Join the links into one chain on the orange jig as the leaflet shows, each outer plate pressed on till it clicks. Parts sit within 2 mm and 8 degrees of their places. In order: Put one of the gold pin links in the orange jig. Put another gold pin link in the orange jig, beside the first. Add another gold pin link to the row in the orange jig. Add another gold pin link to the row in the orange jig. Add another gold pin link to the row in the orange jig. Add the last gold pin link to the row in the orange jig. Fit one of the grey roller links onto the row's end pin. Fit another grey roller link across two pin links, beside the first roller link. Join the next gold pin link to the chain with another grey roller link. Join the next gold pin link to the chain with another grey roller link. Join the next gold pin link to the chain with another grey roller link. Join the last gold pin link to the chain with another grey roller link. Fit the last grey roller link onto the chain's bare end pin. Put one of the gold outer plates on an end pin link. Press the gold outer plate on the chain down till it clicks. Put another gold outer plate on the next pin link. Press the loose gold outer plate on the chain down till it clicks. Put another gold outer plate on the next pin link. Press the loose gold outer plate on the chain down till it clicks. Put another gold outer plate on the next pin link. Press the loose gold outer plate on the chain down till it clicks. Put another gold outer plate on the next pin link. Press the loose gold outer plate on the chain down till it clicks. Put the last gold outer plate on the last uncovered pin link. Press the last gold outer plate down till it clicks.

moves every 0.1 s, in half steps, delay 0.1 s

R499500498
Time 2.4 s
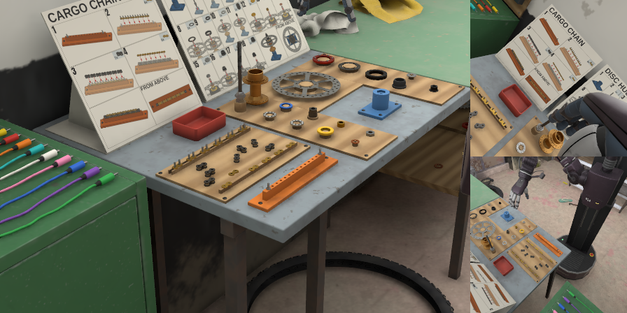C528 R542611603500600500411500546081t513490603i518589604m503590605r489590602l476588586e626549583

hold
R505498502500502500500
R513498509499506503500
R523498516497510504500
R533502522495514504500
R542504527494518505500
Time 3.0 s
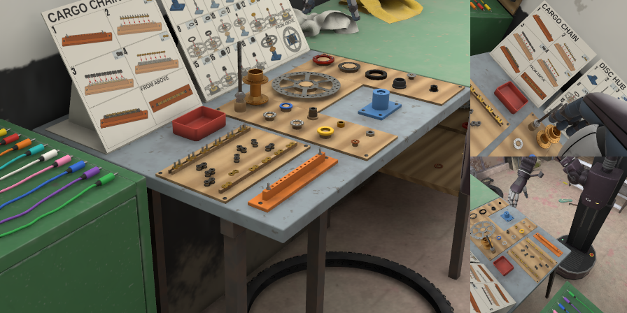C528 R545611606498600498414499550081t513490603i518589604m503590605r489590602l476588586e629550583

R550508530492520506500e553532508
R553512528488522508500e559542512
R555520527486524509500e559550512
R553530523482524509500e559556512
R548540517479524508500e553566514
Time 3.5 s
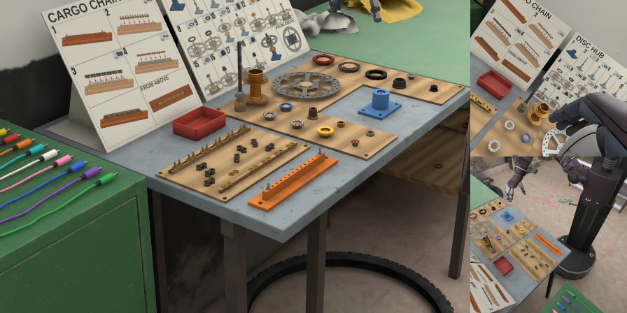C528 R557614613490599490425499566081t513490603i518589604m503590605r489590602l476588586e642558585

R537548507477522509500e548574517
R525556497476518509500e540582519
R511562486473514508500e526586523
R497564475474510506500e515590526
R478564464474506506500e499590529
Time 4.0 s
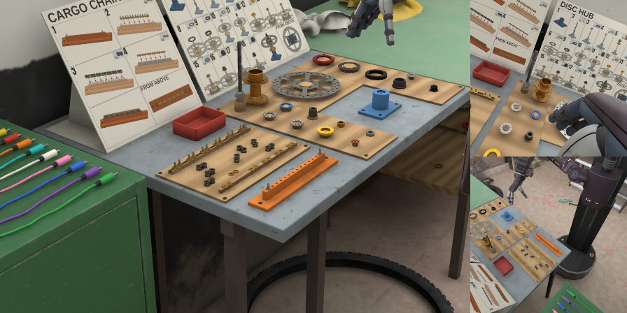C528 R564627613479593471436509576081t513490603i518589604m503590605r489590602l476588586e653576589

R462558452476500505500e484590532
R448552443479494503500e467580533
R439542434482490500500e453568536
R433532430488488497500
R432522426494484496500
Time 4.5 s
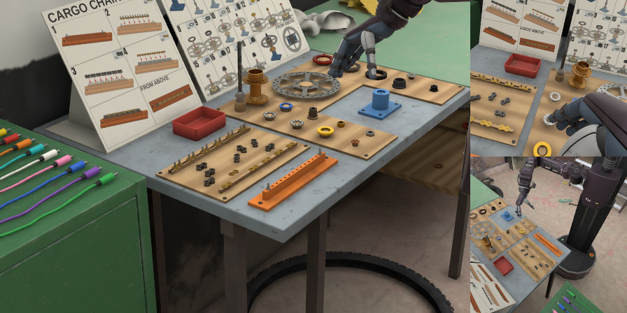C528 R553640599478586453433522571081t513490603i518589604m503590605r489590602l476588586e648597597

R433514425500482496500
R437506428505482493500
R442498435512484492500e416512523
R450492442518484491500
R461486455523486493500e429462514
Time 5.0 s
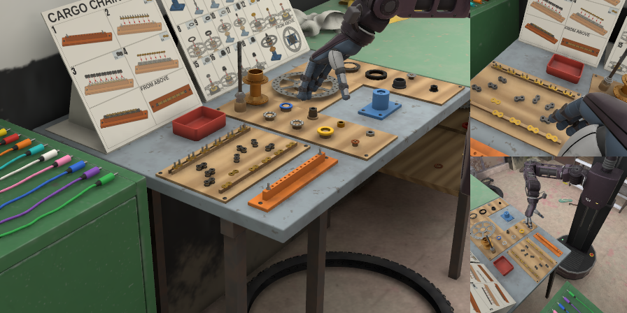C528 R538643582490588454425523562081t513490603i518589604m503590605r489590602l476588586e628607604

R468486462525490492500
R475480474526492494500
R481482483528494493500
R483480493529496495500e463442496
R488478499530498497500e472362482
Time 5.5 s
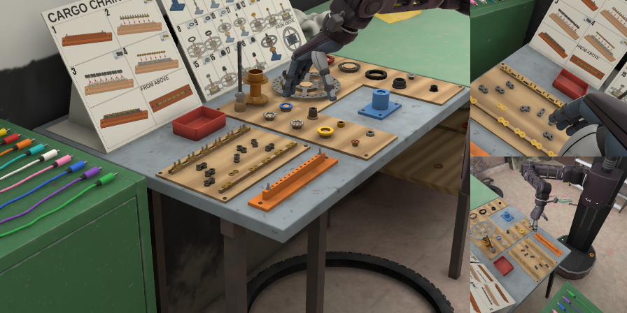C528 R531639576498597475421514560081t513490603i518589604m503590605r489590602l476588586e611602606

R493476503528500498500e481366478
R497478508526502499500e485410478
R498480510521504499500e489450485
R500484509515502499500e490470489
R501488506513502498500e494478492
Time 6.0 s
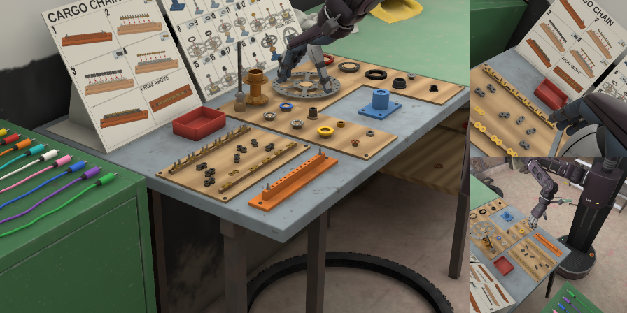C528 R530634578500600495422503562081t513490603i518589604m503590605r489590602l476588586e605579602

R501492502e495486494
hold
hold
R499500498
hold
hold
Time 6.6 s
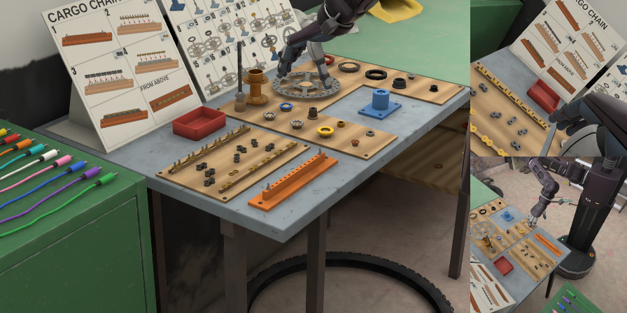C528 R530633579500600499422500563081t513490603i518589604m503590605r489590602l476588586e605575601

hold
hold
R500498496
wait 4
Ri499500500m500489500r500496501
Ri497500500m500467492r500476499l501487505
Ri496500500m501453473r501450481l504461502
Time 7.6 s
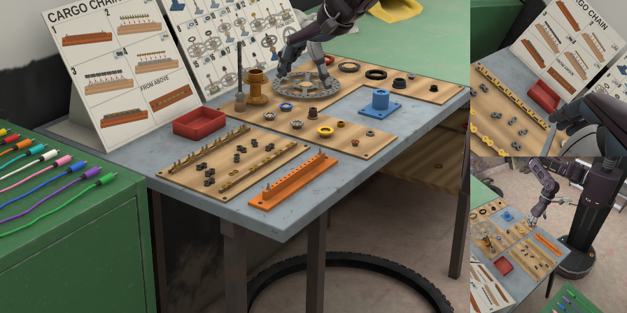C528 R530633579500600499422500563081t513490603i518589604m503587605r489589602l476588586e604575601

Ri496500500m502461461r502451459l506447481
Rm502481467r502472457l505461461
Rl502484466
Rm500499494
Rl500501494
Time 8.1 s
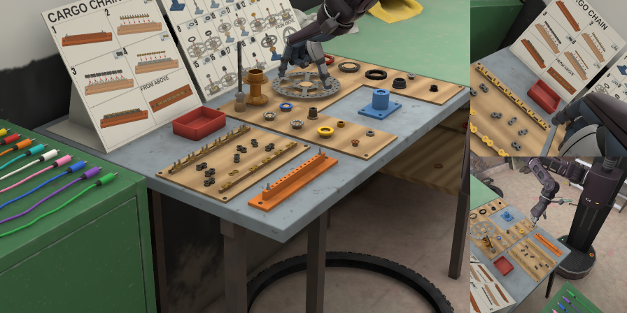C528 R530633579500600499422500563061t513489603i513589604m505537564r491534559l482531556e604575601

R498502501t500507501i500492500r500500498
R493510508t500511498i500484492
R484522519t500512494i500485488
R475534532t500512488i500489488
R468542540503500501500t500511489i501490494
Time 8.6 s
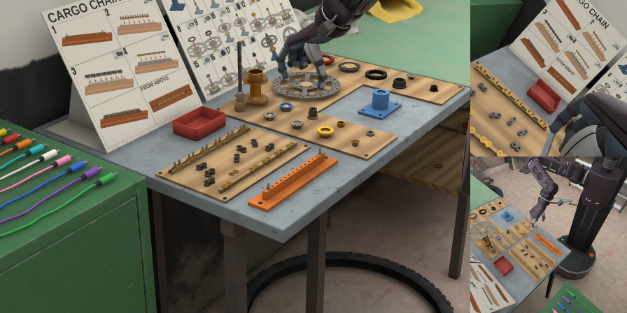C528 R528635581500600499422501563041t513500602i513572597m505536562r491534555l482532550e604577601

R466546545t500512492i501489498
R465548548t501511497i502488500
R464550550t501510499i501489500e481540507
R463550549t501510500i500495500
R463552549i500496500
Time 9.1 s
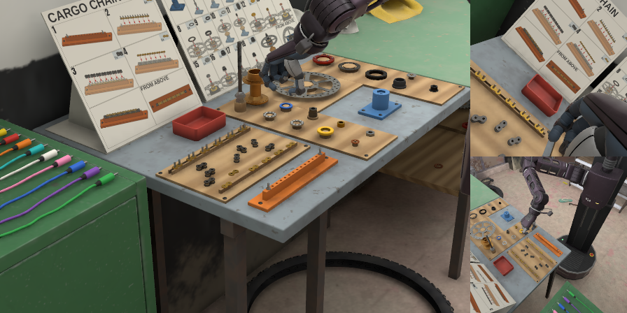C528 R520647592500600500422500562016t514518591i514556592m505536562r491534555l482532550e599583602

R462550549t500505500
R462550551t500497499i501496499l500500499
R463550549i500499500
R463550549501498502500t500500499i500498499
R464546546t501508498i501493497m500500498r500500499l501501499
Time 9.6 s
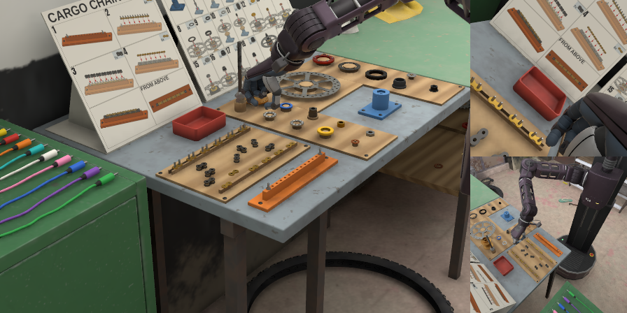C528 R510660605500600500422500562009t514522590i515552591m505536562r491534555l482532550e591591602

R469542541t501504500i500501500m500501500r500500501l501500500
R475534532t500502500i500499500r501500500e475536494
R484526521t500499501i499504501m500500501r500500501l500500501
R492518511
R497506504i500502501
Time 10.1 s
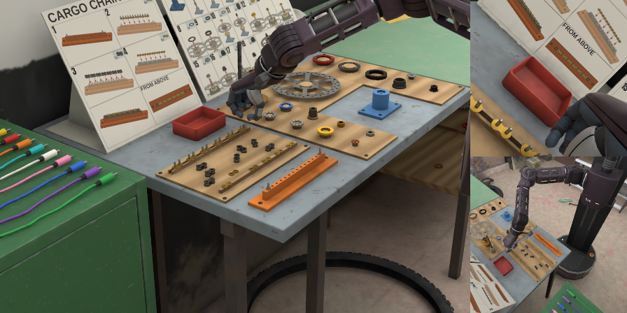C528 R503670615500600500421500562004t515527590i515550591m505537562r492534555l482533550e584599600

hold
hold
hold
R498510492
R497520488500502500500
R496522491
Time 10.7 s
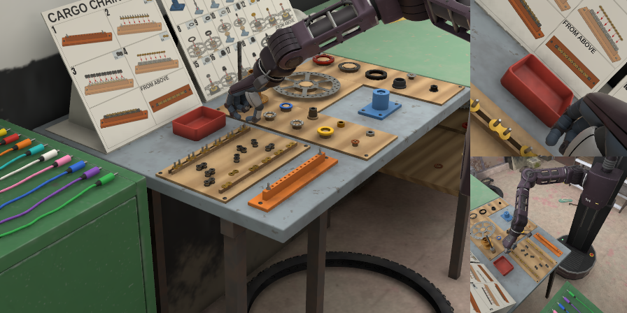C528 R502672615500600500421500562006t515526590i515552592m505536562r491534556l482533550e583600600

R497516495
R501510497
hold
hold
hold
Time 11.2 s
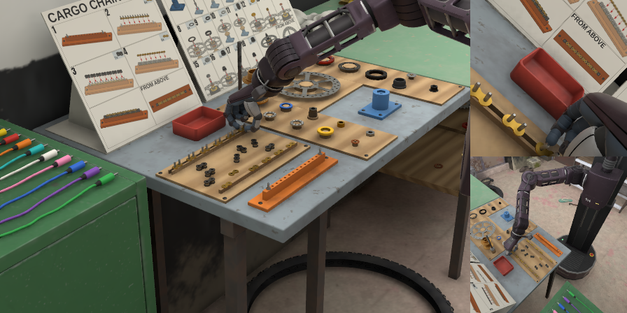C528 R502676614500600500422500562006t515526590i515552592m505536562r491534556l482533550e582603599

hold
hold
R501496497
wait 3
Rt500505500i500495500
hold
Rt500505500i500495500
Rt500499500i500499499
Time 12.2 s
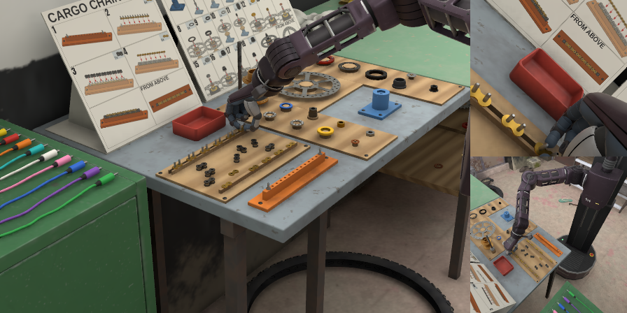C528 R502676614500600500422500562001t514529591i515549592m505536562r491534556l482533550e582603599

Rt501502498i501496497m500500499r500500499l500500499
Rt501503498i501495497m500500497r500500497l500500498
R502490499i501496498l501500498
R501472497t500505498m500500497l501500498
R508464489m500500497r500500498l501500498
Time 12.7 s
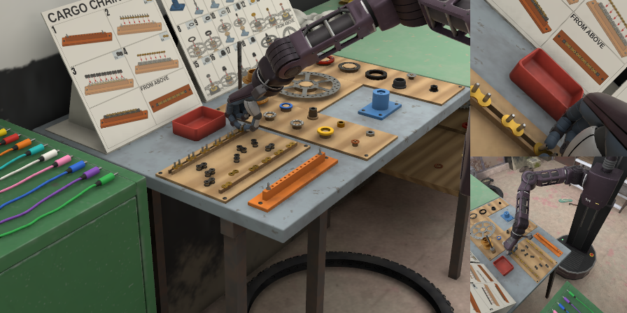C528 R502675614500600500422500562001t515528591i515548592m505536560r491534553l482533549e582602599

R524470471r500500498
R542478449m500500497r500500498l500500498e537480513
R558486432e547484515
R568490419m500501498r500501498l500501498e549490514
R574494414e548498512
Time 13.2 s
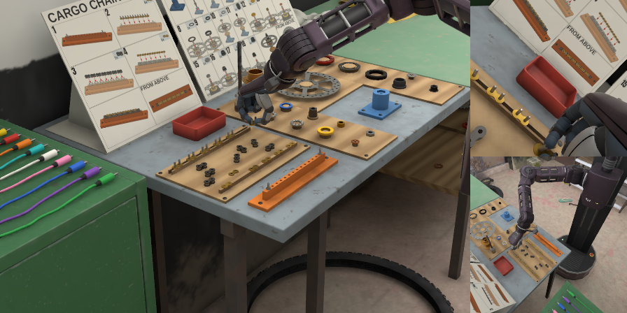C528 R509669606499600501422499562001t514529591i516548592m505536555r492533551l482533546e589598602

R572494415e545498512
R573496416e534504506
R571496417r500501499l500501499e529504506
R569500418e520506504
R555506434
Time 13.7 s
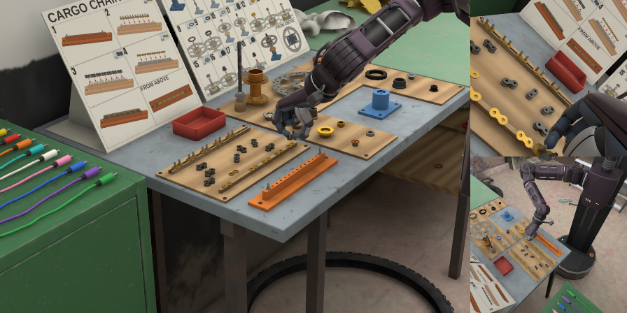C528 R527668586499600501422499562002t514529591i516548592m505537554r492535549l482534544e599598604

R537520456
R516520479
R506512490
hold
hold
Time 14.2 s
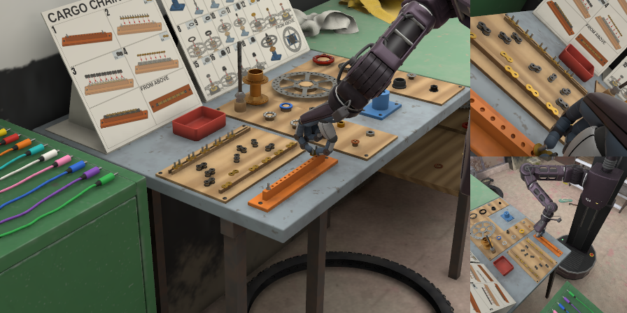C528 R535670576500600500422499563002t514529591i516548592m505537554r492535549l482535544e600601605

hold
hold
hold
R499500498
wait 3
R500504500496508497500
R500508500491516495500
R500508500492514497500t501505497i500497499
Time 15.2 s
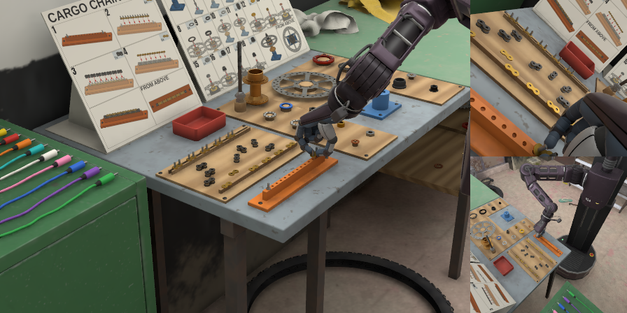C528 R535671576501600499424502565002t514529591i516548592m505537554r492535549l482535544e600601605

R501506497
R501506497
R501504497
hold
hold
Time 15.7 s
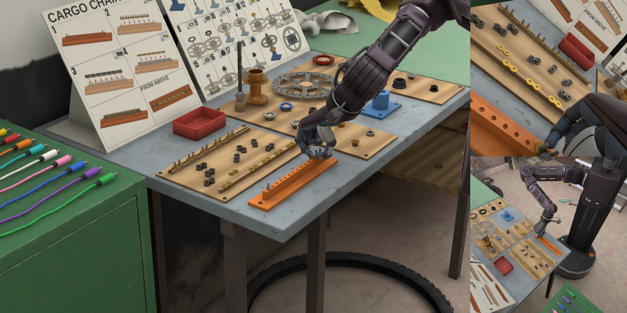C528 R535673576501600496427504568002t515529590i515549592m505537554r492535549l482535544e599602604

R499498498
R499494498
hold
hold
R501498497
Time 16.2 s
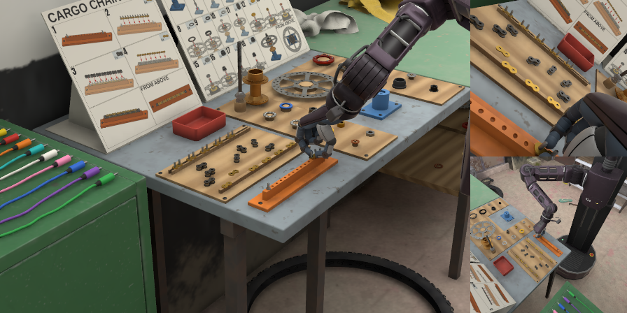C528 R535672576501600496427504568002t515529590i515549592m505537554r492535549l482535544e599601604

hold
hold
R502498499504496509500
R502498499509492518500
R503500496511488523500
R504500494510488522500
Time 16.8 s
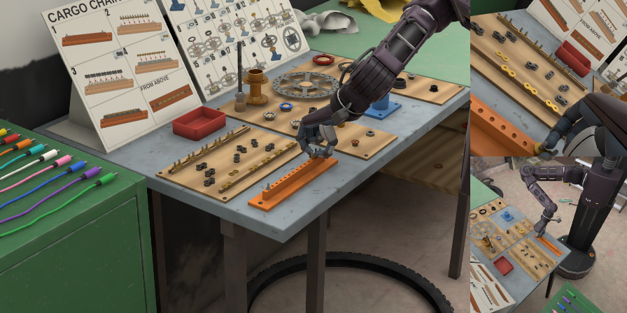C528 R535672576494600499425496566002t515529590i515549592m505537554r492535549l482535544e601602605

R502502495507492514500
R501504497
R499504498i501495497
R499504498
hold
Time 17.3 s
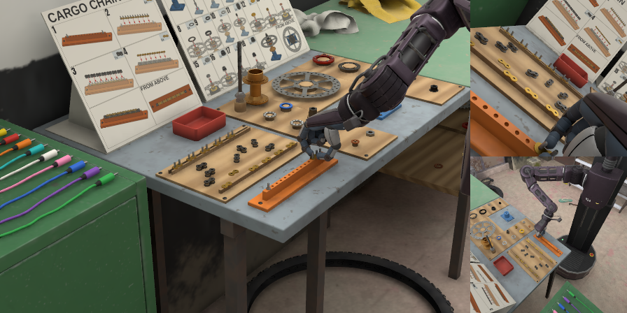C528 R535672576486599503422487562002t515529590i515549592m505537554r492535549l482535544e604605605

hold
hold
Rt500502499i500498499
Rt499500500i500499500
Rt500498500i500502500
Rt500497500i500503500
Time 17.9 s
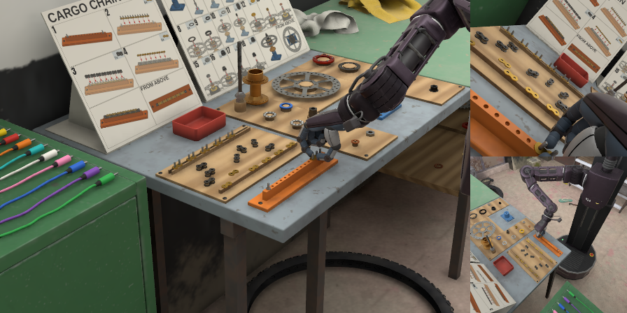C528 R535673576486599503422487562002t515529590i515549592m505537554r492535549l482535544e604606605

Rt501498500
Rt500499500m500499504r500500502l500500501
R500490500i500501499m500500505l501498503e503488501
R500474500m500500505r500499505l500499503
R490468507499500498500t500500501m500500504
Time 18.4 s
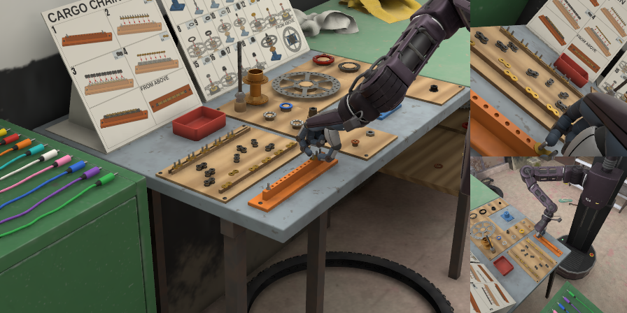C528 R535672576486599503422487562005t515527590i515552592m505537558r492535550l482534545e604605605

R472480520500500496500m500500503r500499504l500500501
R449492538499500494500r500500502l500500501
R431500551499500494500m500500501l500500501
R423502561499500494500r500500501l500500501
R417502564499500494500l500500501e451482490
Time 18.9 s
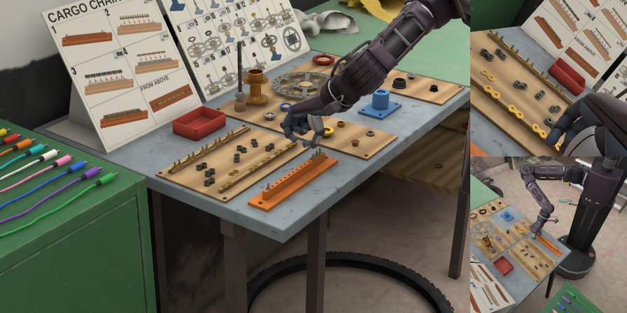C528 R527668583489599502422490562006t515527591i515553591m505537562r492534555l482534548e601601605

R417504564499500494500l501499502e442482486
R417504564499500494500e439486483
R422504564501502493500
R425504560502502495500
R437506548500500496500
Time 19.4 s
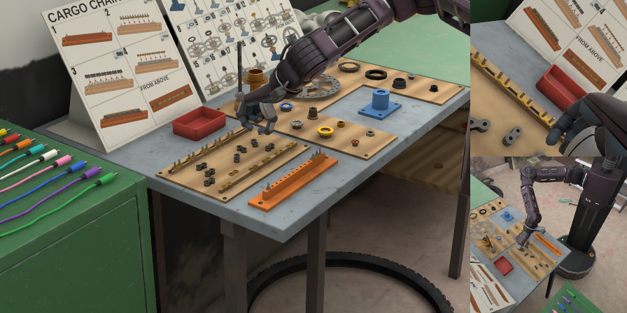C528 R506669600496600501422496562005t515527591i515553591m505537562r492534556l482533550e586598601

R456506534500500496500
R476506518500500496500
R492504506
hold
hold
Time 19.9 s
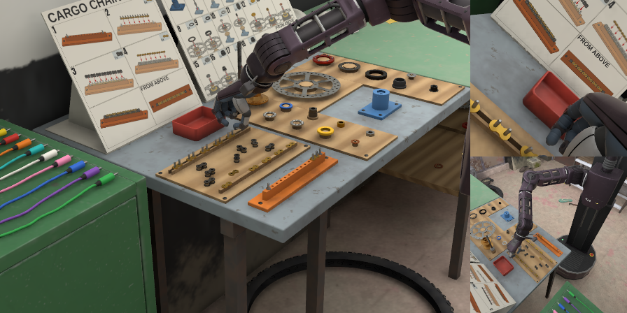C528 R496671608500600500422500562005t515527591i515553591m505537562r492534556l482533550e577600597

hold
hold
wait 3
R499508494
R496518491
R496522491
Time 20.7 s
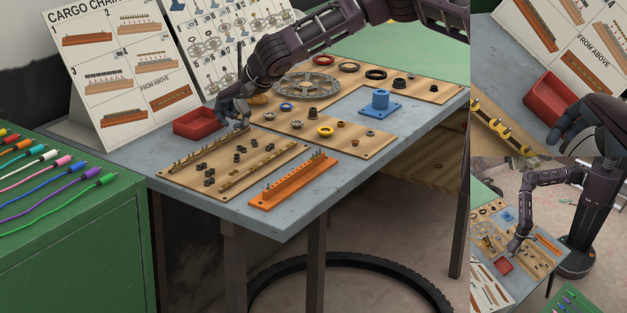C528 R496672608500600500422500562005t515527591i515553591m505537562r492534556l482533550e577600597

R497518495
hold
R501502497
hold
hold
Rt499504500i500495500
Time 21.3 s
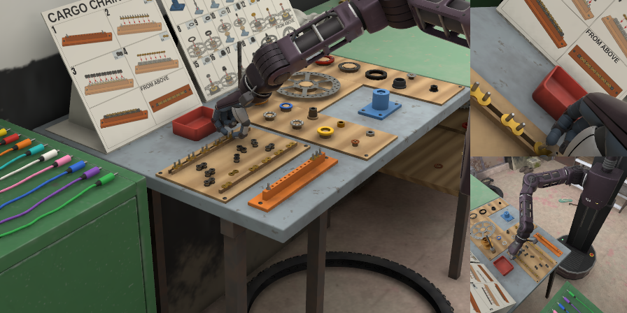C528 R496676607500600500422500562005t515527591i515553591m505537562r492534556l482533550e576602596

hold
Rt500504500i501495500
Rt500499500i500499500
Rt501501498i501497498r500500499
Rt501503497i501496497m500500497r500500497l500500498
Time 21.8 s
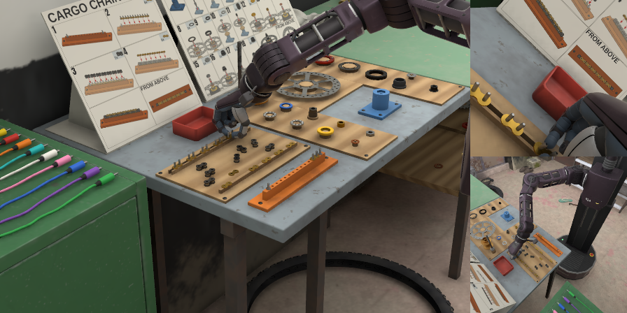C528 R496676607500600500422500562001t514529591i515549592m505537562r492534556l482533550e576602596

R501490497
R501474497t500505498e500482500
R508464489t500504499i500496499m500500497r500500498l500500498
R525468473r500500498
R545478454m500500497r500500498l501500498
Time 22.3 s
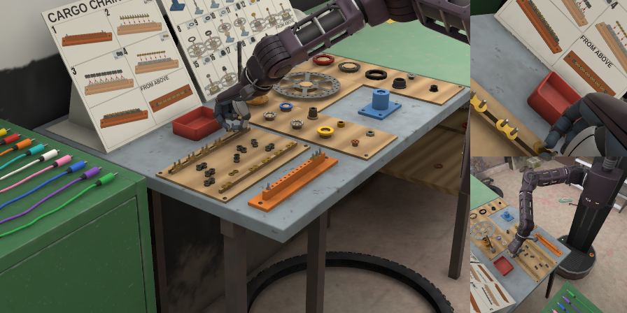C528 R497671606500600500422499562001t515529590i516548592m505537558r492534552l482533547e576599597

R563488437
R573492425m500500498r500500498l500501498e546486518
R577494421e543488515
R577492421e534494510
R579494420e531498510
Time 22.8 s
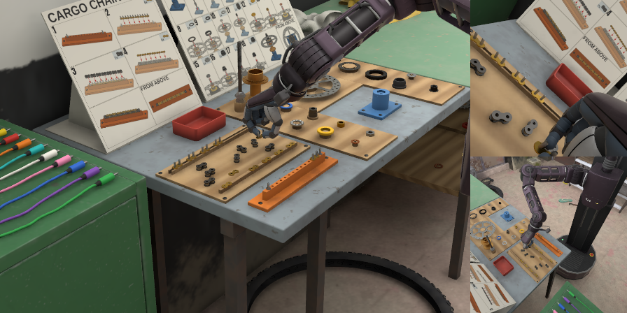C528 R513668590499600501422499562001t515529590i515548592m505537555r492534550l482534544e587596601

R576496422i501496497m500501499r499501499l500501499
R573500425
R559506438
R538516460
R518520478
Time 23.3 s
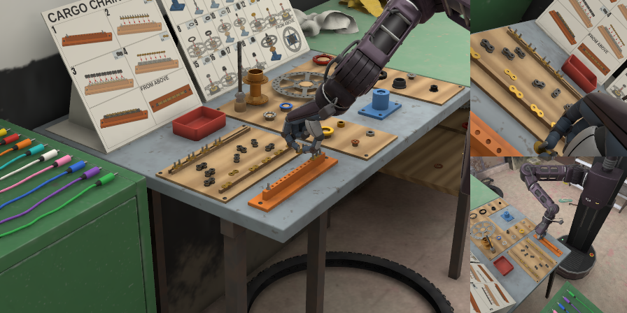C528 R530668573499600501422499562001t515529591i515548592m505538554r491534549l482535544e592597603

R506514490
hold
hold
hold
R502502499507490505500
R504506498511480510500
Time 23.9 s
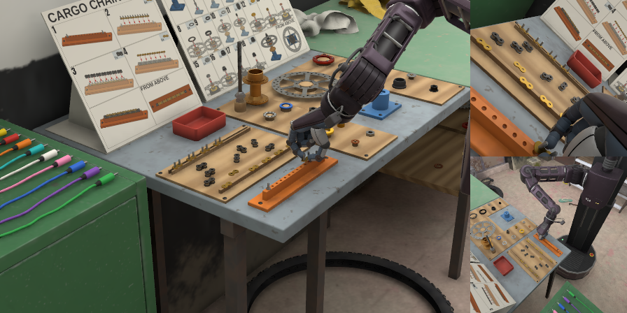C528 R531671571500600500422500562001t515529591i515548592m505538554r491534549l482535544e592599603

R504508498509482509500
R504508498
R501506497
R499504498
R499502498
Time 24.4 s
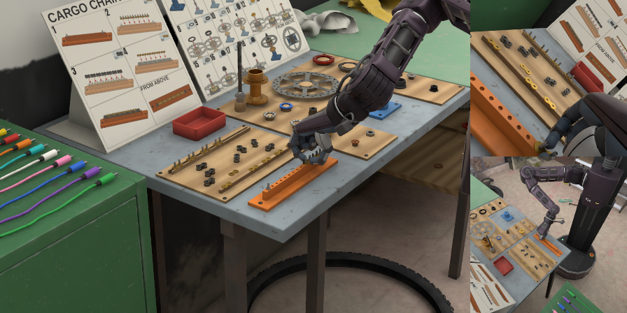C528 R532672571494600505416492554001t515529591i515548592m505538554r491534549l482535544e594601603

hold
hold
Rt499503499r500501500
Rt500501500i500499500
Rt500499500i500501500r500499500
Rt500497500i500503500r500499500
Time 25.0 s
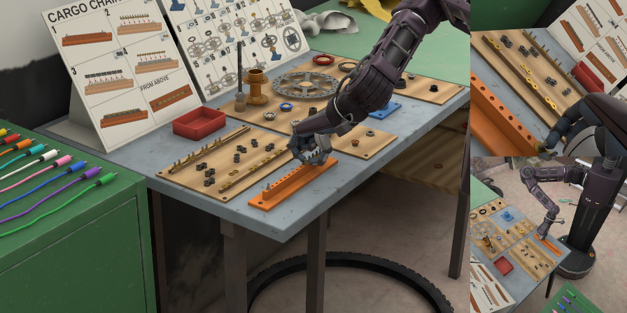C528 R532673571494600505416492554002t515529591i515549592m505538554r491535548l482535543e594602603

hold
Ri500503500m500499502r500500501l500500501
R499496498m500499505r500500503l500499503
R499482498m500500505r500499503e502484499
R497468499i499500500m500500505r500499503l501498503e504476500
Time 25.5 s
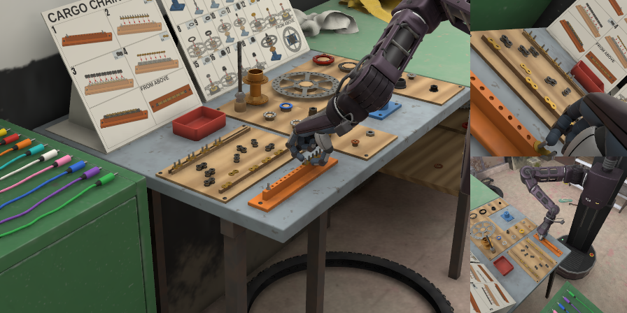C528 R532672572494600505416493554006t515526591i515552592m505537557r491534550l482534545e594602603

R480470509500502500500m500500504r500499502l501499503e500476500
R461484525499504498500r500500502l501499502e489484496
R438496541498504496500r500500502e477486493
R421502553498504496500l500500501e466490490
R414504557497504499500l500500501e464494489
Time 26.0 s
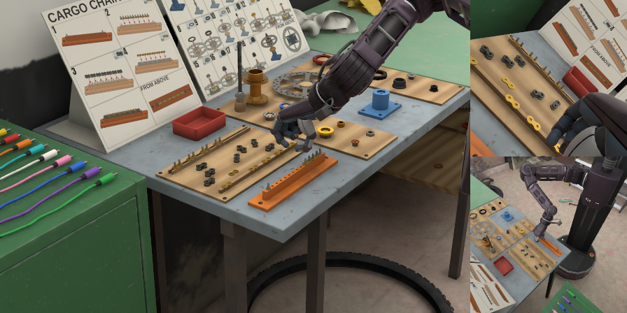C528 R523668578496600504417494556006t515526591i515552592m505537562r492533554l482532549e592597603

R412504557497504499500r500501501e455496484
R413504559499506498500l500500501
R415504558499506498500
R418504555499504498500
R426504549497504499500
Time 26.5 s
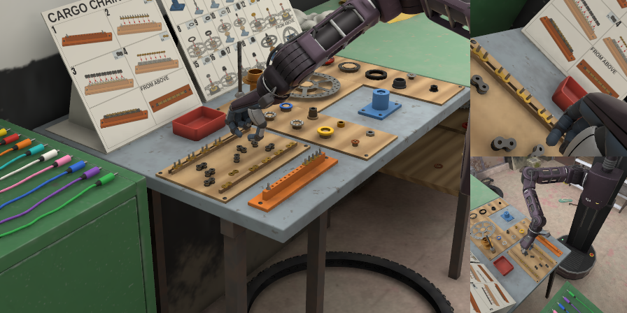C528 R501669593499600502420498560006t515526591i515552592m505537562r492534555l482532550e580596598

R445506537499504498500e455508475
R463508524500504500500
R481504511500504500500
R495502503
hold
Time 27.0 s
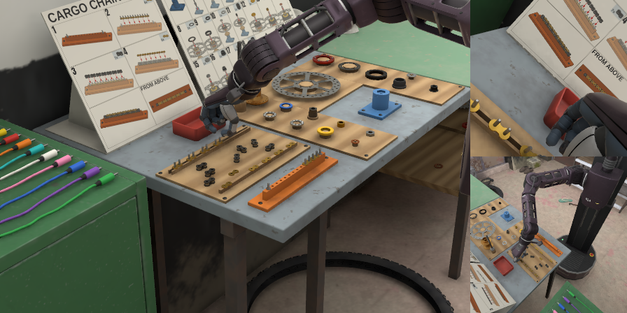C528 R490671600500600500422500562006t515526591i515552592m505537562r492534555l482532550e570599593

hold
hold
R499510494
R496520491
R496524491
R497516495
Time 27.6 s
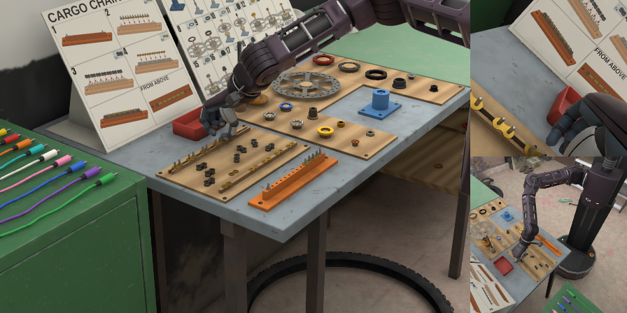C528 R490673599500600500422500562006t515526591i515552592m505537562r492534555l482532550e569600593

R500508496
R501502497
hold
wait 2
Rt500505500i501495500
hold
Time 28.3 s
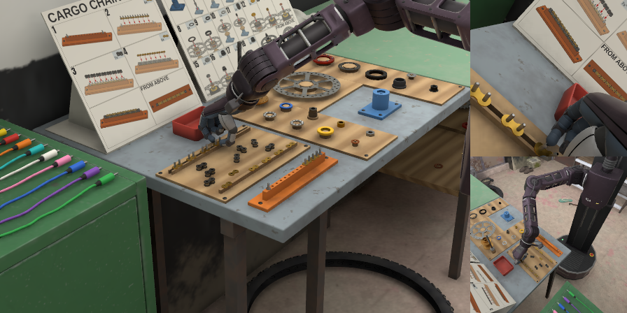C528 R489676599500600500422500562006t515526591i515552592m505537562r492534555l482532550e569602592

Ri501495500
Rt500499500i500499500
Rt500501498i500497498m500500499r500500499l500501499
Rt500503497i500496497m500500497r500500497l501500498
R501490497l501500498
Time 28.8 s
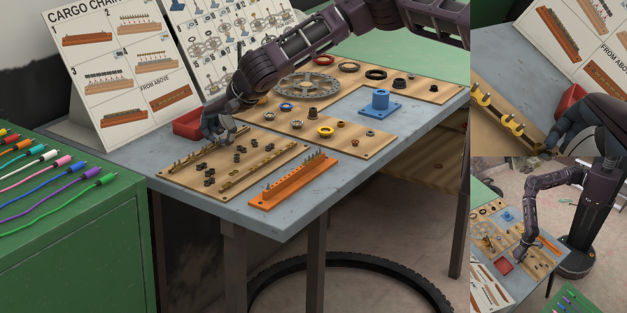C528 R489676599500600500422500562002t515528591i515548592m505537562r492534555l482533550e569602592

R501474497t500505498i501496498m500500497l501500498
R510464489t500504499m500500497r500500498l500500498
R528468475r500500498l500500498
R548478457m500500497r500500498l500500498e534476519
R565488442e539480521
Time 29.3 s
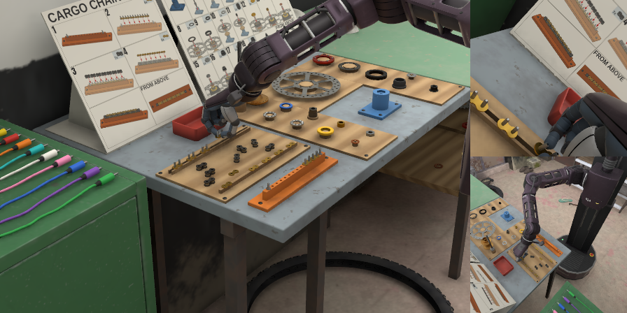C528 R492670597500600500422499562001t515529590i516548592m505537557r492534551l482533547e571598594

R576492432t500504498r500501498l500501499e541484520
R581494428e540490519
R583494427e534492515
R585494426e528496511
R581496428m500501499r500501499l500501499e522500509
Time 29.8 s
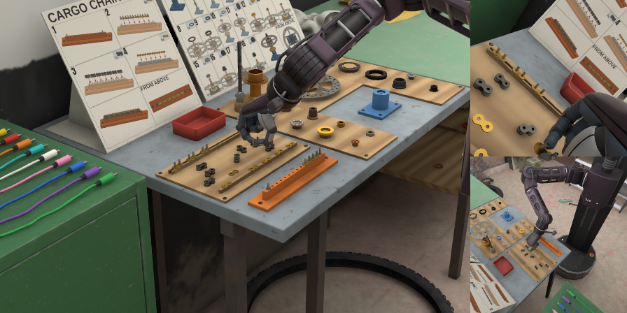C528 R510668581499600501422499562001t515529590i516548592m505537555r492534549l482534545e581595599

R578500432e517506507
R562508444e506510504
R540518463
R519520480
R509512491
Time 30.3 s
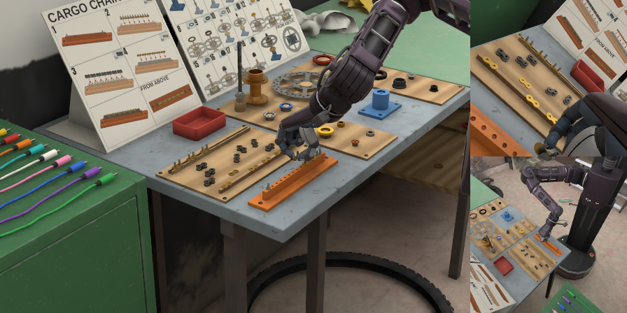C528 R526669567499600501422499562002t515529590i516548592m505538554r492535548l482535544e584596600

hold
hold
hold
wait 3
R498498496
hold
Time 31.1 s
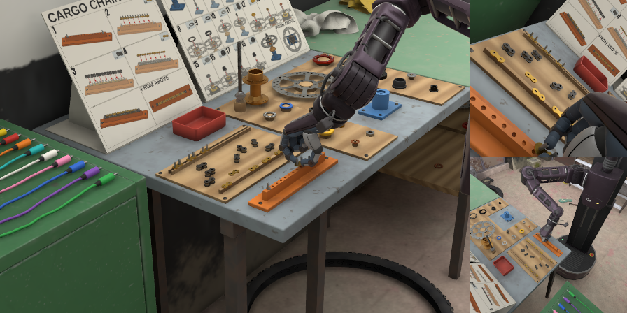C528 R528671566500600500422500562002t515529590i516548592m505538554r492535548l482535544e584597600

R499500498
hold
hold
R501504497507494505500
R501508497513488509500
R503508496511490508500
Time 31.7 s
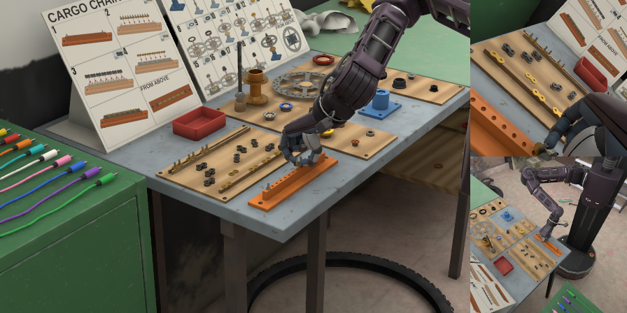C528 R527671566499600502421498561002t515529590i516548592m505538554r492535548l482535544e584598600

R501506497
R499506498
hold
R501502497
hold
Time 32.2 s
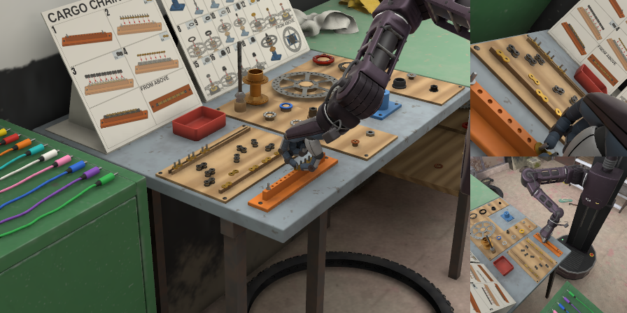C528 R527673566495600506419492558002t515529590i516548592m505538554r492535548l482535544e583600600

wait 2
Rt500503499i500497499
Rt500501500i500499500
Rt500499500i500501500
Rt500497500i500503500
hold
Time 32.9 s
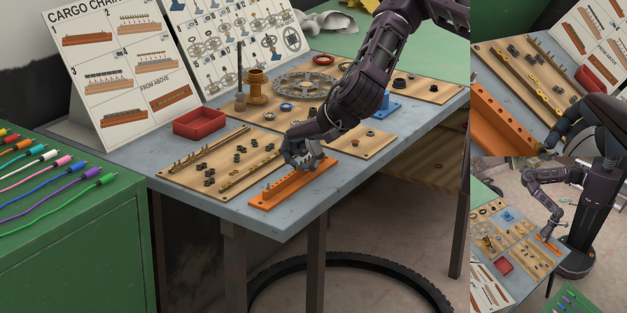C528 R527673566495600506419492558002t515528590i516549592m505538554r492535548l482535544e583600600

Rt500499500i500503500m500500502r500500501l500500501
R499496498m500499504r500499504
R501482497m500499506l501498503
R497468499m500499505r500500502
R480470509500502500500i499500500m500500504r500500502l500499502e503474501
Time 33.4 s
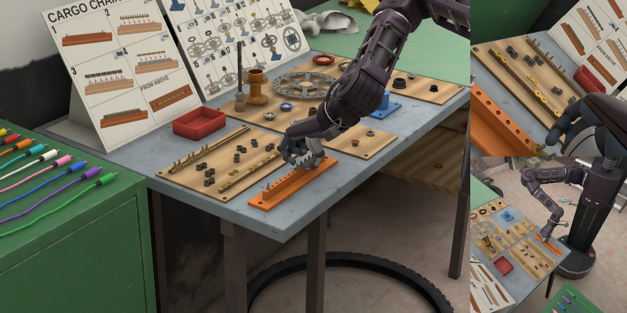C528 R527671566495600506419492558005t515527590i515552592m505537559r492534552l482533546e584599600

R458482524499502498500l500500501e490476494
R434496538498502496500l500500501
R416502547496502497500r500500502l500500501
R410504552l500500501
R408504553497502499500l500500501e459500480
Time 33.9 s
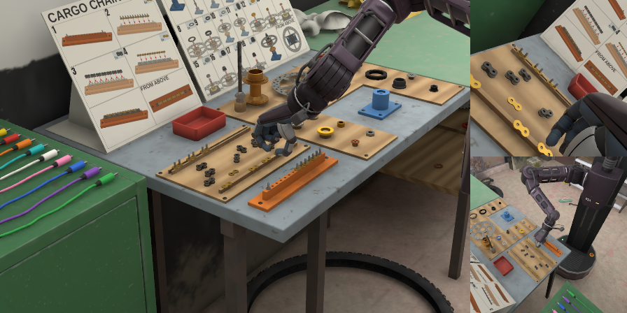C528 R513668575497600504420495559005t515527590i515552592m506537562r492534554l482533548e581595599

R410504552497504499500l500500501e456500477
R411504551l500500501e455506475
R413504550497502499500r500499501l500500501e453510471
R420506547497502499500
R440506533499502498500
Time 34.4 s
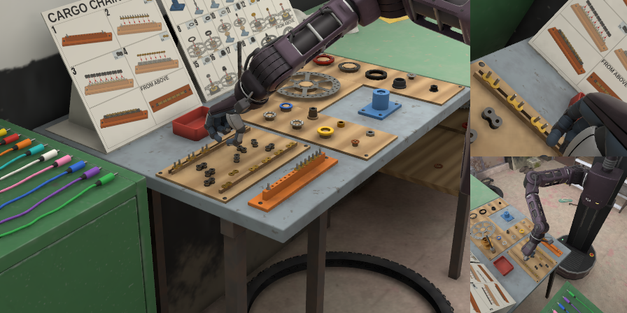C528 R491670588499600501421498561005t515527590i515552592m506537562r492534555l482533550e570596593

R463508520499502498500
R482504509
hold
R499500498
hold
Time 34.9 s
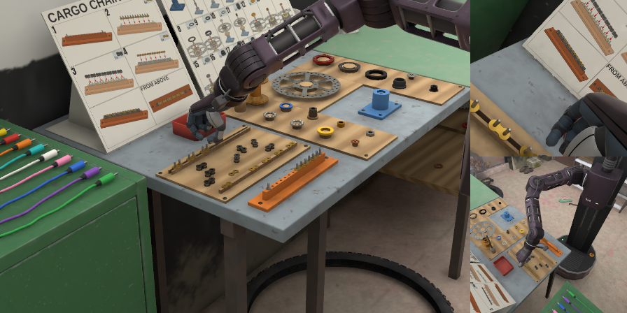C528 R484671592500600500421500562005t515527590i515552592m506537562r492533556l482533550e564599588

hold
R499510494
R496520491
R496522491500502500500
R497516495
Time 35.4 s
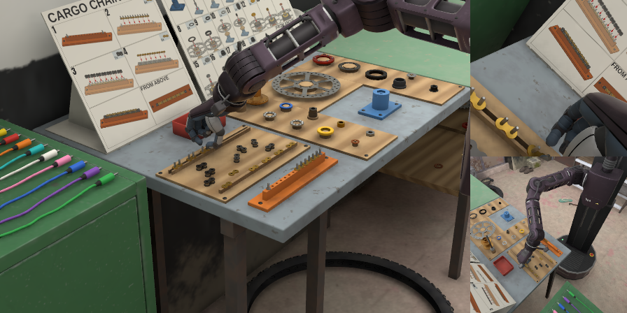C528 R483674591500600500422500562005t515527590i515552592m506537562r492533556l482533550e563601588

R501510497
hold
hold
R501498497
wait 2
Rt500504500i501495500
hold
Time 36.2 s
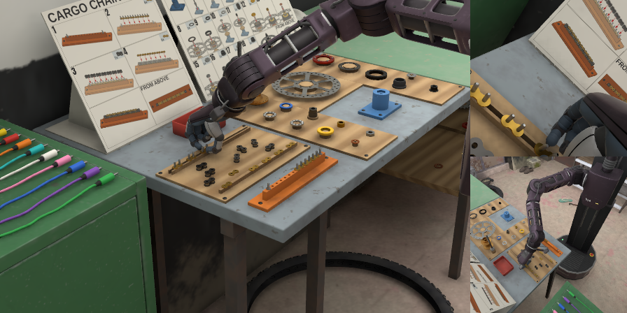C528 R483676591500600500422500563005t515527590i515552592m506537562r492533556l482533550e562603587

Rt500504500i501495500
Rt500499500i500499500
Rt500502498i500497498r500500499
Rt500504497i500496497m500500497r500500497l501500498
R501496497
R501482497t500505498i501496498r500500497
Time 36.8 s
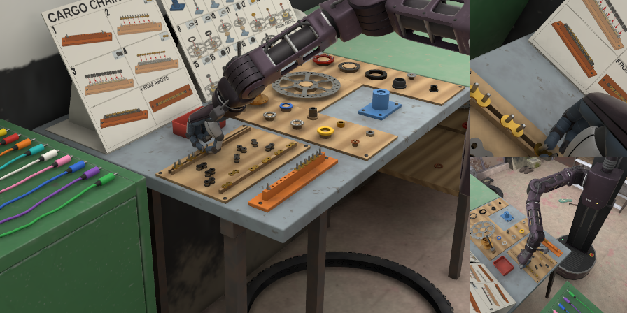C528 R483676591500600500422500563002t515528590i515548592m506537561r492533555l482533549e562603587

R505468496m500500497l500500498
R519464484r500500498
R539472470m500500497r500500498l500500498e524468517
R562482453e536470525
R576490441e539478526
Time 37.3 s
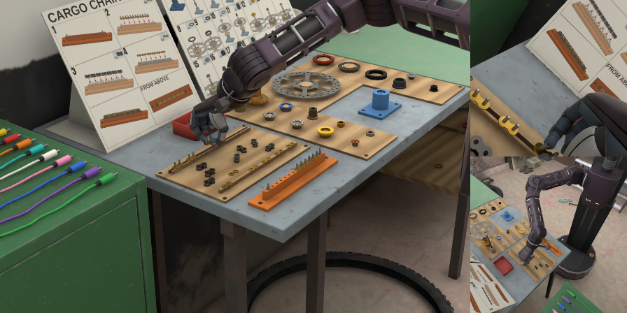C528 R487670588500600501422500563001t515528590i516548592m506537557r492533551l482533546e565598590

R585492433m500501498r499501499l500501499e538484524
R588494434e534488519
R588494434e530494517
R588496434r500501499l500501499e527496516
R584498435e518498509
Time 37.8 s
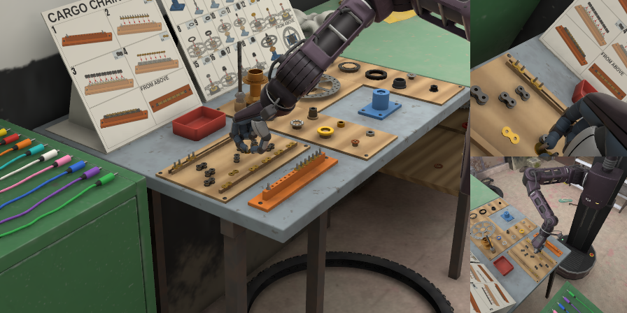C528 R507668573499600501422499562002t515529590i516548592m506538554r491534550l482534545e574594595

R576502441e509502505
R554512456
R532520474
R514518487
hold
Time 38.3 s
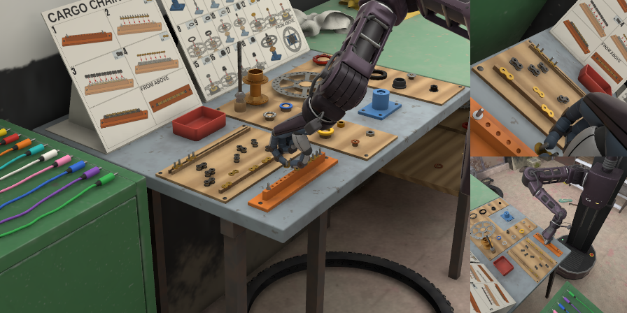C528 R523670562500600501422499563002t515529590i516548592m506538554r492535549l482535544e576595597

R501500497
hold
hold
R502504499509492509500
R501508497514488515500
R503508496511490515500
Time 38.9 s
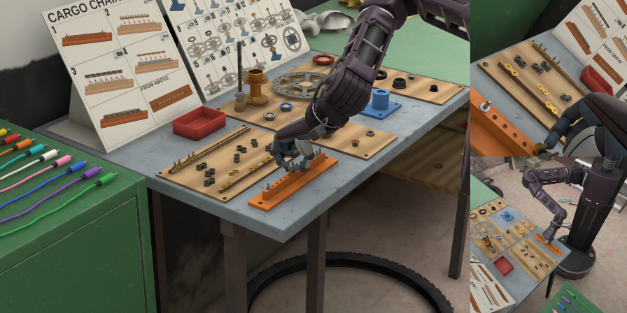C528 R523671561497600504420495560002t515529590i516548592m506538554r492535549l482535544e576597597

R500506496
R501506497
hold
hold
R500500500
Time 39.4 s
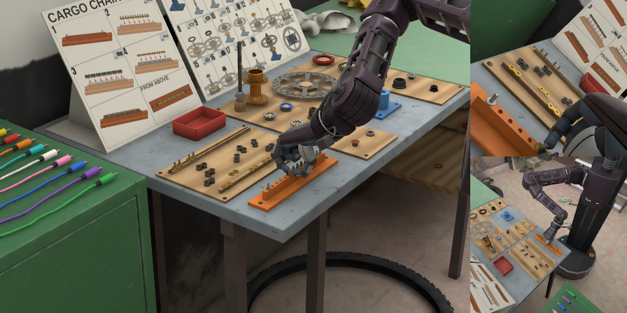C528 R523673561492599507419489557002t515529590i516548592m506538554r492535549l482535544e576599597

hold
hold
R501500497
hold
hold
R501500497
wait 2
R501500497t500502499i500498499
Rt500500501i500499500
Rt500498500i500502500
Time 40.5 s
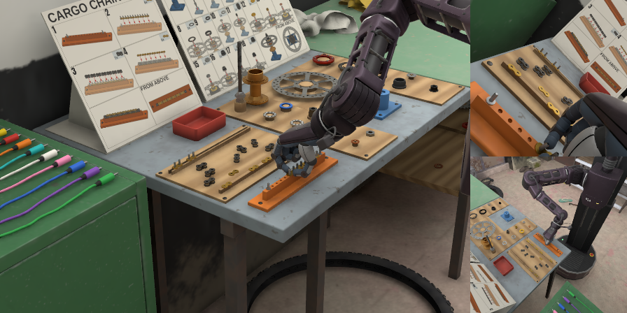C528 R523673561492599507419489557002t515529590i515548592m506538554r492535549l482535544e576600597

Rt500497500i500503500
hold
Rt500499500i500503500m500499503r500500502l500500501
R501490497m500499506r500498503l500500502
R501472497m500499506r500498503l500498504
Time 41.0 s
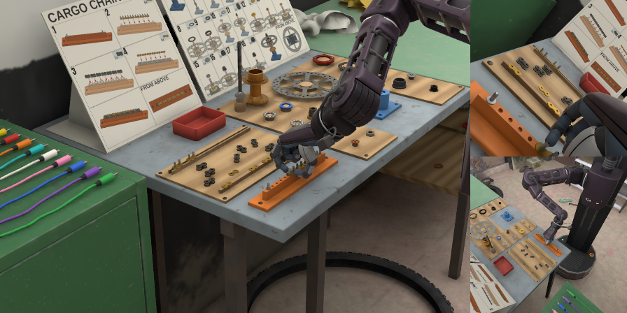C528 R524673561492599507419489557006t515526590i515552592m506537556r492535550l482535545e576600597

R488466503i499500500m500500505r500499503l500499503e505470502
R467476514499502498500e496474495
R441492526498502496500r500500502l500500501e488482493
R421500538497502495500l500500501e481492489
R411504545496502497500r500501502l501499502e472496482
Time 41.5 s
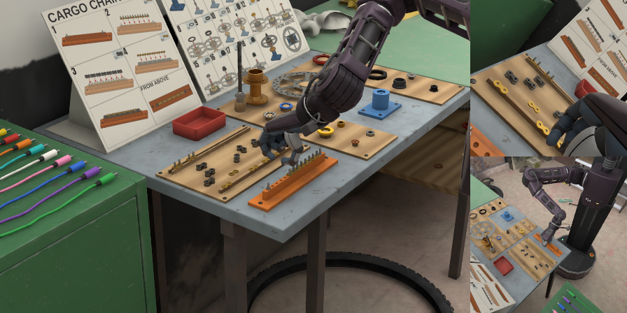C528 R516668565494600506419491558006t515526590i515552592m506537562r492533554l481534548e576595596

R404504546496504497500
R404504546496504497500m500500501
R404504546
R407504547498502496500e453514467
R411504545498502496500e451514462
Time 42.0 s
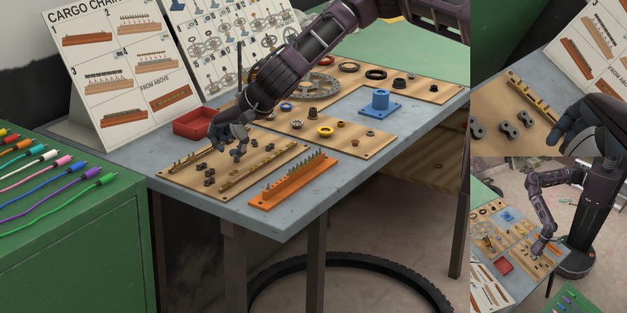C528 R492670577497600503420496561006t515526590i515552592m506537562r492534555l482533550e567596591

R426506535496504497500e456518463
R448508525497504499500
R471506514
R488504503
hold
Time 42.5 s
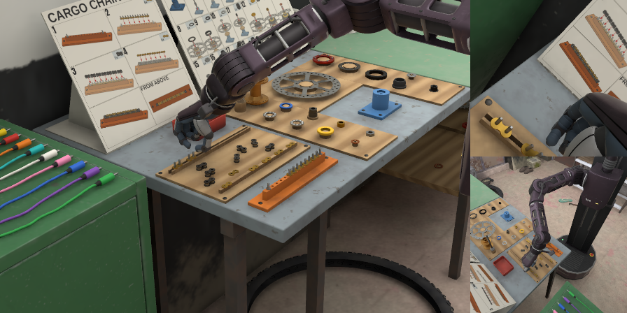C528 R478671584500600500422500562006t515526590i515552592m506537562r492534555l482533550e558600583

hold
R501498497500500500500
hold
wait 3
R500498500
hold
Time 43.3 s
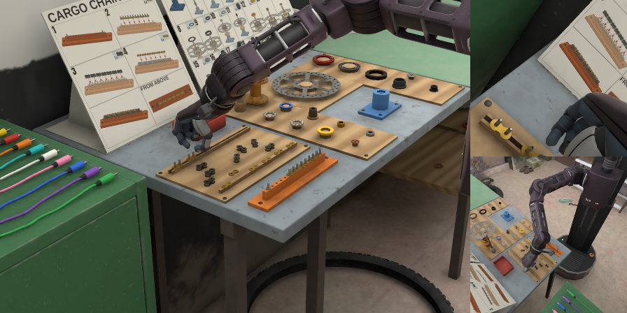C528 R478671584500600500422500562006t515526590i515552592m506537562r492534555l482533550e558600583

hold
hold
R499510494
R496520491
R496522491
R497516495
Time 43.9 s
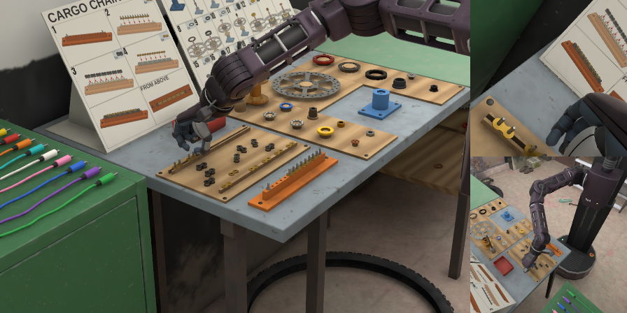C528 R477673584500600500422500563006t515526590i515552592m506537562r492534555l482533550e557601582

R501508497
hold
R501500497
hold
hold
Rt500504500i501495500
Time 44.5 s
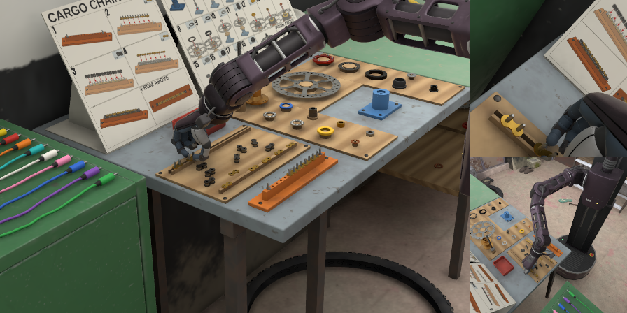C528 R477676583500600500422500562006t515526590i515552592m506537562r492534555l482533550e556603582

hold
Rt500504500i501495500
Rt500498500i500499500
Rt500501499i500497498m500500499r500500499l500500499
Rt500503498i500496497m500500497r500500497l500500498
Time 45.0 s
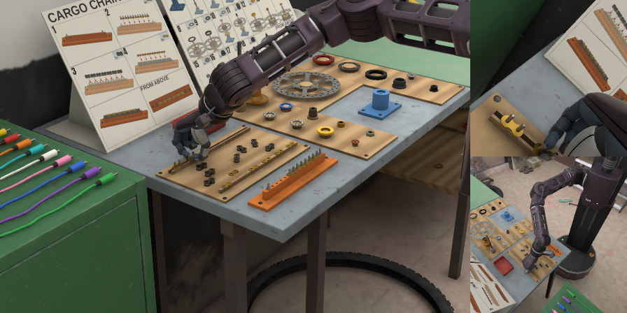C528 R477676583500600500422499562002t515528591i516548592m506537562r492534555l482533550e556603582

R501490497t501505498i501495498
R501472497m500500497l501500498
R512464492t500505498m500500497r500500498l501500498
R532468478r500500498e519464517
R553480463m500500497r500500498l500500498
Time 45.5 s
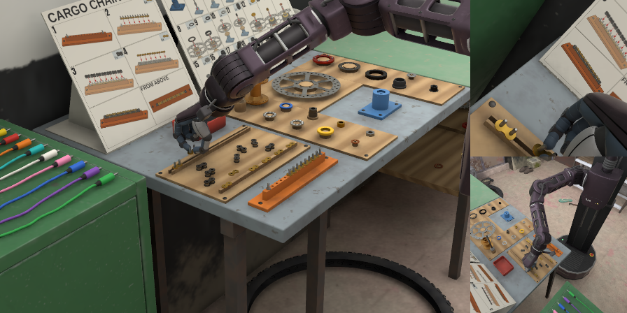C528 R478671582500600500422499562002t515528591i516548592m506537558r492534552l483533547e557601583

R574488451
R588492443m500500498r500501498l500501498
R593492440e534482526
R591492439e529480519
R591494439
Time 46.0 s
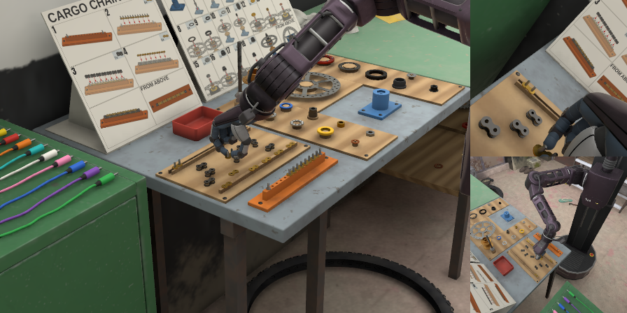C528 R498668570499600501422499562002t514528591i516548592m506537555r492534549l482534544e566594590

R589496440t501505498m500501499r500501499l500501499
R586498443
R572508452e504504503
R547518469
R523520483
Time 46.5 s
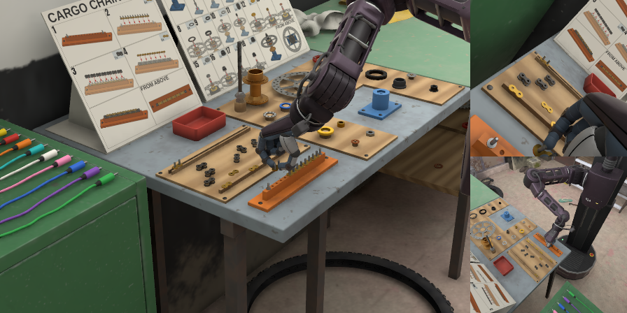C528 R518668557499600501422499562002t514528591i516548592m506538554r492535548l482535544e570593593

hold
hold
hold
R501504497498508501500e494492496
R500508500496514502500e489490492
R500508500496512502500e489492490
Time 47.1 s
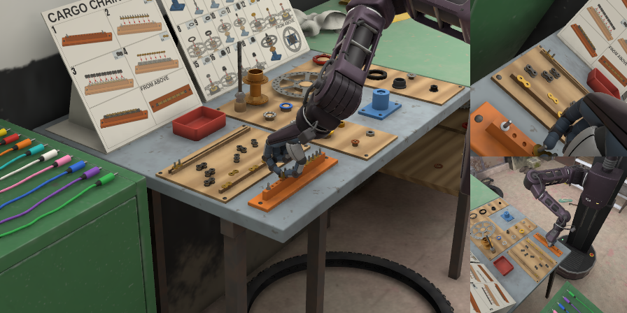C528 R520671556499600500423500564002t514528591i516548592m506538554r492535548l482535544e569594592

R499506498e493498495
R501504497501502502500e497504499
R501504497
hold
hold
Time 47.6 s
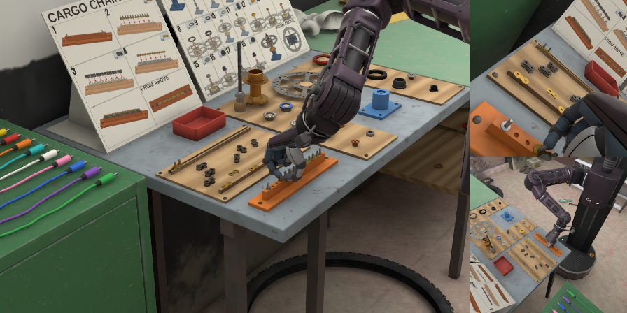C528 R519673556498600499427499568002t514528591i516548592m506538554r492535548l482535544e567594591

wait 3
R501502497
hold
hold
Rt501502499i500498499
Rt500500501i500500501
Rt500498500i500502500
Rt500496500i500504500
R499500498
Rt500499500i499503500m500500502r500500501l500500501
R499488498t500501500m500499504r500498503l500500502
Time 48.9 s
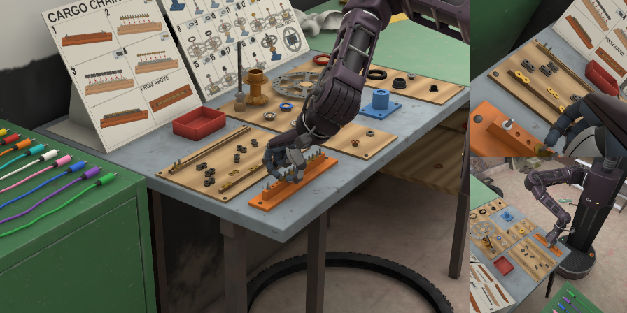C528 R519673556498600499427499568008t514525591i516551592m506538554r492535548l482535544e567594591

R501472497t500502500m500499506r500497503l500499502
R488468503m500499505r500499504l501498503
R466480512500498500500m500500504r500500503l501498503
R441492524502496499500r500501503e492490493
R418500533502496499500r500500502e479496484
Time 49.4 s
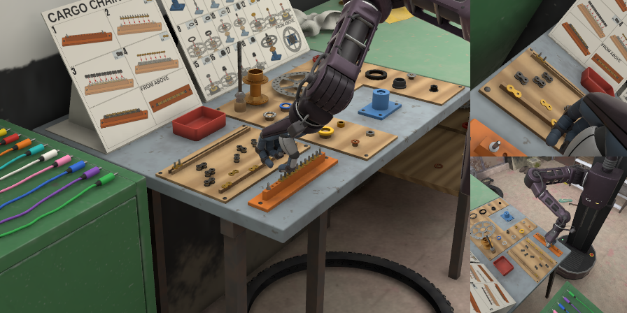C528 R515668558498600499426499568006t514526591i515552592m506537561r492533553l483533548e568591591

R405504537502496499500l500500501e473502480
R401506538l500500501e469508477
R401504538500496500500l500500501e465514473
R400502541l500500501e460520468
R403504538503496501500e461526465
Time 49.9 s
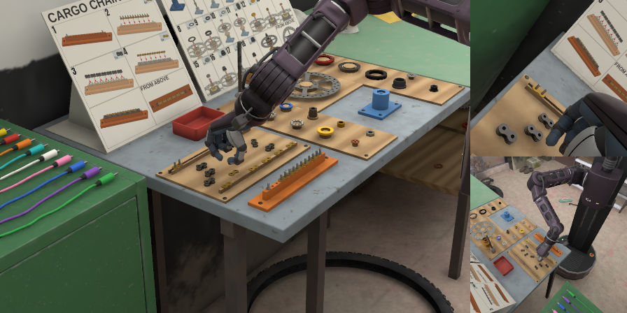C528 R491669568500600499424500565006t514526591i515553592m506537562r492533555l482532549e561592586

R409506537503496501500e460532462
R425508529503496501500e462534463
R444508522503496501500e471526467
R469508510e482522480
R488504503e494510492
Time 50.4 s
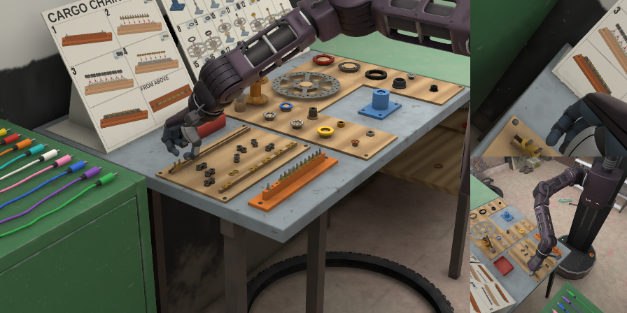C528 R472671576500600500422500563006t514526591i515553592m506537562r492533555l482532550e552599577

R497500499
hold
hold
R499508494
R495518489
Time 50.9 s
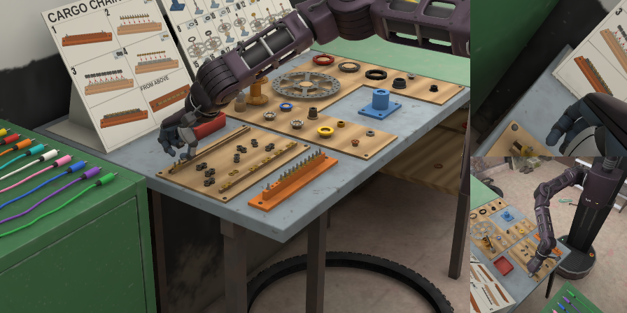C528 R471672576500600501422499563006t514526591i515553592m506537562r492533555l482532550e551600575

R496522491
R497518495
hold
hold
hold
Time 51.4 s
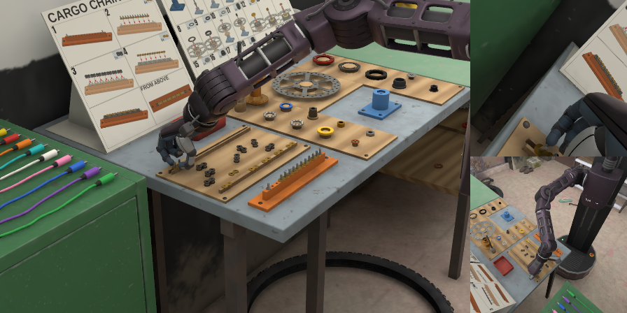C528 R471676575500600501422499563006t514526591i515553592m506537562r492533555l482532550e550603574

hold
R501500497
Rt500504500i501494500
hold
Rt500504500i501494500
Rt500499499i500498499
Rt501502498i501496497m500500499
Rt501504497m500500497r500500498l500500498
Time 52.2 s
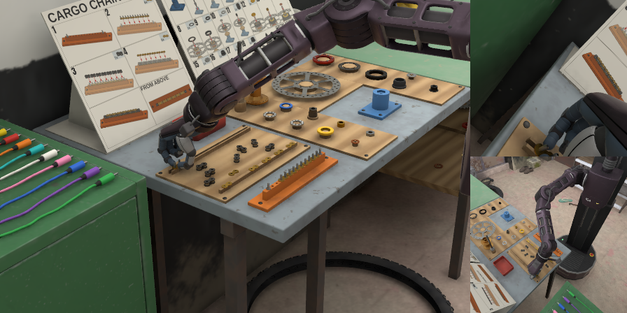C528 R471676575500600501422499563001t514528591i516548593m506537562r492533555l482532550e550603574

R501494497t501505498i501496498
R501482497m500500497r500500497l501500498
R514476491m500500497l501500498
R535480481r500500498
R560484467e526466532
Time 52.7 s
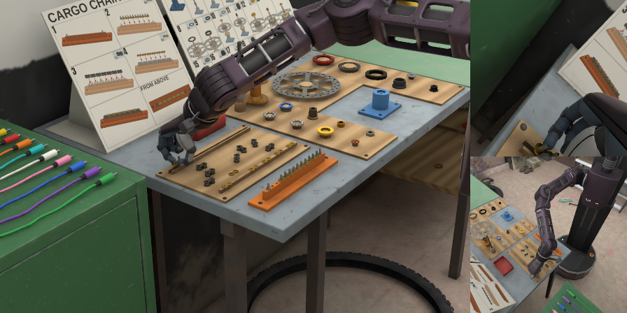C528 R471673575500600501422499563001t515529590i516547592m506537558r492533552l483532547e550602575

R579488456i500496498m500500498r499500498l500501498e534458535
R591486450e533462533
R597488447e535468532
R596486445m500501499r500501499l500501499e530476526
R596488445e529478524
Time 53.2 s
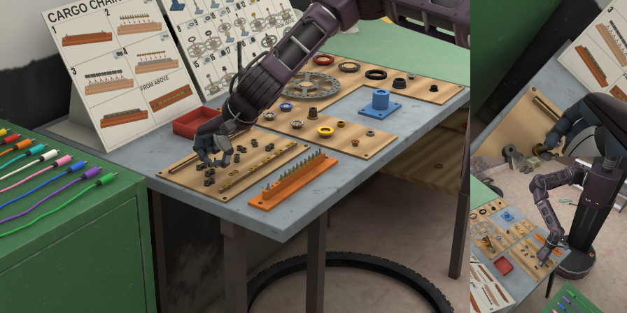C528 R490670565499600501422499563001t515529590i516547592m506537555r492533550l482533545e558593583

R594490446e521488516
R589492451e518490514
R573502458e508498507
R549514472r500501499
R525518483
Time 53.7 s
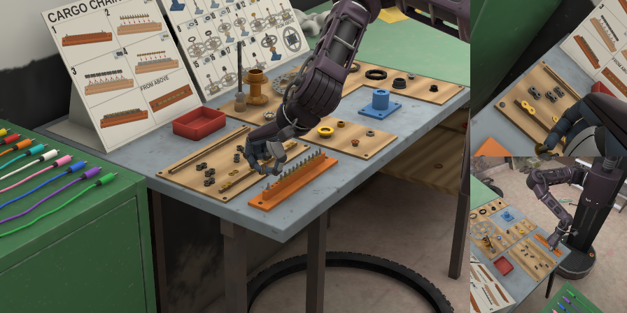C528 R512668553499600501422499563001t515529590i516547592m506538554r492534549l482534544e563590587

R510512493
hold
hold
hold
R501504497
R500508496503500501500
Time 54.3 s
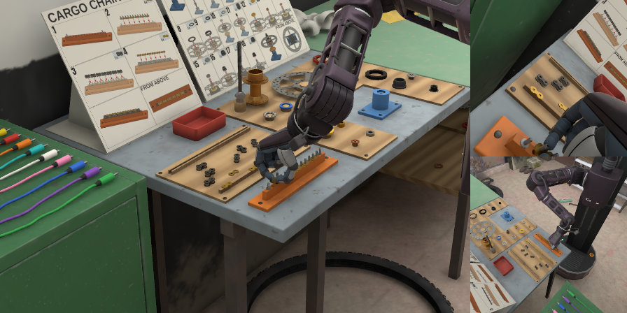C528 R516671551500600501422499563001t515529590i516547592m506538554r492535548l482534544e563592587

R500510496
R499508498502500499500
hold
R501504497
hold
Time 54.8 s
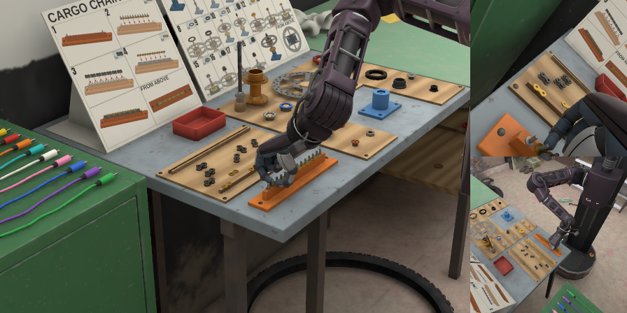C528 R515673551500600502422499563001t515529590i516547592m506538554r492535548l482534544e562593586

hold
Rt500503499i500497499
Rt500501500i500499500
Rt500499500i500501500
Rt500496500i500503500
Ri500504500
hold
R501496497t500501500i499503500m500500501r500500501l500500501
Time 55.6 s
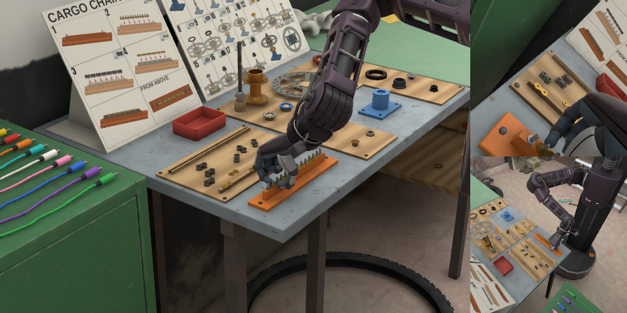C528 R515673551500600502422499563006t514525590i515550592m506538554r492535548l482534544e562594586

R501480497m500499504r500498502l500499502
R499466503500498500500t500501500m500499506r500499505l501498503e505462497
R495472522500484500500m500499506e527460514
R493486545500468500500r500500503l500499502
R489500574500460500500r500500502e581510559
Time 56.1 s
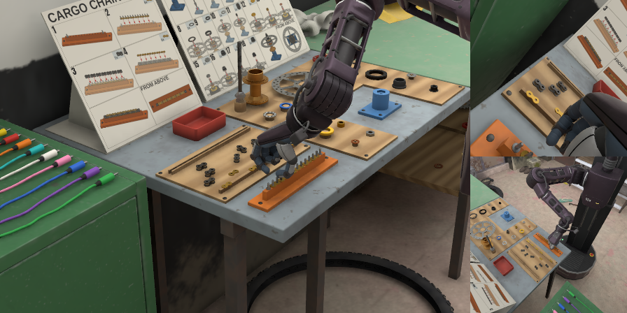C528 R515669554500600502418499557006t514526590i515553592m506536561r492534553l483532547e564588587

R487506593500458500500r500500502l500500501e598534566
R485510603500458500500m499500501l500500501e599548559
R484512605500458500500e588546545
R483512603498458501500l500500501e564528527
R484512601498460501500e543516515
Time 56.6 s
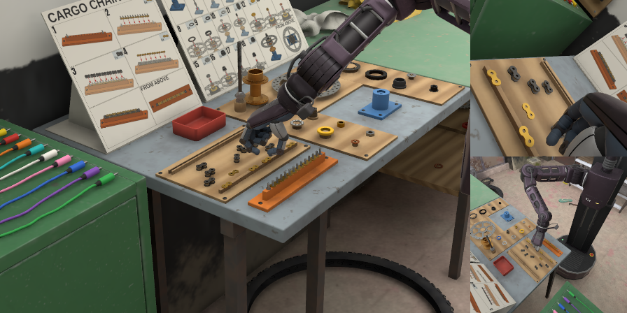C528 R511671578500600501403500524006t514526590i515553592m505536562r492534555l482532549e585595600

R485508594500462500500e524514508
R486506582500464500500l500501501e511514504
R488504568501462502500
R489504552501460502500
R494502529501468502500
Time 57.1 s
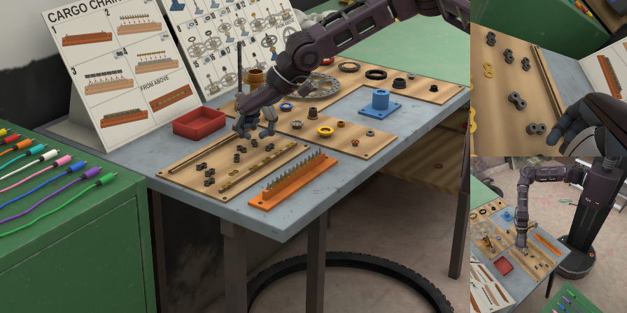C528 R508673599500600500400500492006t514526590i515553592m505536562r492534555l482533550e590599602

hold
R502498499500494500500
hold
hold
R501506493
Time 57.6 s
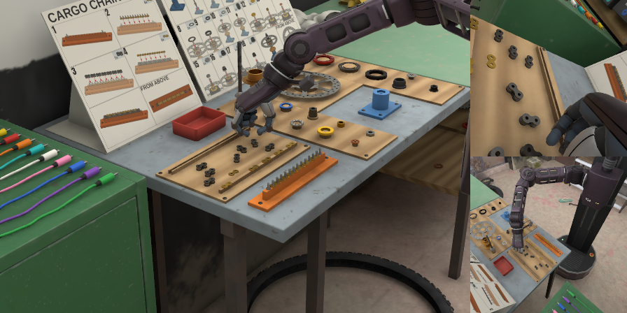C528 R507673602500600500402500481006t514526590i515553592m505536562r492534555l482533550e590603602

R503512488
R502516490
R502516495
hold
hold
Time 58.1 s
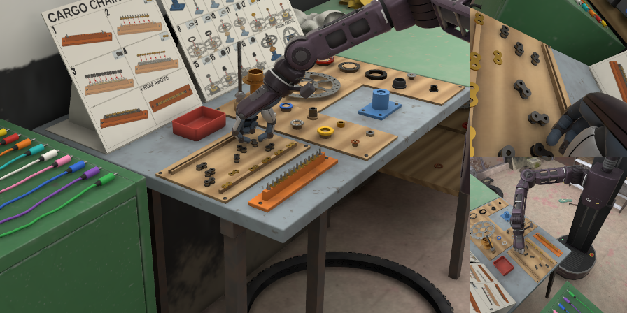C528 R507676601500600500402500481006t514526590i515553592m505536562r492534555l482533550e590604602

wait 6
Rt500504500i501495500
hold
Rt500504500i501494499
Ri500494499
Rt500502500i500495500
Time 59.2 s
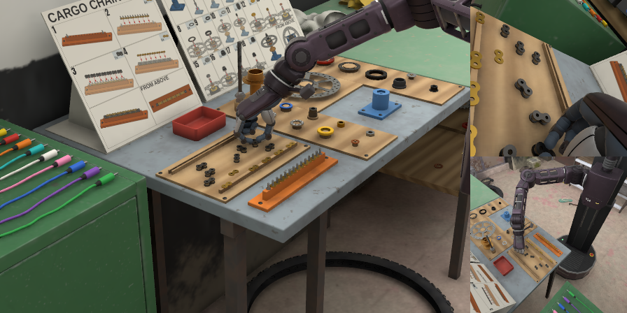C528 R507676601500600500402500481000t514530590i516548592m505536562r492534555l482533550e590605602

R501498497t500500499i500498499
Rt501503497i501497497m500500498r500500498l500500498
Ri501497497m500500497l501500498
R501490497t501504498i501496498r500500497
R501474497t500503499i500497499m500500497l501500498
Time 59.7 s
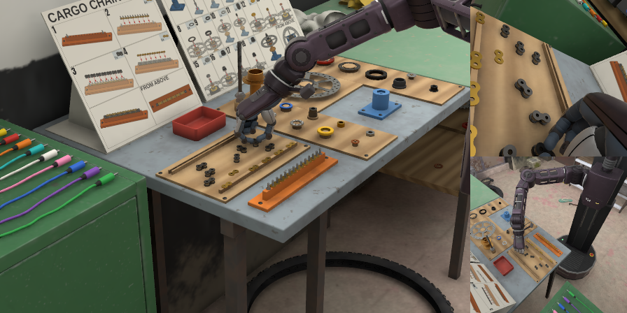C528 R507676601500600500402500481000t515529590i516547592m505536560r492534553l482533548e590605602

R505464493501508502500r500500498
R517466485500522500500r500501499
R535476472500534500500l500501499
R551484458499540498500e552480511
R563486450500540500500e566508513
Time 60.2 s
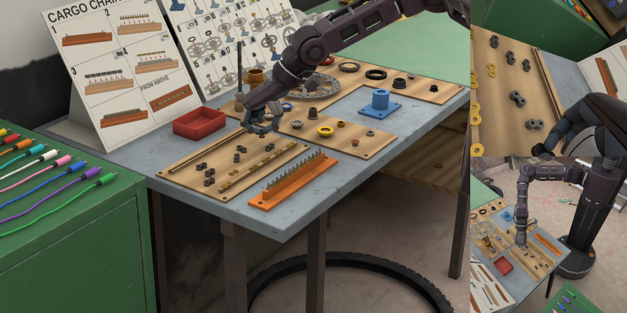C528 R512670597500600500400500497000t515529590i515547592m505536558r492534551l482534546e594597603

R565488451500540500500t500504499i501496498m500501499r499500499
R567488450500540500500r499501499l500500499
R566488448500542500500t500505498i501495498m500501498r500501498
R563490450500542500500l500500498
R558492455500540500500m500500498
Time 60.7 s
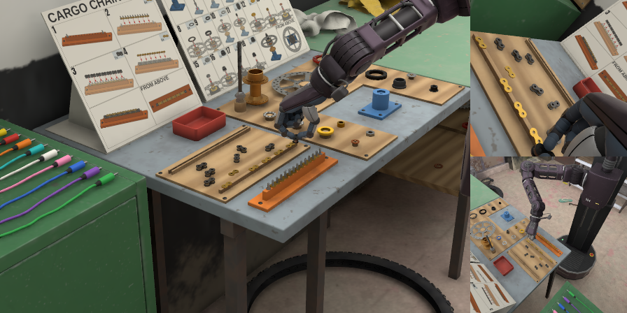C528 R529667585499600501405499531000t514529591i516547592m505537556r492535550l482534545e608600605

R544498463499540498500i501495497r500500499
R530506475499540498500e478502500
R515510486499532498500e473496500
R505506493t501504498i501496497
Rt500503499i500497498m500500501l500500501
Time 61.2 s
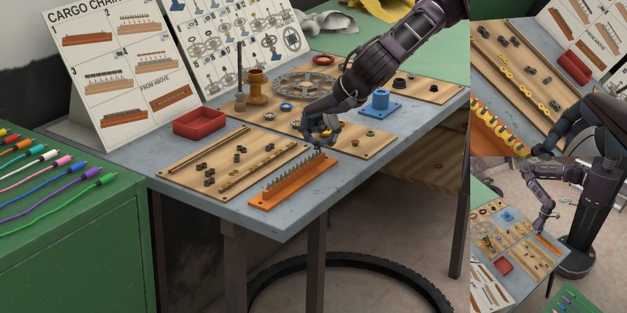C528 R537667579499600500419499559000t514529591i516547592m505537555r492535549l482534544e607602605

R501500497502500499500r500500501
Rm500500502
Rt501504498r500500501l500500501
hold
hold
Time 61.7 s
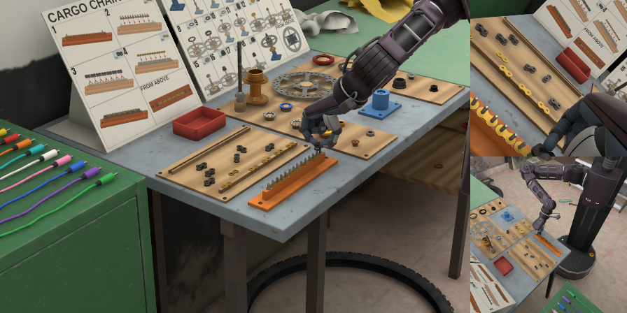C528 R537667578500600501420499559000t514529591i515547592m505537556r492535550l482534545e606602605

R499500498
R499502498
hold
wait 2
R500500500498502501500
R500500500495504503500
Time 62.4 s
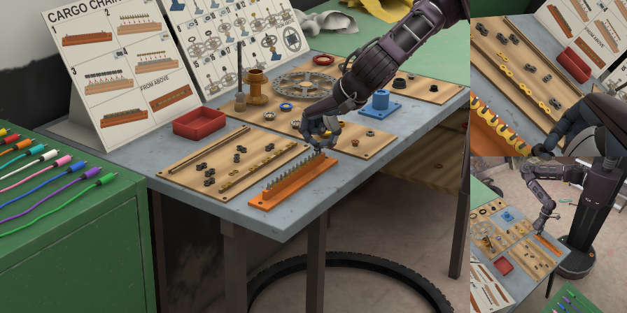C528 R537668578500600501420499559000t514529591i515547592m505537556r492535550l482534546e606602605

R500502500495504503500
R501506497496502502500
R501508497
R499508498
R499508498
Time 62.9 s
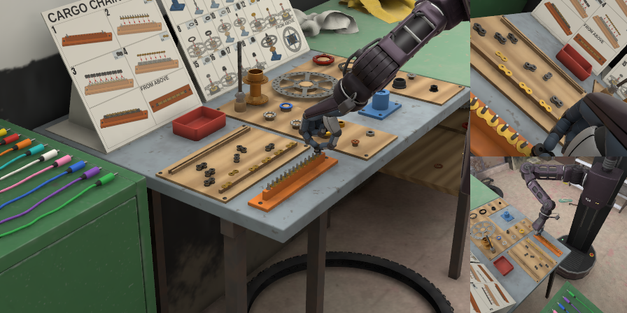C528 R537669579498600498421500561000t514529591i515547592m505537556r492535550l482534546e607603605

R501508497
R501508497
R499506498
R499504498
hold
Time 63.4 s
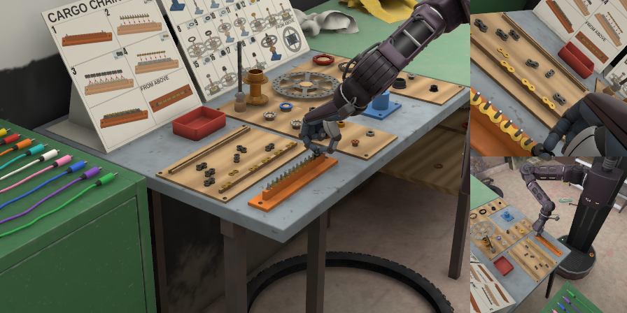C528 R537671579498600497421500561000t514529591i515547592m505537556r492535550l482534546e607604605

hold
Rt500502499i500498499
Rt500499500i500499500
Rt500498500i500502500
Rt500495500i499504500
Rt500497500
Rt500499500i499504500m500500502r500500502l500500501
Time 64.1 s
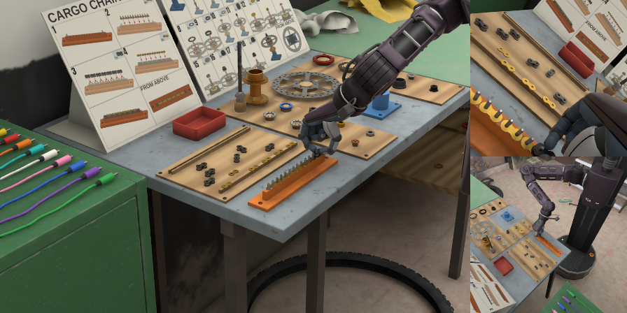C528 R537671579498600497421500561003t514527591i515549592m505537556r492535550l482534546e607604605

Rm500499503r500498503l501499502
Rm500499503l501499503
R499492498m500499503r500499503
R501480497m500500502
R492478506500498500500m500500502l500500502
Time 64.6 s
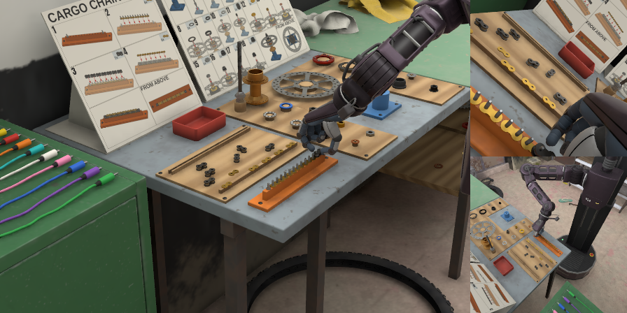C528 R537671579498600497421500561006t514526590i515553592m505536560r492533553l482533548e607604605

R474486519502494499500r500500501
R452500538502490499500
R433508554502488499500m500501501e471490499
R427512561502488499500e464492495
R426512560504488500500e457494494
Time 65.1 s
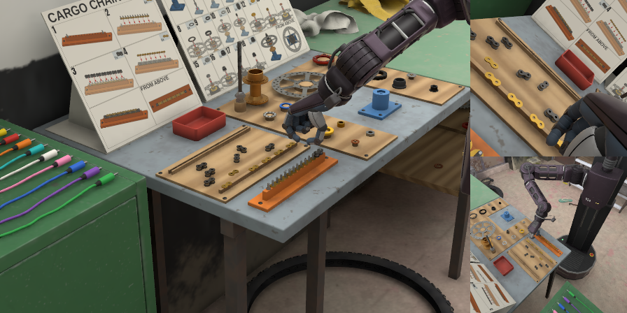C528 R529669586499600498417500556006t514526591i515553592m505536562r492533555l482533550e604602605

R438514552504488500500
R456514537503490501500
R477514517503492501500
R492508506
hold
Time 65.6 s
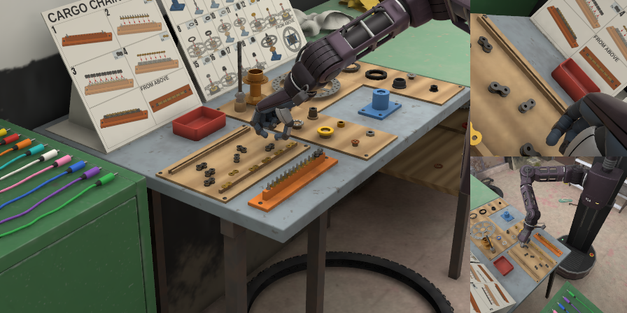C528 R516673597500600500413500549006t514526591i515553592m505537562r492533555l482533550e596602604

R502498499500500500500
R501498497
hold
R500500496
R497506493
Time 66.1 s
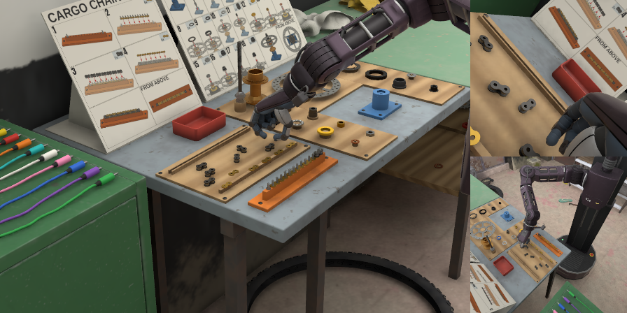C528 R515673597500600500412500548006t514526590i515553592m505537562r492533555l482533550e596602604

R496512491
R497516493
R500516496
hold
R501504497
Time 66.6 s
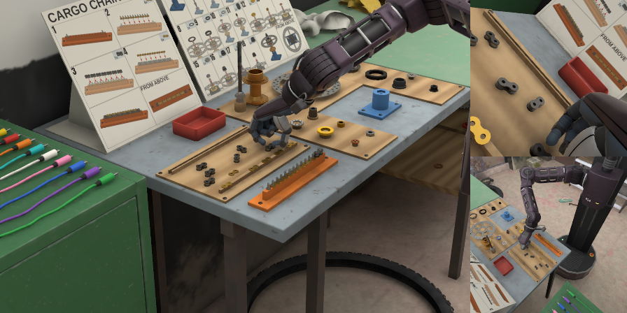C528 R515676596500600500412500548006t514526590i515553592m505537562r492533555l482533550e595603604

hold
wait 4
R499496498
hold
hold
hold
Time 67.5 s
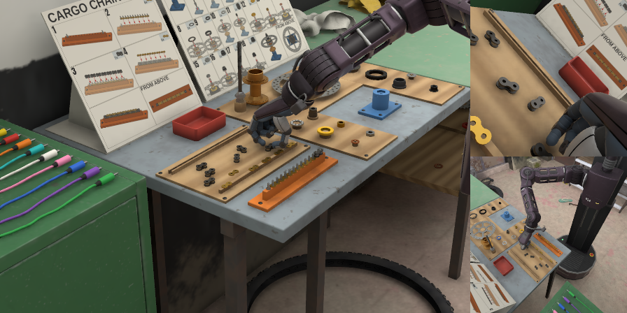C528 R515676596500600500412500548006t514526591i515553592m505537562r492533555l482533550e594604604

Rt500504500i501494499
hold
Rt500504500i501494500
Rt500503500i500495500
Rt500498500i500499500
Rt501501498i501497498m500500499l500500499
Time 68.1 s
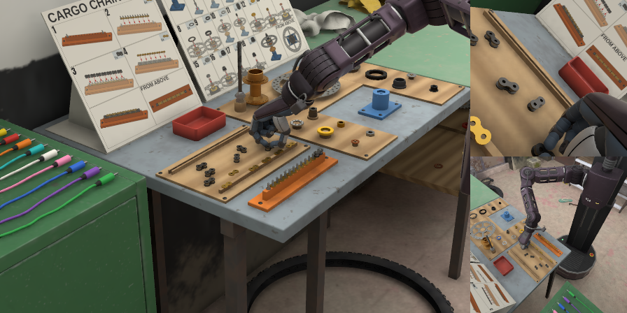C528 R515676596500600500412499548000t514530591i515547592m505537562r492533555l482533550e594604603

Rt501503497i501496497m500500497r500500498l500500498
hold
R501490497t500505498i500496498m500500497r500500497l501500498
R501472497m500500497l501500498
R506460490500502500500t500503499i500497499r500500498
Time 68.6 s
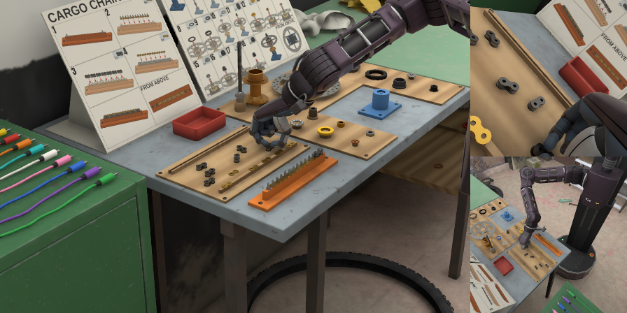C528 R515676596500600500412500548000t515529590i516546592m505537559r492533553l482533548e594604604

R519462475500508500500m500500498l500500498
R537468456500512500500r500501499l500501499
R553478435500512500500e519490502
R562484422500512500500
R566488420502514499500i501497498r499501500
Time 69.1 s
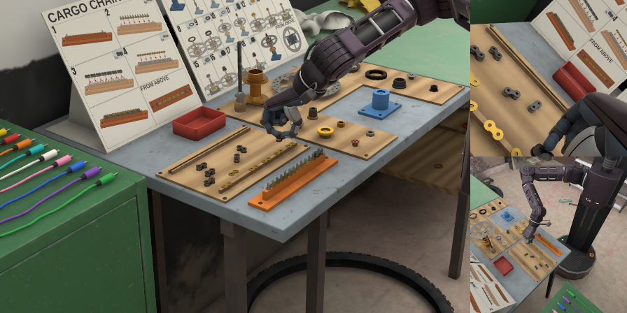C528 R521668588499600500416499554000t514529590i515546592m505537556r492534551l483534546e599600604

R556494431499514498500t501504499i501496498r499501499
R540504450499514498500l500500499
R523508469499510498500i501496497m500500499r500501498
Rt500505498m500500498l500500499
R502502495
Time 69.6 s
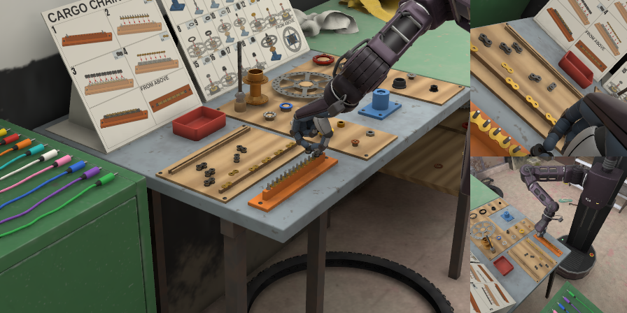C528 R533667574499600501422499563000t515529591i516546592m505537556r491535550l482534545e599602604

Rl500501499
hold
hold
R499500498496506495500
R499502498494510492500
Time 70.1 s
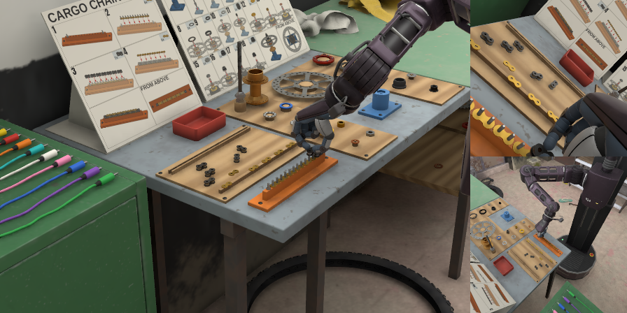C528 R533667574500600500422500563000t515529591i516546592m505537554r492536549l482535544e598602604

R499504498495508494500
R499506498
R501508497
R501508497
R499508498
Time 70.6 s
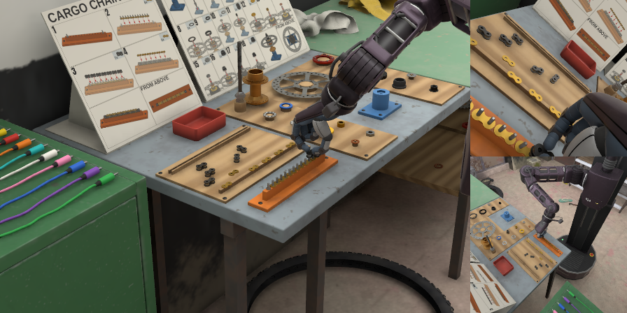C528 R533669574504600497425505566000t514529591i516546592m505537554r492536549l482535544e597603604

R499508498
R501508497
R501506497
hold
hold
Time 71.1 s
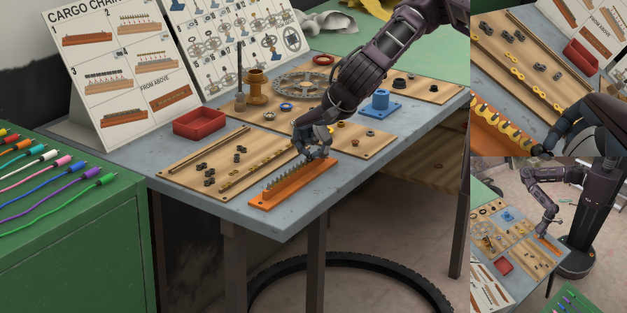C528 R533671574503600497425505566000t514529591i516546591m505537554r492536549l482535544e596604604

hold
Rt501504498i500497499
Rt501503498m500500501r500500501l500499501e491482500
Ri500498499
Rt500501500i500499500
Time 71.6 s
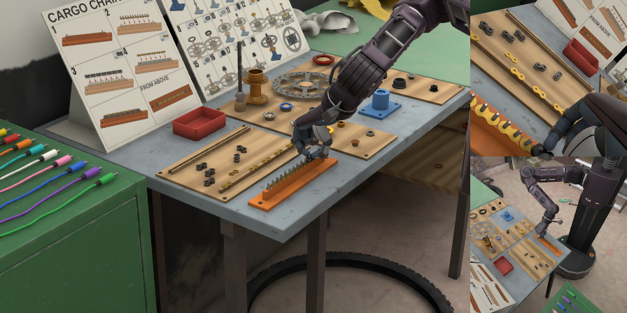C528 R533671574503600497425505566000t515529591i516547592m505537555r492535549l482534545e596603604

Rt500499500i501500500m500500499r500500499l500501499
Rt500497500i500503500m500500499r500500499
Rt500496500i500504500
Rt500498500i499505500m500500501r500500501l500500501
Rm500500504r500500502l501498502
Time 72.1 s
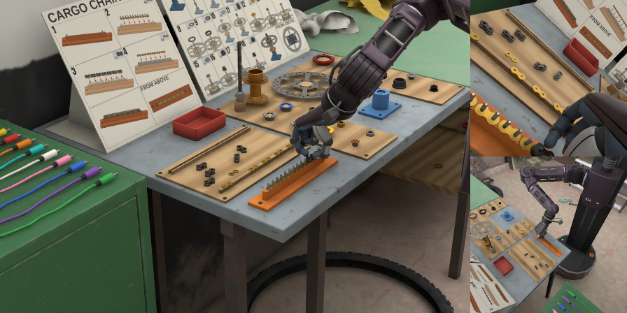C528 R533671574504600497425505566005t515526591i516550592m505537554r492535549l481535544e595601604

Rm500500505r500500503l500499502
R499498498m500500505r500500503l501498503
R499490498m500500504r500499504e502488499
R499478498l501499502e505482502
R486478502501490502500r500499503e504484500
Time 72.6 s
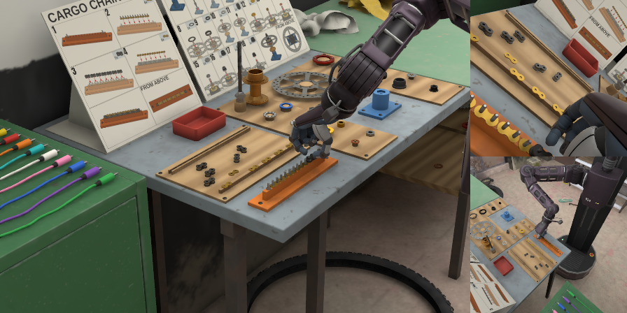C528 R533670574503600497425504566006t514526591i515552592m505537561r492535553l482533548e595601604

R465488510501474502500m500500501l500500501e502486499
R441504520501464502500l500500501
R422508526501462502500l500500501
R410510530502462504500
R406510530502460504500
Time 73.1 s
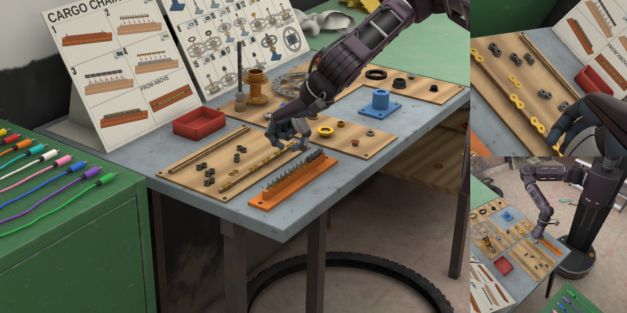C528 R521669578503600498412504547006t515526591i515552592m505536562r492534556l482532549e593598603

R412510529502460504500e456496486
R417510526502462504500e448492480
R433512521502462504500
R451510514503462505500
R473504508501472506500
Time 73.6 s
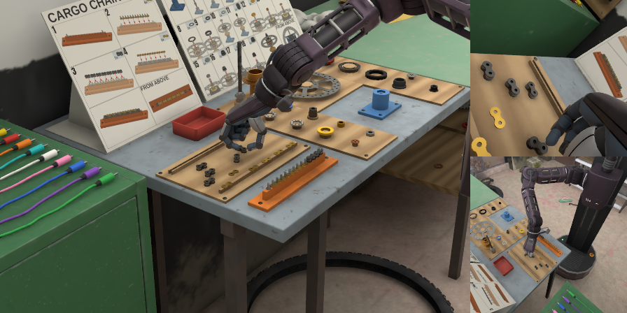C528 R501672585501600500401501515006t515526591i515552592m505536562r492534556l482532549e581597599

Re501510502
hold
R502500499500500500500
hold
hold
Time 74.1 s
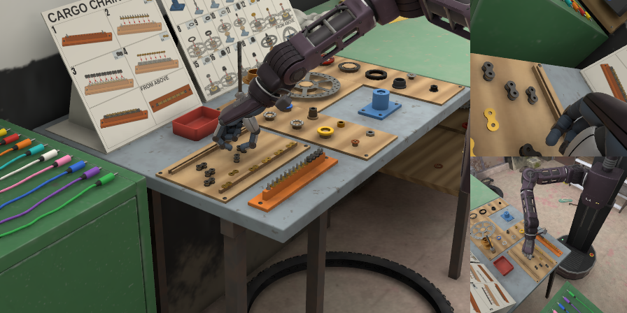C528 R498673586499600500400499506006t515526591i515552592m505536562r492534556l482532549e580598598

R500504491
R501512488
R499516489
R500516496
R501510497
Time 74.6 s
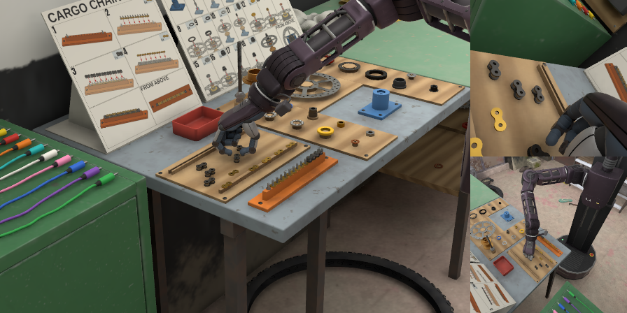C528 R498675585499600500400499506006t515526591i515552592m505536562r492534556l482532549e579599598

hold
hold
Rt500505500i500495500
hold
Ri500495500
Rt500503500i501495500
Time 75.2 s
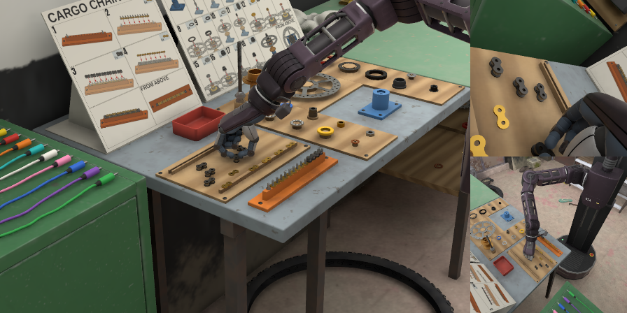C528 R498676585499600500400499506000t515530591i515548592m505536562r492534556l482532549e579600598

Rt500499499i500499499
R501500497t501502497i501497497m500500498r500500498l500501499
R501498497t500502498i500498498m500500497l500500498
R501482497i500497499r500500497
R505466496502502499500m500500497l500500498
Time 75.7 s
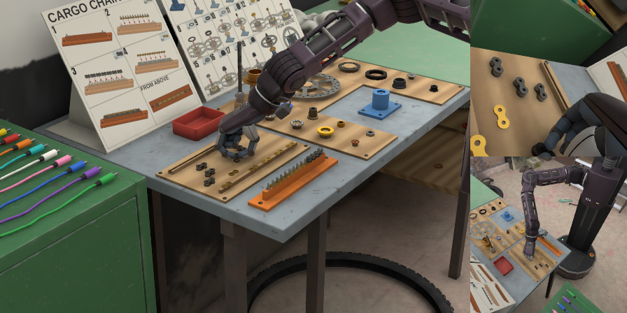C528 R498676585499600500400499506000t515529590i515547591m505537560r492534554l482533548e579600598

R517462490502516499500r500500498
R534470479500528500500r500501498l500501499
R556478469500536500500e538494515
R574484460500538500500e540498514
R585486455500538500500t501503499m500500499e543500515
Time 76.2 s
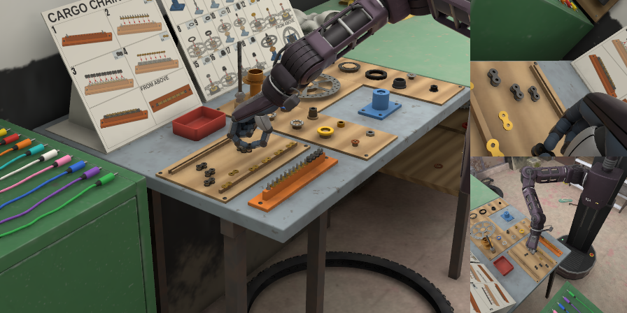C528 R507669581500600501403500525000t514529590i515547592m506537558r492535551l482533546e585598600

R586486452500536500500t501504498i501497498r500500499l500500499
R580488455500536500500i501496498m500500498
R573494458499538498500t501505498r500500498l500501499
R556502469499538498500t500505498m500501498l500501499
R537508480501536497500e477500493
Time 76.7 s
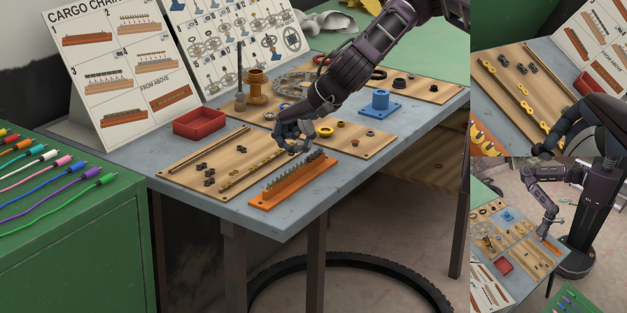C528 R526666571499600500416499555000t515529590i516547592m506537556r492535550l482534545e592599603

R517508490501522497500l501500499e476496492
Re489494496
R503500496t500503499i500497498
Rm500499501r500500501l500500501
R501500497m500499502
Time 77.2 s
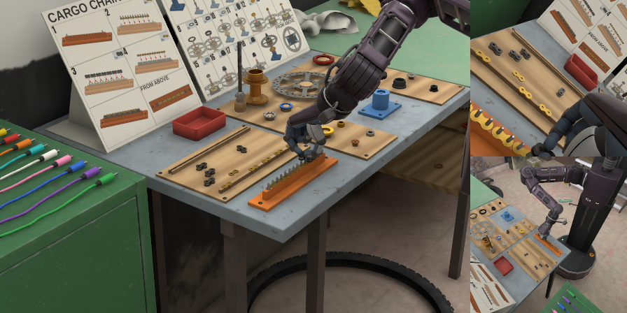C528 R530667569500600501424499565000t515529591i515547592m506538555r492535549l482534544e589599602

hold
hold
R499502498
hold
hold
hold
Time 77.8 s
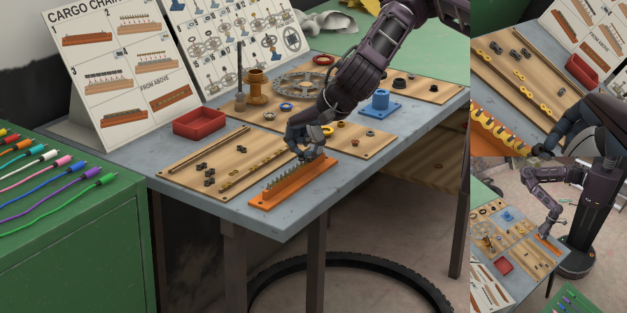C528 R529668569500600501424499565000t515529591i515547592m506537556r492535550l482534545e589600602

R501500497496502502500
R501500497494502505500
R501502497492500506500
R501506497
R499508498
R499510498
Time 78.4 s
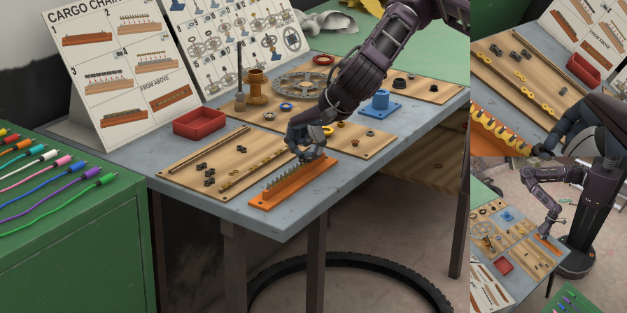C528 R530669569497600496424500565000t515529591i515547592m506537556r492535550l482534545e591601603

R499508498
R501508497
R501508497
R501506497
R499504498
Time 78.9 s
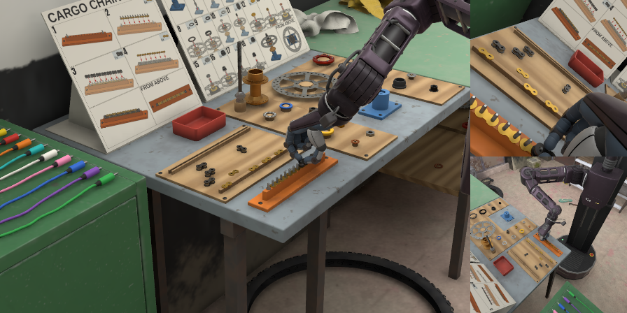C528 R529671569497600496424500565000t515529591i515547592m506537556r492535550l482534545e591602603

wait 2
Rt500502499i500498499r500500501l500500501
Rt500501500i500499500r500500501l500500501
Rt500499500i500501500r500500499l500500499
R501500497t500497500i500503500r500500499l500500499
Rt500496500i499504500
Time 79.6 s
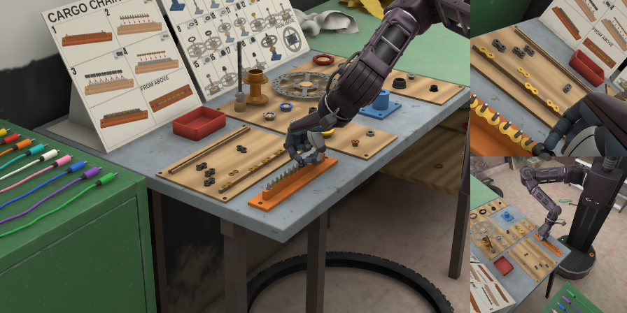C528 R529671569497600496424500565000t515529590i515547592m506537556r492535550l482534546e591603603

Rt500498500i499504500
Rm500500503r500499502l500500501
Rm500500504r500498503
R499496498m500500504l501498503
R499486498r500500502
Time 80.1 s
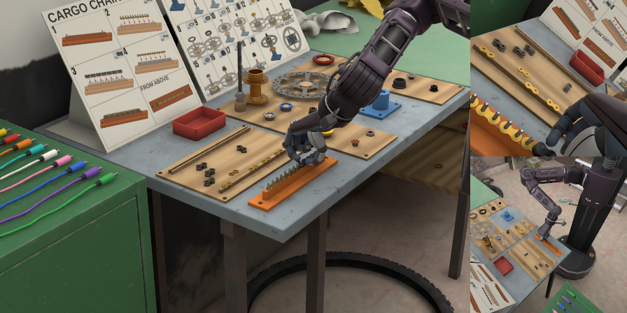C528 R529671569497600496424500565006t515526590i515552592m506536559r492534551l482534546e591603603

R500476500500498500500m500500502r500500502l501499503
R494478505501484502500
R487490511501468502500r500500502e527486505
R479500517502460499500l500500501e525482506
R475502521502458499500
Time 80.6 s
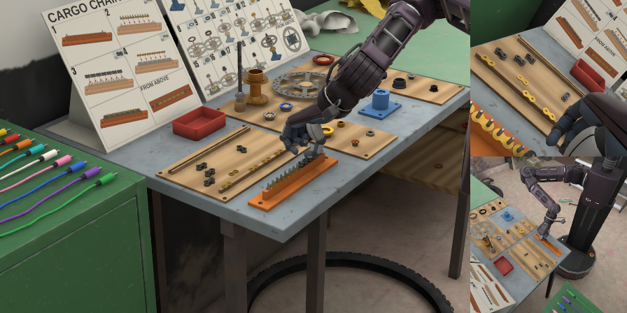C528 R528668570497600496418499557006t515526590i515552592m506536562r492533554l483533549e594600603

R467502524503458501500
R464504531501458502500
R462506532500458500500
R462506532502458499500e495496498
R462504532503458501500e490498498
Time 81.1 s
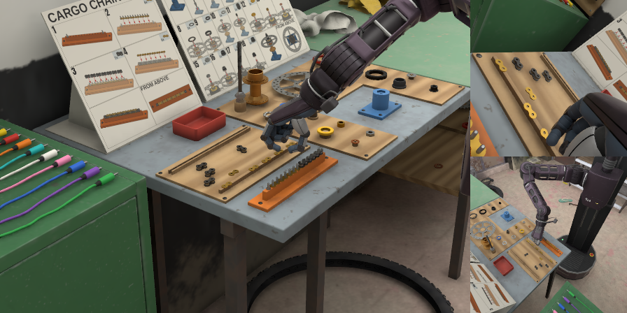C528 R520669577499600496403500524006t515526590i515552592m506536562r492533555l482533550e597597604

R463506533503458501500e488502497
R463504533503458501500e478504495
R460506532503458501500e472508493
R460504532503460501500e472518493
R462506532503458501500e472536493
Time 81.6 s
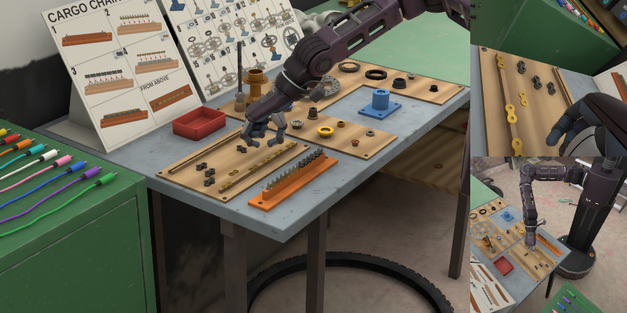C528 R510671585500600498401500488006t515526590i515552592m506536562r492533555l482533550e592597603

R465504530503458501500
R470502525501456502500
R476504518501456502500
R480504514501456502500
R485504510503458501500
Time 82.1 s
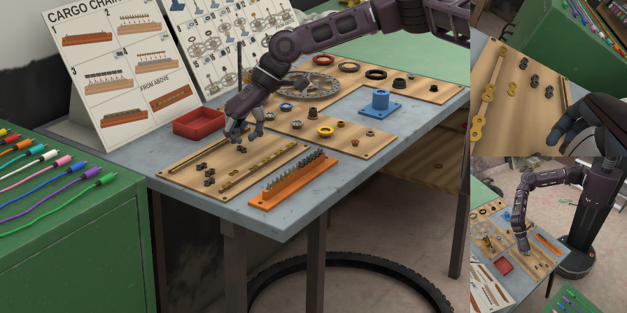C528 R502672593500600498411499454006t515526590i515552592m506536562r492533555l482533550e584608600

R491504504503460501500
R496502500503474501500
hold
hold
hold
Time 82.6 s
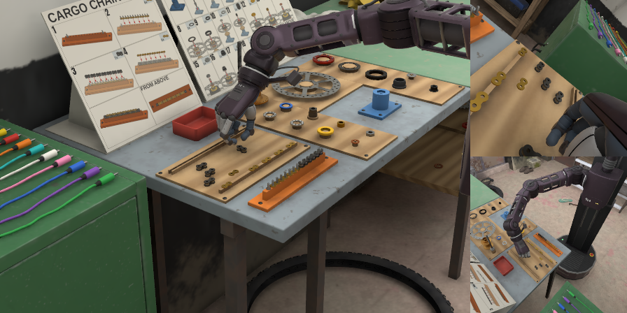C528 R499673595499600499427499432006t515526590i515552592m506536562r492533555l482533550e577613596

hold
hold
R502498499
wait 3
R505504493
R508512489
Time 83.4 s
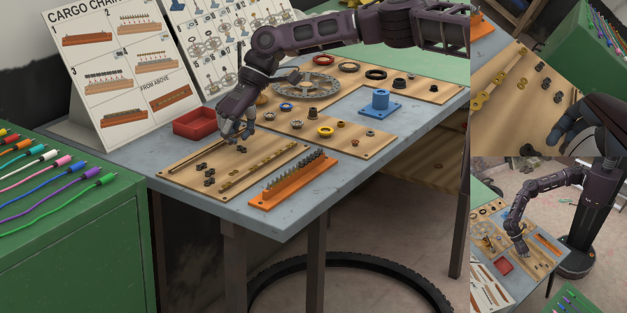C528 R500673595499600500426499432006t515526590i515552592m506536562r492533555l482533550e577613596

R507516492
R503516496
hold
hold
hold
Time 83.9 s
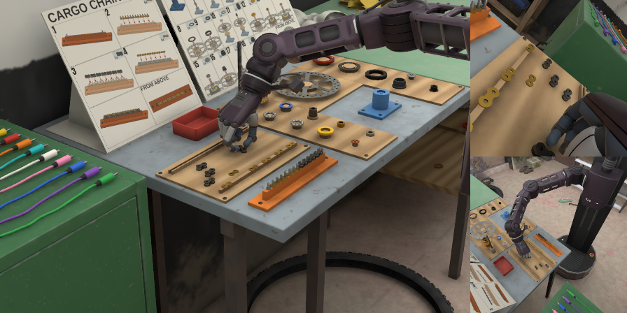C528 R501676594499600500426499432006t515526590i515552592m506536562r492533555l482533550e578614596

Rt500505500i501495500
hold
Ri501495500
Rt500503500i500495500
Rt500499499i500499499
Rt501502497i501496497m500500498r500501498l500501499
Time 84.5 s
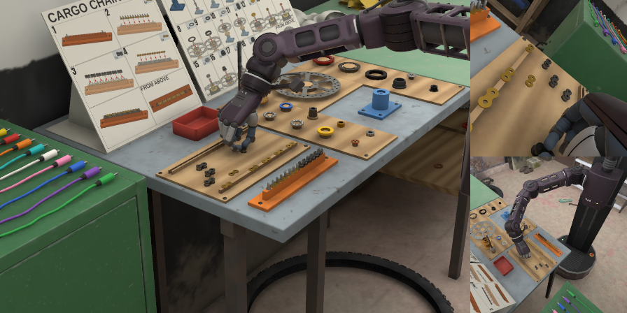C528 R501676594499600500426499432000t514530591i515547593m506536562r492533555l482533550e578614596

R501498497i501497497m500500497r500500497l500500498
R501482497t500503499i500497499
R501466497500502500500m500500497r500500498l500500498e505474506
R504466494500516500500t500504499r500501498l500500498
R509476487502530499500t500503499m500500498l500501498
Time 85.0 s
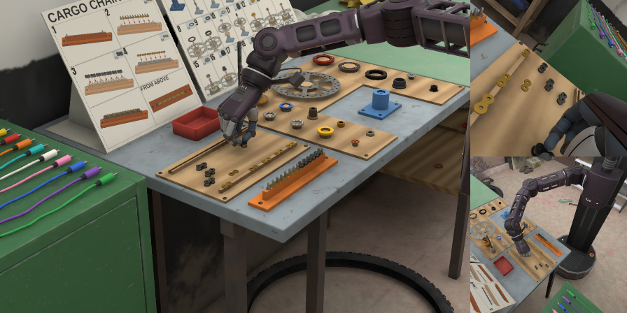C528 R501672594499600500425499433000t515529590i515547592m506536558r492534552l482533547e578612597

R518486478502538499500
R522488472500540500500
R527490465498540501500
R529492459500540500500t500504498
R534492455500540500500r499501499
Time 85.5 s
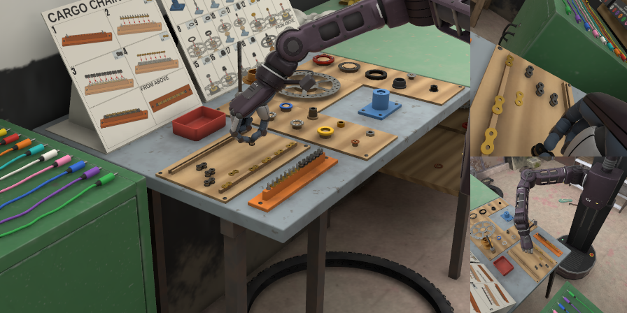C528 R506670588500600500408500461000t515529590i515547592m506536557r492534551l482534546e587603602

R536492454498540501500i501496498m500501499l500500499e525464506
R536492454498540501500m500501498r500501498l500501499e528484507
R535494457499540498500l500501499e523504507
R533492458500540500500e518512505
R531492459500542500500m500500499l500500499
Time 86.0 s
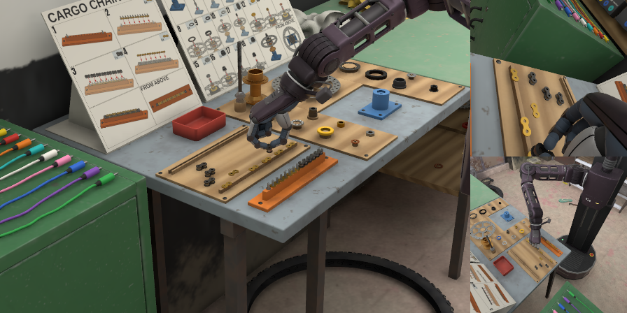C528 R514668578500600500400500493000t514529590i516547592m506537555r492536549l482535545e594597603

R531494459500542500500
R531492459500540500500
R530494461500540500500
R526496466500540500500
R521500470500540500500e466498490
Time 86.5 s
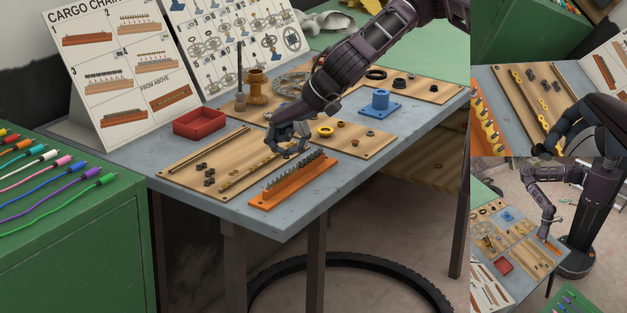C528 R522666568500600500404499528000t514529590i516547592m506537554r492536549l482535544e595601604

R517502474500540500500e462498489
R512504483500540500500e457492485
R508506489499536498500e459492484
R504504494502524499500e471492490
hold
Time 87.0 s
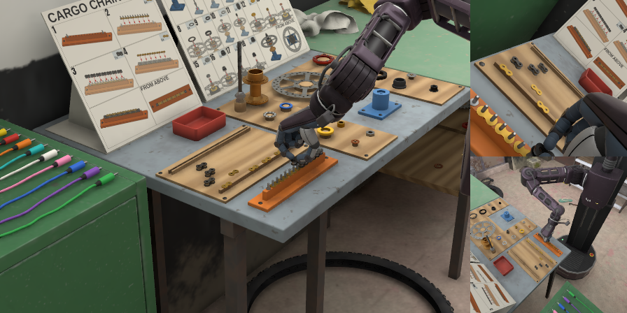C528 R525667564499600500419500558000t514529590i516547592m506537554r492536549l482535544e585600601

hold
R500500500
hold
R501500497503502501500
R501500497507506505500e487490495
R501504497508508507500e481486493
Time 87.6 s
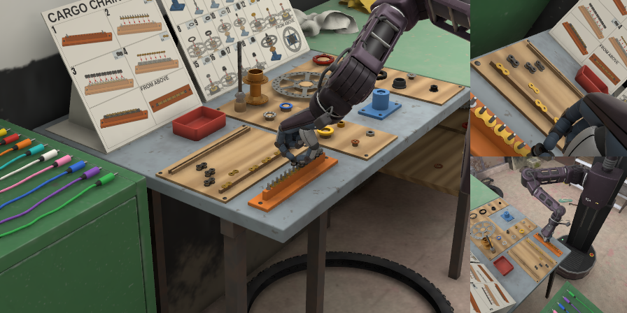C528 R526668564499600502420498560000t514529590i516547592m506537554r492536549l482535544e583600600

R501506497
R501508497e492492497
R501508497e491490495
R499508498e492488497
R499508498
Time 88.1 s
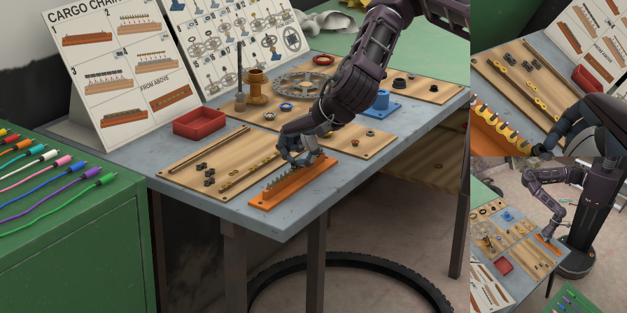C528 R526669564496600505422494563000t514529590i516547592m506537554r492536549l482535544e580597598

R501508497
R501506497
hold
R501502497
hold
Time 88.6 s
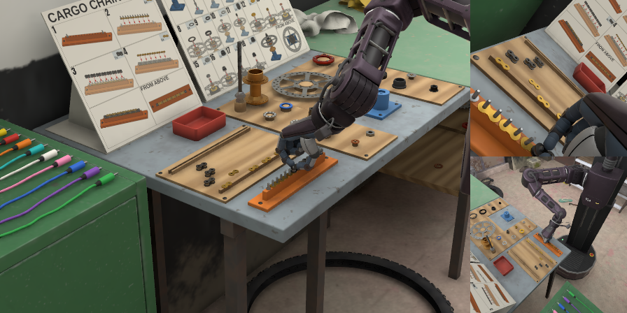C528 R526671564496600505422494563000t514529590i516547592m506537554r492536549l482535544e579598598

hold
Rt500502499i500498498
Rt500500501i500499500
Rt500498500i500502500
Rt500496500i500504500
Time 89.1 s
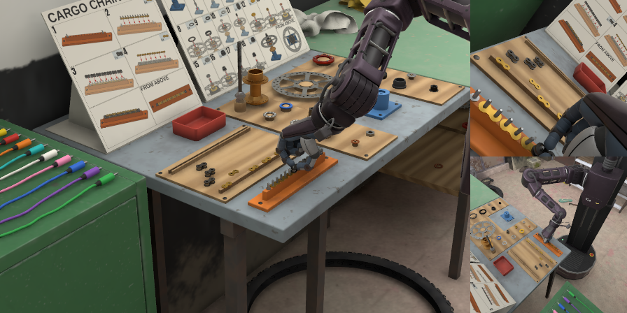C528 R526671564496600505422494563000t514529591i515547592m506537554r492536549l482535544e579598598

hold
R499498498t500499500i499504500m500500502r500500501l500500501
Rm500499504r500499504l501498502
Rm500500505l501498503
R499492498m500500505r499500503l500499502
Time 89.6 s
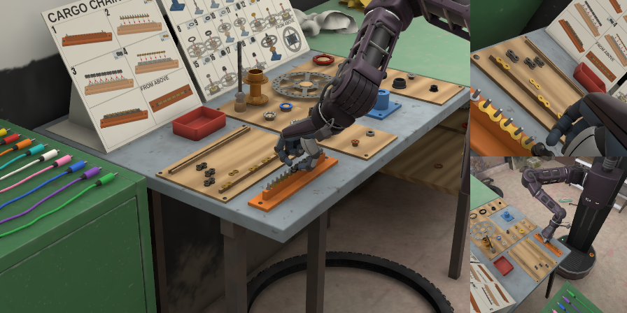C528 R526671564496600505422494563006t514527590i515553592m506537557r492535551l482533545e579598598

R501480497r500500502l500500502
R488476499m499500503r500500502
R468486498497502499500l500500501
R440500495497504499500m500500501l500500501
R418508495499506498500r500499501l500500501e446502470
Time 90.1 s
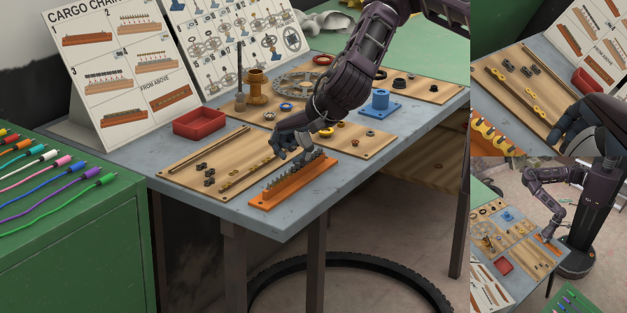C528 R521668564497600504423495563006t514527590i515553592m505537562r492535554l482533548e578596597

R404510495499506498500i500499500l500500501e437504461
R398510495497506499500l500500502e438506459
R403510496497506499500e442510457
R407510496497506499500
R422510495
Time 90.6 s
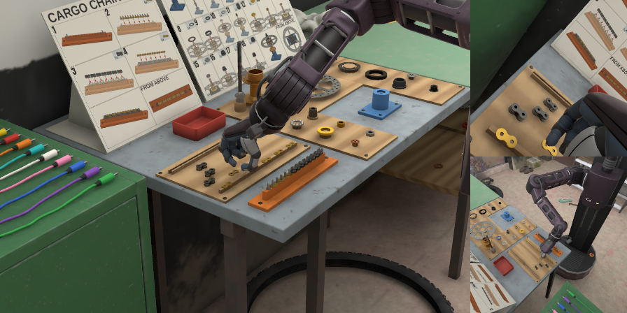C528 R498671563499600502426498567005t514527590i515552592m506537562r492534555l482533550e563597588

R444508498499504498500
R469506499500504500500
R488502499
hold
R501500497500500500500
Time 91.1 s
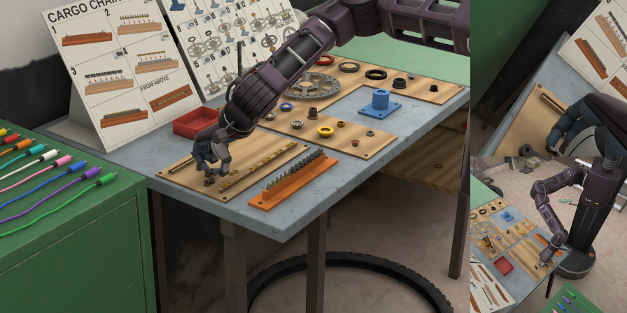C528 R487672563500600501428499569005t514527590i515552592m506537562r492534555l482533550e556601581

hold
hold
R497506495
R494514492
R494518492
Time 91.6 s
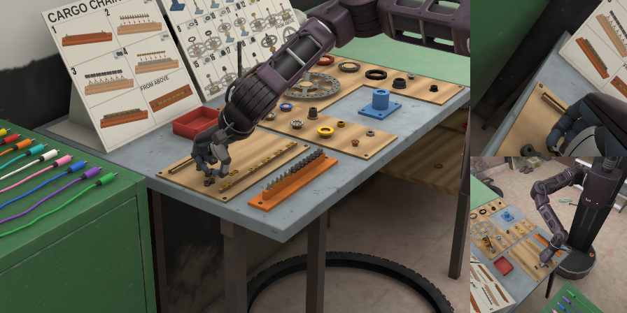C528 R487674562500600501428500570005t514527590i515552592m506537562r492534555l482533550e556601581

R497516495
hold
hold
hold
Rt500504500i500495500
hold
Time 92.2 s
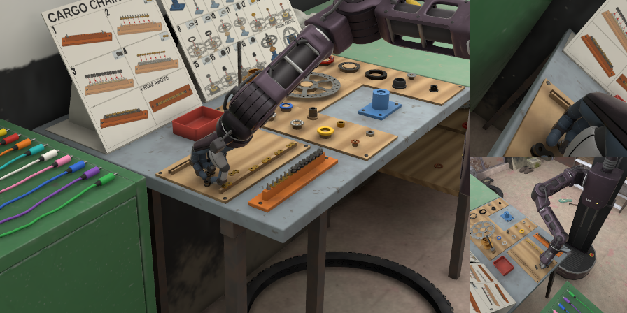C528 R486676562500600501428500569005t514527590i515552592m506537562r492534555l482533550e555603580

Rt500504500i501495500
Rt500503500i501495500
Rt500499500i500498499
R501500497t501502498i501496497m500500498r500500499l501500498
R501498497t501502498i501497497m500500497r500500497
R501482497t501504498i501497499
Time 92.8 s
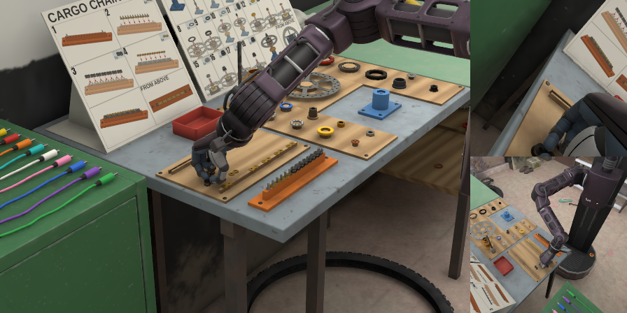C528 R486676562500600501428500569000t514529591i515547592m506537562r492534555l482533550e555603580

R505466497i500497499m500500497l500500498
R529462495500498500500r500501498e517464516
R556468491500496500500t500503499
R589476491500494500500
R608482489500492500500l500501499e559474549
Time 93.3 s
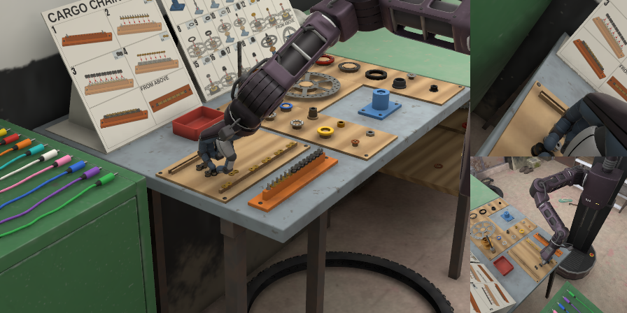C528 R491670561500600501427499568000t515529591i515547592m506537558r492534551l482533547e558598583

R618484488500492500500e558462543
R613488486499494498500t500504498i501496498m500500499e552466535
R590496488499494498500r500500499l500500499e541482525
R561506493501494497500t500505498i501495498m500500498
R531506496501496497500r500501498l500501498
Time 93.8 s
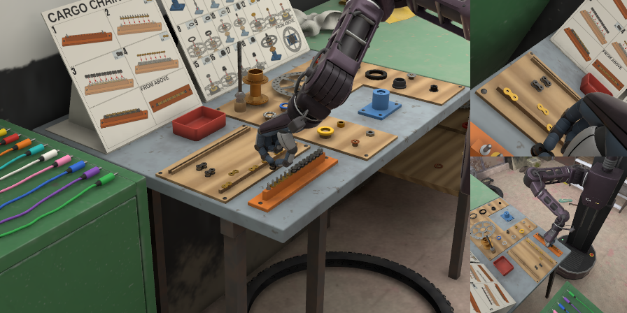C528 R518667559499600500423499564000t515529591i516547592m506537557r492535551l482534546e571591593

Rt500504498i501496498
Rt500503498r499500500l501500500
Ri500497498m500500501
hold
R501500497501502502500r500500501l500500501
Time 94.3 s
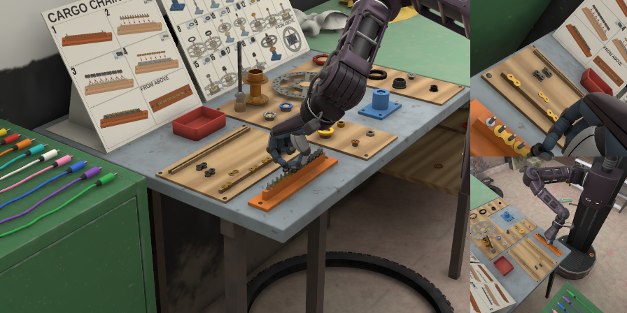C528 R522668559500600501422500562000t515529591i516547593m506537556r491535550l482534545e573592594

R501500497503504505500e493496495
R501502497505504506500e487492491
R501506497
R501508497e494498496
R502510499e496500497
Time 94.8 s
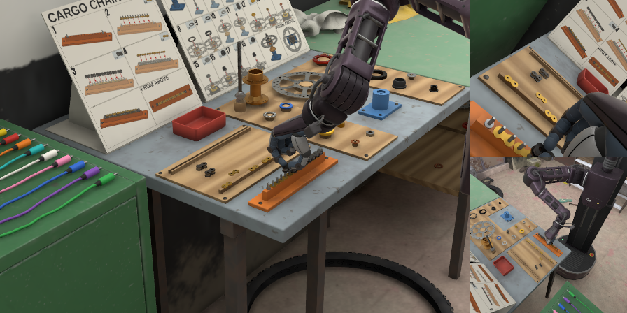C528 R521668559497600503423496564000t515529590i515547592m506537556r491535551l482534546e571591593

R502508499e496500497
R501508497
R501508497
R499506498
R499504498
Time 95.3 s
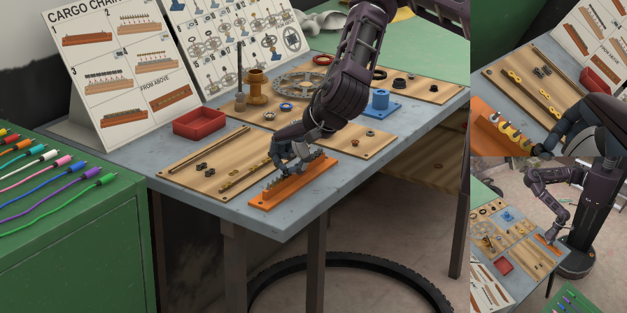C528 R522671559497600503423496564000t515529590i515547592m506537556r491535551l482534546e570591592

hold
R501500497
hold
hold
Rt500503499m500500501
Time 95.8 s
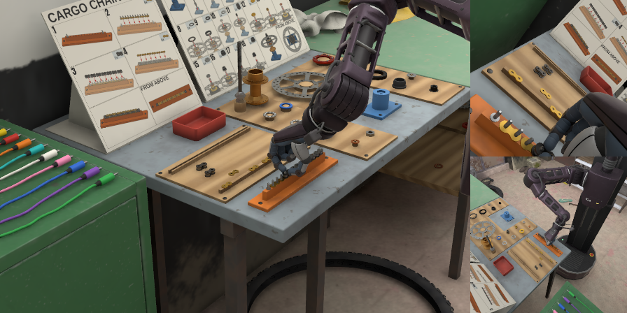C528 R521671559497600503423496564000t515529590i515547592m506537556r491535551l482534546e570592592

Rt500501500i500499500
Rt500499500i500501500m500500499
Rt500497500i500503500m500500499
Rt500496500i500504500
Rt500498500i499505500m500500501
Rm500500503r500499502l500499502
Rm500500505r500498503
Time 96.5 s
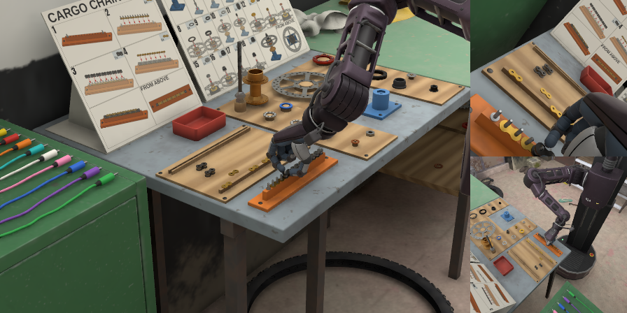C528 R522671559497600503423496564005t515526590i515551592m506537556r491535551l482534546e570592592

R501496497l500499503
R501488497i500500499m500500503r500500502
R497478499
R479480508500502500500r500500501l501500501
R457492521499506498500r500500501
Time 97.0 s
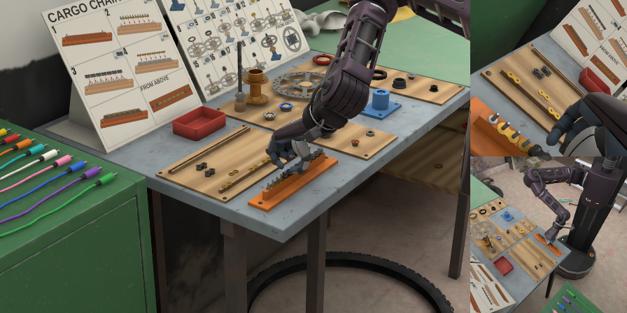C528 R521669559497600503423496564006t515526590i515553592m506537562r491533554l482533549e570591592

R430504534499506498500r500500501e483498488
R413510540499506498500e474506483
R405510543497506499500e466508476
R402512545498508501500e468526480
R404512546500508500500e468540480
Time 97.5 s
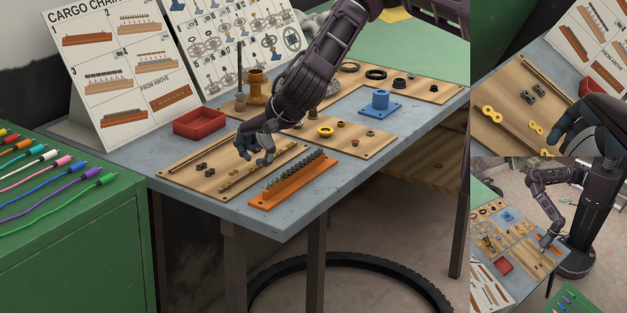C528 R504670567499600502427498568006t515526590i515553591m506537562r492533555l482533550e566591589

R413510541500506500500
R431508533500506500500
R450506521500506500500
R474502510
hold
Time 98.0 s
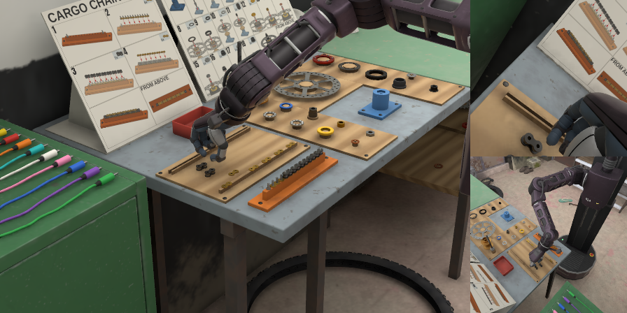C528 R485672577500600501431500572006t515526590i515553591m506537562r492534555l482533550e558598583

hold
hold
R497508495
R494514492500502500500
R494518492
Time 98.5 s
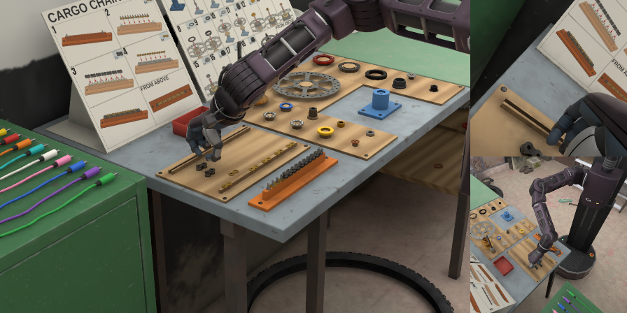C528 R484673577500600501431499573006t515526590i515553591m506537562r492533555l482533550e557599582

R498514496
R501510497
hold
hold
hold
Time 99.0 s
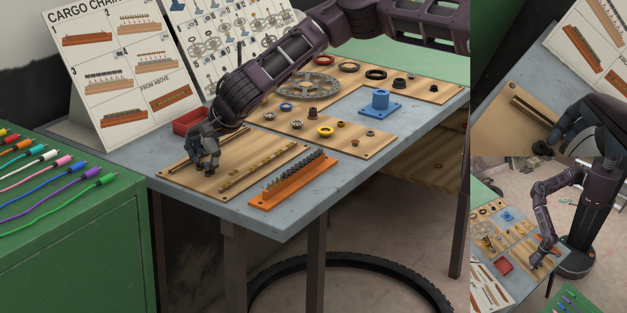C528 R483676576500600500432500573006t515526590i515553591m506537562r492533555l482533550e556602581

Rt500504500i501495500
hold
Rt500504500i501495500
Ri500495500
Rt500499500i500497500
Rt500500499i500498499
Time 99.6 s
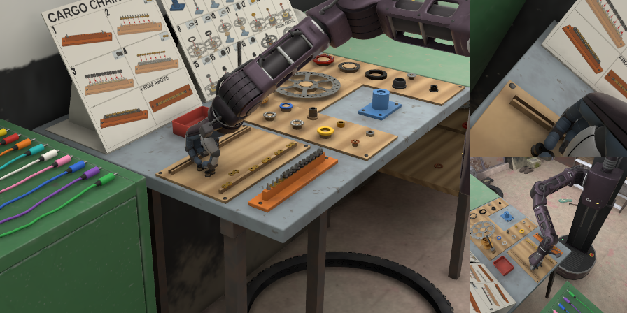C528 R483676576500600500432500573000t515530591i515547592m506537562r492534555l482533550e556602581

Rt501503497i501497497m500500497r500500498l500500498
hold
R501490497t500505498i501496498r500500497
R501472497m500500497l501500498
R512464492500498500500t500503499i500497499r500500498e511472510
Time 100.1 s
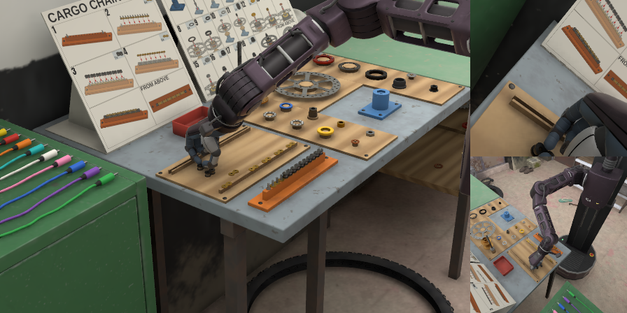C528 R483675576500600501432500573000t515529590i516547592m506537559r492533553l482533548e556601581

R532470478500494500500t500503499r500501498l500501498e519468517
R555480463500492500500e526470523
R575482449500490500500e533474528
R587486441500490500500e532476525
R592484438500490500500
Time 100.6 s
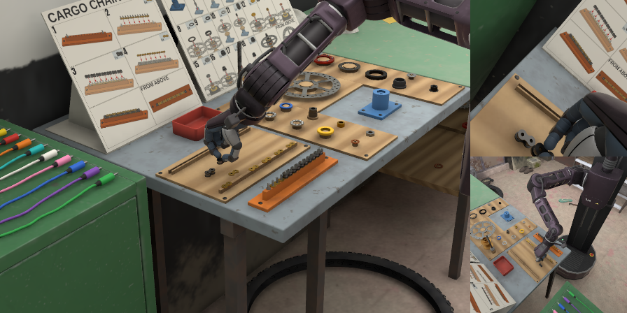C528 R494669569499600501428499569000t515529590i515547592m506537557r492534550l482534546e561595586

R591488439499492498500i501496498
R588488443499492498500t500504499
R573494449499490498500t500505498m500500499r500501499l500501499e512486507
R553500463499490498500i501495498m500501498e499476494
R531506476501492497500r500501498e494478492
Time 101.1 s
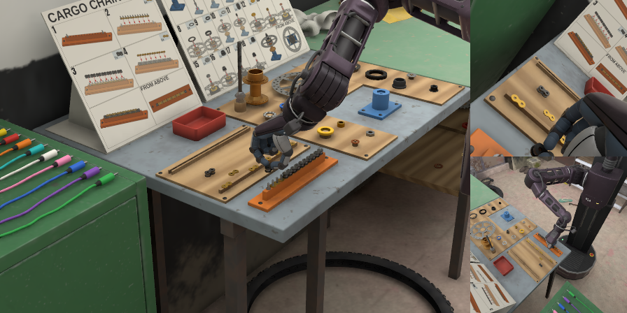C528 R515666556499600500422499563000t515530591i516547592m506537556r492535550l482534545e567591590

Rt500504498i500496497l500500499e495490494
Rt500503499i500497498r499500500
Rm500499501r500500501l501499501
Rm500499502
Rr500500501
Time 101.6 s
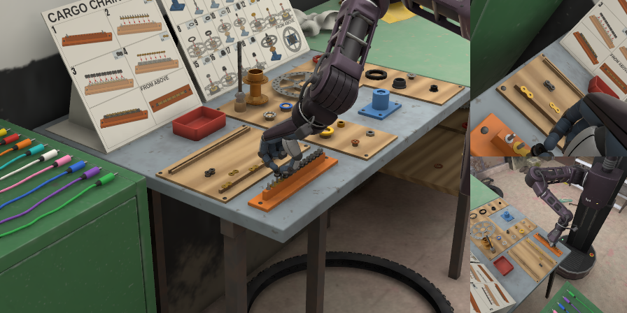C528 R518667554500600501421500561000t515530591i515547592m506537555r491535549l482534545e566588589

R501500497
R501502497501502502500
R501504497
R501508497
R501508497
R501510497
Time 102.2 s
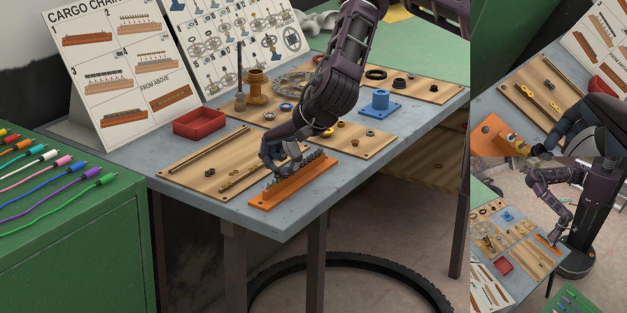C528 R518668554499600501421499562000t515530591i515547592m506537557r491535550l482534545e566589589

R501508497
R499508498
R499506498
R501506497t500503498
hold
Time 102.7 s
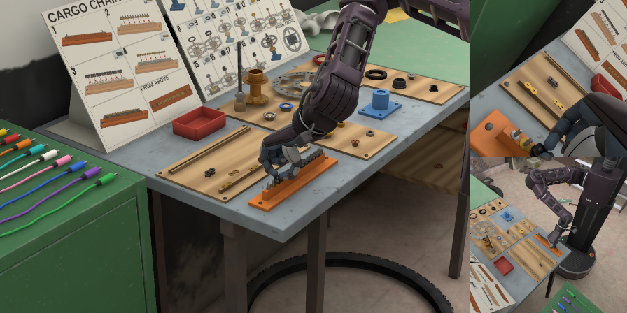C528 R517671554499600501421499562000t515530591i515547592m506537557r491535550l482534545e565591589

Ri501496498
hold
Rm500500499
Rt500504498r500500499l500501499
Rt500502499i500498499
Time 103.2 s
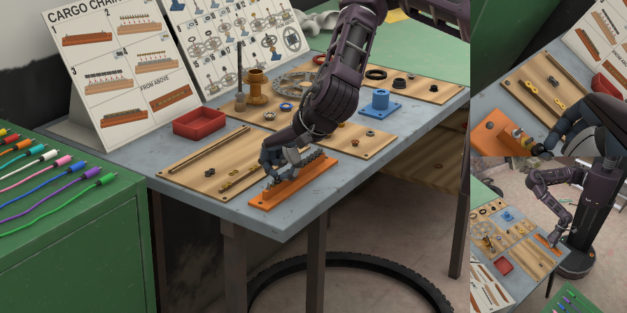C528 R518671554499600501421499562000t515530590i516547592m506537556r491535550l482534545e565591589

Rt500499500i500499500m500500501r500500501l500499500
Rt500498500i500502500m500500501r500500501l500499501
Rt500496500i500504500
Rt500498500
Ri499504500m500500501r500500501l501500501
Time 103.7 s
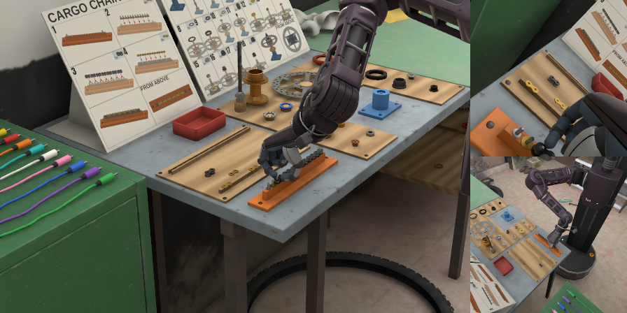C528 R518671554499600501421499562004t514527590i516550592m506537557r491535550l482533546e565591589

Rm500500503r500499502l501499502
Rm499500504r500498503
R499492498m499500504r500499503l500499502
R499480498
R487478506i500499500r500500502l500500501
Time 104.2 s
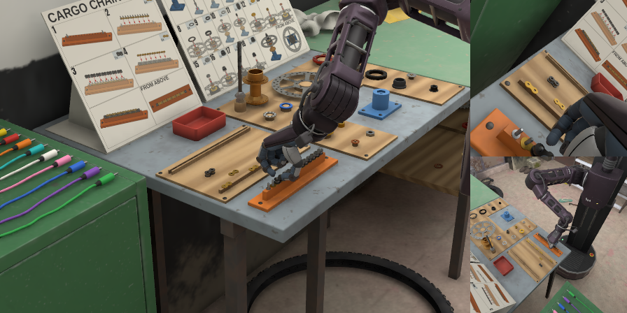C528 R517670554499600501421499562006t514527590i515553592m505536561r492534554l482532548e565591589

R465488519m500500501l500500501e502486499
R436502537e492496493
R413510550e483508488
R401514556l500501501e482526491
R399512557500502500500e480540490
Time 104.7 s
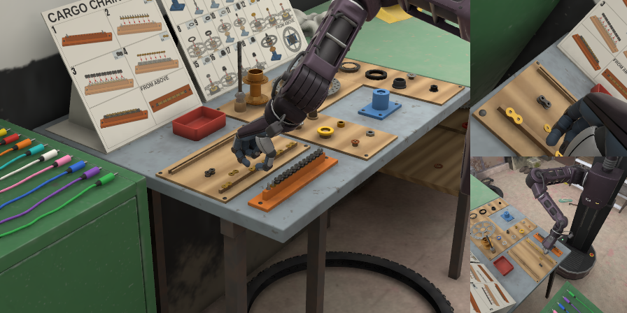C528 R504669562500600501421499562005t514527590i515553592m505536562r492533555l482532549e564589588

R413514550e478536486
R438514536
R465512519
R484506508
hold
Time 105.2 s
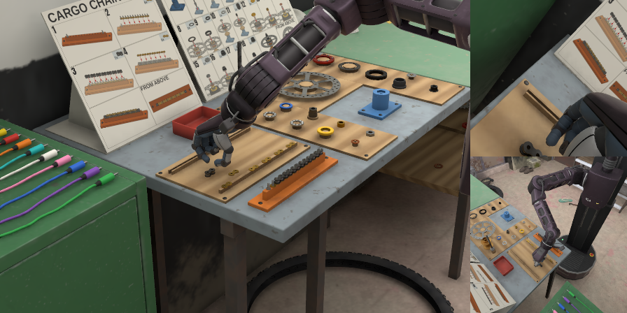C528 R487673572500600501422500562005t514527590i515553592m505536562r492533555l482533550e559596585

R501498497
hold
R501500497
R497506495
R495512489
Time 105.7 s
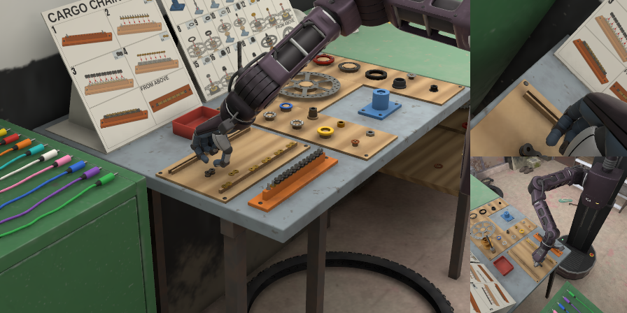C528 R487673572500600501422499562005t514527590i515553592m505536562r492533555l482533550e559597584

R496516491
R497516495
hold
R501502497
hold
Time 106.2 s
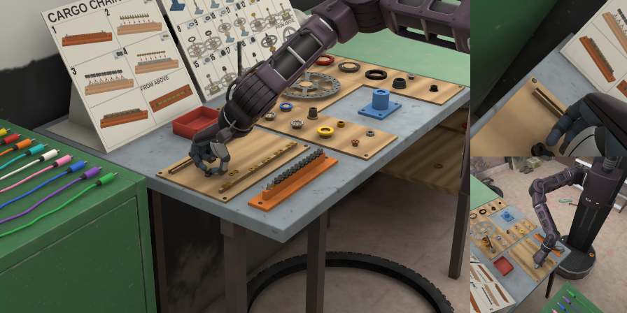C528 R486676571500600501422499562005t514527590i515553592m505536562r492533555l482533550e558600583

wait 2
Rt500504500i501495500
hold
Rt500504500i501494500
Rt500503500i500494499
Rt500499500i500499499
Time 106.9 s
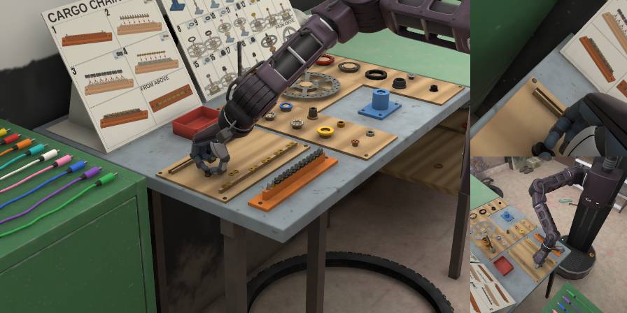C528 R486676571500600501422499562000t514530591i516548592m505536562r492533555l482533550e558599583

Rt501502498i501497497m500500499r500500499l501500499
Rt501503497i501496497m500500497r500500497l501500498
Rt501505497i501495498
R501490497t500503498i500497499m500500497l500500498
R501472497m500500497r500500498l500500498
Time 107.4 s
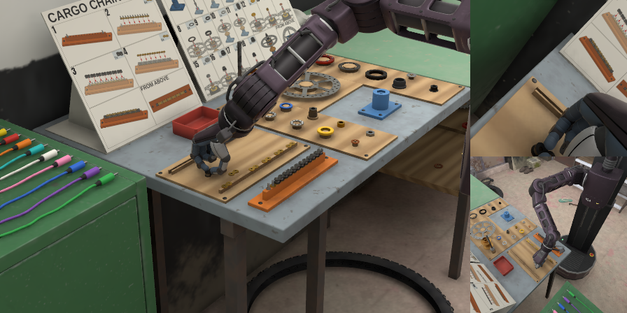C528 R486676571500600501422499562000t515529590i516547592m505536560r492533553l482533548e558599583

R511462490
R532464474m500501498r500501498l500501498
R557472453500502500500e517470512
R578478436e516472510
R591484426t500504498i501496498r500501499e512478507
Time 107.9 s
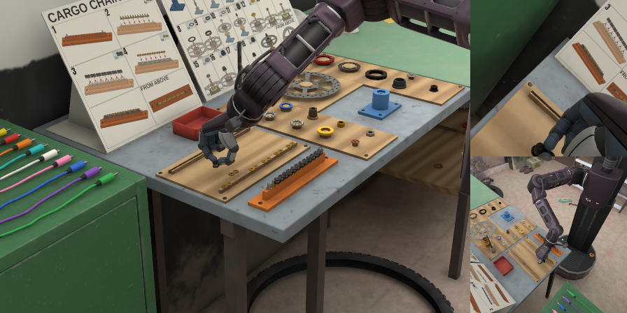C528 R492669566499600501422499563000t515529590i515547592m505537556r492534551l482534546e561594585

R593486425499502498500m500500499l500500499e504482500
R579492433t500505498r500501499e492474488
R558502450499502498500m500500499r500501499e483472477
R535506470m500500499r500501499e487480482
R515506486e493492490
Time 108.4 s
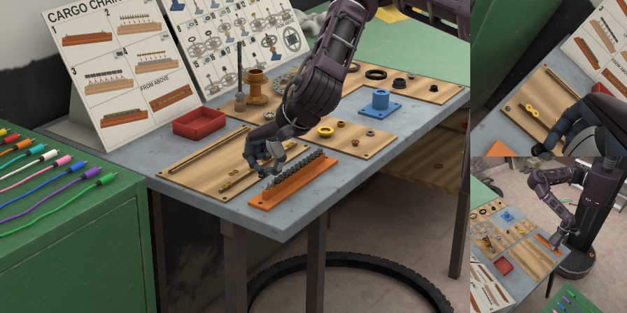C528 R512667550499600500423499564000t515529590i516547592m505537555r492535549l482534545e561588584

hold
hold
hold
hold
R501500497505502506500e493498495
R503500496508504512500e488496488
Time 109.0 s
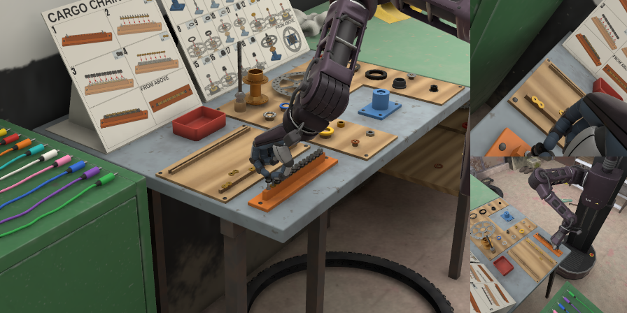C528 R514668549500600500423500564000t515530590i516547592m505537554r492536549l482534545e560587583

R503504496505504511500e486494485
R501506497
R501508497
R501510497
R501510497
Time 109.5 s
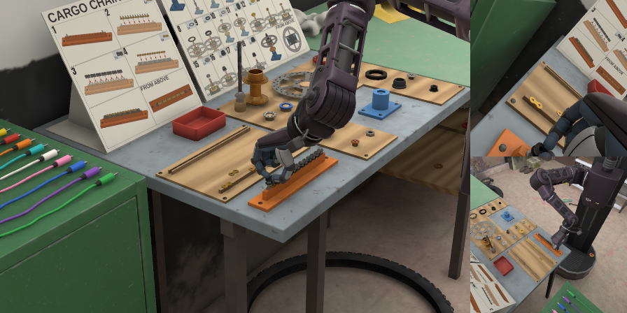C528 R514669549494600503425493566000t515530590i516547592m505537554r492536549l482534545e558586581

R501508497
R501506497e495500494
R501504497
R501502497
hold
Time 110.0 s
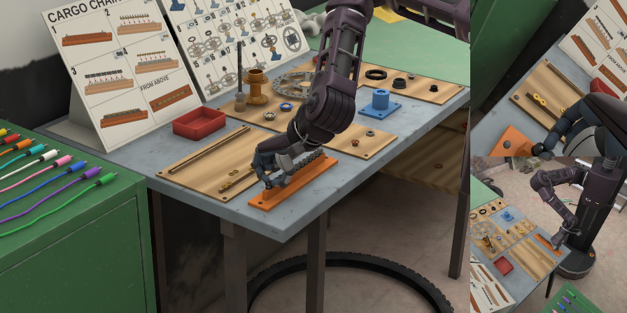C528 R514671549494600503425493566000t515530590i516547592m505537554r492536549l482534545e557587580

hold
Rt500502499i500497498
Rt499500500i500499500
Rt500498500i500502500
Rt500495500i500505500
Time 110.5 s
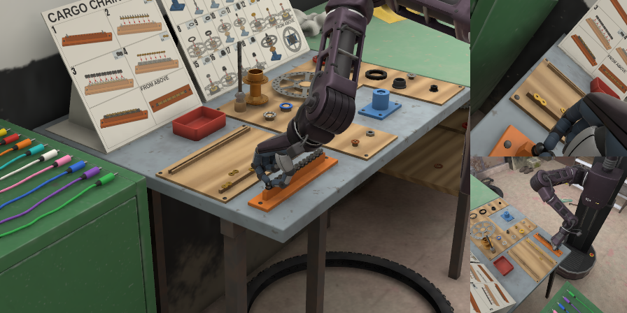C528 R514671549494600503425493566000t514530590i515547592m505537554r492536549l482534545e557587580

Rt500495500i500506500
Rt500497500i499505500m500500502r500499501l500500501
Rm500499504r500498503l500500502
Rm500500505r500499502l500500503
R499492498m500500505r500500502
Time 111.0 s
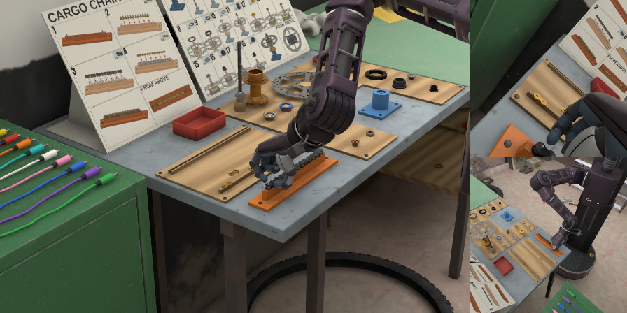C528 R514671549494600503425493566008t514525590i515554592m505537557r492534551l482534546e557587580

R499480498m500500504r500500502
R503476510m500500502l500500501
R510486531499498498500m500500501r500500502l500500501
R517498558m500500501
R523506580498498496500r500499502l501499502
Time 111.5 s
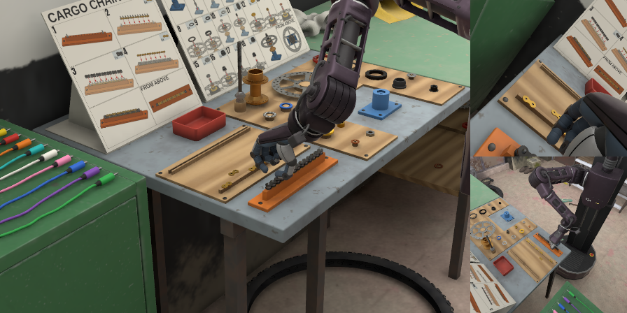C528 R515668553495600503424494565008t514525590i515554592m505537562r492534553l481534548e560585583

R524508593e585516566
R527510598499498498500e599536568
R527510598499496498500e612552566
R527510598501496497500e607554553
R527510598500498496500e604548541
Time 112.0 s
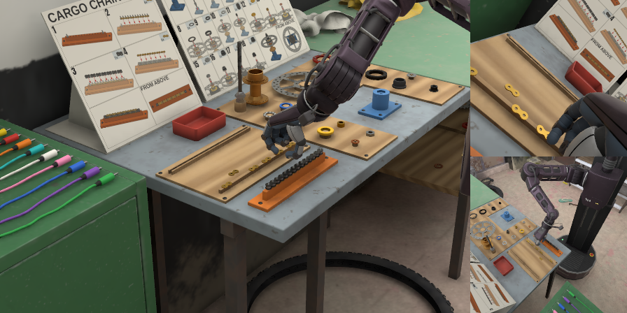C528 R521670577497600501423497563008t514525590i515554592m505536562r492533555l482533550e581591598

R524510593e588542527
R521508576499498498500e570528517
R514504553499498498500e546516509
R508502531e524504504
hold
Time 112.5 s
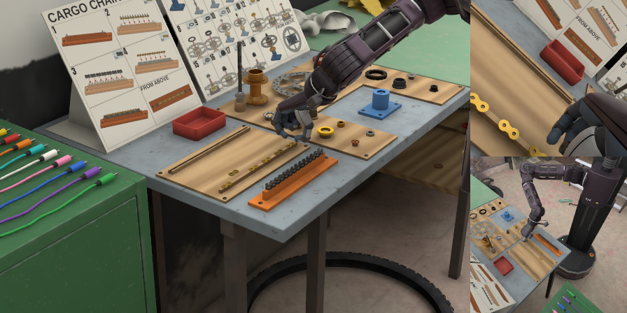C528 R526672596499600501422499562008t514525590i515554592m505536562r492533555l482533550e601599605

R501498502500500500500
hold
hold
R497504493
R493510490
R494514492
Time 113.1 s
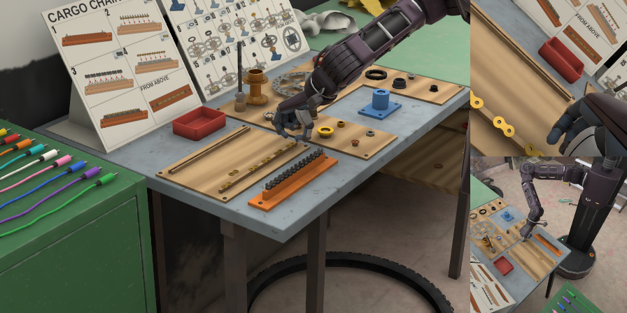C528 R526673596500600500422499562008t514525590i515554592m505536562r492533555l482533550e602599605

R497514495
R501510497
hold
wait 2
Rt500504500i501494499
R499498498
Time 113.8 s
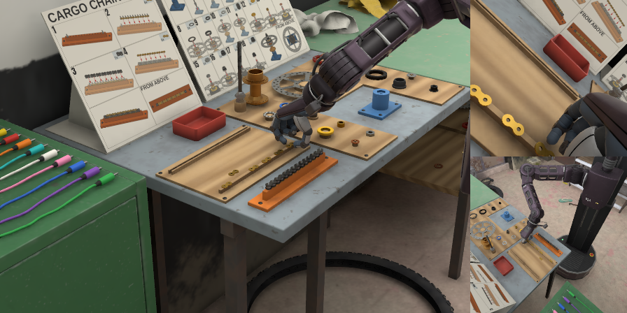C528 R525676596500600500422499562008t514525590i515554592m505536562r492533555l482533550e600601605

Ri501494500
Ri500495500
Rt500501500i500495500
Rt500502500i500495499
Rt500499500i500499499
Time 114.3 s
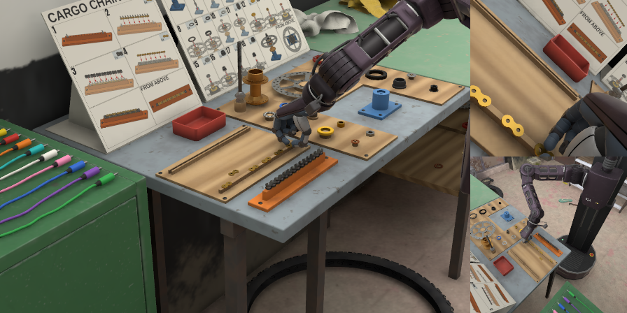C528 R525676596500600500422499562000t514529590i515547592m505536562r492533555l482533550e600601605

R501500497t501503498i501497497m500500498r500501499l500500499
R501490497i501497498m500500497r500500497l500500498
R501474497t500503499
R507462486m500500497r500500498l500500498
R517466465r500501498l500500498
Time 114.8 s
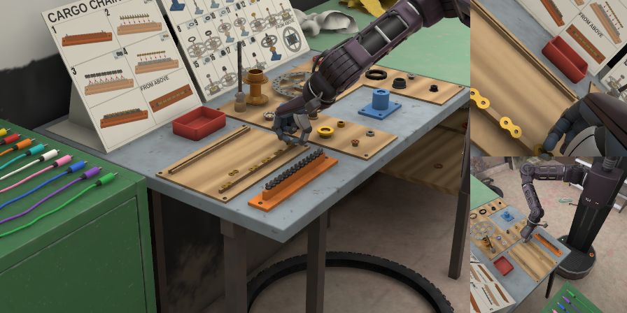C528 R525674596500600500422500562000t515528590i516546591m505537560r492534553l482533548e601600605

R531474439500502500500i500498499
R540480417e500494500
R542490416e493498499
R533500433t500504498i500497499m500500499l500501499
R519506460
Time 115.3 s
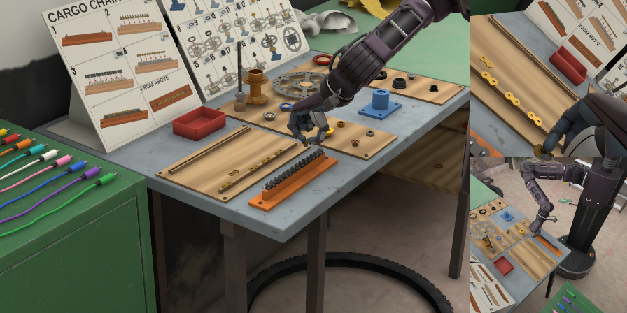C528 R533668581499600501422499563000t514528591i516546592m505537558r492534551l482533546e602598605

R508504480t501504498r499501499
hold
Rt501503499
hold
Rr500499501
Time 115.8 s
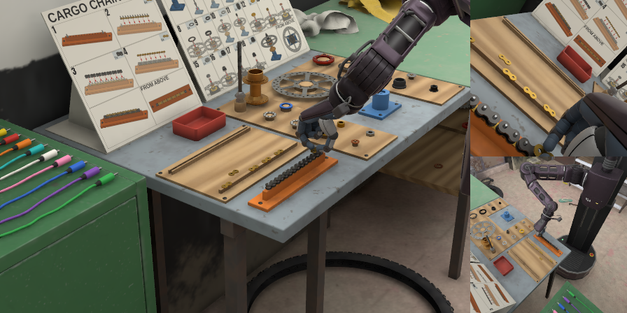C528 R535669576499600500422499563000t515528590i516546592m505537557r491535550l482534546e600599605

R499502498498500505500
R499504498497500508500
R499504498497500508500
R499504498
R499504498
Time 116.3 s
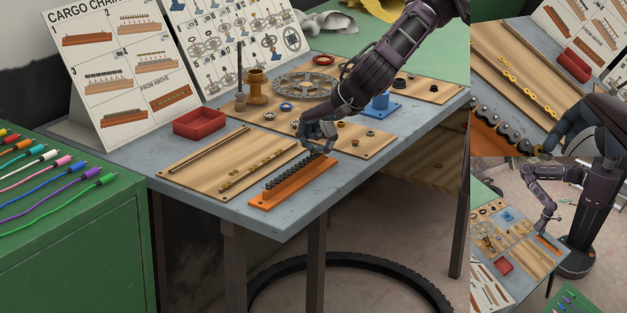C528 R535669576496600499422497563000t515528591i516545592m505537557r491534551l482534546e602601605

R499504498
hold
R501502497
hold
hold
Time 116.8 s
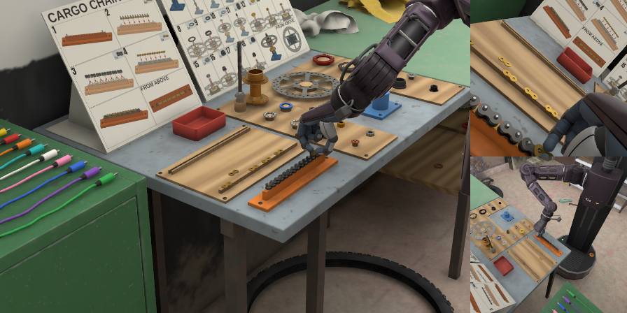C528 R535670576495600499422497563000t515528590i516546592m505537557r491534551l482534546e602601605

Ri500498499
Rt500501500i500499500
Rt500499500i500501500
R499500498t500496500i500503500
Rt500494501i499506500
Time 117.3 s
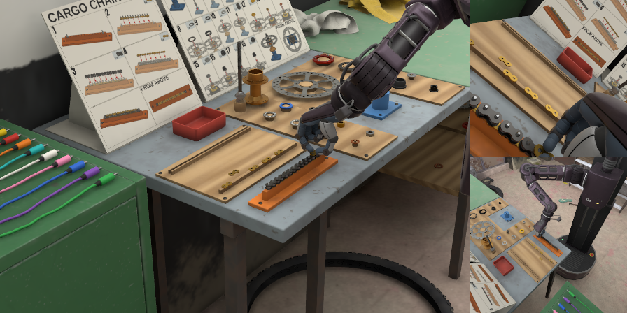C528 R535670576495600499422497563000t515528590i516546592m505537557r491534551l482534546e602601605

Rt500497500i499508500m500500502r500500502l500500501
Rm500499503r500499502l500500502
Rm500500504r500500503l500500502
Rt500501500m500500503
R501498497m500501502r500500502l500500501
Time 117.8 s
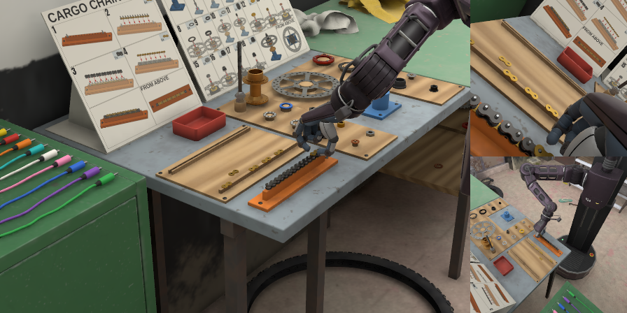C528 R535670576495600499422497563008t515524591i515554592m505536560r491534553l482534547e602601605

Ri500499500l500500501
R499492498m500500501r500500501
R501488497
R511490490502500495500
R521498483505498491500
R517504485503498492500
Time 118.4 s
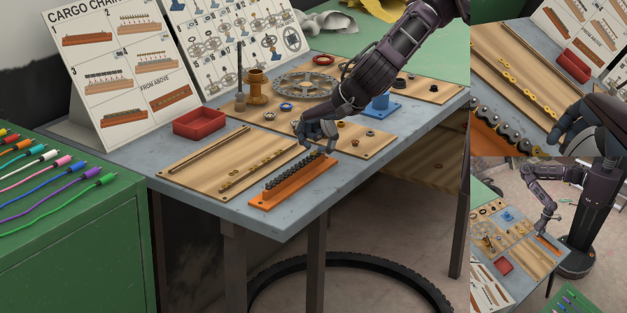C528 R536669576496600499422498563007t515525591i515554592m505536562r491534555l481534549e602600605

R507510492
R501514497
R501516497
R501520497i500501501
R502522495
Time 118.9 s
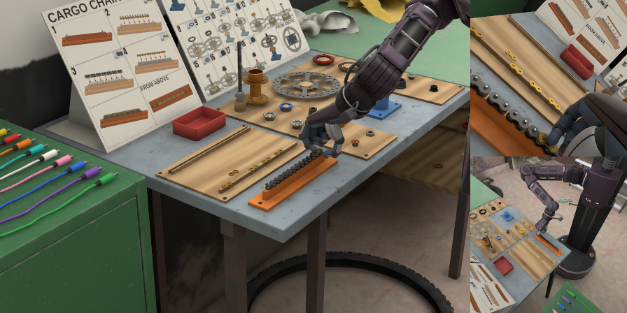C528 R538670574499600501422499562007t515525591i515553590m505536562r491534555l481534549e601601605

R502520495
Ri499502504
Ri499502505
hold
Ri499503506
R502506495e494494501
R502488495i499503507
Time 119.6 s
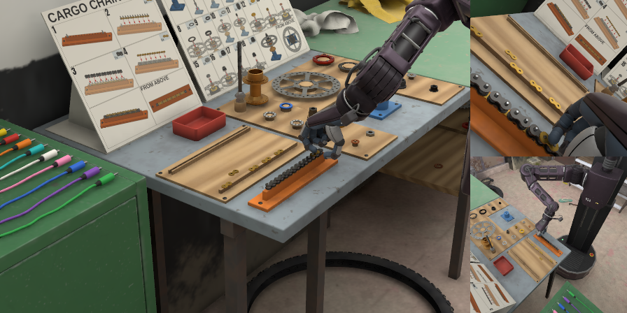C528 R538671574498600501422498562007t515525591i515553589m505536562r491534555l481534549e601602605

R488480508i499503506
R465488528
R441498548i500499498
R423508561i501498496e468492493
R425516560
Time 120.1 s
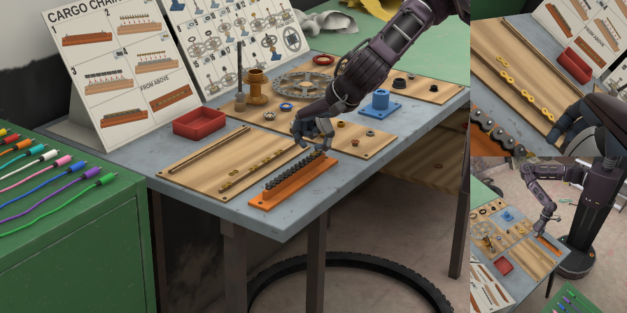C528 R532668579500600500422500562008t515525591i514556595m505536562r491534555l481534549e600599605

R442520545i500499498
R467518524
R486510509
hold
hold
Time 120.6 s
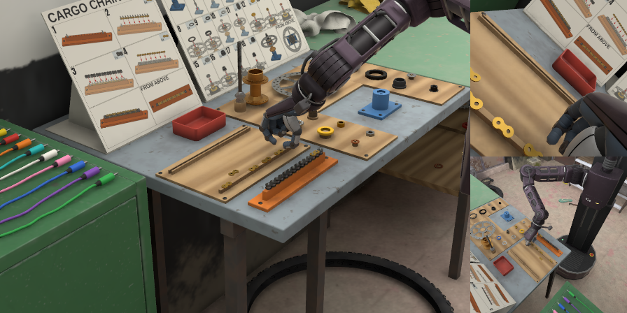C528 R520673589500600500422500562007t515525591i515554592m505536562r491534555l481534549e593600603

hold
R499504494
R496512491
R496516491
R497516495
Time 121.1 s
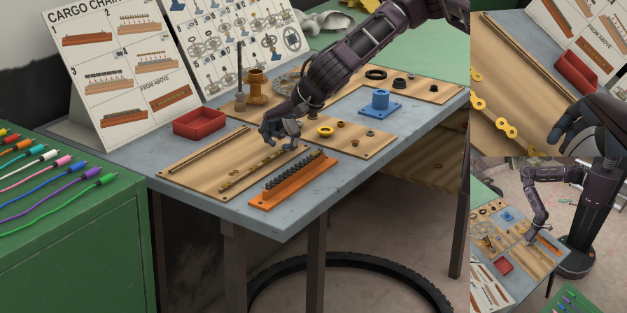C528 R519674588500600500422500562007t515525591i515554592m505536562r491534555l481534549e592600603

hold
hold
R501500497
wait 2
Rt500504500i501495500l501499502
hold
Ri501495500l501499501
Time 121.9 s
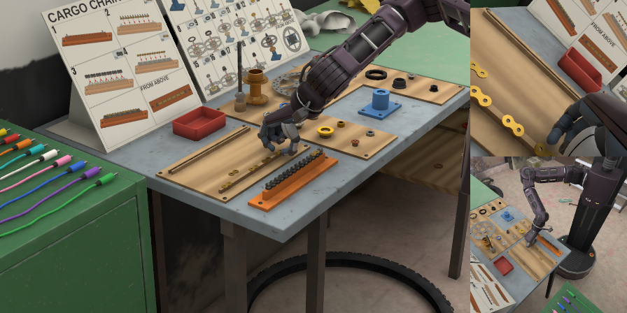C528 R519676588500600500422500562006t515526591i515553592m505536562r491534555l482534549e591602603

Ri500495500
Rt500502500i500495500
Rt500502500i501495500
Rt500499499i500499499
Rt500502498i500497498m500500499r500500499l500500499
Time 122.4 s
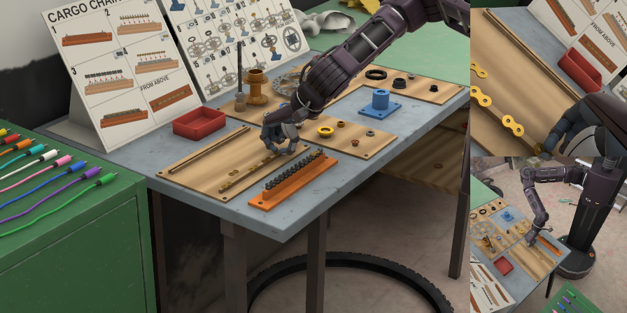C528 R519676588499600500422500562000t515529591i516546592m505536562r491534555l482533550e591602603

Rt500504497i500496497m500500497r500500497l500500498
Ri501497498
R501490497t500505498i501496498m500500497l501500498
R501472497m500500497r500500498l501500498
R507460488r500500498
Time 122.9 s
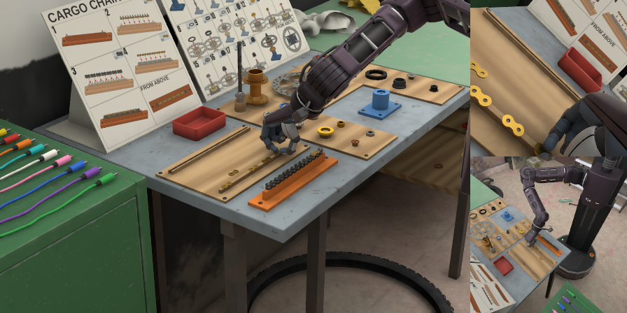C528 R519675588500600500422500562000t515529590i516546592m505536559r491534553l482533548e592602603

R521464470e512478503
R537476447m500500498r500500498l500500498e507484501
R550482428
R550492428
R539500443502498499500m500501499r500501499l500501499
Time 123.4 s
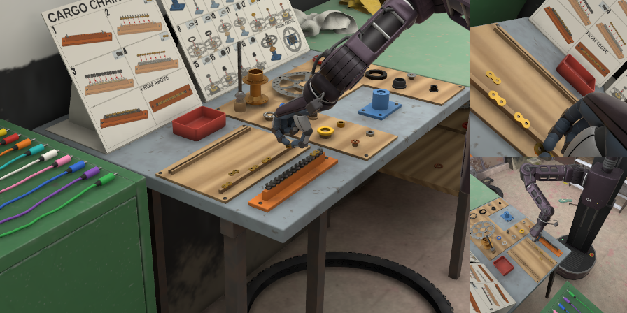C528 R526668579499600500422499562000t515529590i516546592m506536556r492534550l482533545e594598603

R524506466
R512504483
hold
Rr500501499
R499500498
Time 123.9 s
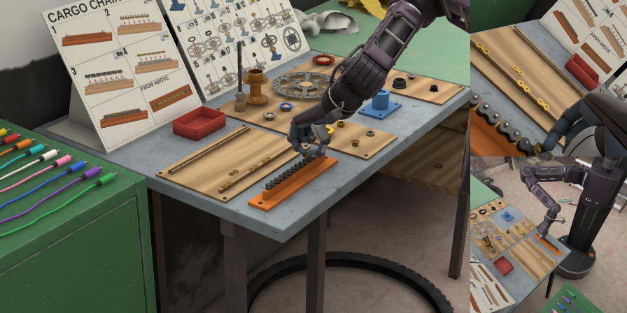C528 R531669571500600501421499561000t515529590i516546592m506537555r492535549l482534544e593599603

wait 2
R501502497503494507500
R501504497508488512500
R501504497507488510500
R499504498
R499504498
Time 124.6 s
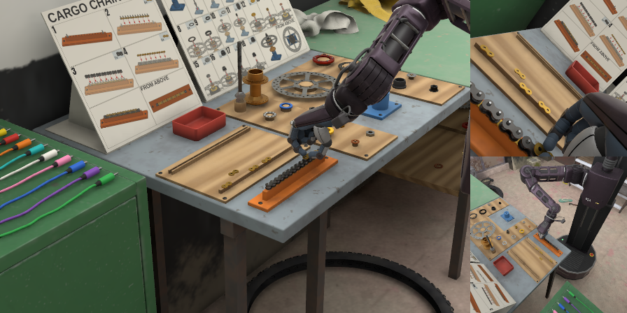C528 R531669571494600504418493557000t515529590i516546592m506537555r492535548l482534544e595601604

R499504498
hold
hold
hold
R501500497t501503499
Rt500501500i500499500
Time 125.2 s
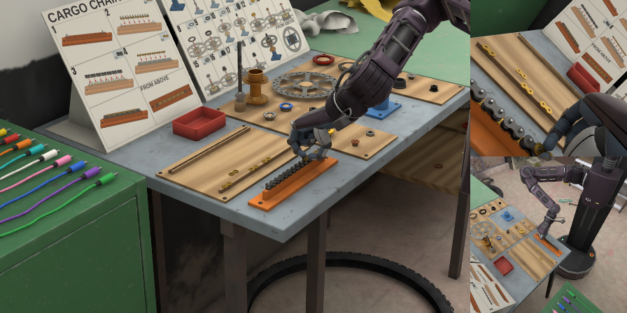C528 R531670571494600504418492556000t515529590i516546592m506537555r492535548l482534544e595602604

Rt500499500i500501500
Rt500497500i500503500
Rt500494501i500506500
Rt500496500i499508500m500499503r500499503l500500501
Rt500498500i499505500m500500505r500499504
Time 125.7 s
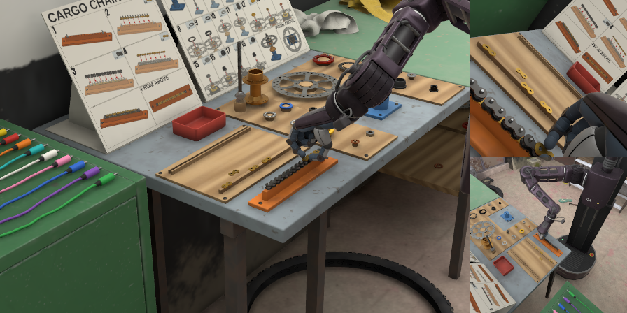C528 R531670571494600504418492556004t515527591i516549592m506537555r492535548l482534544e595602604

Rm500499506r500499503l500499504
hold
R499498498m500500503r500500502l500500503
hold
R499492498l500500501
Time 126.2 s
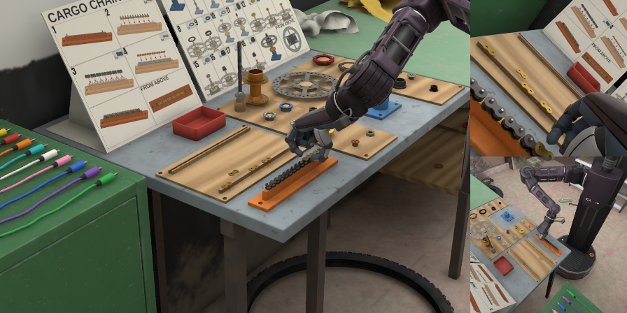C528 R531670571494600504418492556008t515525591i515554592m506536561r492534552l482533548e595602604

R503488496500502500500r500500502
R513490489497508493500
R521498483492514488500l501500501e487488495
R517504485493512490500e487492495
R507510492
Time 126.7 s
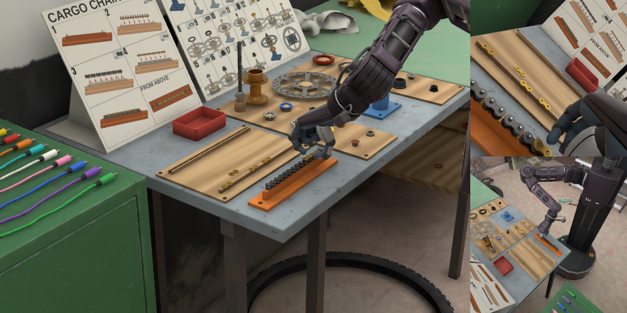C528 R533669570498600502420497560008t515525591i515554592m506537562r492534555l482533549e594600603

R501514497
R499516498
R501520497
R501522497i499501502
hold
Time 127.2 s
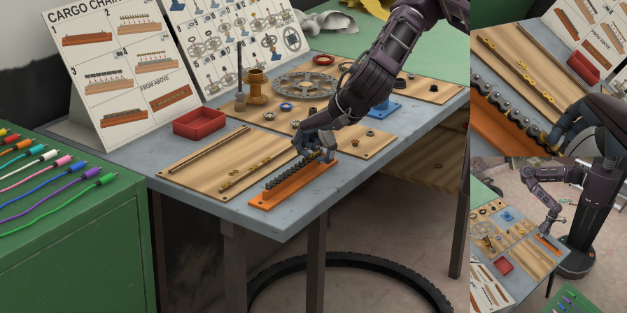C528 R534670569498600501422498562008t515525591i515553589m506537562r492534555l482533550e593601603

Ri499502504
Ri499503505
Ri499503506
hold
R503506496i499504507
R503488496i498504507
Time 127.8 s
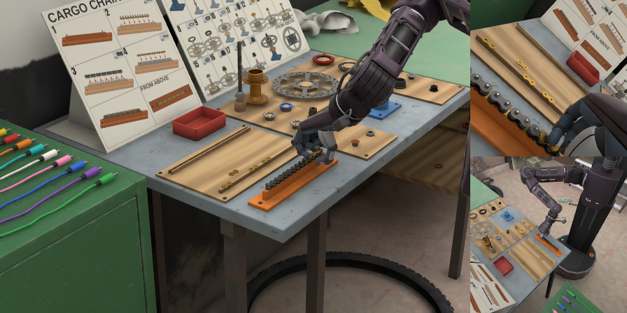C528 R534671569498600501422497562007t515525591i515552589m506537562r492534555l482533550e593601603

R487482504i498504506
R461488521i499504503
R432500539i500500499e477488493
R413508550i501498496e464490489
R414514548
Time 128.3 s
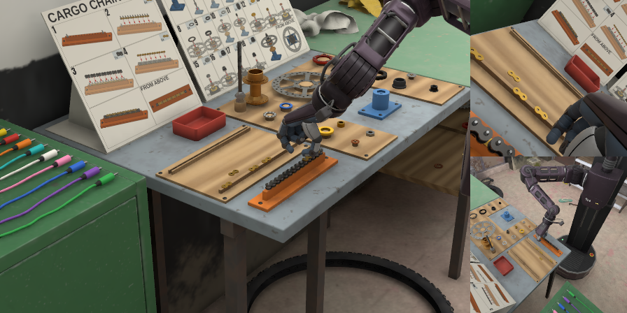C528 R525669574500600500422500562009t515525591i514556595m506537562r492534555l482533550e591599603

R437520535
R463518520i500499499
R486510507
hold
hold
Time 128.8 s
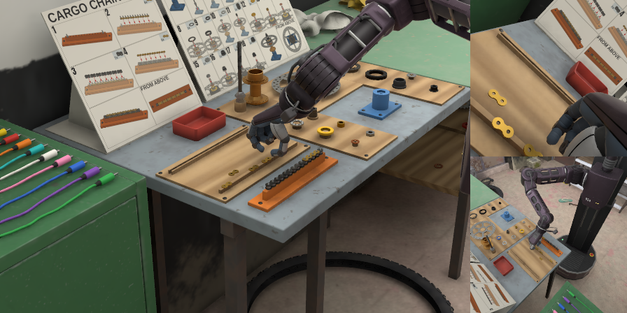C528 R514673581500600500422500562008t515525591i515554592m506537562r492534555l482533550e584600600

hold
R497506495
R494512492
R495514494
R498514496
R501510497
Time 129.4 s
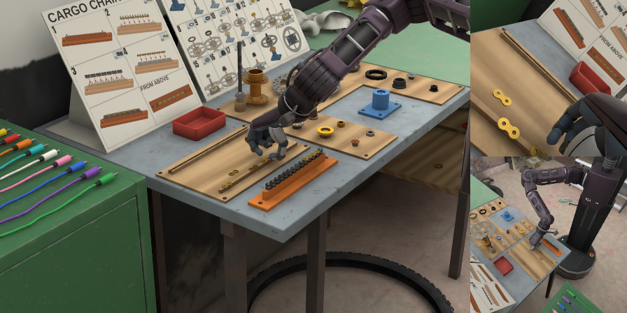C528 R513674580500600501422499562008t515525591i515554592m506537562r492534555l482533550e583601600

hold
hold
hold
Rt500504500i501495500
hold
Ri501495500
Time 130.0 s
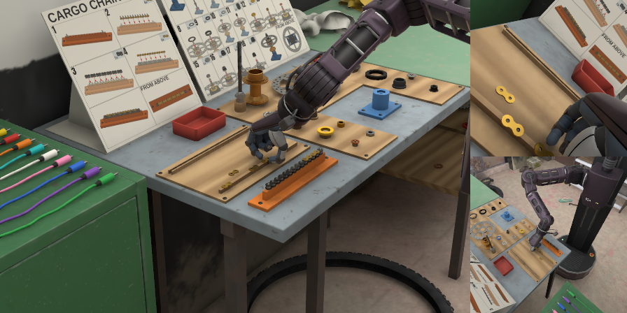C528 R513676580500600500422499562005t515526591i515551592m506537562r492534555l482533550e583602600

Rt500502500i500495500
Ri500495500
Rt500503500i501495500
Rt500499500i500499500
Rt500502498i500498498m500500499
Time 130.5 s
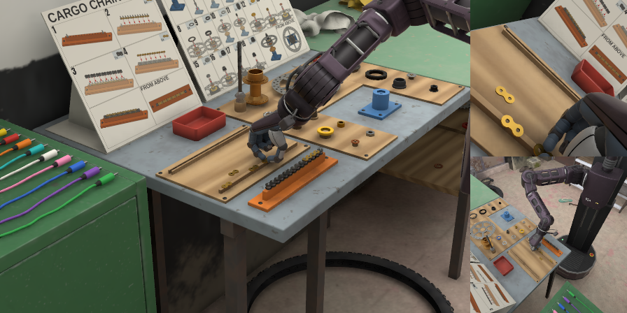C528 R513676580499600501422499562000t515529591i516546592m506537562r492534555l482533550e583602600

R501500497t500504497i500496497m500500497r500500497l500500498
Rt500504498i500497498
R501490497i501496498m500500497l500500498
R501474497m500500497r500500498l500500498
R508462489t501504499r500500498
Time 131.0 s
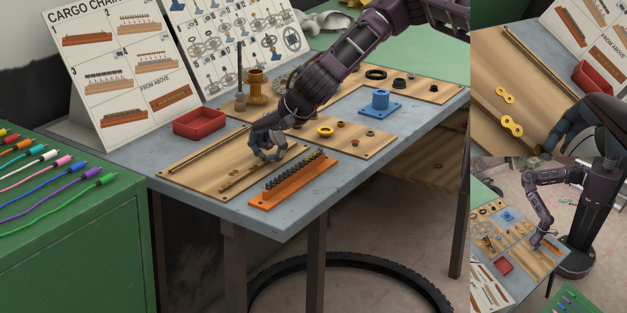C528 R513675580500600500422499562000t515529590i516545592m506537559r492534552l482533548e583602600

R526464475m500500497r500500498l500500498e513476505
R546472456r500500498
R562482439t501504498l500501498
R560490440i501495497m500501499r500501499
R547502451499502498500e495496498
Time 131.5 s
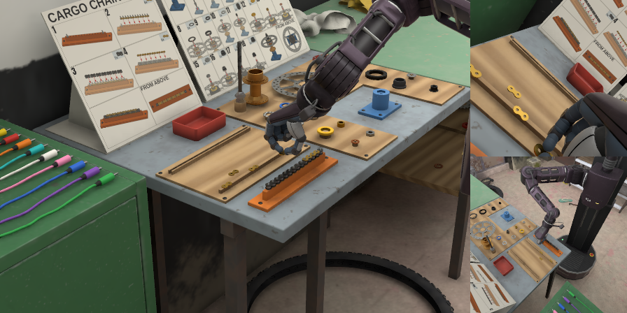C528 R522668571499600501422499562000t515529590i516545592m506537555r492534550l482534545e586598601

R528506471e488490494
R511504486r499501499e495494498
Rt500503499i500497498
R501500497m500499501r499500500l500500501
Rm500499502r500500501
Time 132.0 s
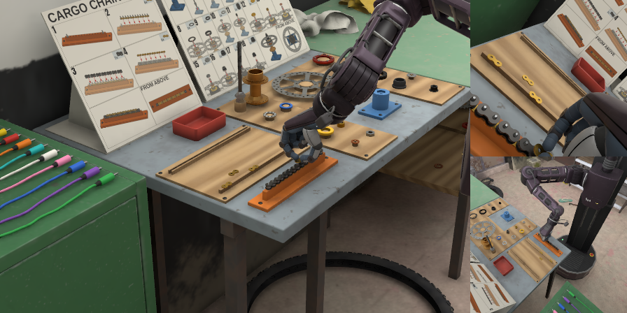C528 R527669566500600500422500563000t515529590i516545592m506538555r491535549l482534544e585598600

R501500497503500501500r500500502
R499502498510500506500
R501504497514500511500e487508495
R501504497511500508500
R499504498
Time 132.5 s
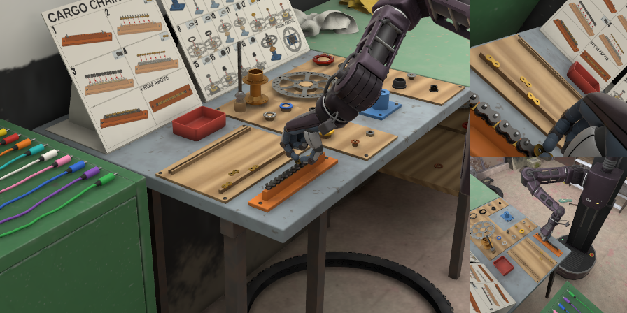C528 R527669566495600506422492563000t515529591i516545592m506537556r491535550l482534545e583599600

R499504498
R499504498
hold
hold
R501500497
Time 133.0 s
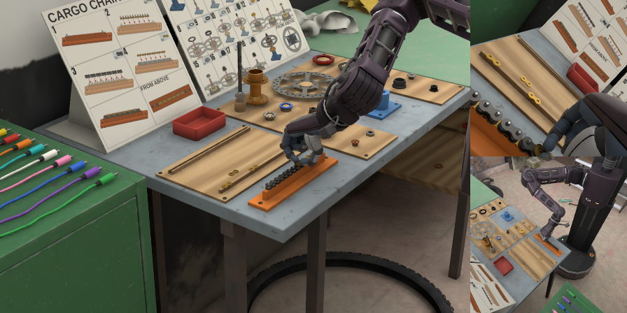C528 R527670566495600507422491563000t515529590i516545592m506537556r491535550l482534545e582599600

R501500497501500502500
hold
Rt501503499
hold
Rt500501499i500498499
Rt499500500i500499500
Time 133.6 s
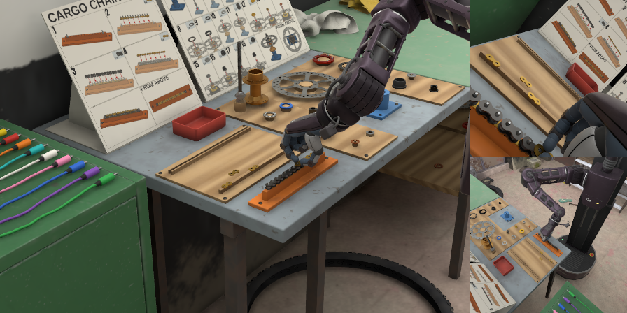C528 R527670566494600508423490563000t515529590i516546592m506537556r491535550l482534545e583600600

Rt500498500i500502500
Rt500495500i500505500
Rt500493500i499509500m500500502r500500501l500500501
Rt500497500i499507500m500500503r500499503
Rm500500504r500498503l500500501
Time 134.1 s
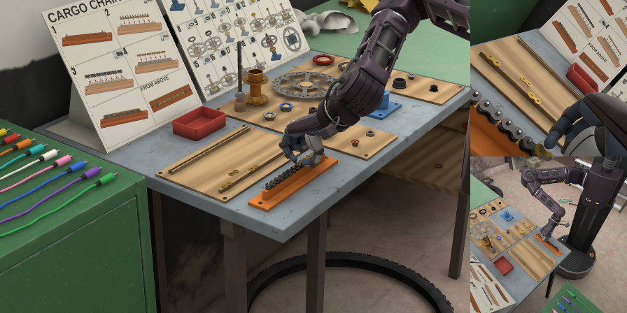C528 R527670566494600507423491563006t514525590i515550592m506537557r491535551l482534546e583600600

Rt500501500m500500503r500499503l500500501
Rm500500503l500500501
Rr500500502l500500501
R499494498l500500501
R499490498l500500501
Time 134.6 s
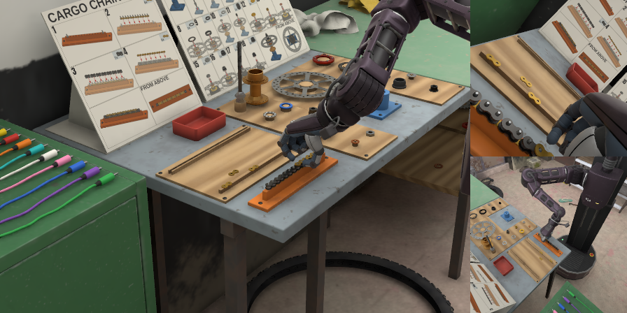C528 R527670566494600507423491563008t514524590i515554592m506537562r491534555l481534547e583600600

R508488494496500495500l501499502e504484500
R519494484489498490500
R521500483486498489500
R513508489
R505512496
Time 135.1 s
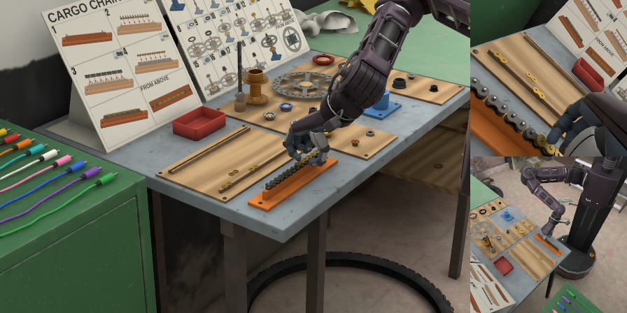C528 R530669564499600501422499562008t514525590i515554592m506537562r491534556l482533549e584597600

R499514498
R499518498
R501520497
R502520495
R502518495i499501504
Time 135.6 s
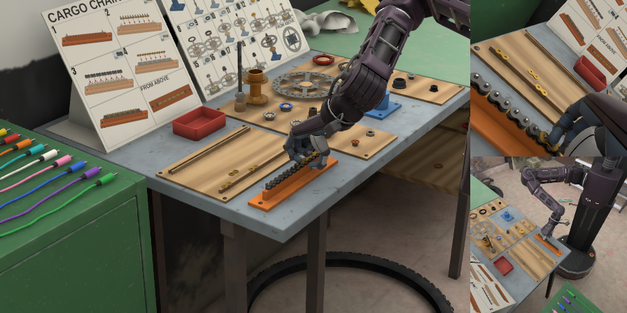C528 R530671564498600501422498562008t514525590i515553589m506537562r491534556l482533549e584599600

Ri499501505
hold
Ri499502506
R503514496i499502506
R503498496i499503506
R498482496i499503506
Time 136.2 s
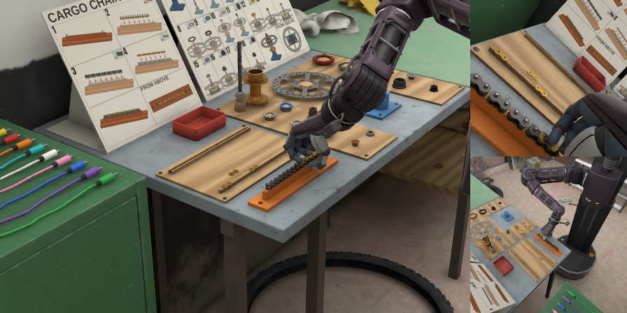C528 R530670564498600501422498562008t514525590i515553590m506537562r491534556l482533549e584599600

R473484508i499503505e490482494
R441494521i499501501e477486489
R412506533i500498497e464490484
R400512537i501498496
R415516532
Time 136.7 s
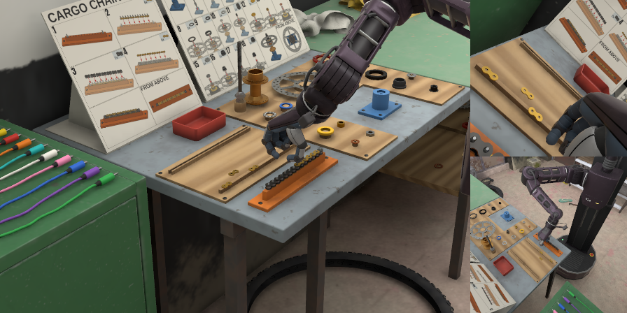C528 R518669569500600500422500562009t514524590i514555594m506537562r491534556l482533549e581596599

R443520520
R472514511
hold
hold
hold
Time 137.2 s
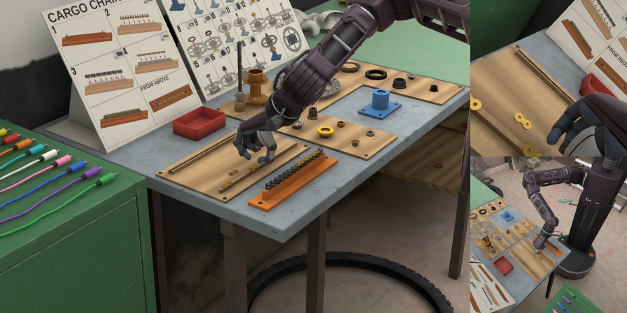C528 R507672573500600500422500562008t514525590i515554592m506537562r491534556l482533549e575598596

hold
R499506494
R496512491
R496516491
R497516495
hold
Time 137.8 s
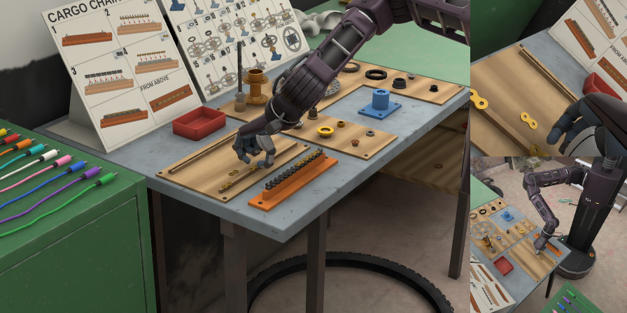C528 R507675572500600500422500562008t514525590i515554592m506537562r491534556l482533549e573600595

R502504499
hold
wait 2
Rt500504500i500495500
hold
Ri500495500
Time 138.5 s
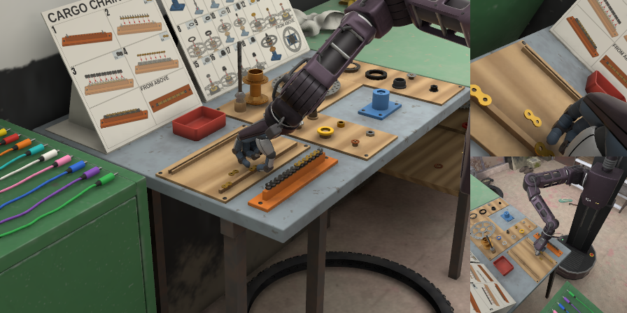C528 R507676572500600500422500562007t514525590i515553592m506537562r491534556l482533549e573601595

Rt500502500i501495500
Ri501495500
Rt500502500i501495499
Rt500501500i500499500
Rt500502499i500498498m500500499r500500499
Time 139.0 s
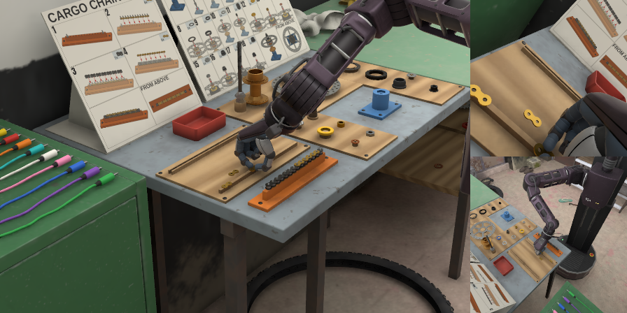C528 R507676572500600500422500562000t514529591i516546592m506537562r491534556l482533549e573601595

Rt501503498i501496497m500500497r500500497l500500498
hold
R501490497t501503498i501495498m500500497
R501472497m500500497r500500498l501500498
R511462490r500500498e508470503
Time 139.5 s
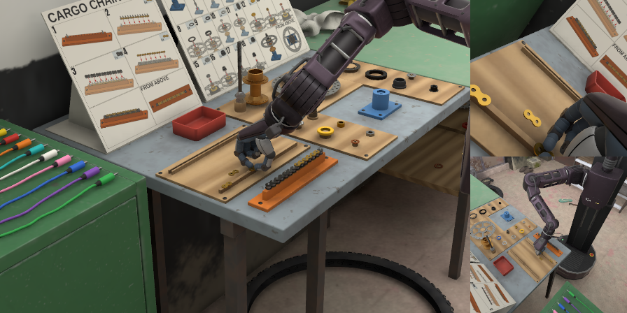C528 R507676572500600500422500562000t515529590i516545592m506537559r491533553l482533548e573601595

R528464480t500503499i500497499m500500497r500500498l500500498
R552474464i500498499m500500499r500501499l500501499
R570480451
R571490453
R555500463i500497498e506496504
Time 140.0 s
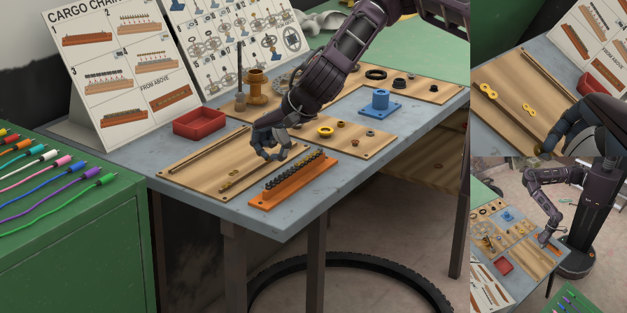C528 R516668566499600500422499562000t515529590i516545592m506537556r492534551l482534545e577596597

R534506477t501504499i501496498r500501499e496492497
R514504487m500500499e494490496
Rl500500499e496498497
Rt500504498r500501499
Rt500503498i500497498r500500499
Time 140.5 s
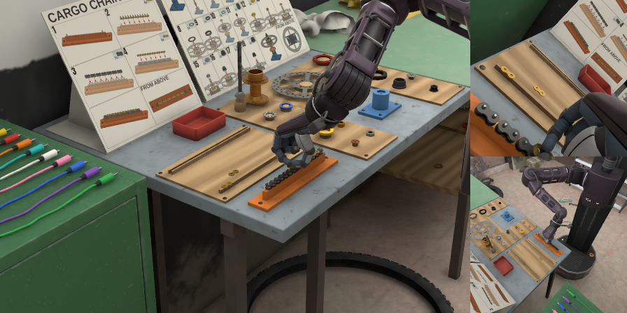C528 R524669561499600500422499562000t515529591i516545592m506537556r492535550l482534545e577595597

R501500497m500500501l500500501
R501502497504506498500t500503499r500499501
R500504500505510497500e478492486
R500504500505508497500
R500504500e487486491
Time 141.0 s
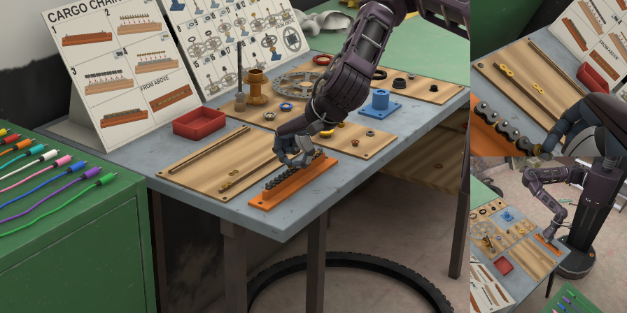C528 R524669561501600502424499565000t515529591i516545592m506537556r492534550l482534546e575595596

R501504497500502500500e493492495
R499504498
hold
hold
hold
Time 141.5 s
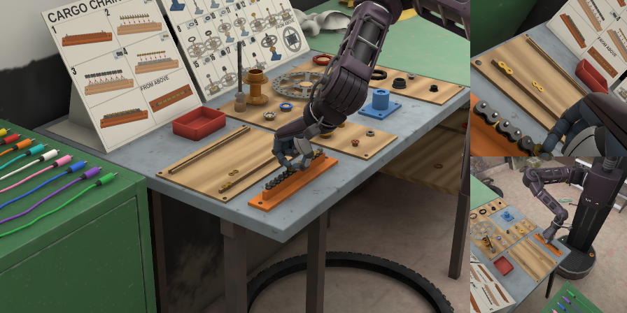C528 R524670562501600503425499566000t515529591i516545592m506537556r492534550l482534546e573593594

Rt500502499i500499499
Rt500499500i500499500
Rt500498500i500502500
Rt500495500i500505500
Rt500493500i499510500m500500502r500500501l500500501
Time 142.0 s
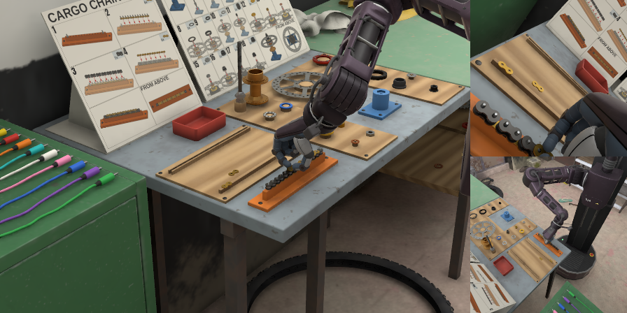C528 R524670562501600503425499566000t515528590i516545592m506537556r492534550l482534546e573593594

Rt500497500m500500504r500499502
Ri499504500m500500504r500499504l500500501
Rt500502500m499500503l500500501
Rt500501500m499500502r500500503l501499503
hold
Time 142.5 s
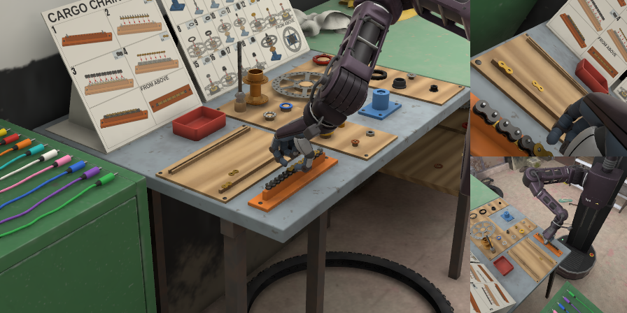C528 R524670562501600503425499566008t514525590i515554592m505537561r492533554l481534547e573593594

R501496497m500500501
R501488497e498484496
R507488492500496500500e497474495
R518492482496490502500e507478501
R522502481495490503500e512496506
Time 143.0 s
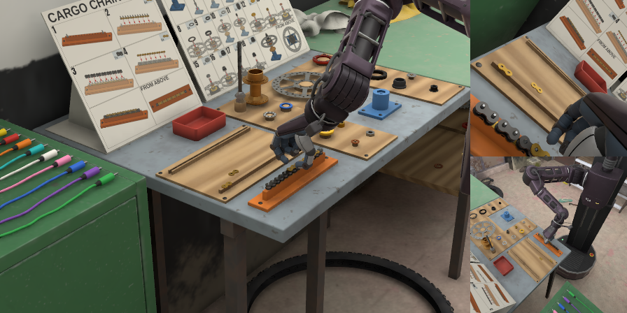C528 R524669561501600503424499565008t514525590i515554592m505536562r492533555l482533550e573590594

R515508489e506506504
R505512496
R499516498
R499518498
R501520497
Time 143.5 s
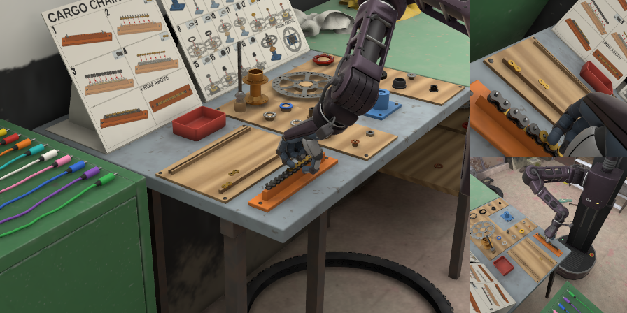C528 R527670559499600500422499562007t514525590i515553590m505536562r492533555l482533550e574591595

R503520496
Ri499502504
R503518496i499502505
Ri499503506
hold
Ri498504507
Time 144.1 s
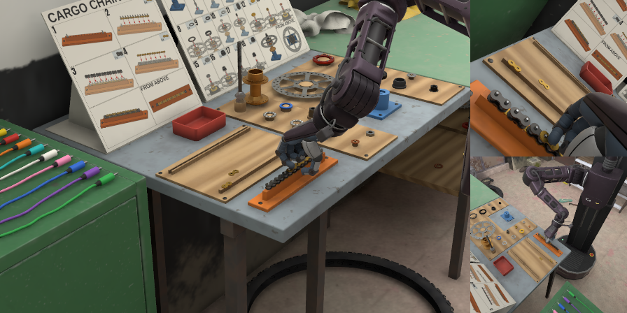C528 R526671559498600501422498563007t514525590i515552589m505536562r492533555l482533550e574592595

R503510496
R503490496i498504507
R492482502497500493500i498505506
R473488513494500487500i499504504
R449496522490500485500i500500499
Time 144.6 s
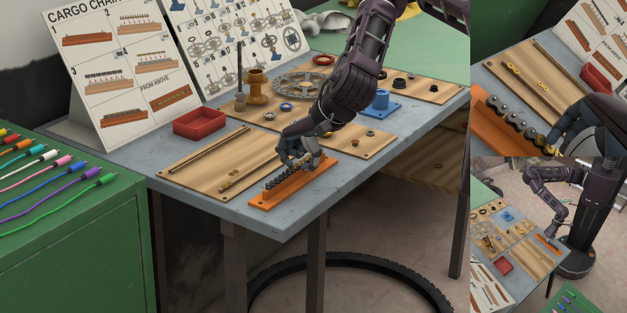C528 R525668560501600499422501562009t514525590i514557596m505536562r492533555l482533550e575590595

R426502531488500484500i501497496
R413508537486500485500e480514492
R413512537486500485500e471518485
R429514532486500485500
R448516521486498485500
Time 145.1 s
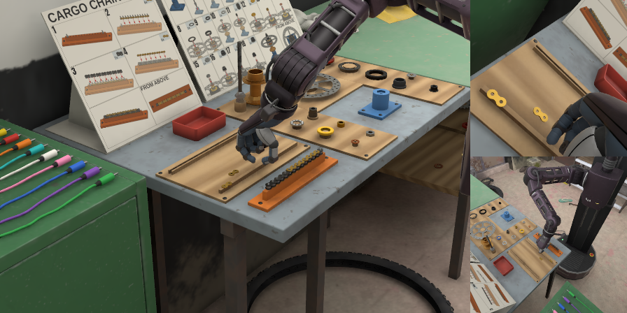C528 R507670568515598488423519561008t515525591i515554592m505537562r492533555l482533550e570591592

R471514509489498487500
R488508503
hold
hold
hold
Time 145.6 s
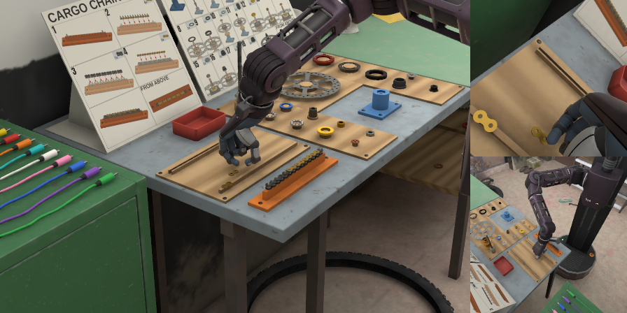C528 R502673570523596482425529559008t515525591i515554592m505537562r492533555l482533550e566594589

R497508495
R494518492
R497520493
R500514496
R501506497
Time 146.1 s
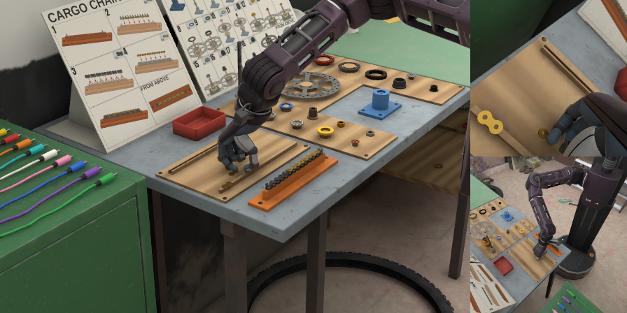C528 R501676569523596482425529559008t515525591i515554592m505537562r492533555l482533550e564595589

hold
R497502499
R495502503
R488500508
R485500511
R486500509
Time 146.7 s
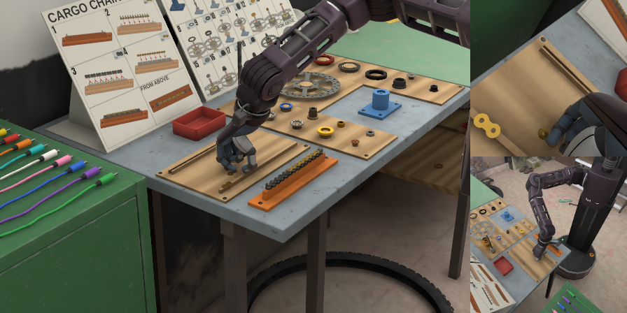C528 R500676570522596482425528559007t515525591i515553591m505537562r492533555l482533550e564596588

R492500506
R495494503
R498488501i499502501
R496488502509502509500
R495494504515502517500e503486501
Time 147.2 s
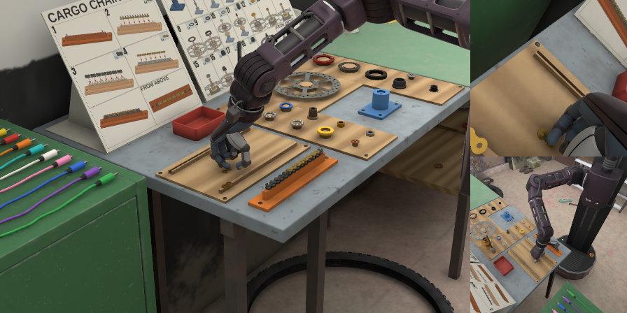C528 R498675572522596482425529559008t515525591i515554592m505537562r492533555l482533550e563597588

R493498508517500523500i500499499
R491498509518498524500e508506507
R493500508520500524500e512524512
R495498507517500523500
R497498504511500515500
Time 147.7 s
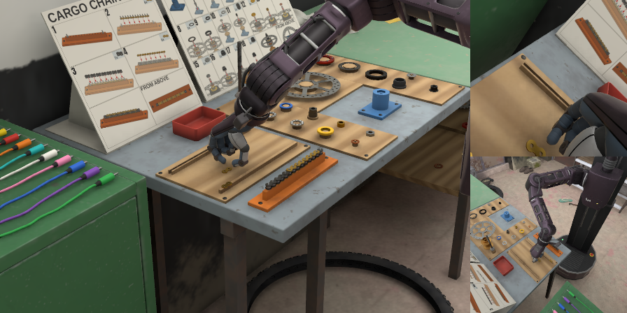C528 R495675575505600496422506562008t514525590i515554591m505537562r492533555l482533550e565597589

R500498500505500506500
hold
hold
R498504492
R496510487500502500500
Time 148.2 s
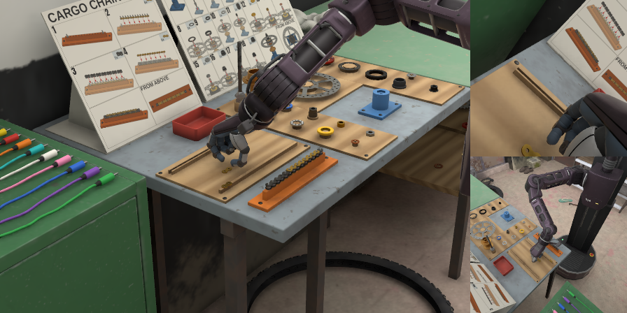C528 R495675576498600502422498562008t514525591i515554591m505537562r492533555l482533550e566598590

R497514488
R499516494
hold
hold
hold
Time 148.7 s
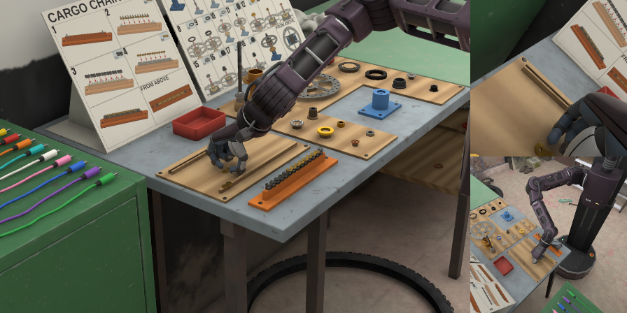C528 R494678574498600502422498563008t514525590i515554591m505537562r492533555l482533550e564601589

Rt500504500i500496500
hold
Ri500495500
Rt500502500i500495500
hold
Rt500502500i501496500
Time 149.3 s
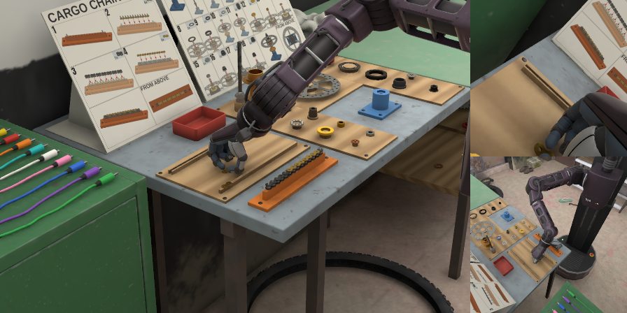C528 R494678574498600502422498563001t515529590i515549591m505536562r492533555l482533550e564601589

Rt500503500i501496500
Rt500500499i500499499
R501502497t500503498i500496498m500500498r500500498l500500498
Rm500500497
R501490497r500500497l500500498
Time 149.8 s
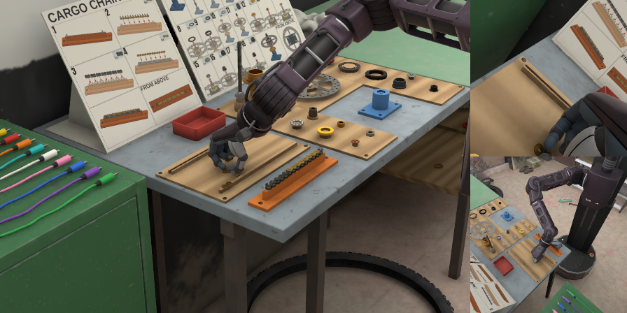C528 R494678574498600502422498563000t515529590i515547591m505537562r492533555l482533549e564601589

R501474497t501505498m500500497l500500498
R509460491i501496498r500500498
R528460480m500500497r500500498l500500498
R551468462r500500498e522472514
R573478448499498498500e522480514
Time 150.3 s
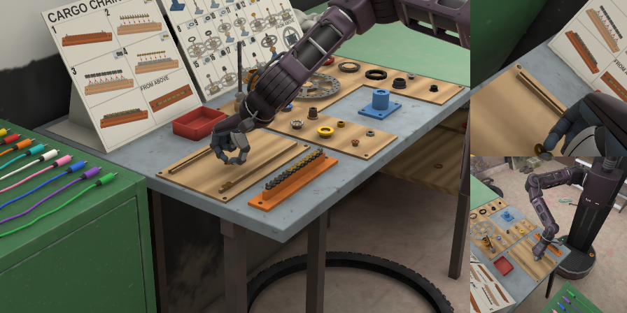C528 R496672573498600502422498563000t515529590i516547592m505537557r492533552l482533546e566597590

R584484440m500501498r500501498l500501499e522484514
R589488435e516488510
R577494443499500498500e505490502
R555500458e496486495
R532506474r499501499l500500499e493488495
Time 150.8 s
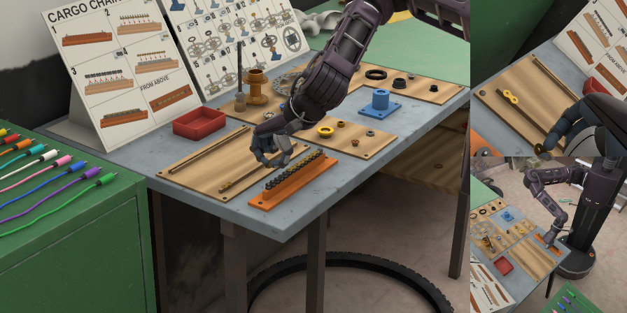C528 R515668559498600501422498562000t515529590i516547592m505538554r492534549l482534544e571593593

R515504489499500498500t500504499e496492495
Rt500503499i500497498m500500501r500501500l501500500e499494498
R499500498499500498500m500499502r500500501l501500501
R501500497r500500502l500499502
hold
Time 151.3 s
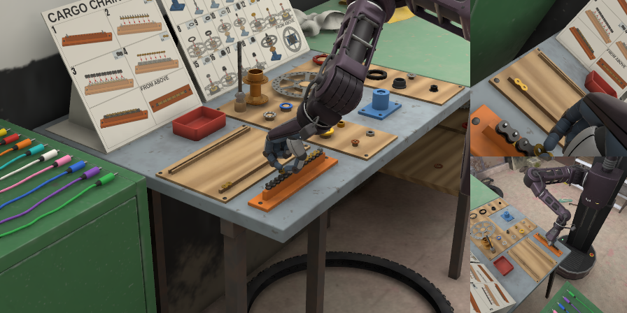C528 R520669556499600500422499562000t515529591i515547592m505537555r492535549l482534544e569591592

hold
R499502498
R499504498503502501500
R501504497
R501504497
R501504497
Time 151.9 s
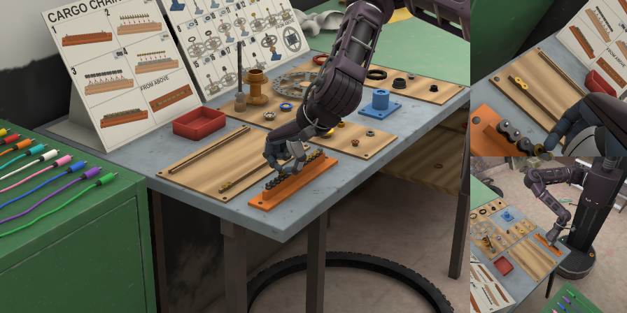C528 R520669556499600501422499563000t515529591i515547592m505537556r491535550l482533546e569592591

R499504498
hold
hold
Rm500500501
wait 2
Rt500502499i500498499
Rt500499500i500499500m500500499
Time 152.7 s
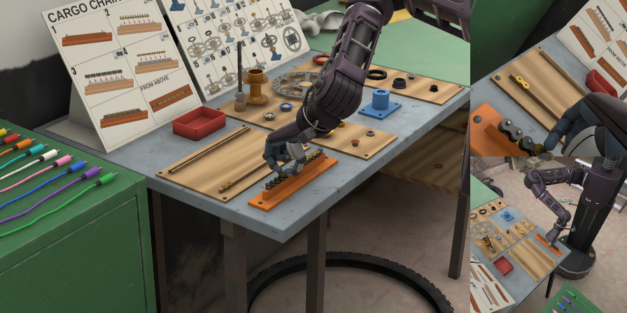C528 R519670556499600501422499563000t515529591i515547592m505536557r491535550l482533546e569592591

Rt500498500i500502500
Rt500495500i499505500
Rt500496500i499507500m500500501
Rt500498500m500500504r500499502l500500501
Rm500500505r500498503l501499503
Rm500500504l501499503
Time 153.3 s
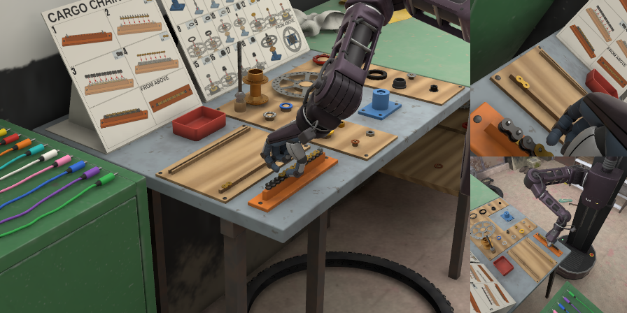C528 R519670556499600501422499563007t514525591i515553592m505536558r492534551l482533546e569592591

Rm500500503r500500502l501500503
R501498497r500500502
R501494497l500500501
R501490497r500500501
R506490495
R518494487e499490498
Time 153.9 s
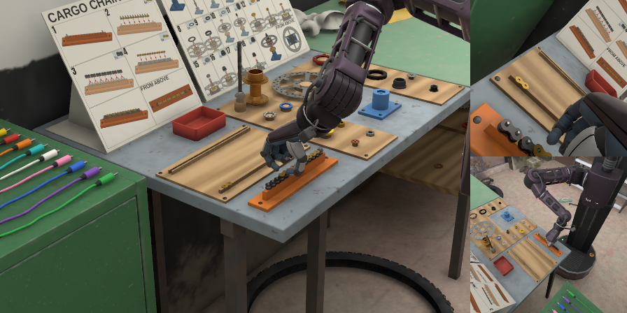C528 R520669556499600501422499563008t514525591i515554592m505536562r492533555l482533550e569592591

R521502483497498499500e495486494
R514508487e491488491
R505512496e492496493
R501514497
R501516497
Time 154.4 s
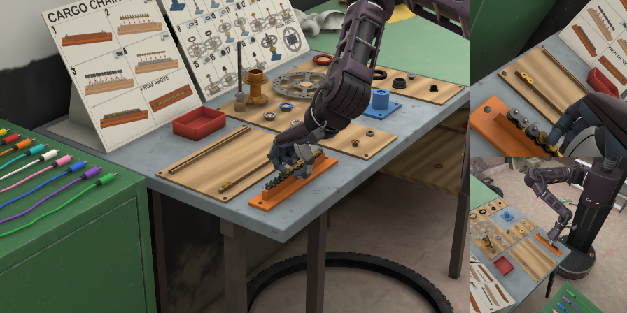C528 R523670554499600500422499562007t514525591i515553591m505536562r492533555l482533550e568590590

R503520496
R503520496
R503518496501500497500i499501504
Ri499502505
hold
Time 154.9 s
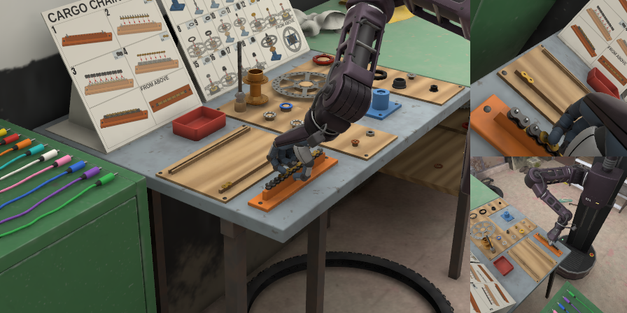C528 R522671554498600501422498562007t514525591i515553588m505536562r492533555l482533550e567591590

Ri499503506
R503514496
R503498496i499503506
R500482496i499504506
R480482501
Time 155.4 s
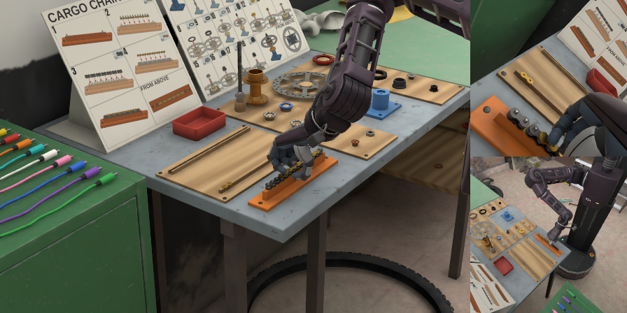C528 R522670554498600501422498562007t514525591i515553591m505536562r492533555l482533550e567590590

R455490504i499501501
R428502508i500498497e475498481
R411510509e465502473
R405512510i501498497e460508468
R413512508
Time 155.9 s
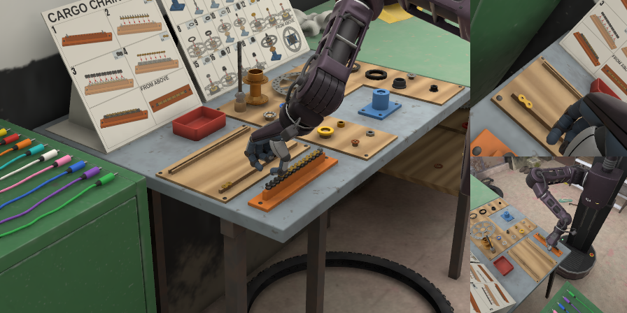C528 R510669556500600501422500562008t514525591i514555593m505536562r492533555l482533550e563589587

R435514507
R460514504
R480510501
hold
hold
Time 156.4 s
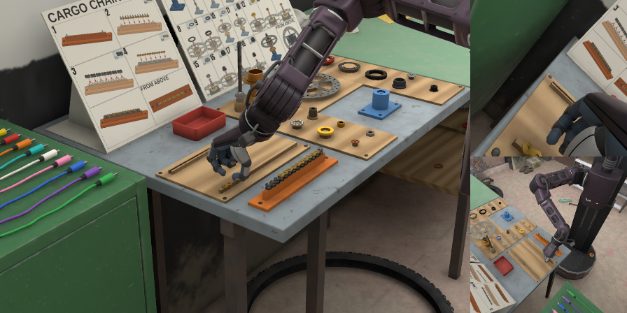C528 R495672558500600501422500562007t514525591i515554592m505536562r492533555l482533550e557593581

R502498499
hold
R500502496
R496508491
R496512491
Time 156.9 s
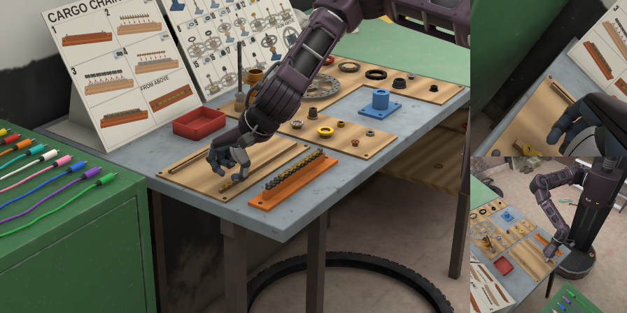C528 R495673558500600501422499562007t514525591i515554592m505536562r492533555l482533550e557593581

R497514493
R500512496
R501508497
hold
hold
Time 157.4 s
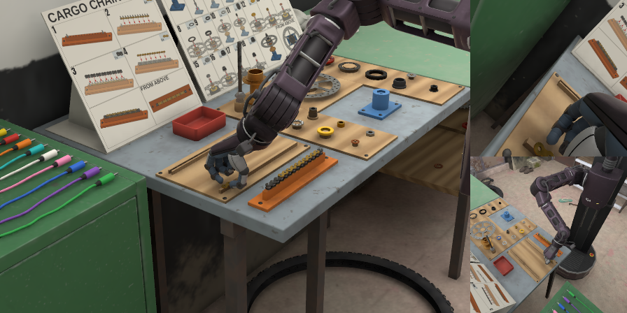C528 R494676557500600501422499562007t514525591i515554592m505536562r492533555l482533550e556595580

hold
Rt500504500i500495500
hold
Ri500495500
Rt500502500i501495500
Rt500502500i501495500
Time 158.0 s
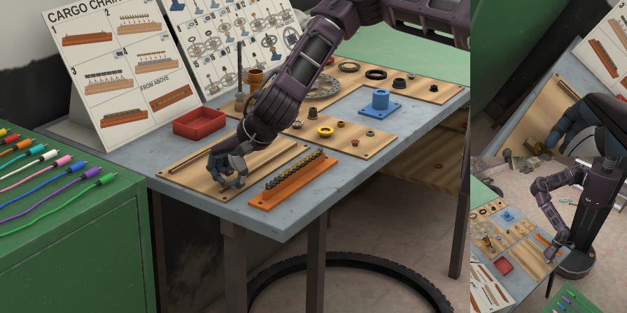C528 R494676557500600501422499562001t515529591i515549592m505536562r492533555l482533550e556595581

Rt500503500i501495500
Rt500500499i500499499
Rt500502498i500497498m500500499r500500499l500500499
R501490497i500497497m500500497r500500497l501500498
R501474497t501504498i501496498
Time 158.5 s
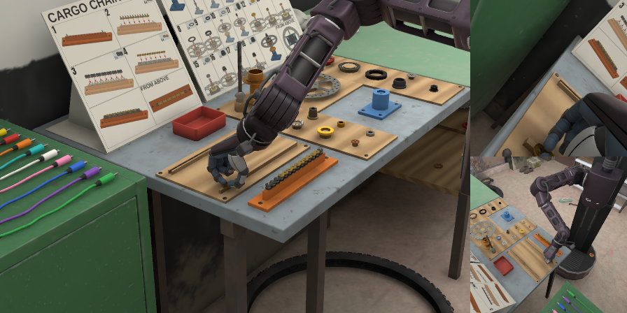C528 R494676557500600501422499562000t514529590i516546592m505536562r492533554l482533549e556595581

R513462494m500500497l501500498e509470505
R538464486m500500497r500500498l500500498e516466510
R567472482r500500498l500500498e524470517
R591482477i500496498m500500497r500500498l500500498e533478527
R590490475r500501498l500501498e526490521
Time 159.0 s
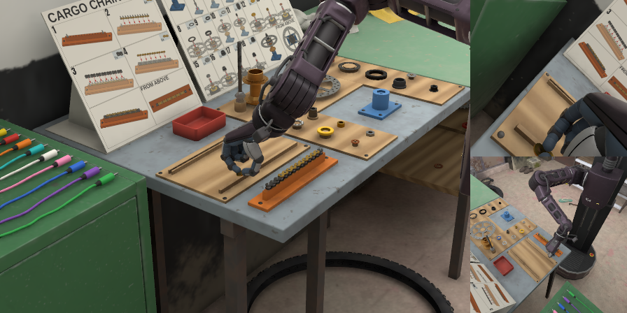C528 R503668554499600501422499562000t515529590i516545592m505536557r492533551l482533546e559589583

R570500480e515498513
R542506486m500501499
hold
Rm500501499r500501499l500501499
hold
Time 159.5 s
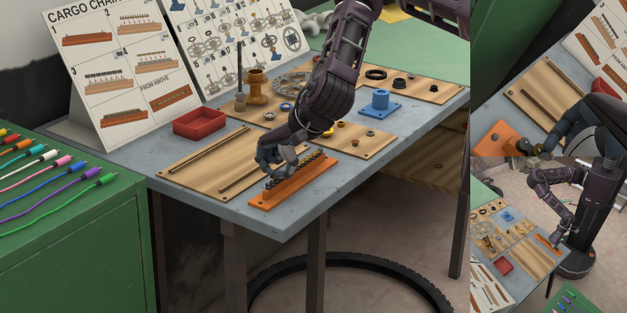C528 R516669551499600501422499562000t515529590i516545592m505537555r492534549l482534545e563588586

hold
R501502497502502499500
R499504498504504500500
R499506498
R499506498
hold
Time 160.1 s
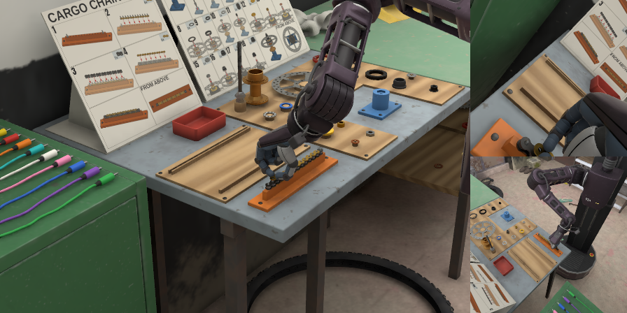C528 R515669551500600502423498564000t515529590i516545592m505538554r492535548l482535544e562589585

R502504499
hold
hold
hold
hold
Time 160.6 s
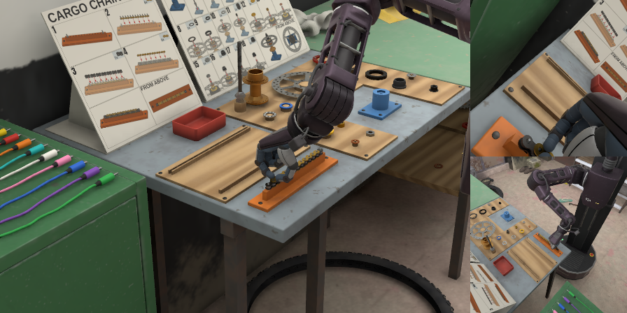C528 R516670552500600503423498564000t515529590i516545592m505538554r492535548l482535544e561590585

hold
Rt500503499
Rt500501499i500498499
Rt500499500i500501500
Rt500497500i500503500
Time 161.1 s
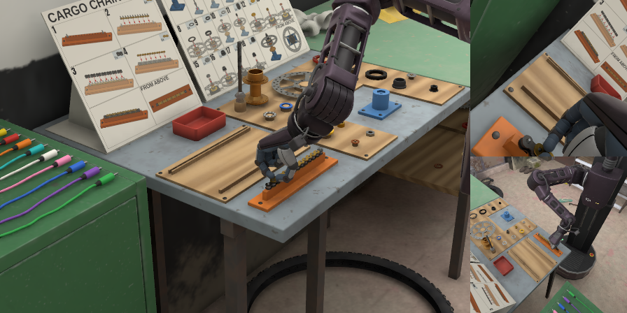C528 R516670552500600503423498564000t515529590i516545592m505538554r492535548l482535544e561590585

Rt500495500i499505500
Rt500494501i499509500m500499503r500500502l500499502
Rt500498500i499506500m500500505r500500503l500499503
Rm500500505r500499503
Rt500501500m500500505r500500502
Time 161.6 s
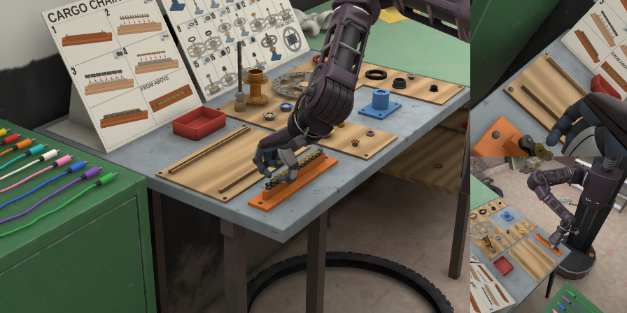C528 R516670552500600503423498564009t515524591i515553592m505537557r492535550l482534545e561590585

Rr500500502l500500501
R501498497r500500502l500500501
R501492497l500500501
R501486497m500500501r500500502l500500501
R511488490498498501500r500499502l501499503
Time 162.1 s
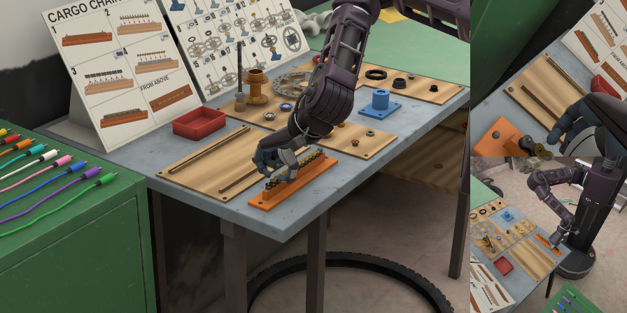C528 R516670552500600503423498563008t515525590i515554592m505537562r492534553l482534548e562589585

R520496482496496500500e501488497
R520504482l500500501e497486493
R511508490e493488490
R503512496e492498493
R499514498
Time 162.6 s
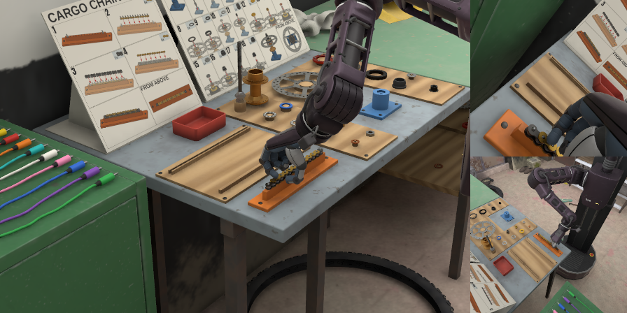C528 R519670549500600501422499562008t515525590i515554592m506537562r492533555l482533550e561587584

R501518497
R501520497
R503520496i499502503
R503518496i499502504
Ri499503505
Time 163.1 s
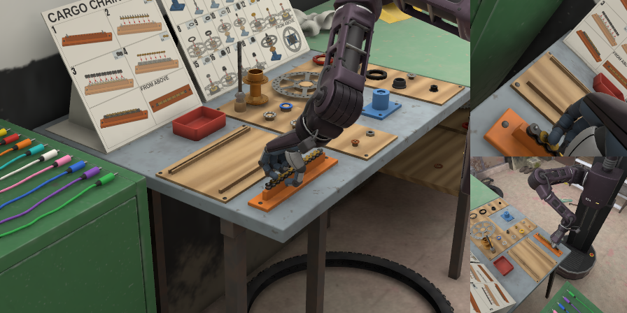C528 R518671549498600501422498562007t515525590i515552588m506537562r492533555l482533550e561588584

Ri499503506
hold
R503508496i499504507
R503482496
R503468496i499504506
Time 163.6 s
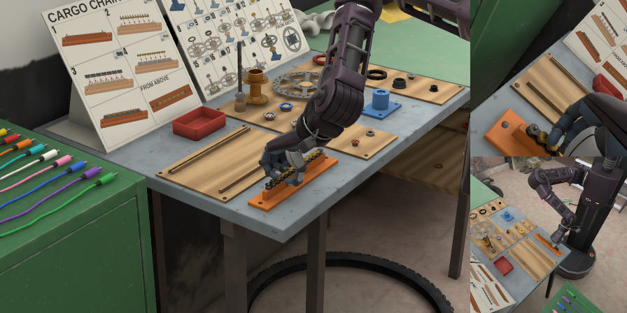C528 R519670549498600501422498562007t515525590i515553591m506537562r492533555l482533550e561588584

R499472498
Ri500499497
Ri500497496
hold
R502498499t500497500i500502499
R511486508t498487501i498515499e514484507
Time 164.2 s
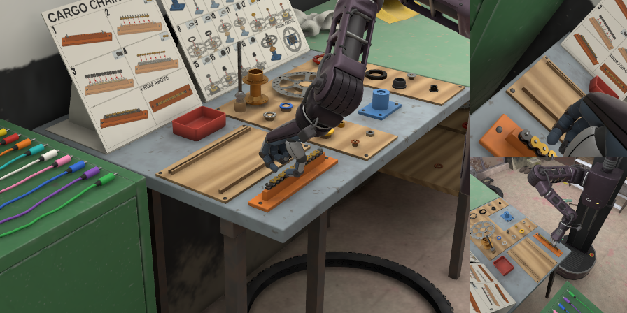C528 R519666549500600501422499562008t515525591i514554592m506537562r492533555l482533550e562584585

R521470521t498480507i498520506e533470518
R535448536i499517506e561458531
R547432548t499490504e589450542
R555422556e609448543
R554422556t500498500e617454537
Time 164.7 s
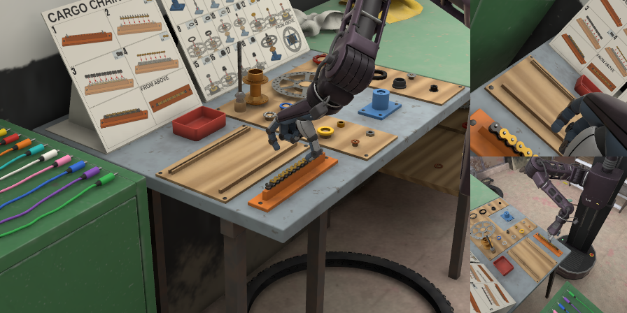C528 R525657556499600500422499562038t513505597i513575598m506537562r492533555l482533550e574576590

R544438546e601470527
R531456532e574482516
R517474516
hold
hold
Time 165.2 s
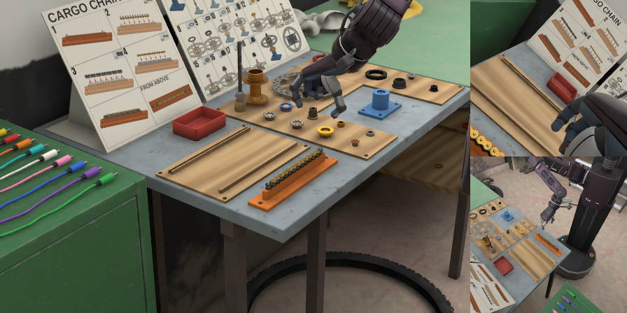C528 R535643567499600500422499562040t513503597i513576598m506537562r492533555l482533550e595569596

hold
hold
hold
hold
hold
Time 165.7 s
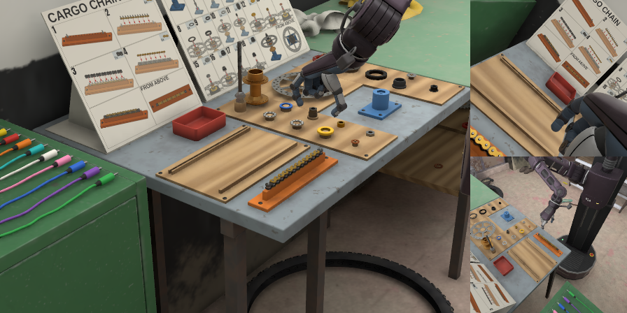C528 R535643567500600501422499562040t513503597i513576598m506537562r492533555l482533550e595569596

hold
hold
hold
hold
hold
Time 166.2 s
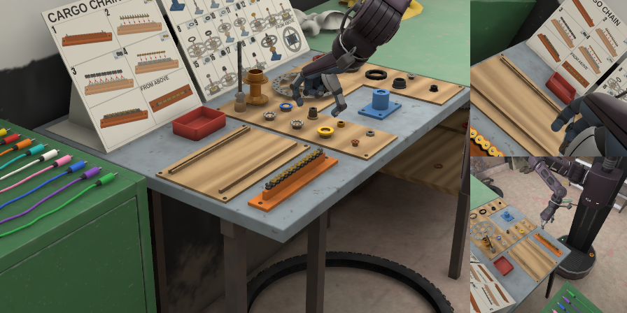C528 R535643567500600501422499562040t513503597i513576598m506537562r492533555l482533550e595569596

done
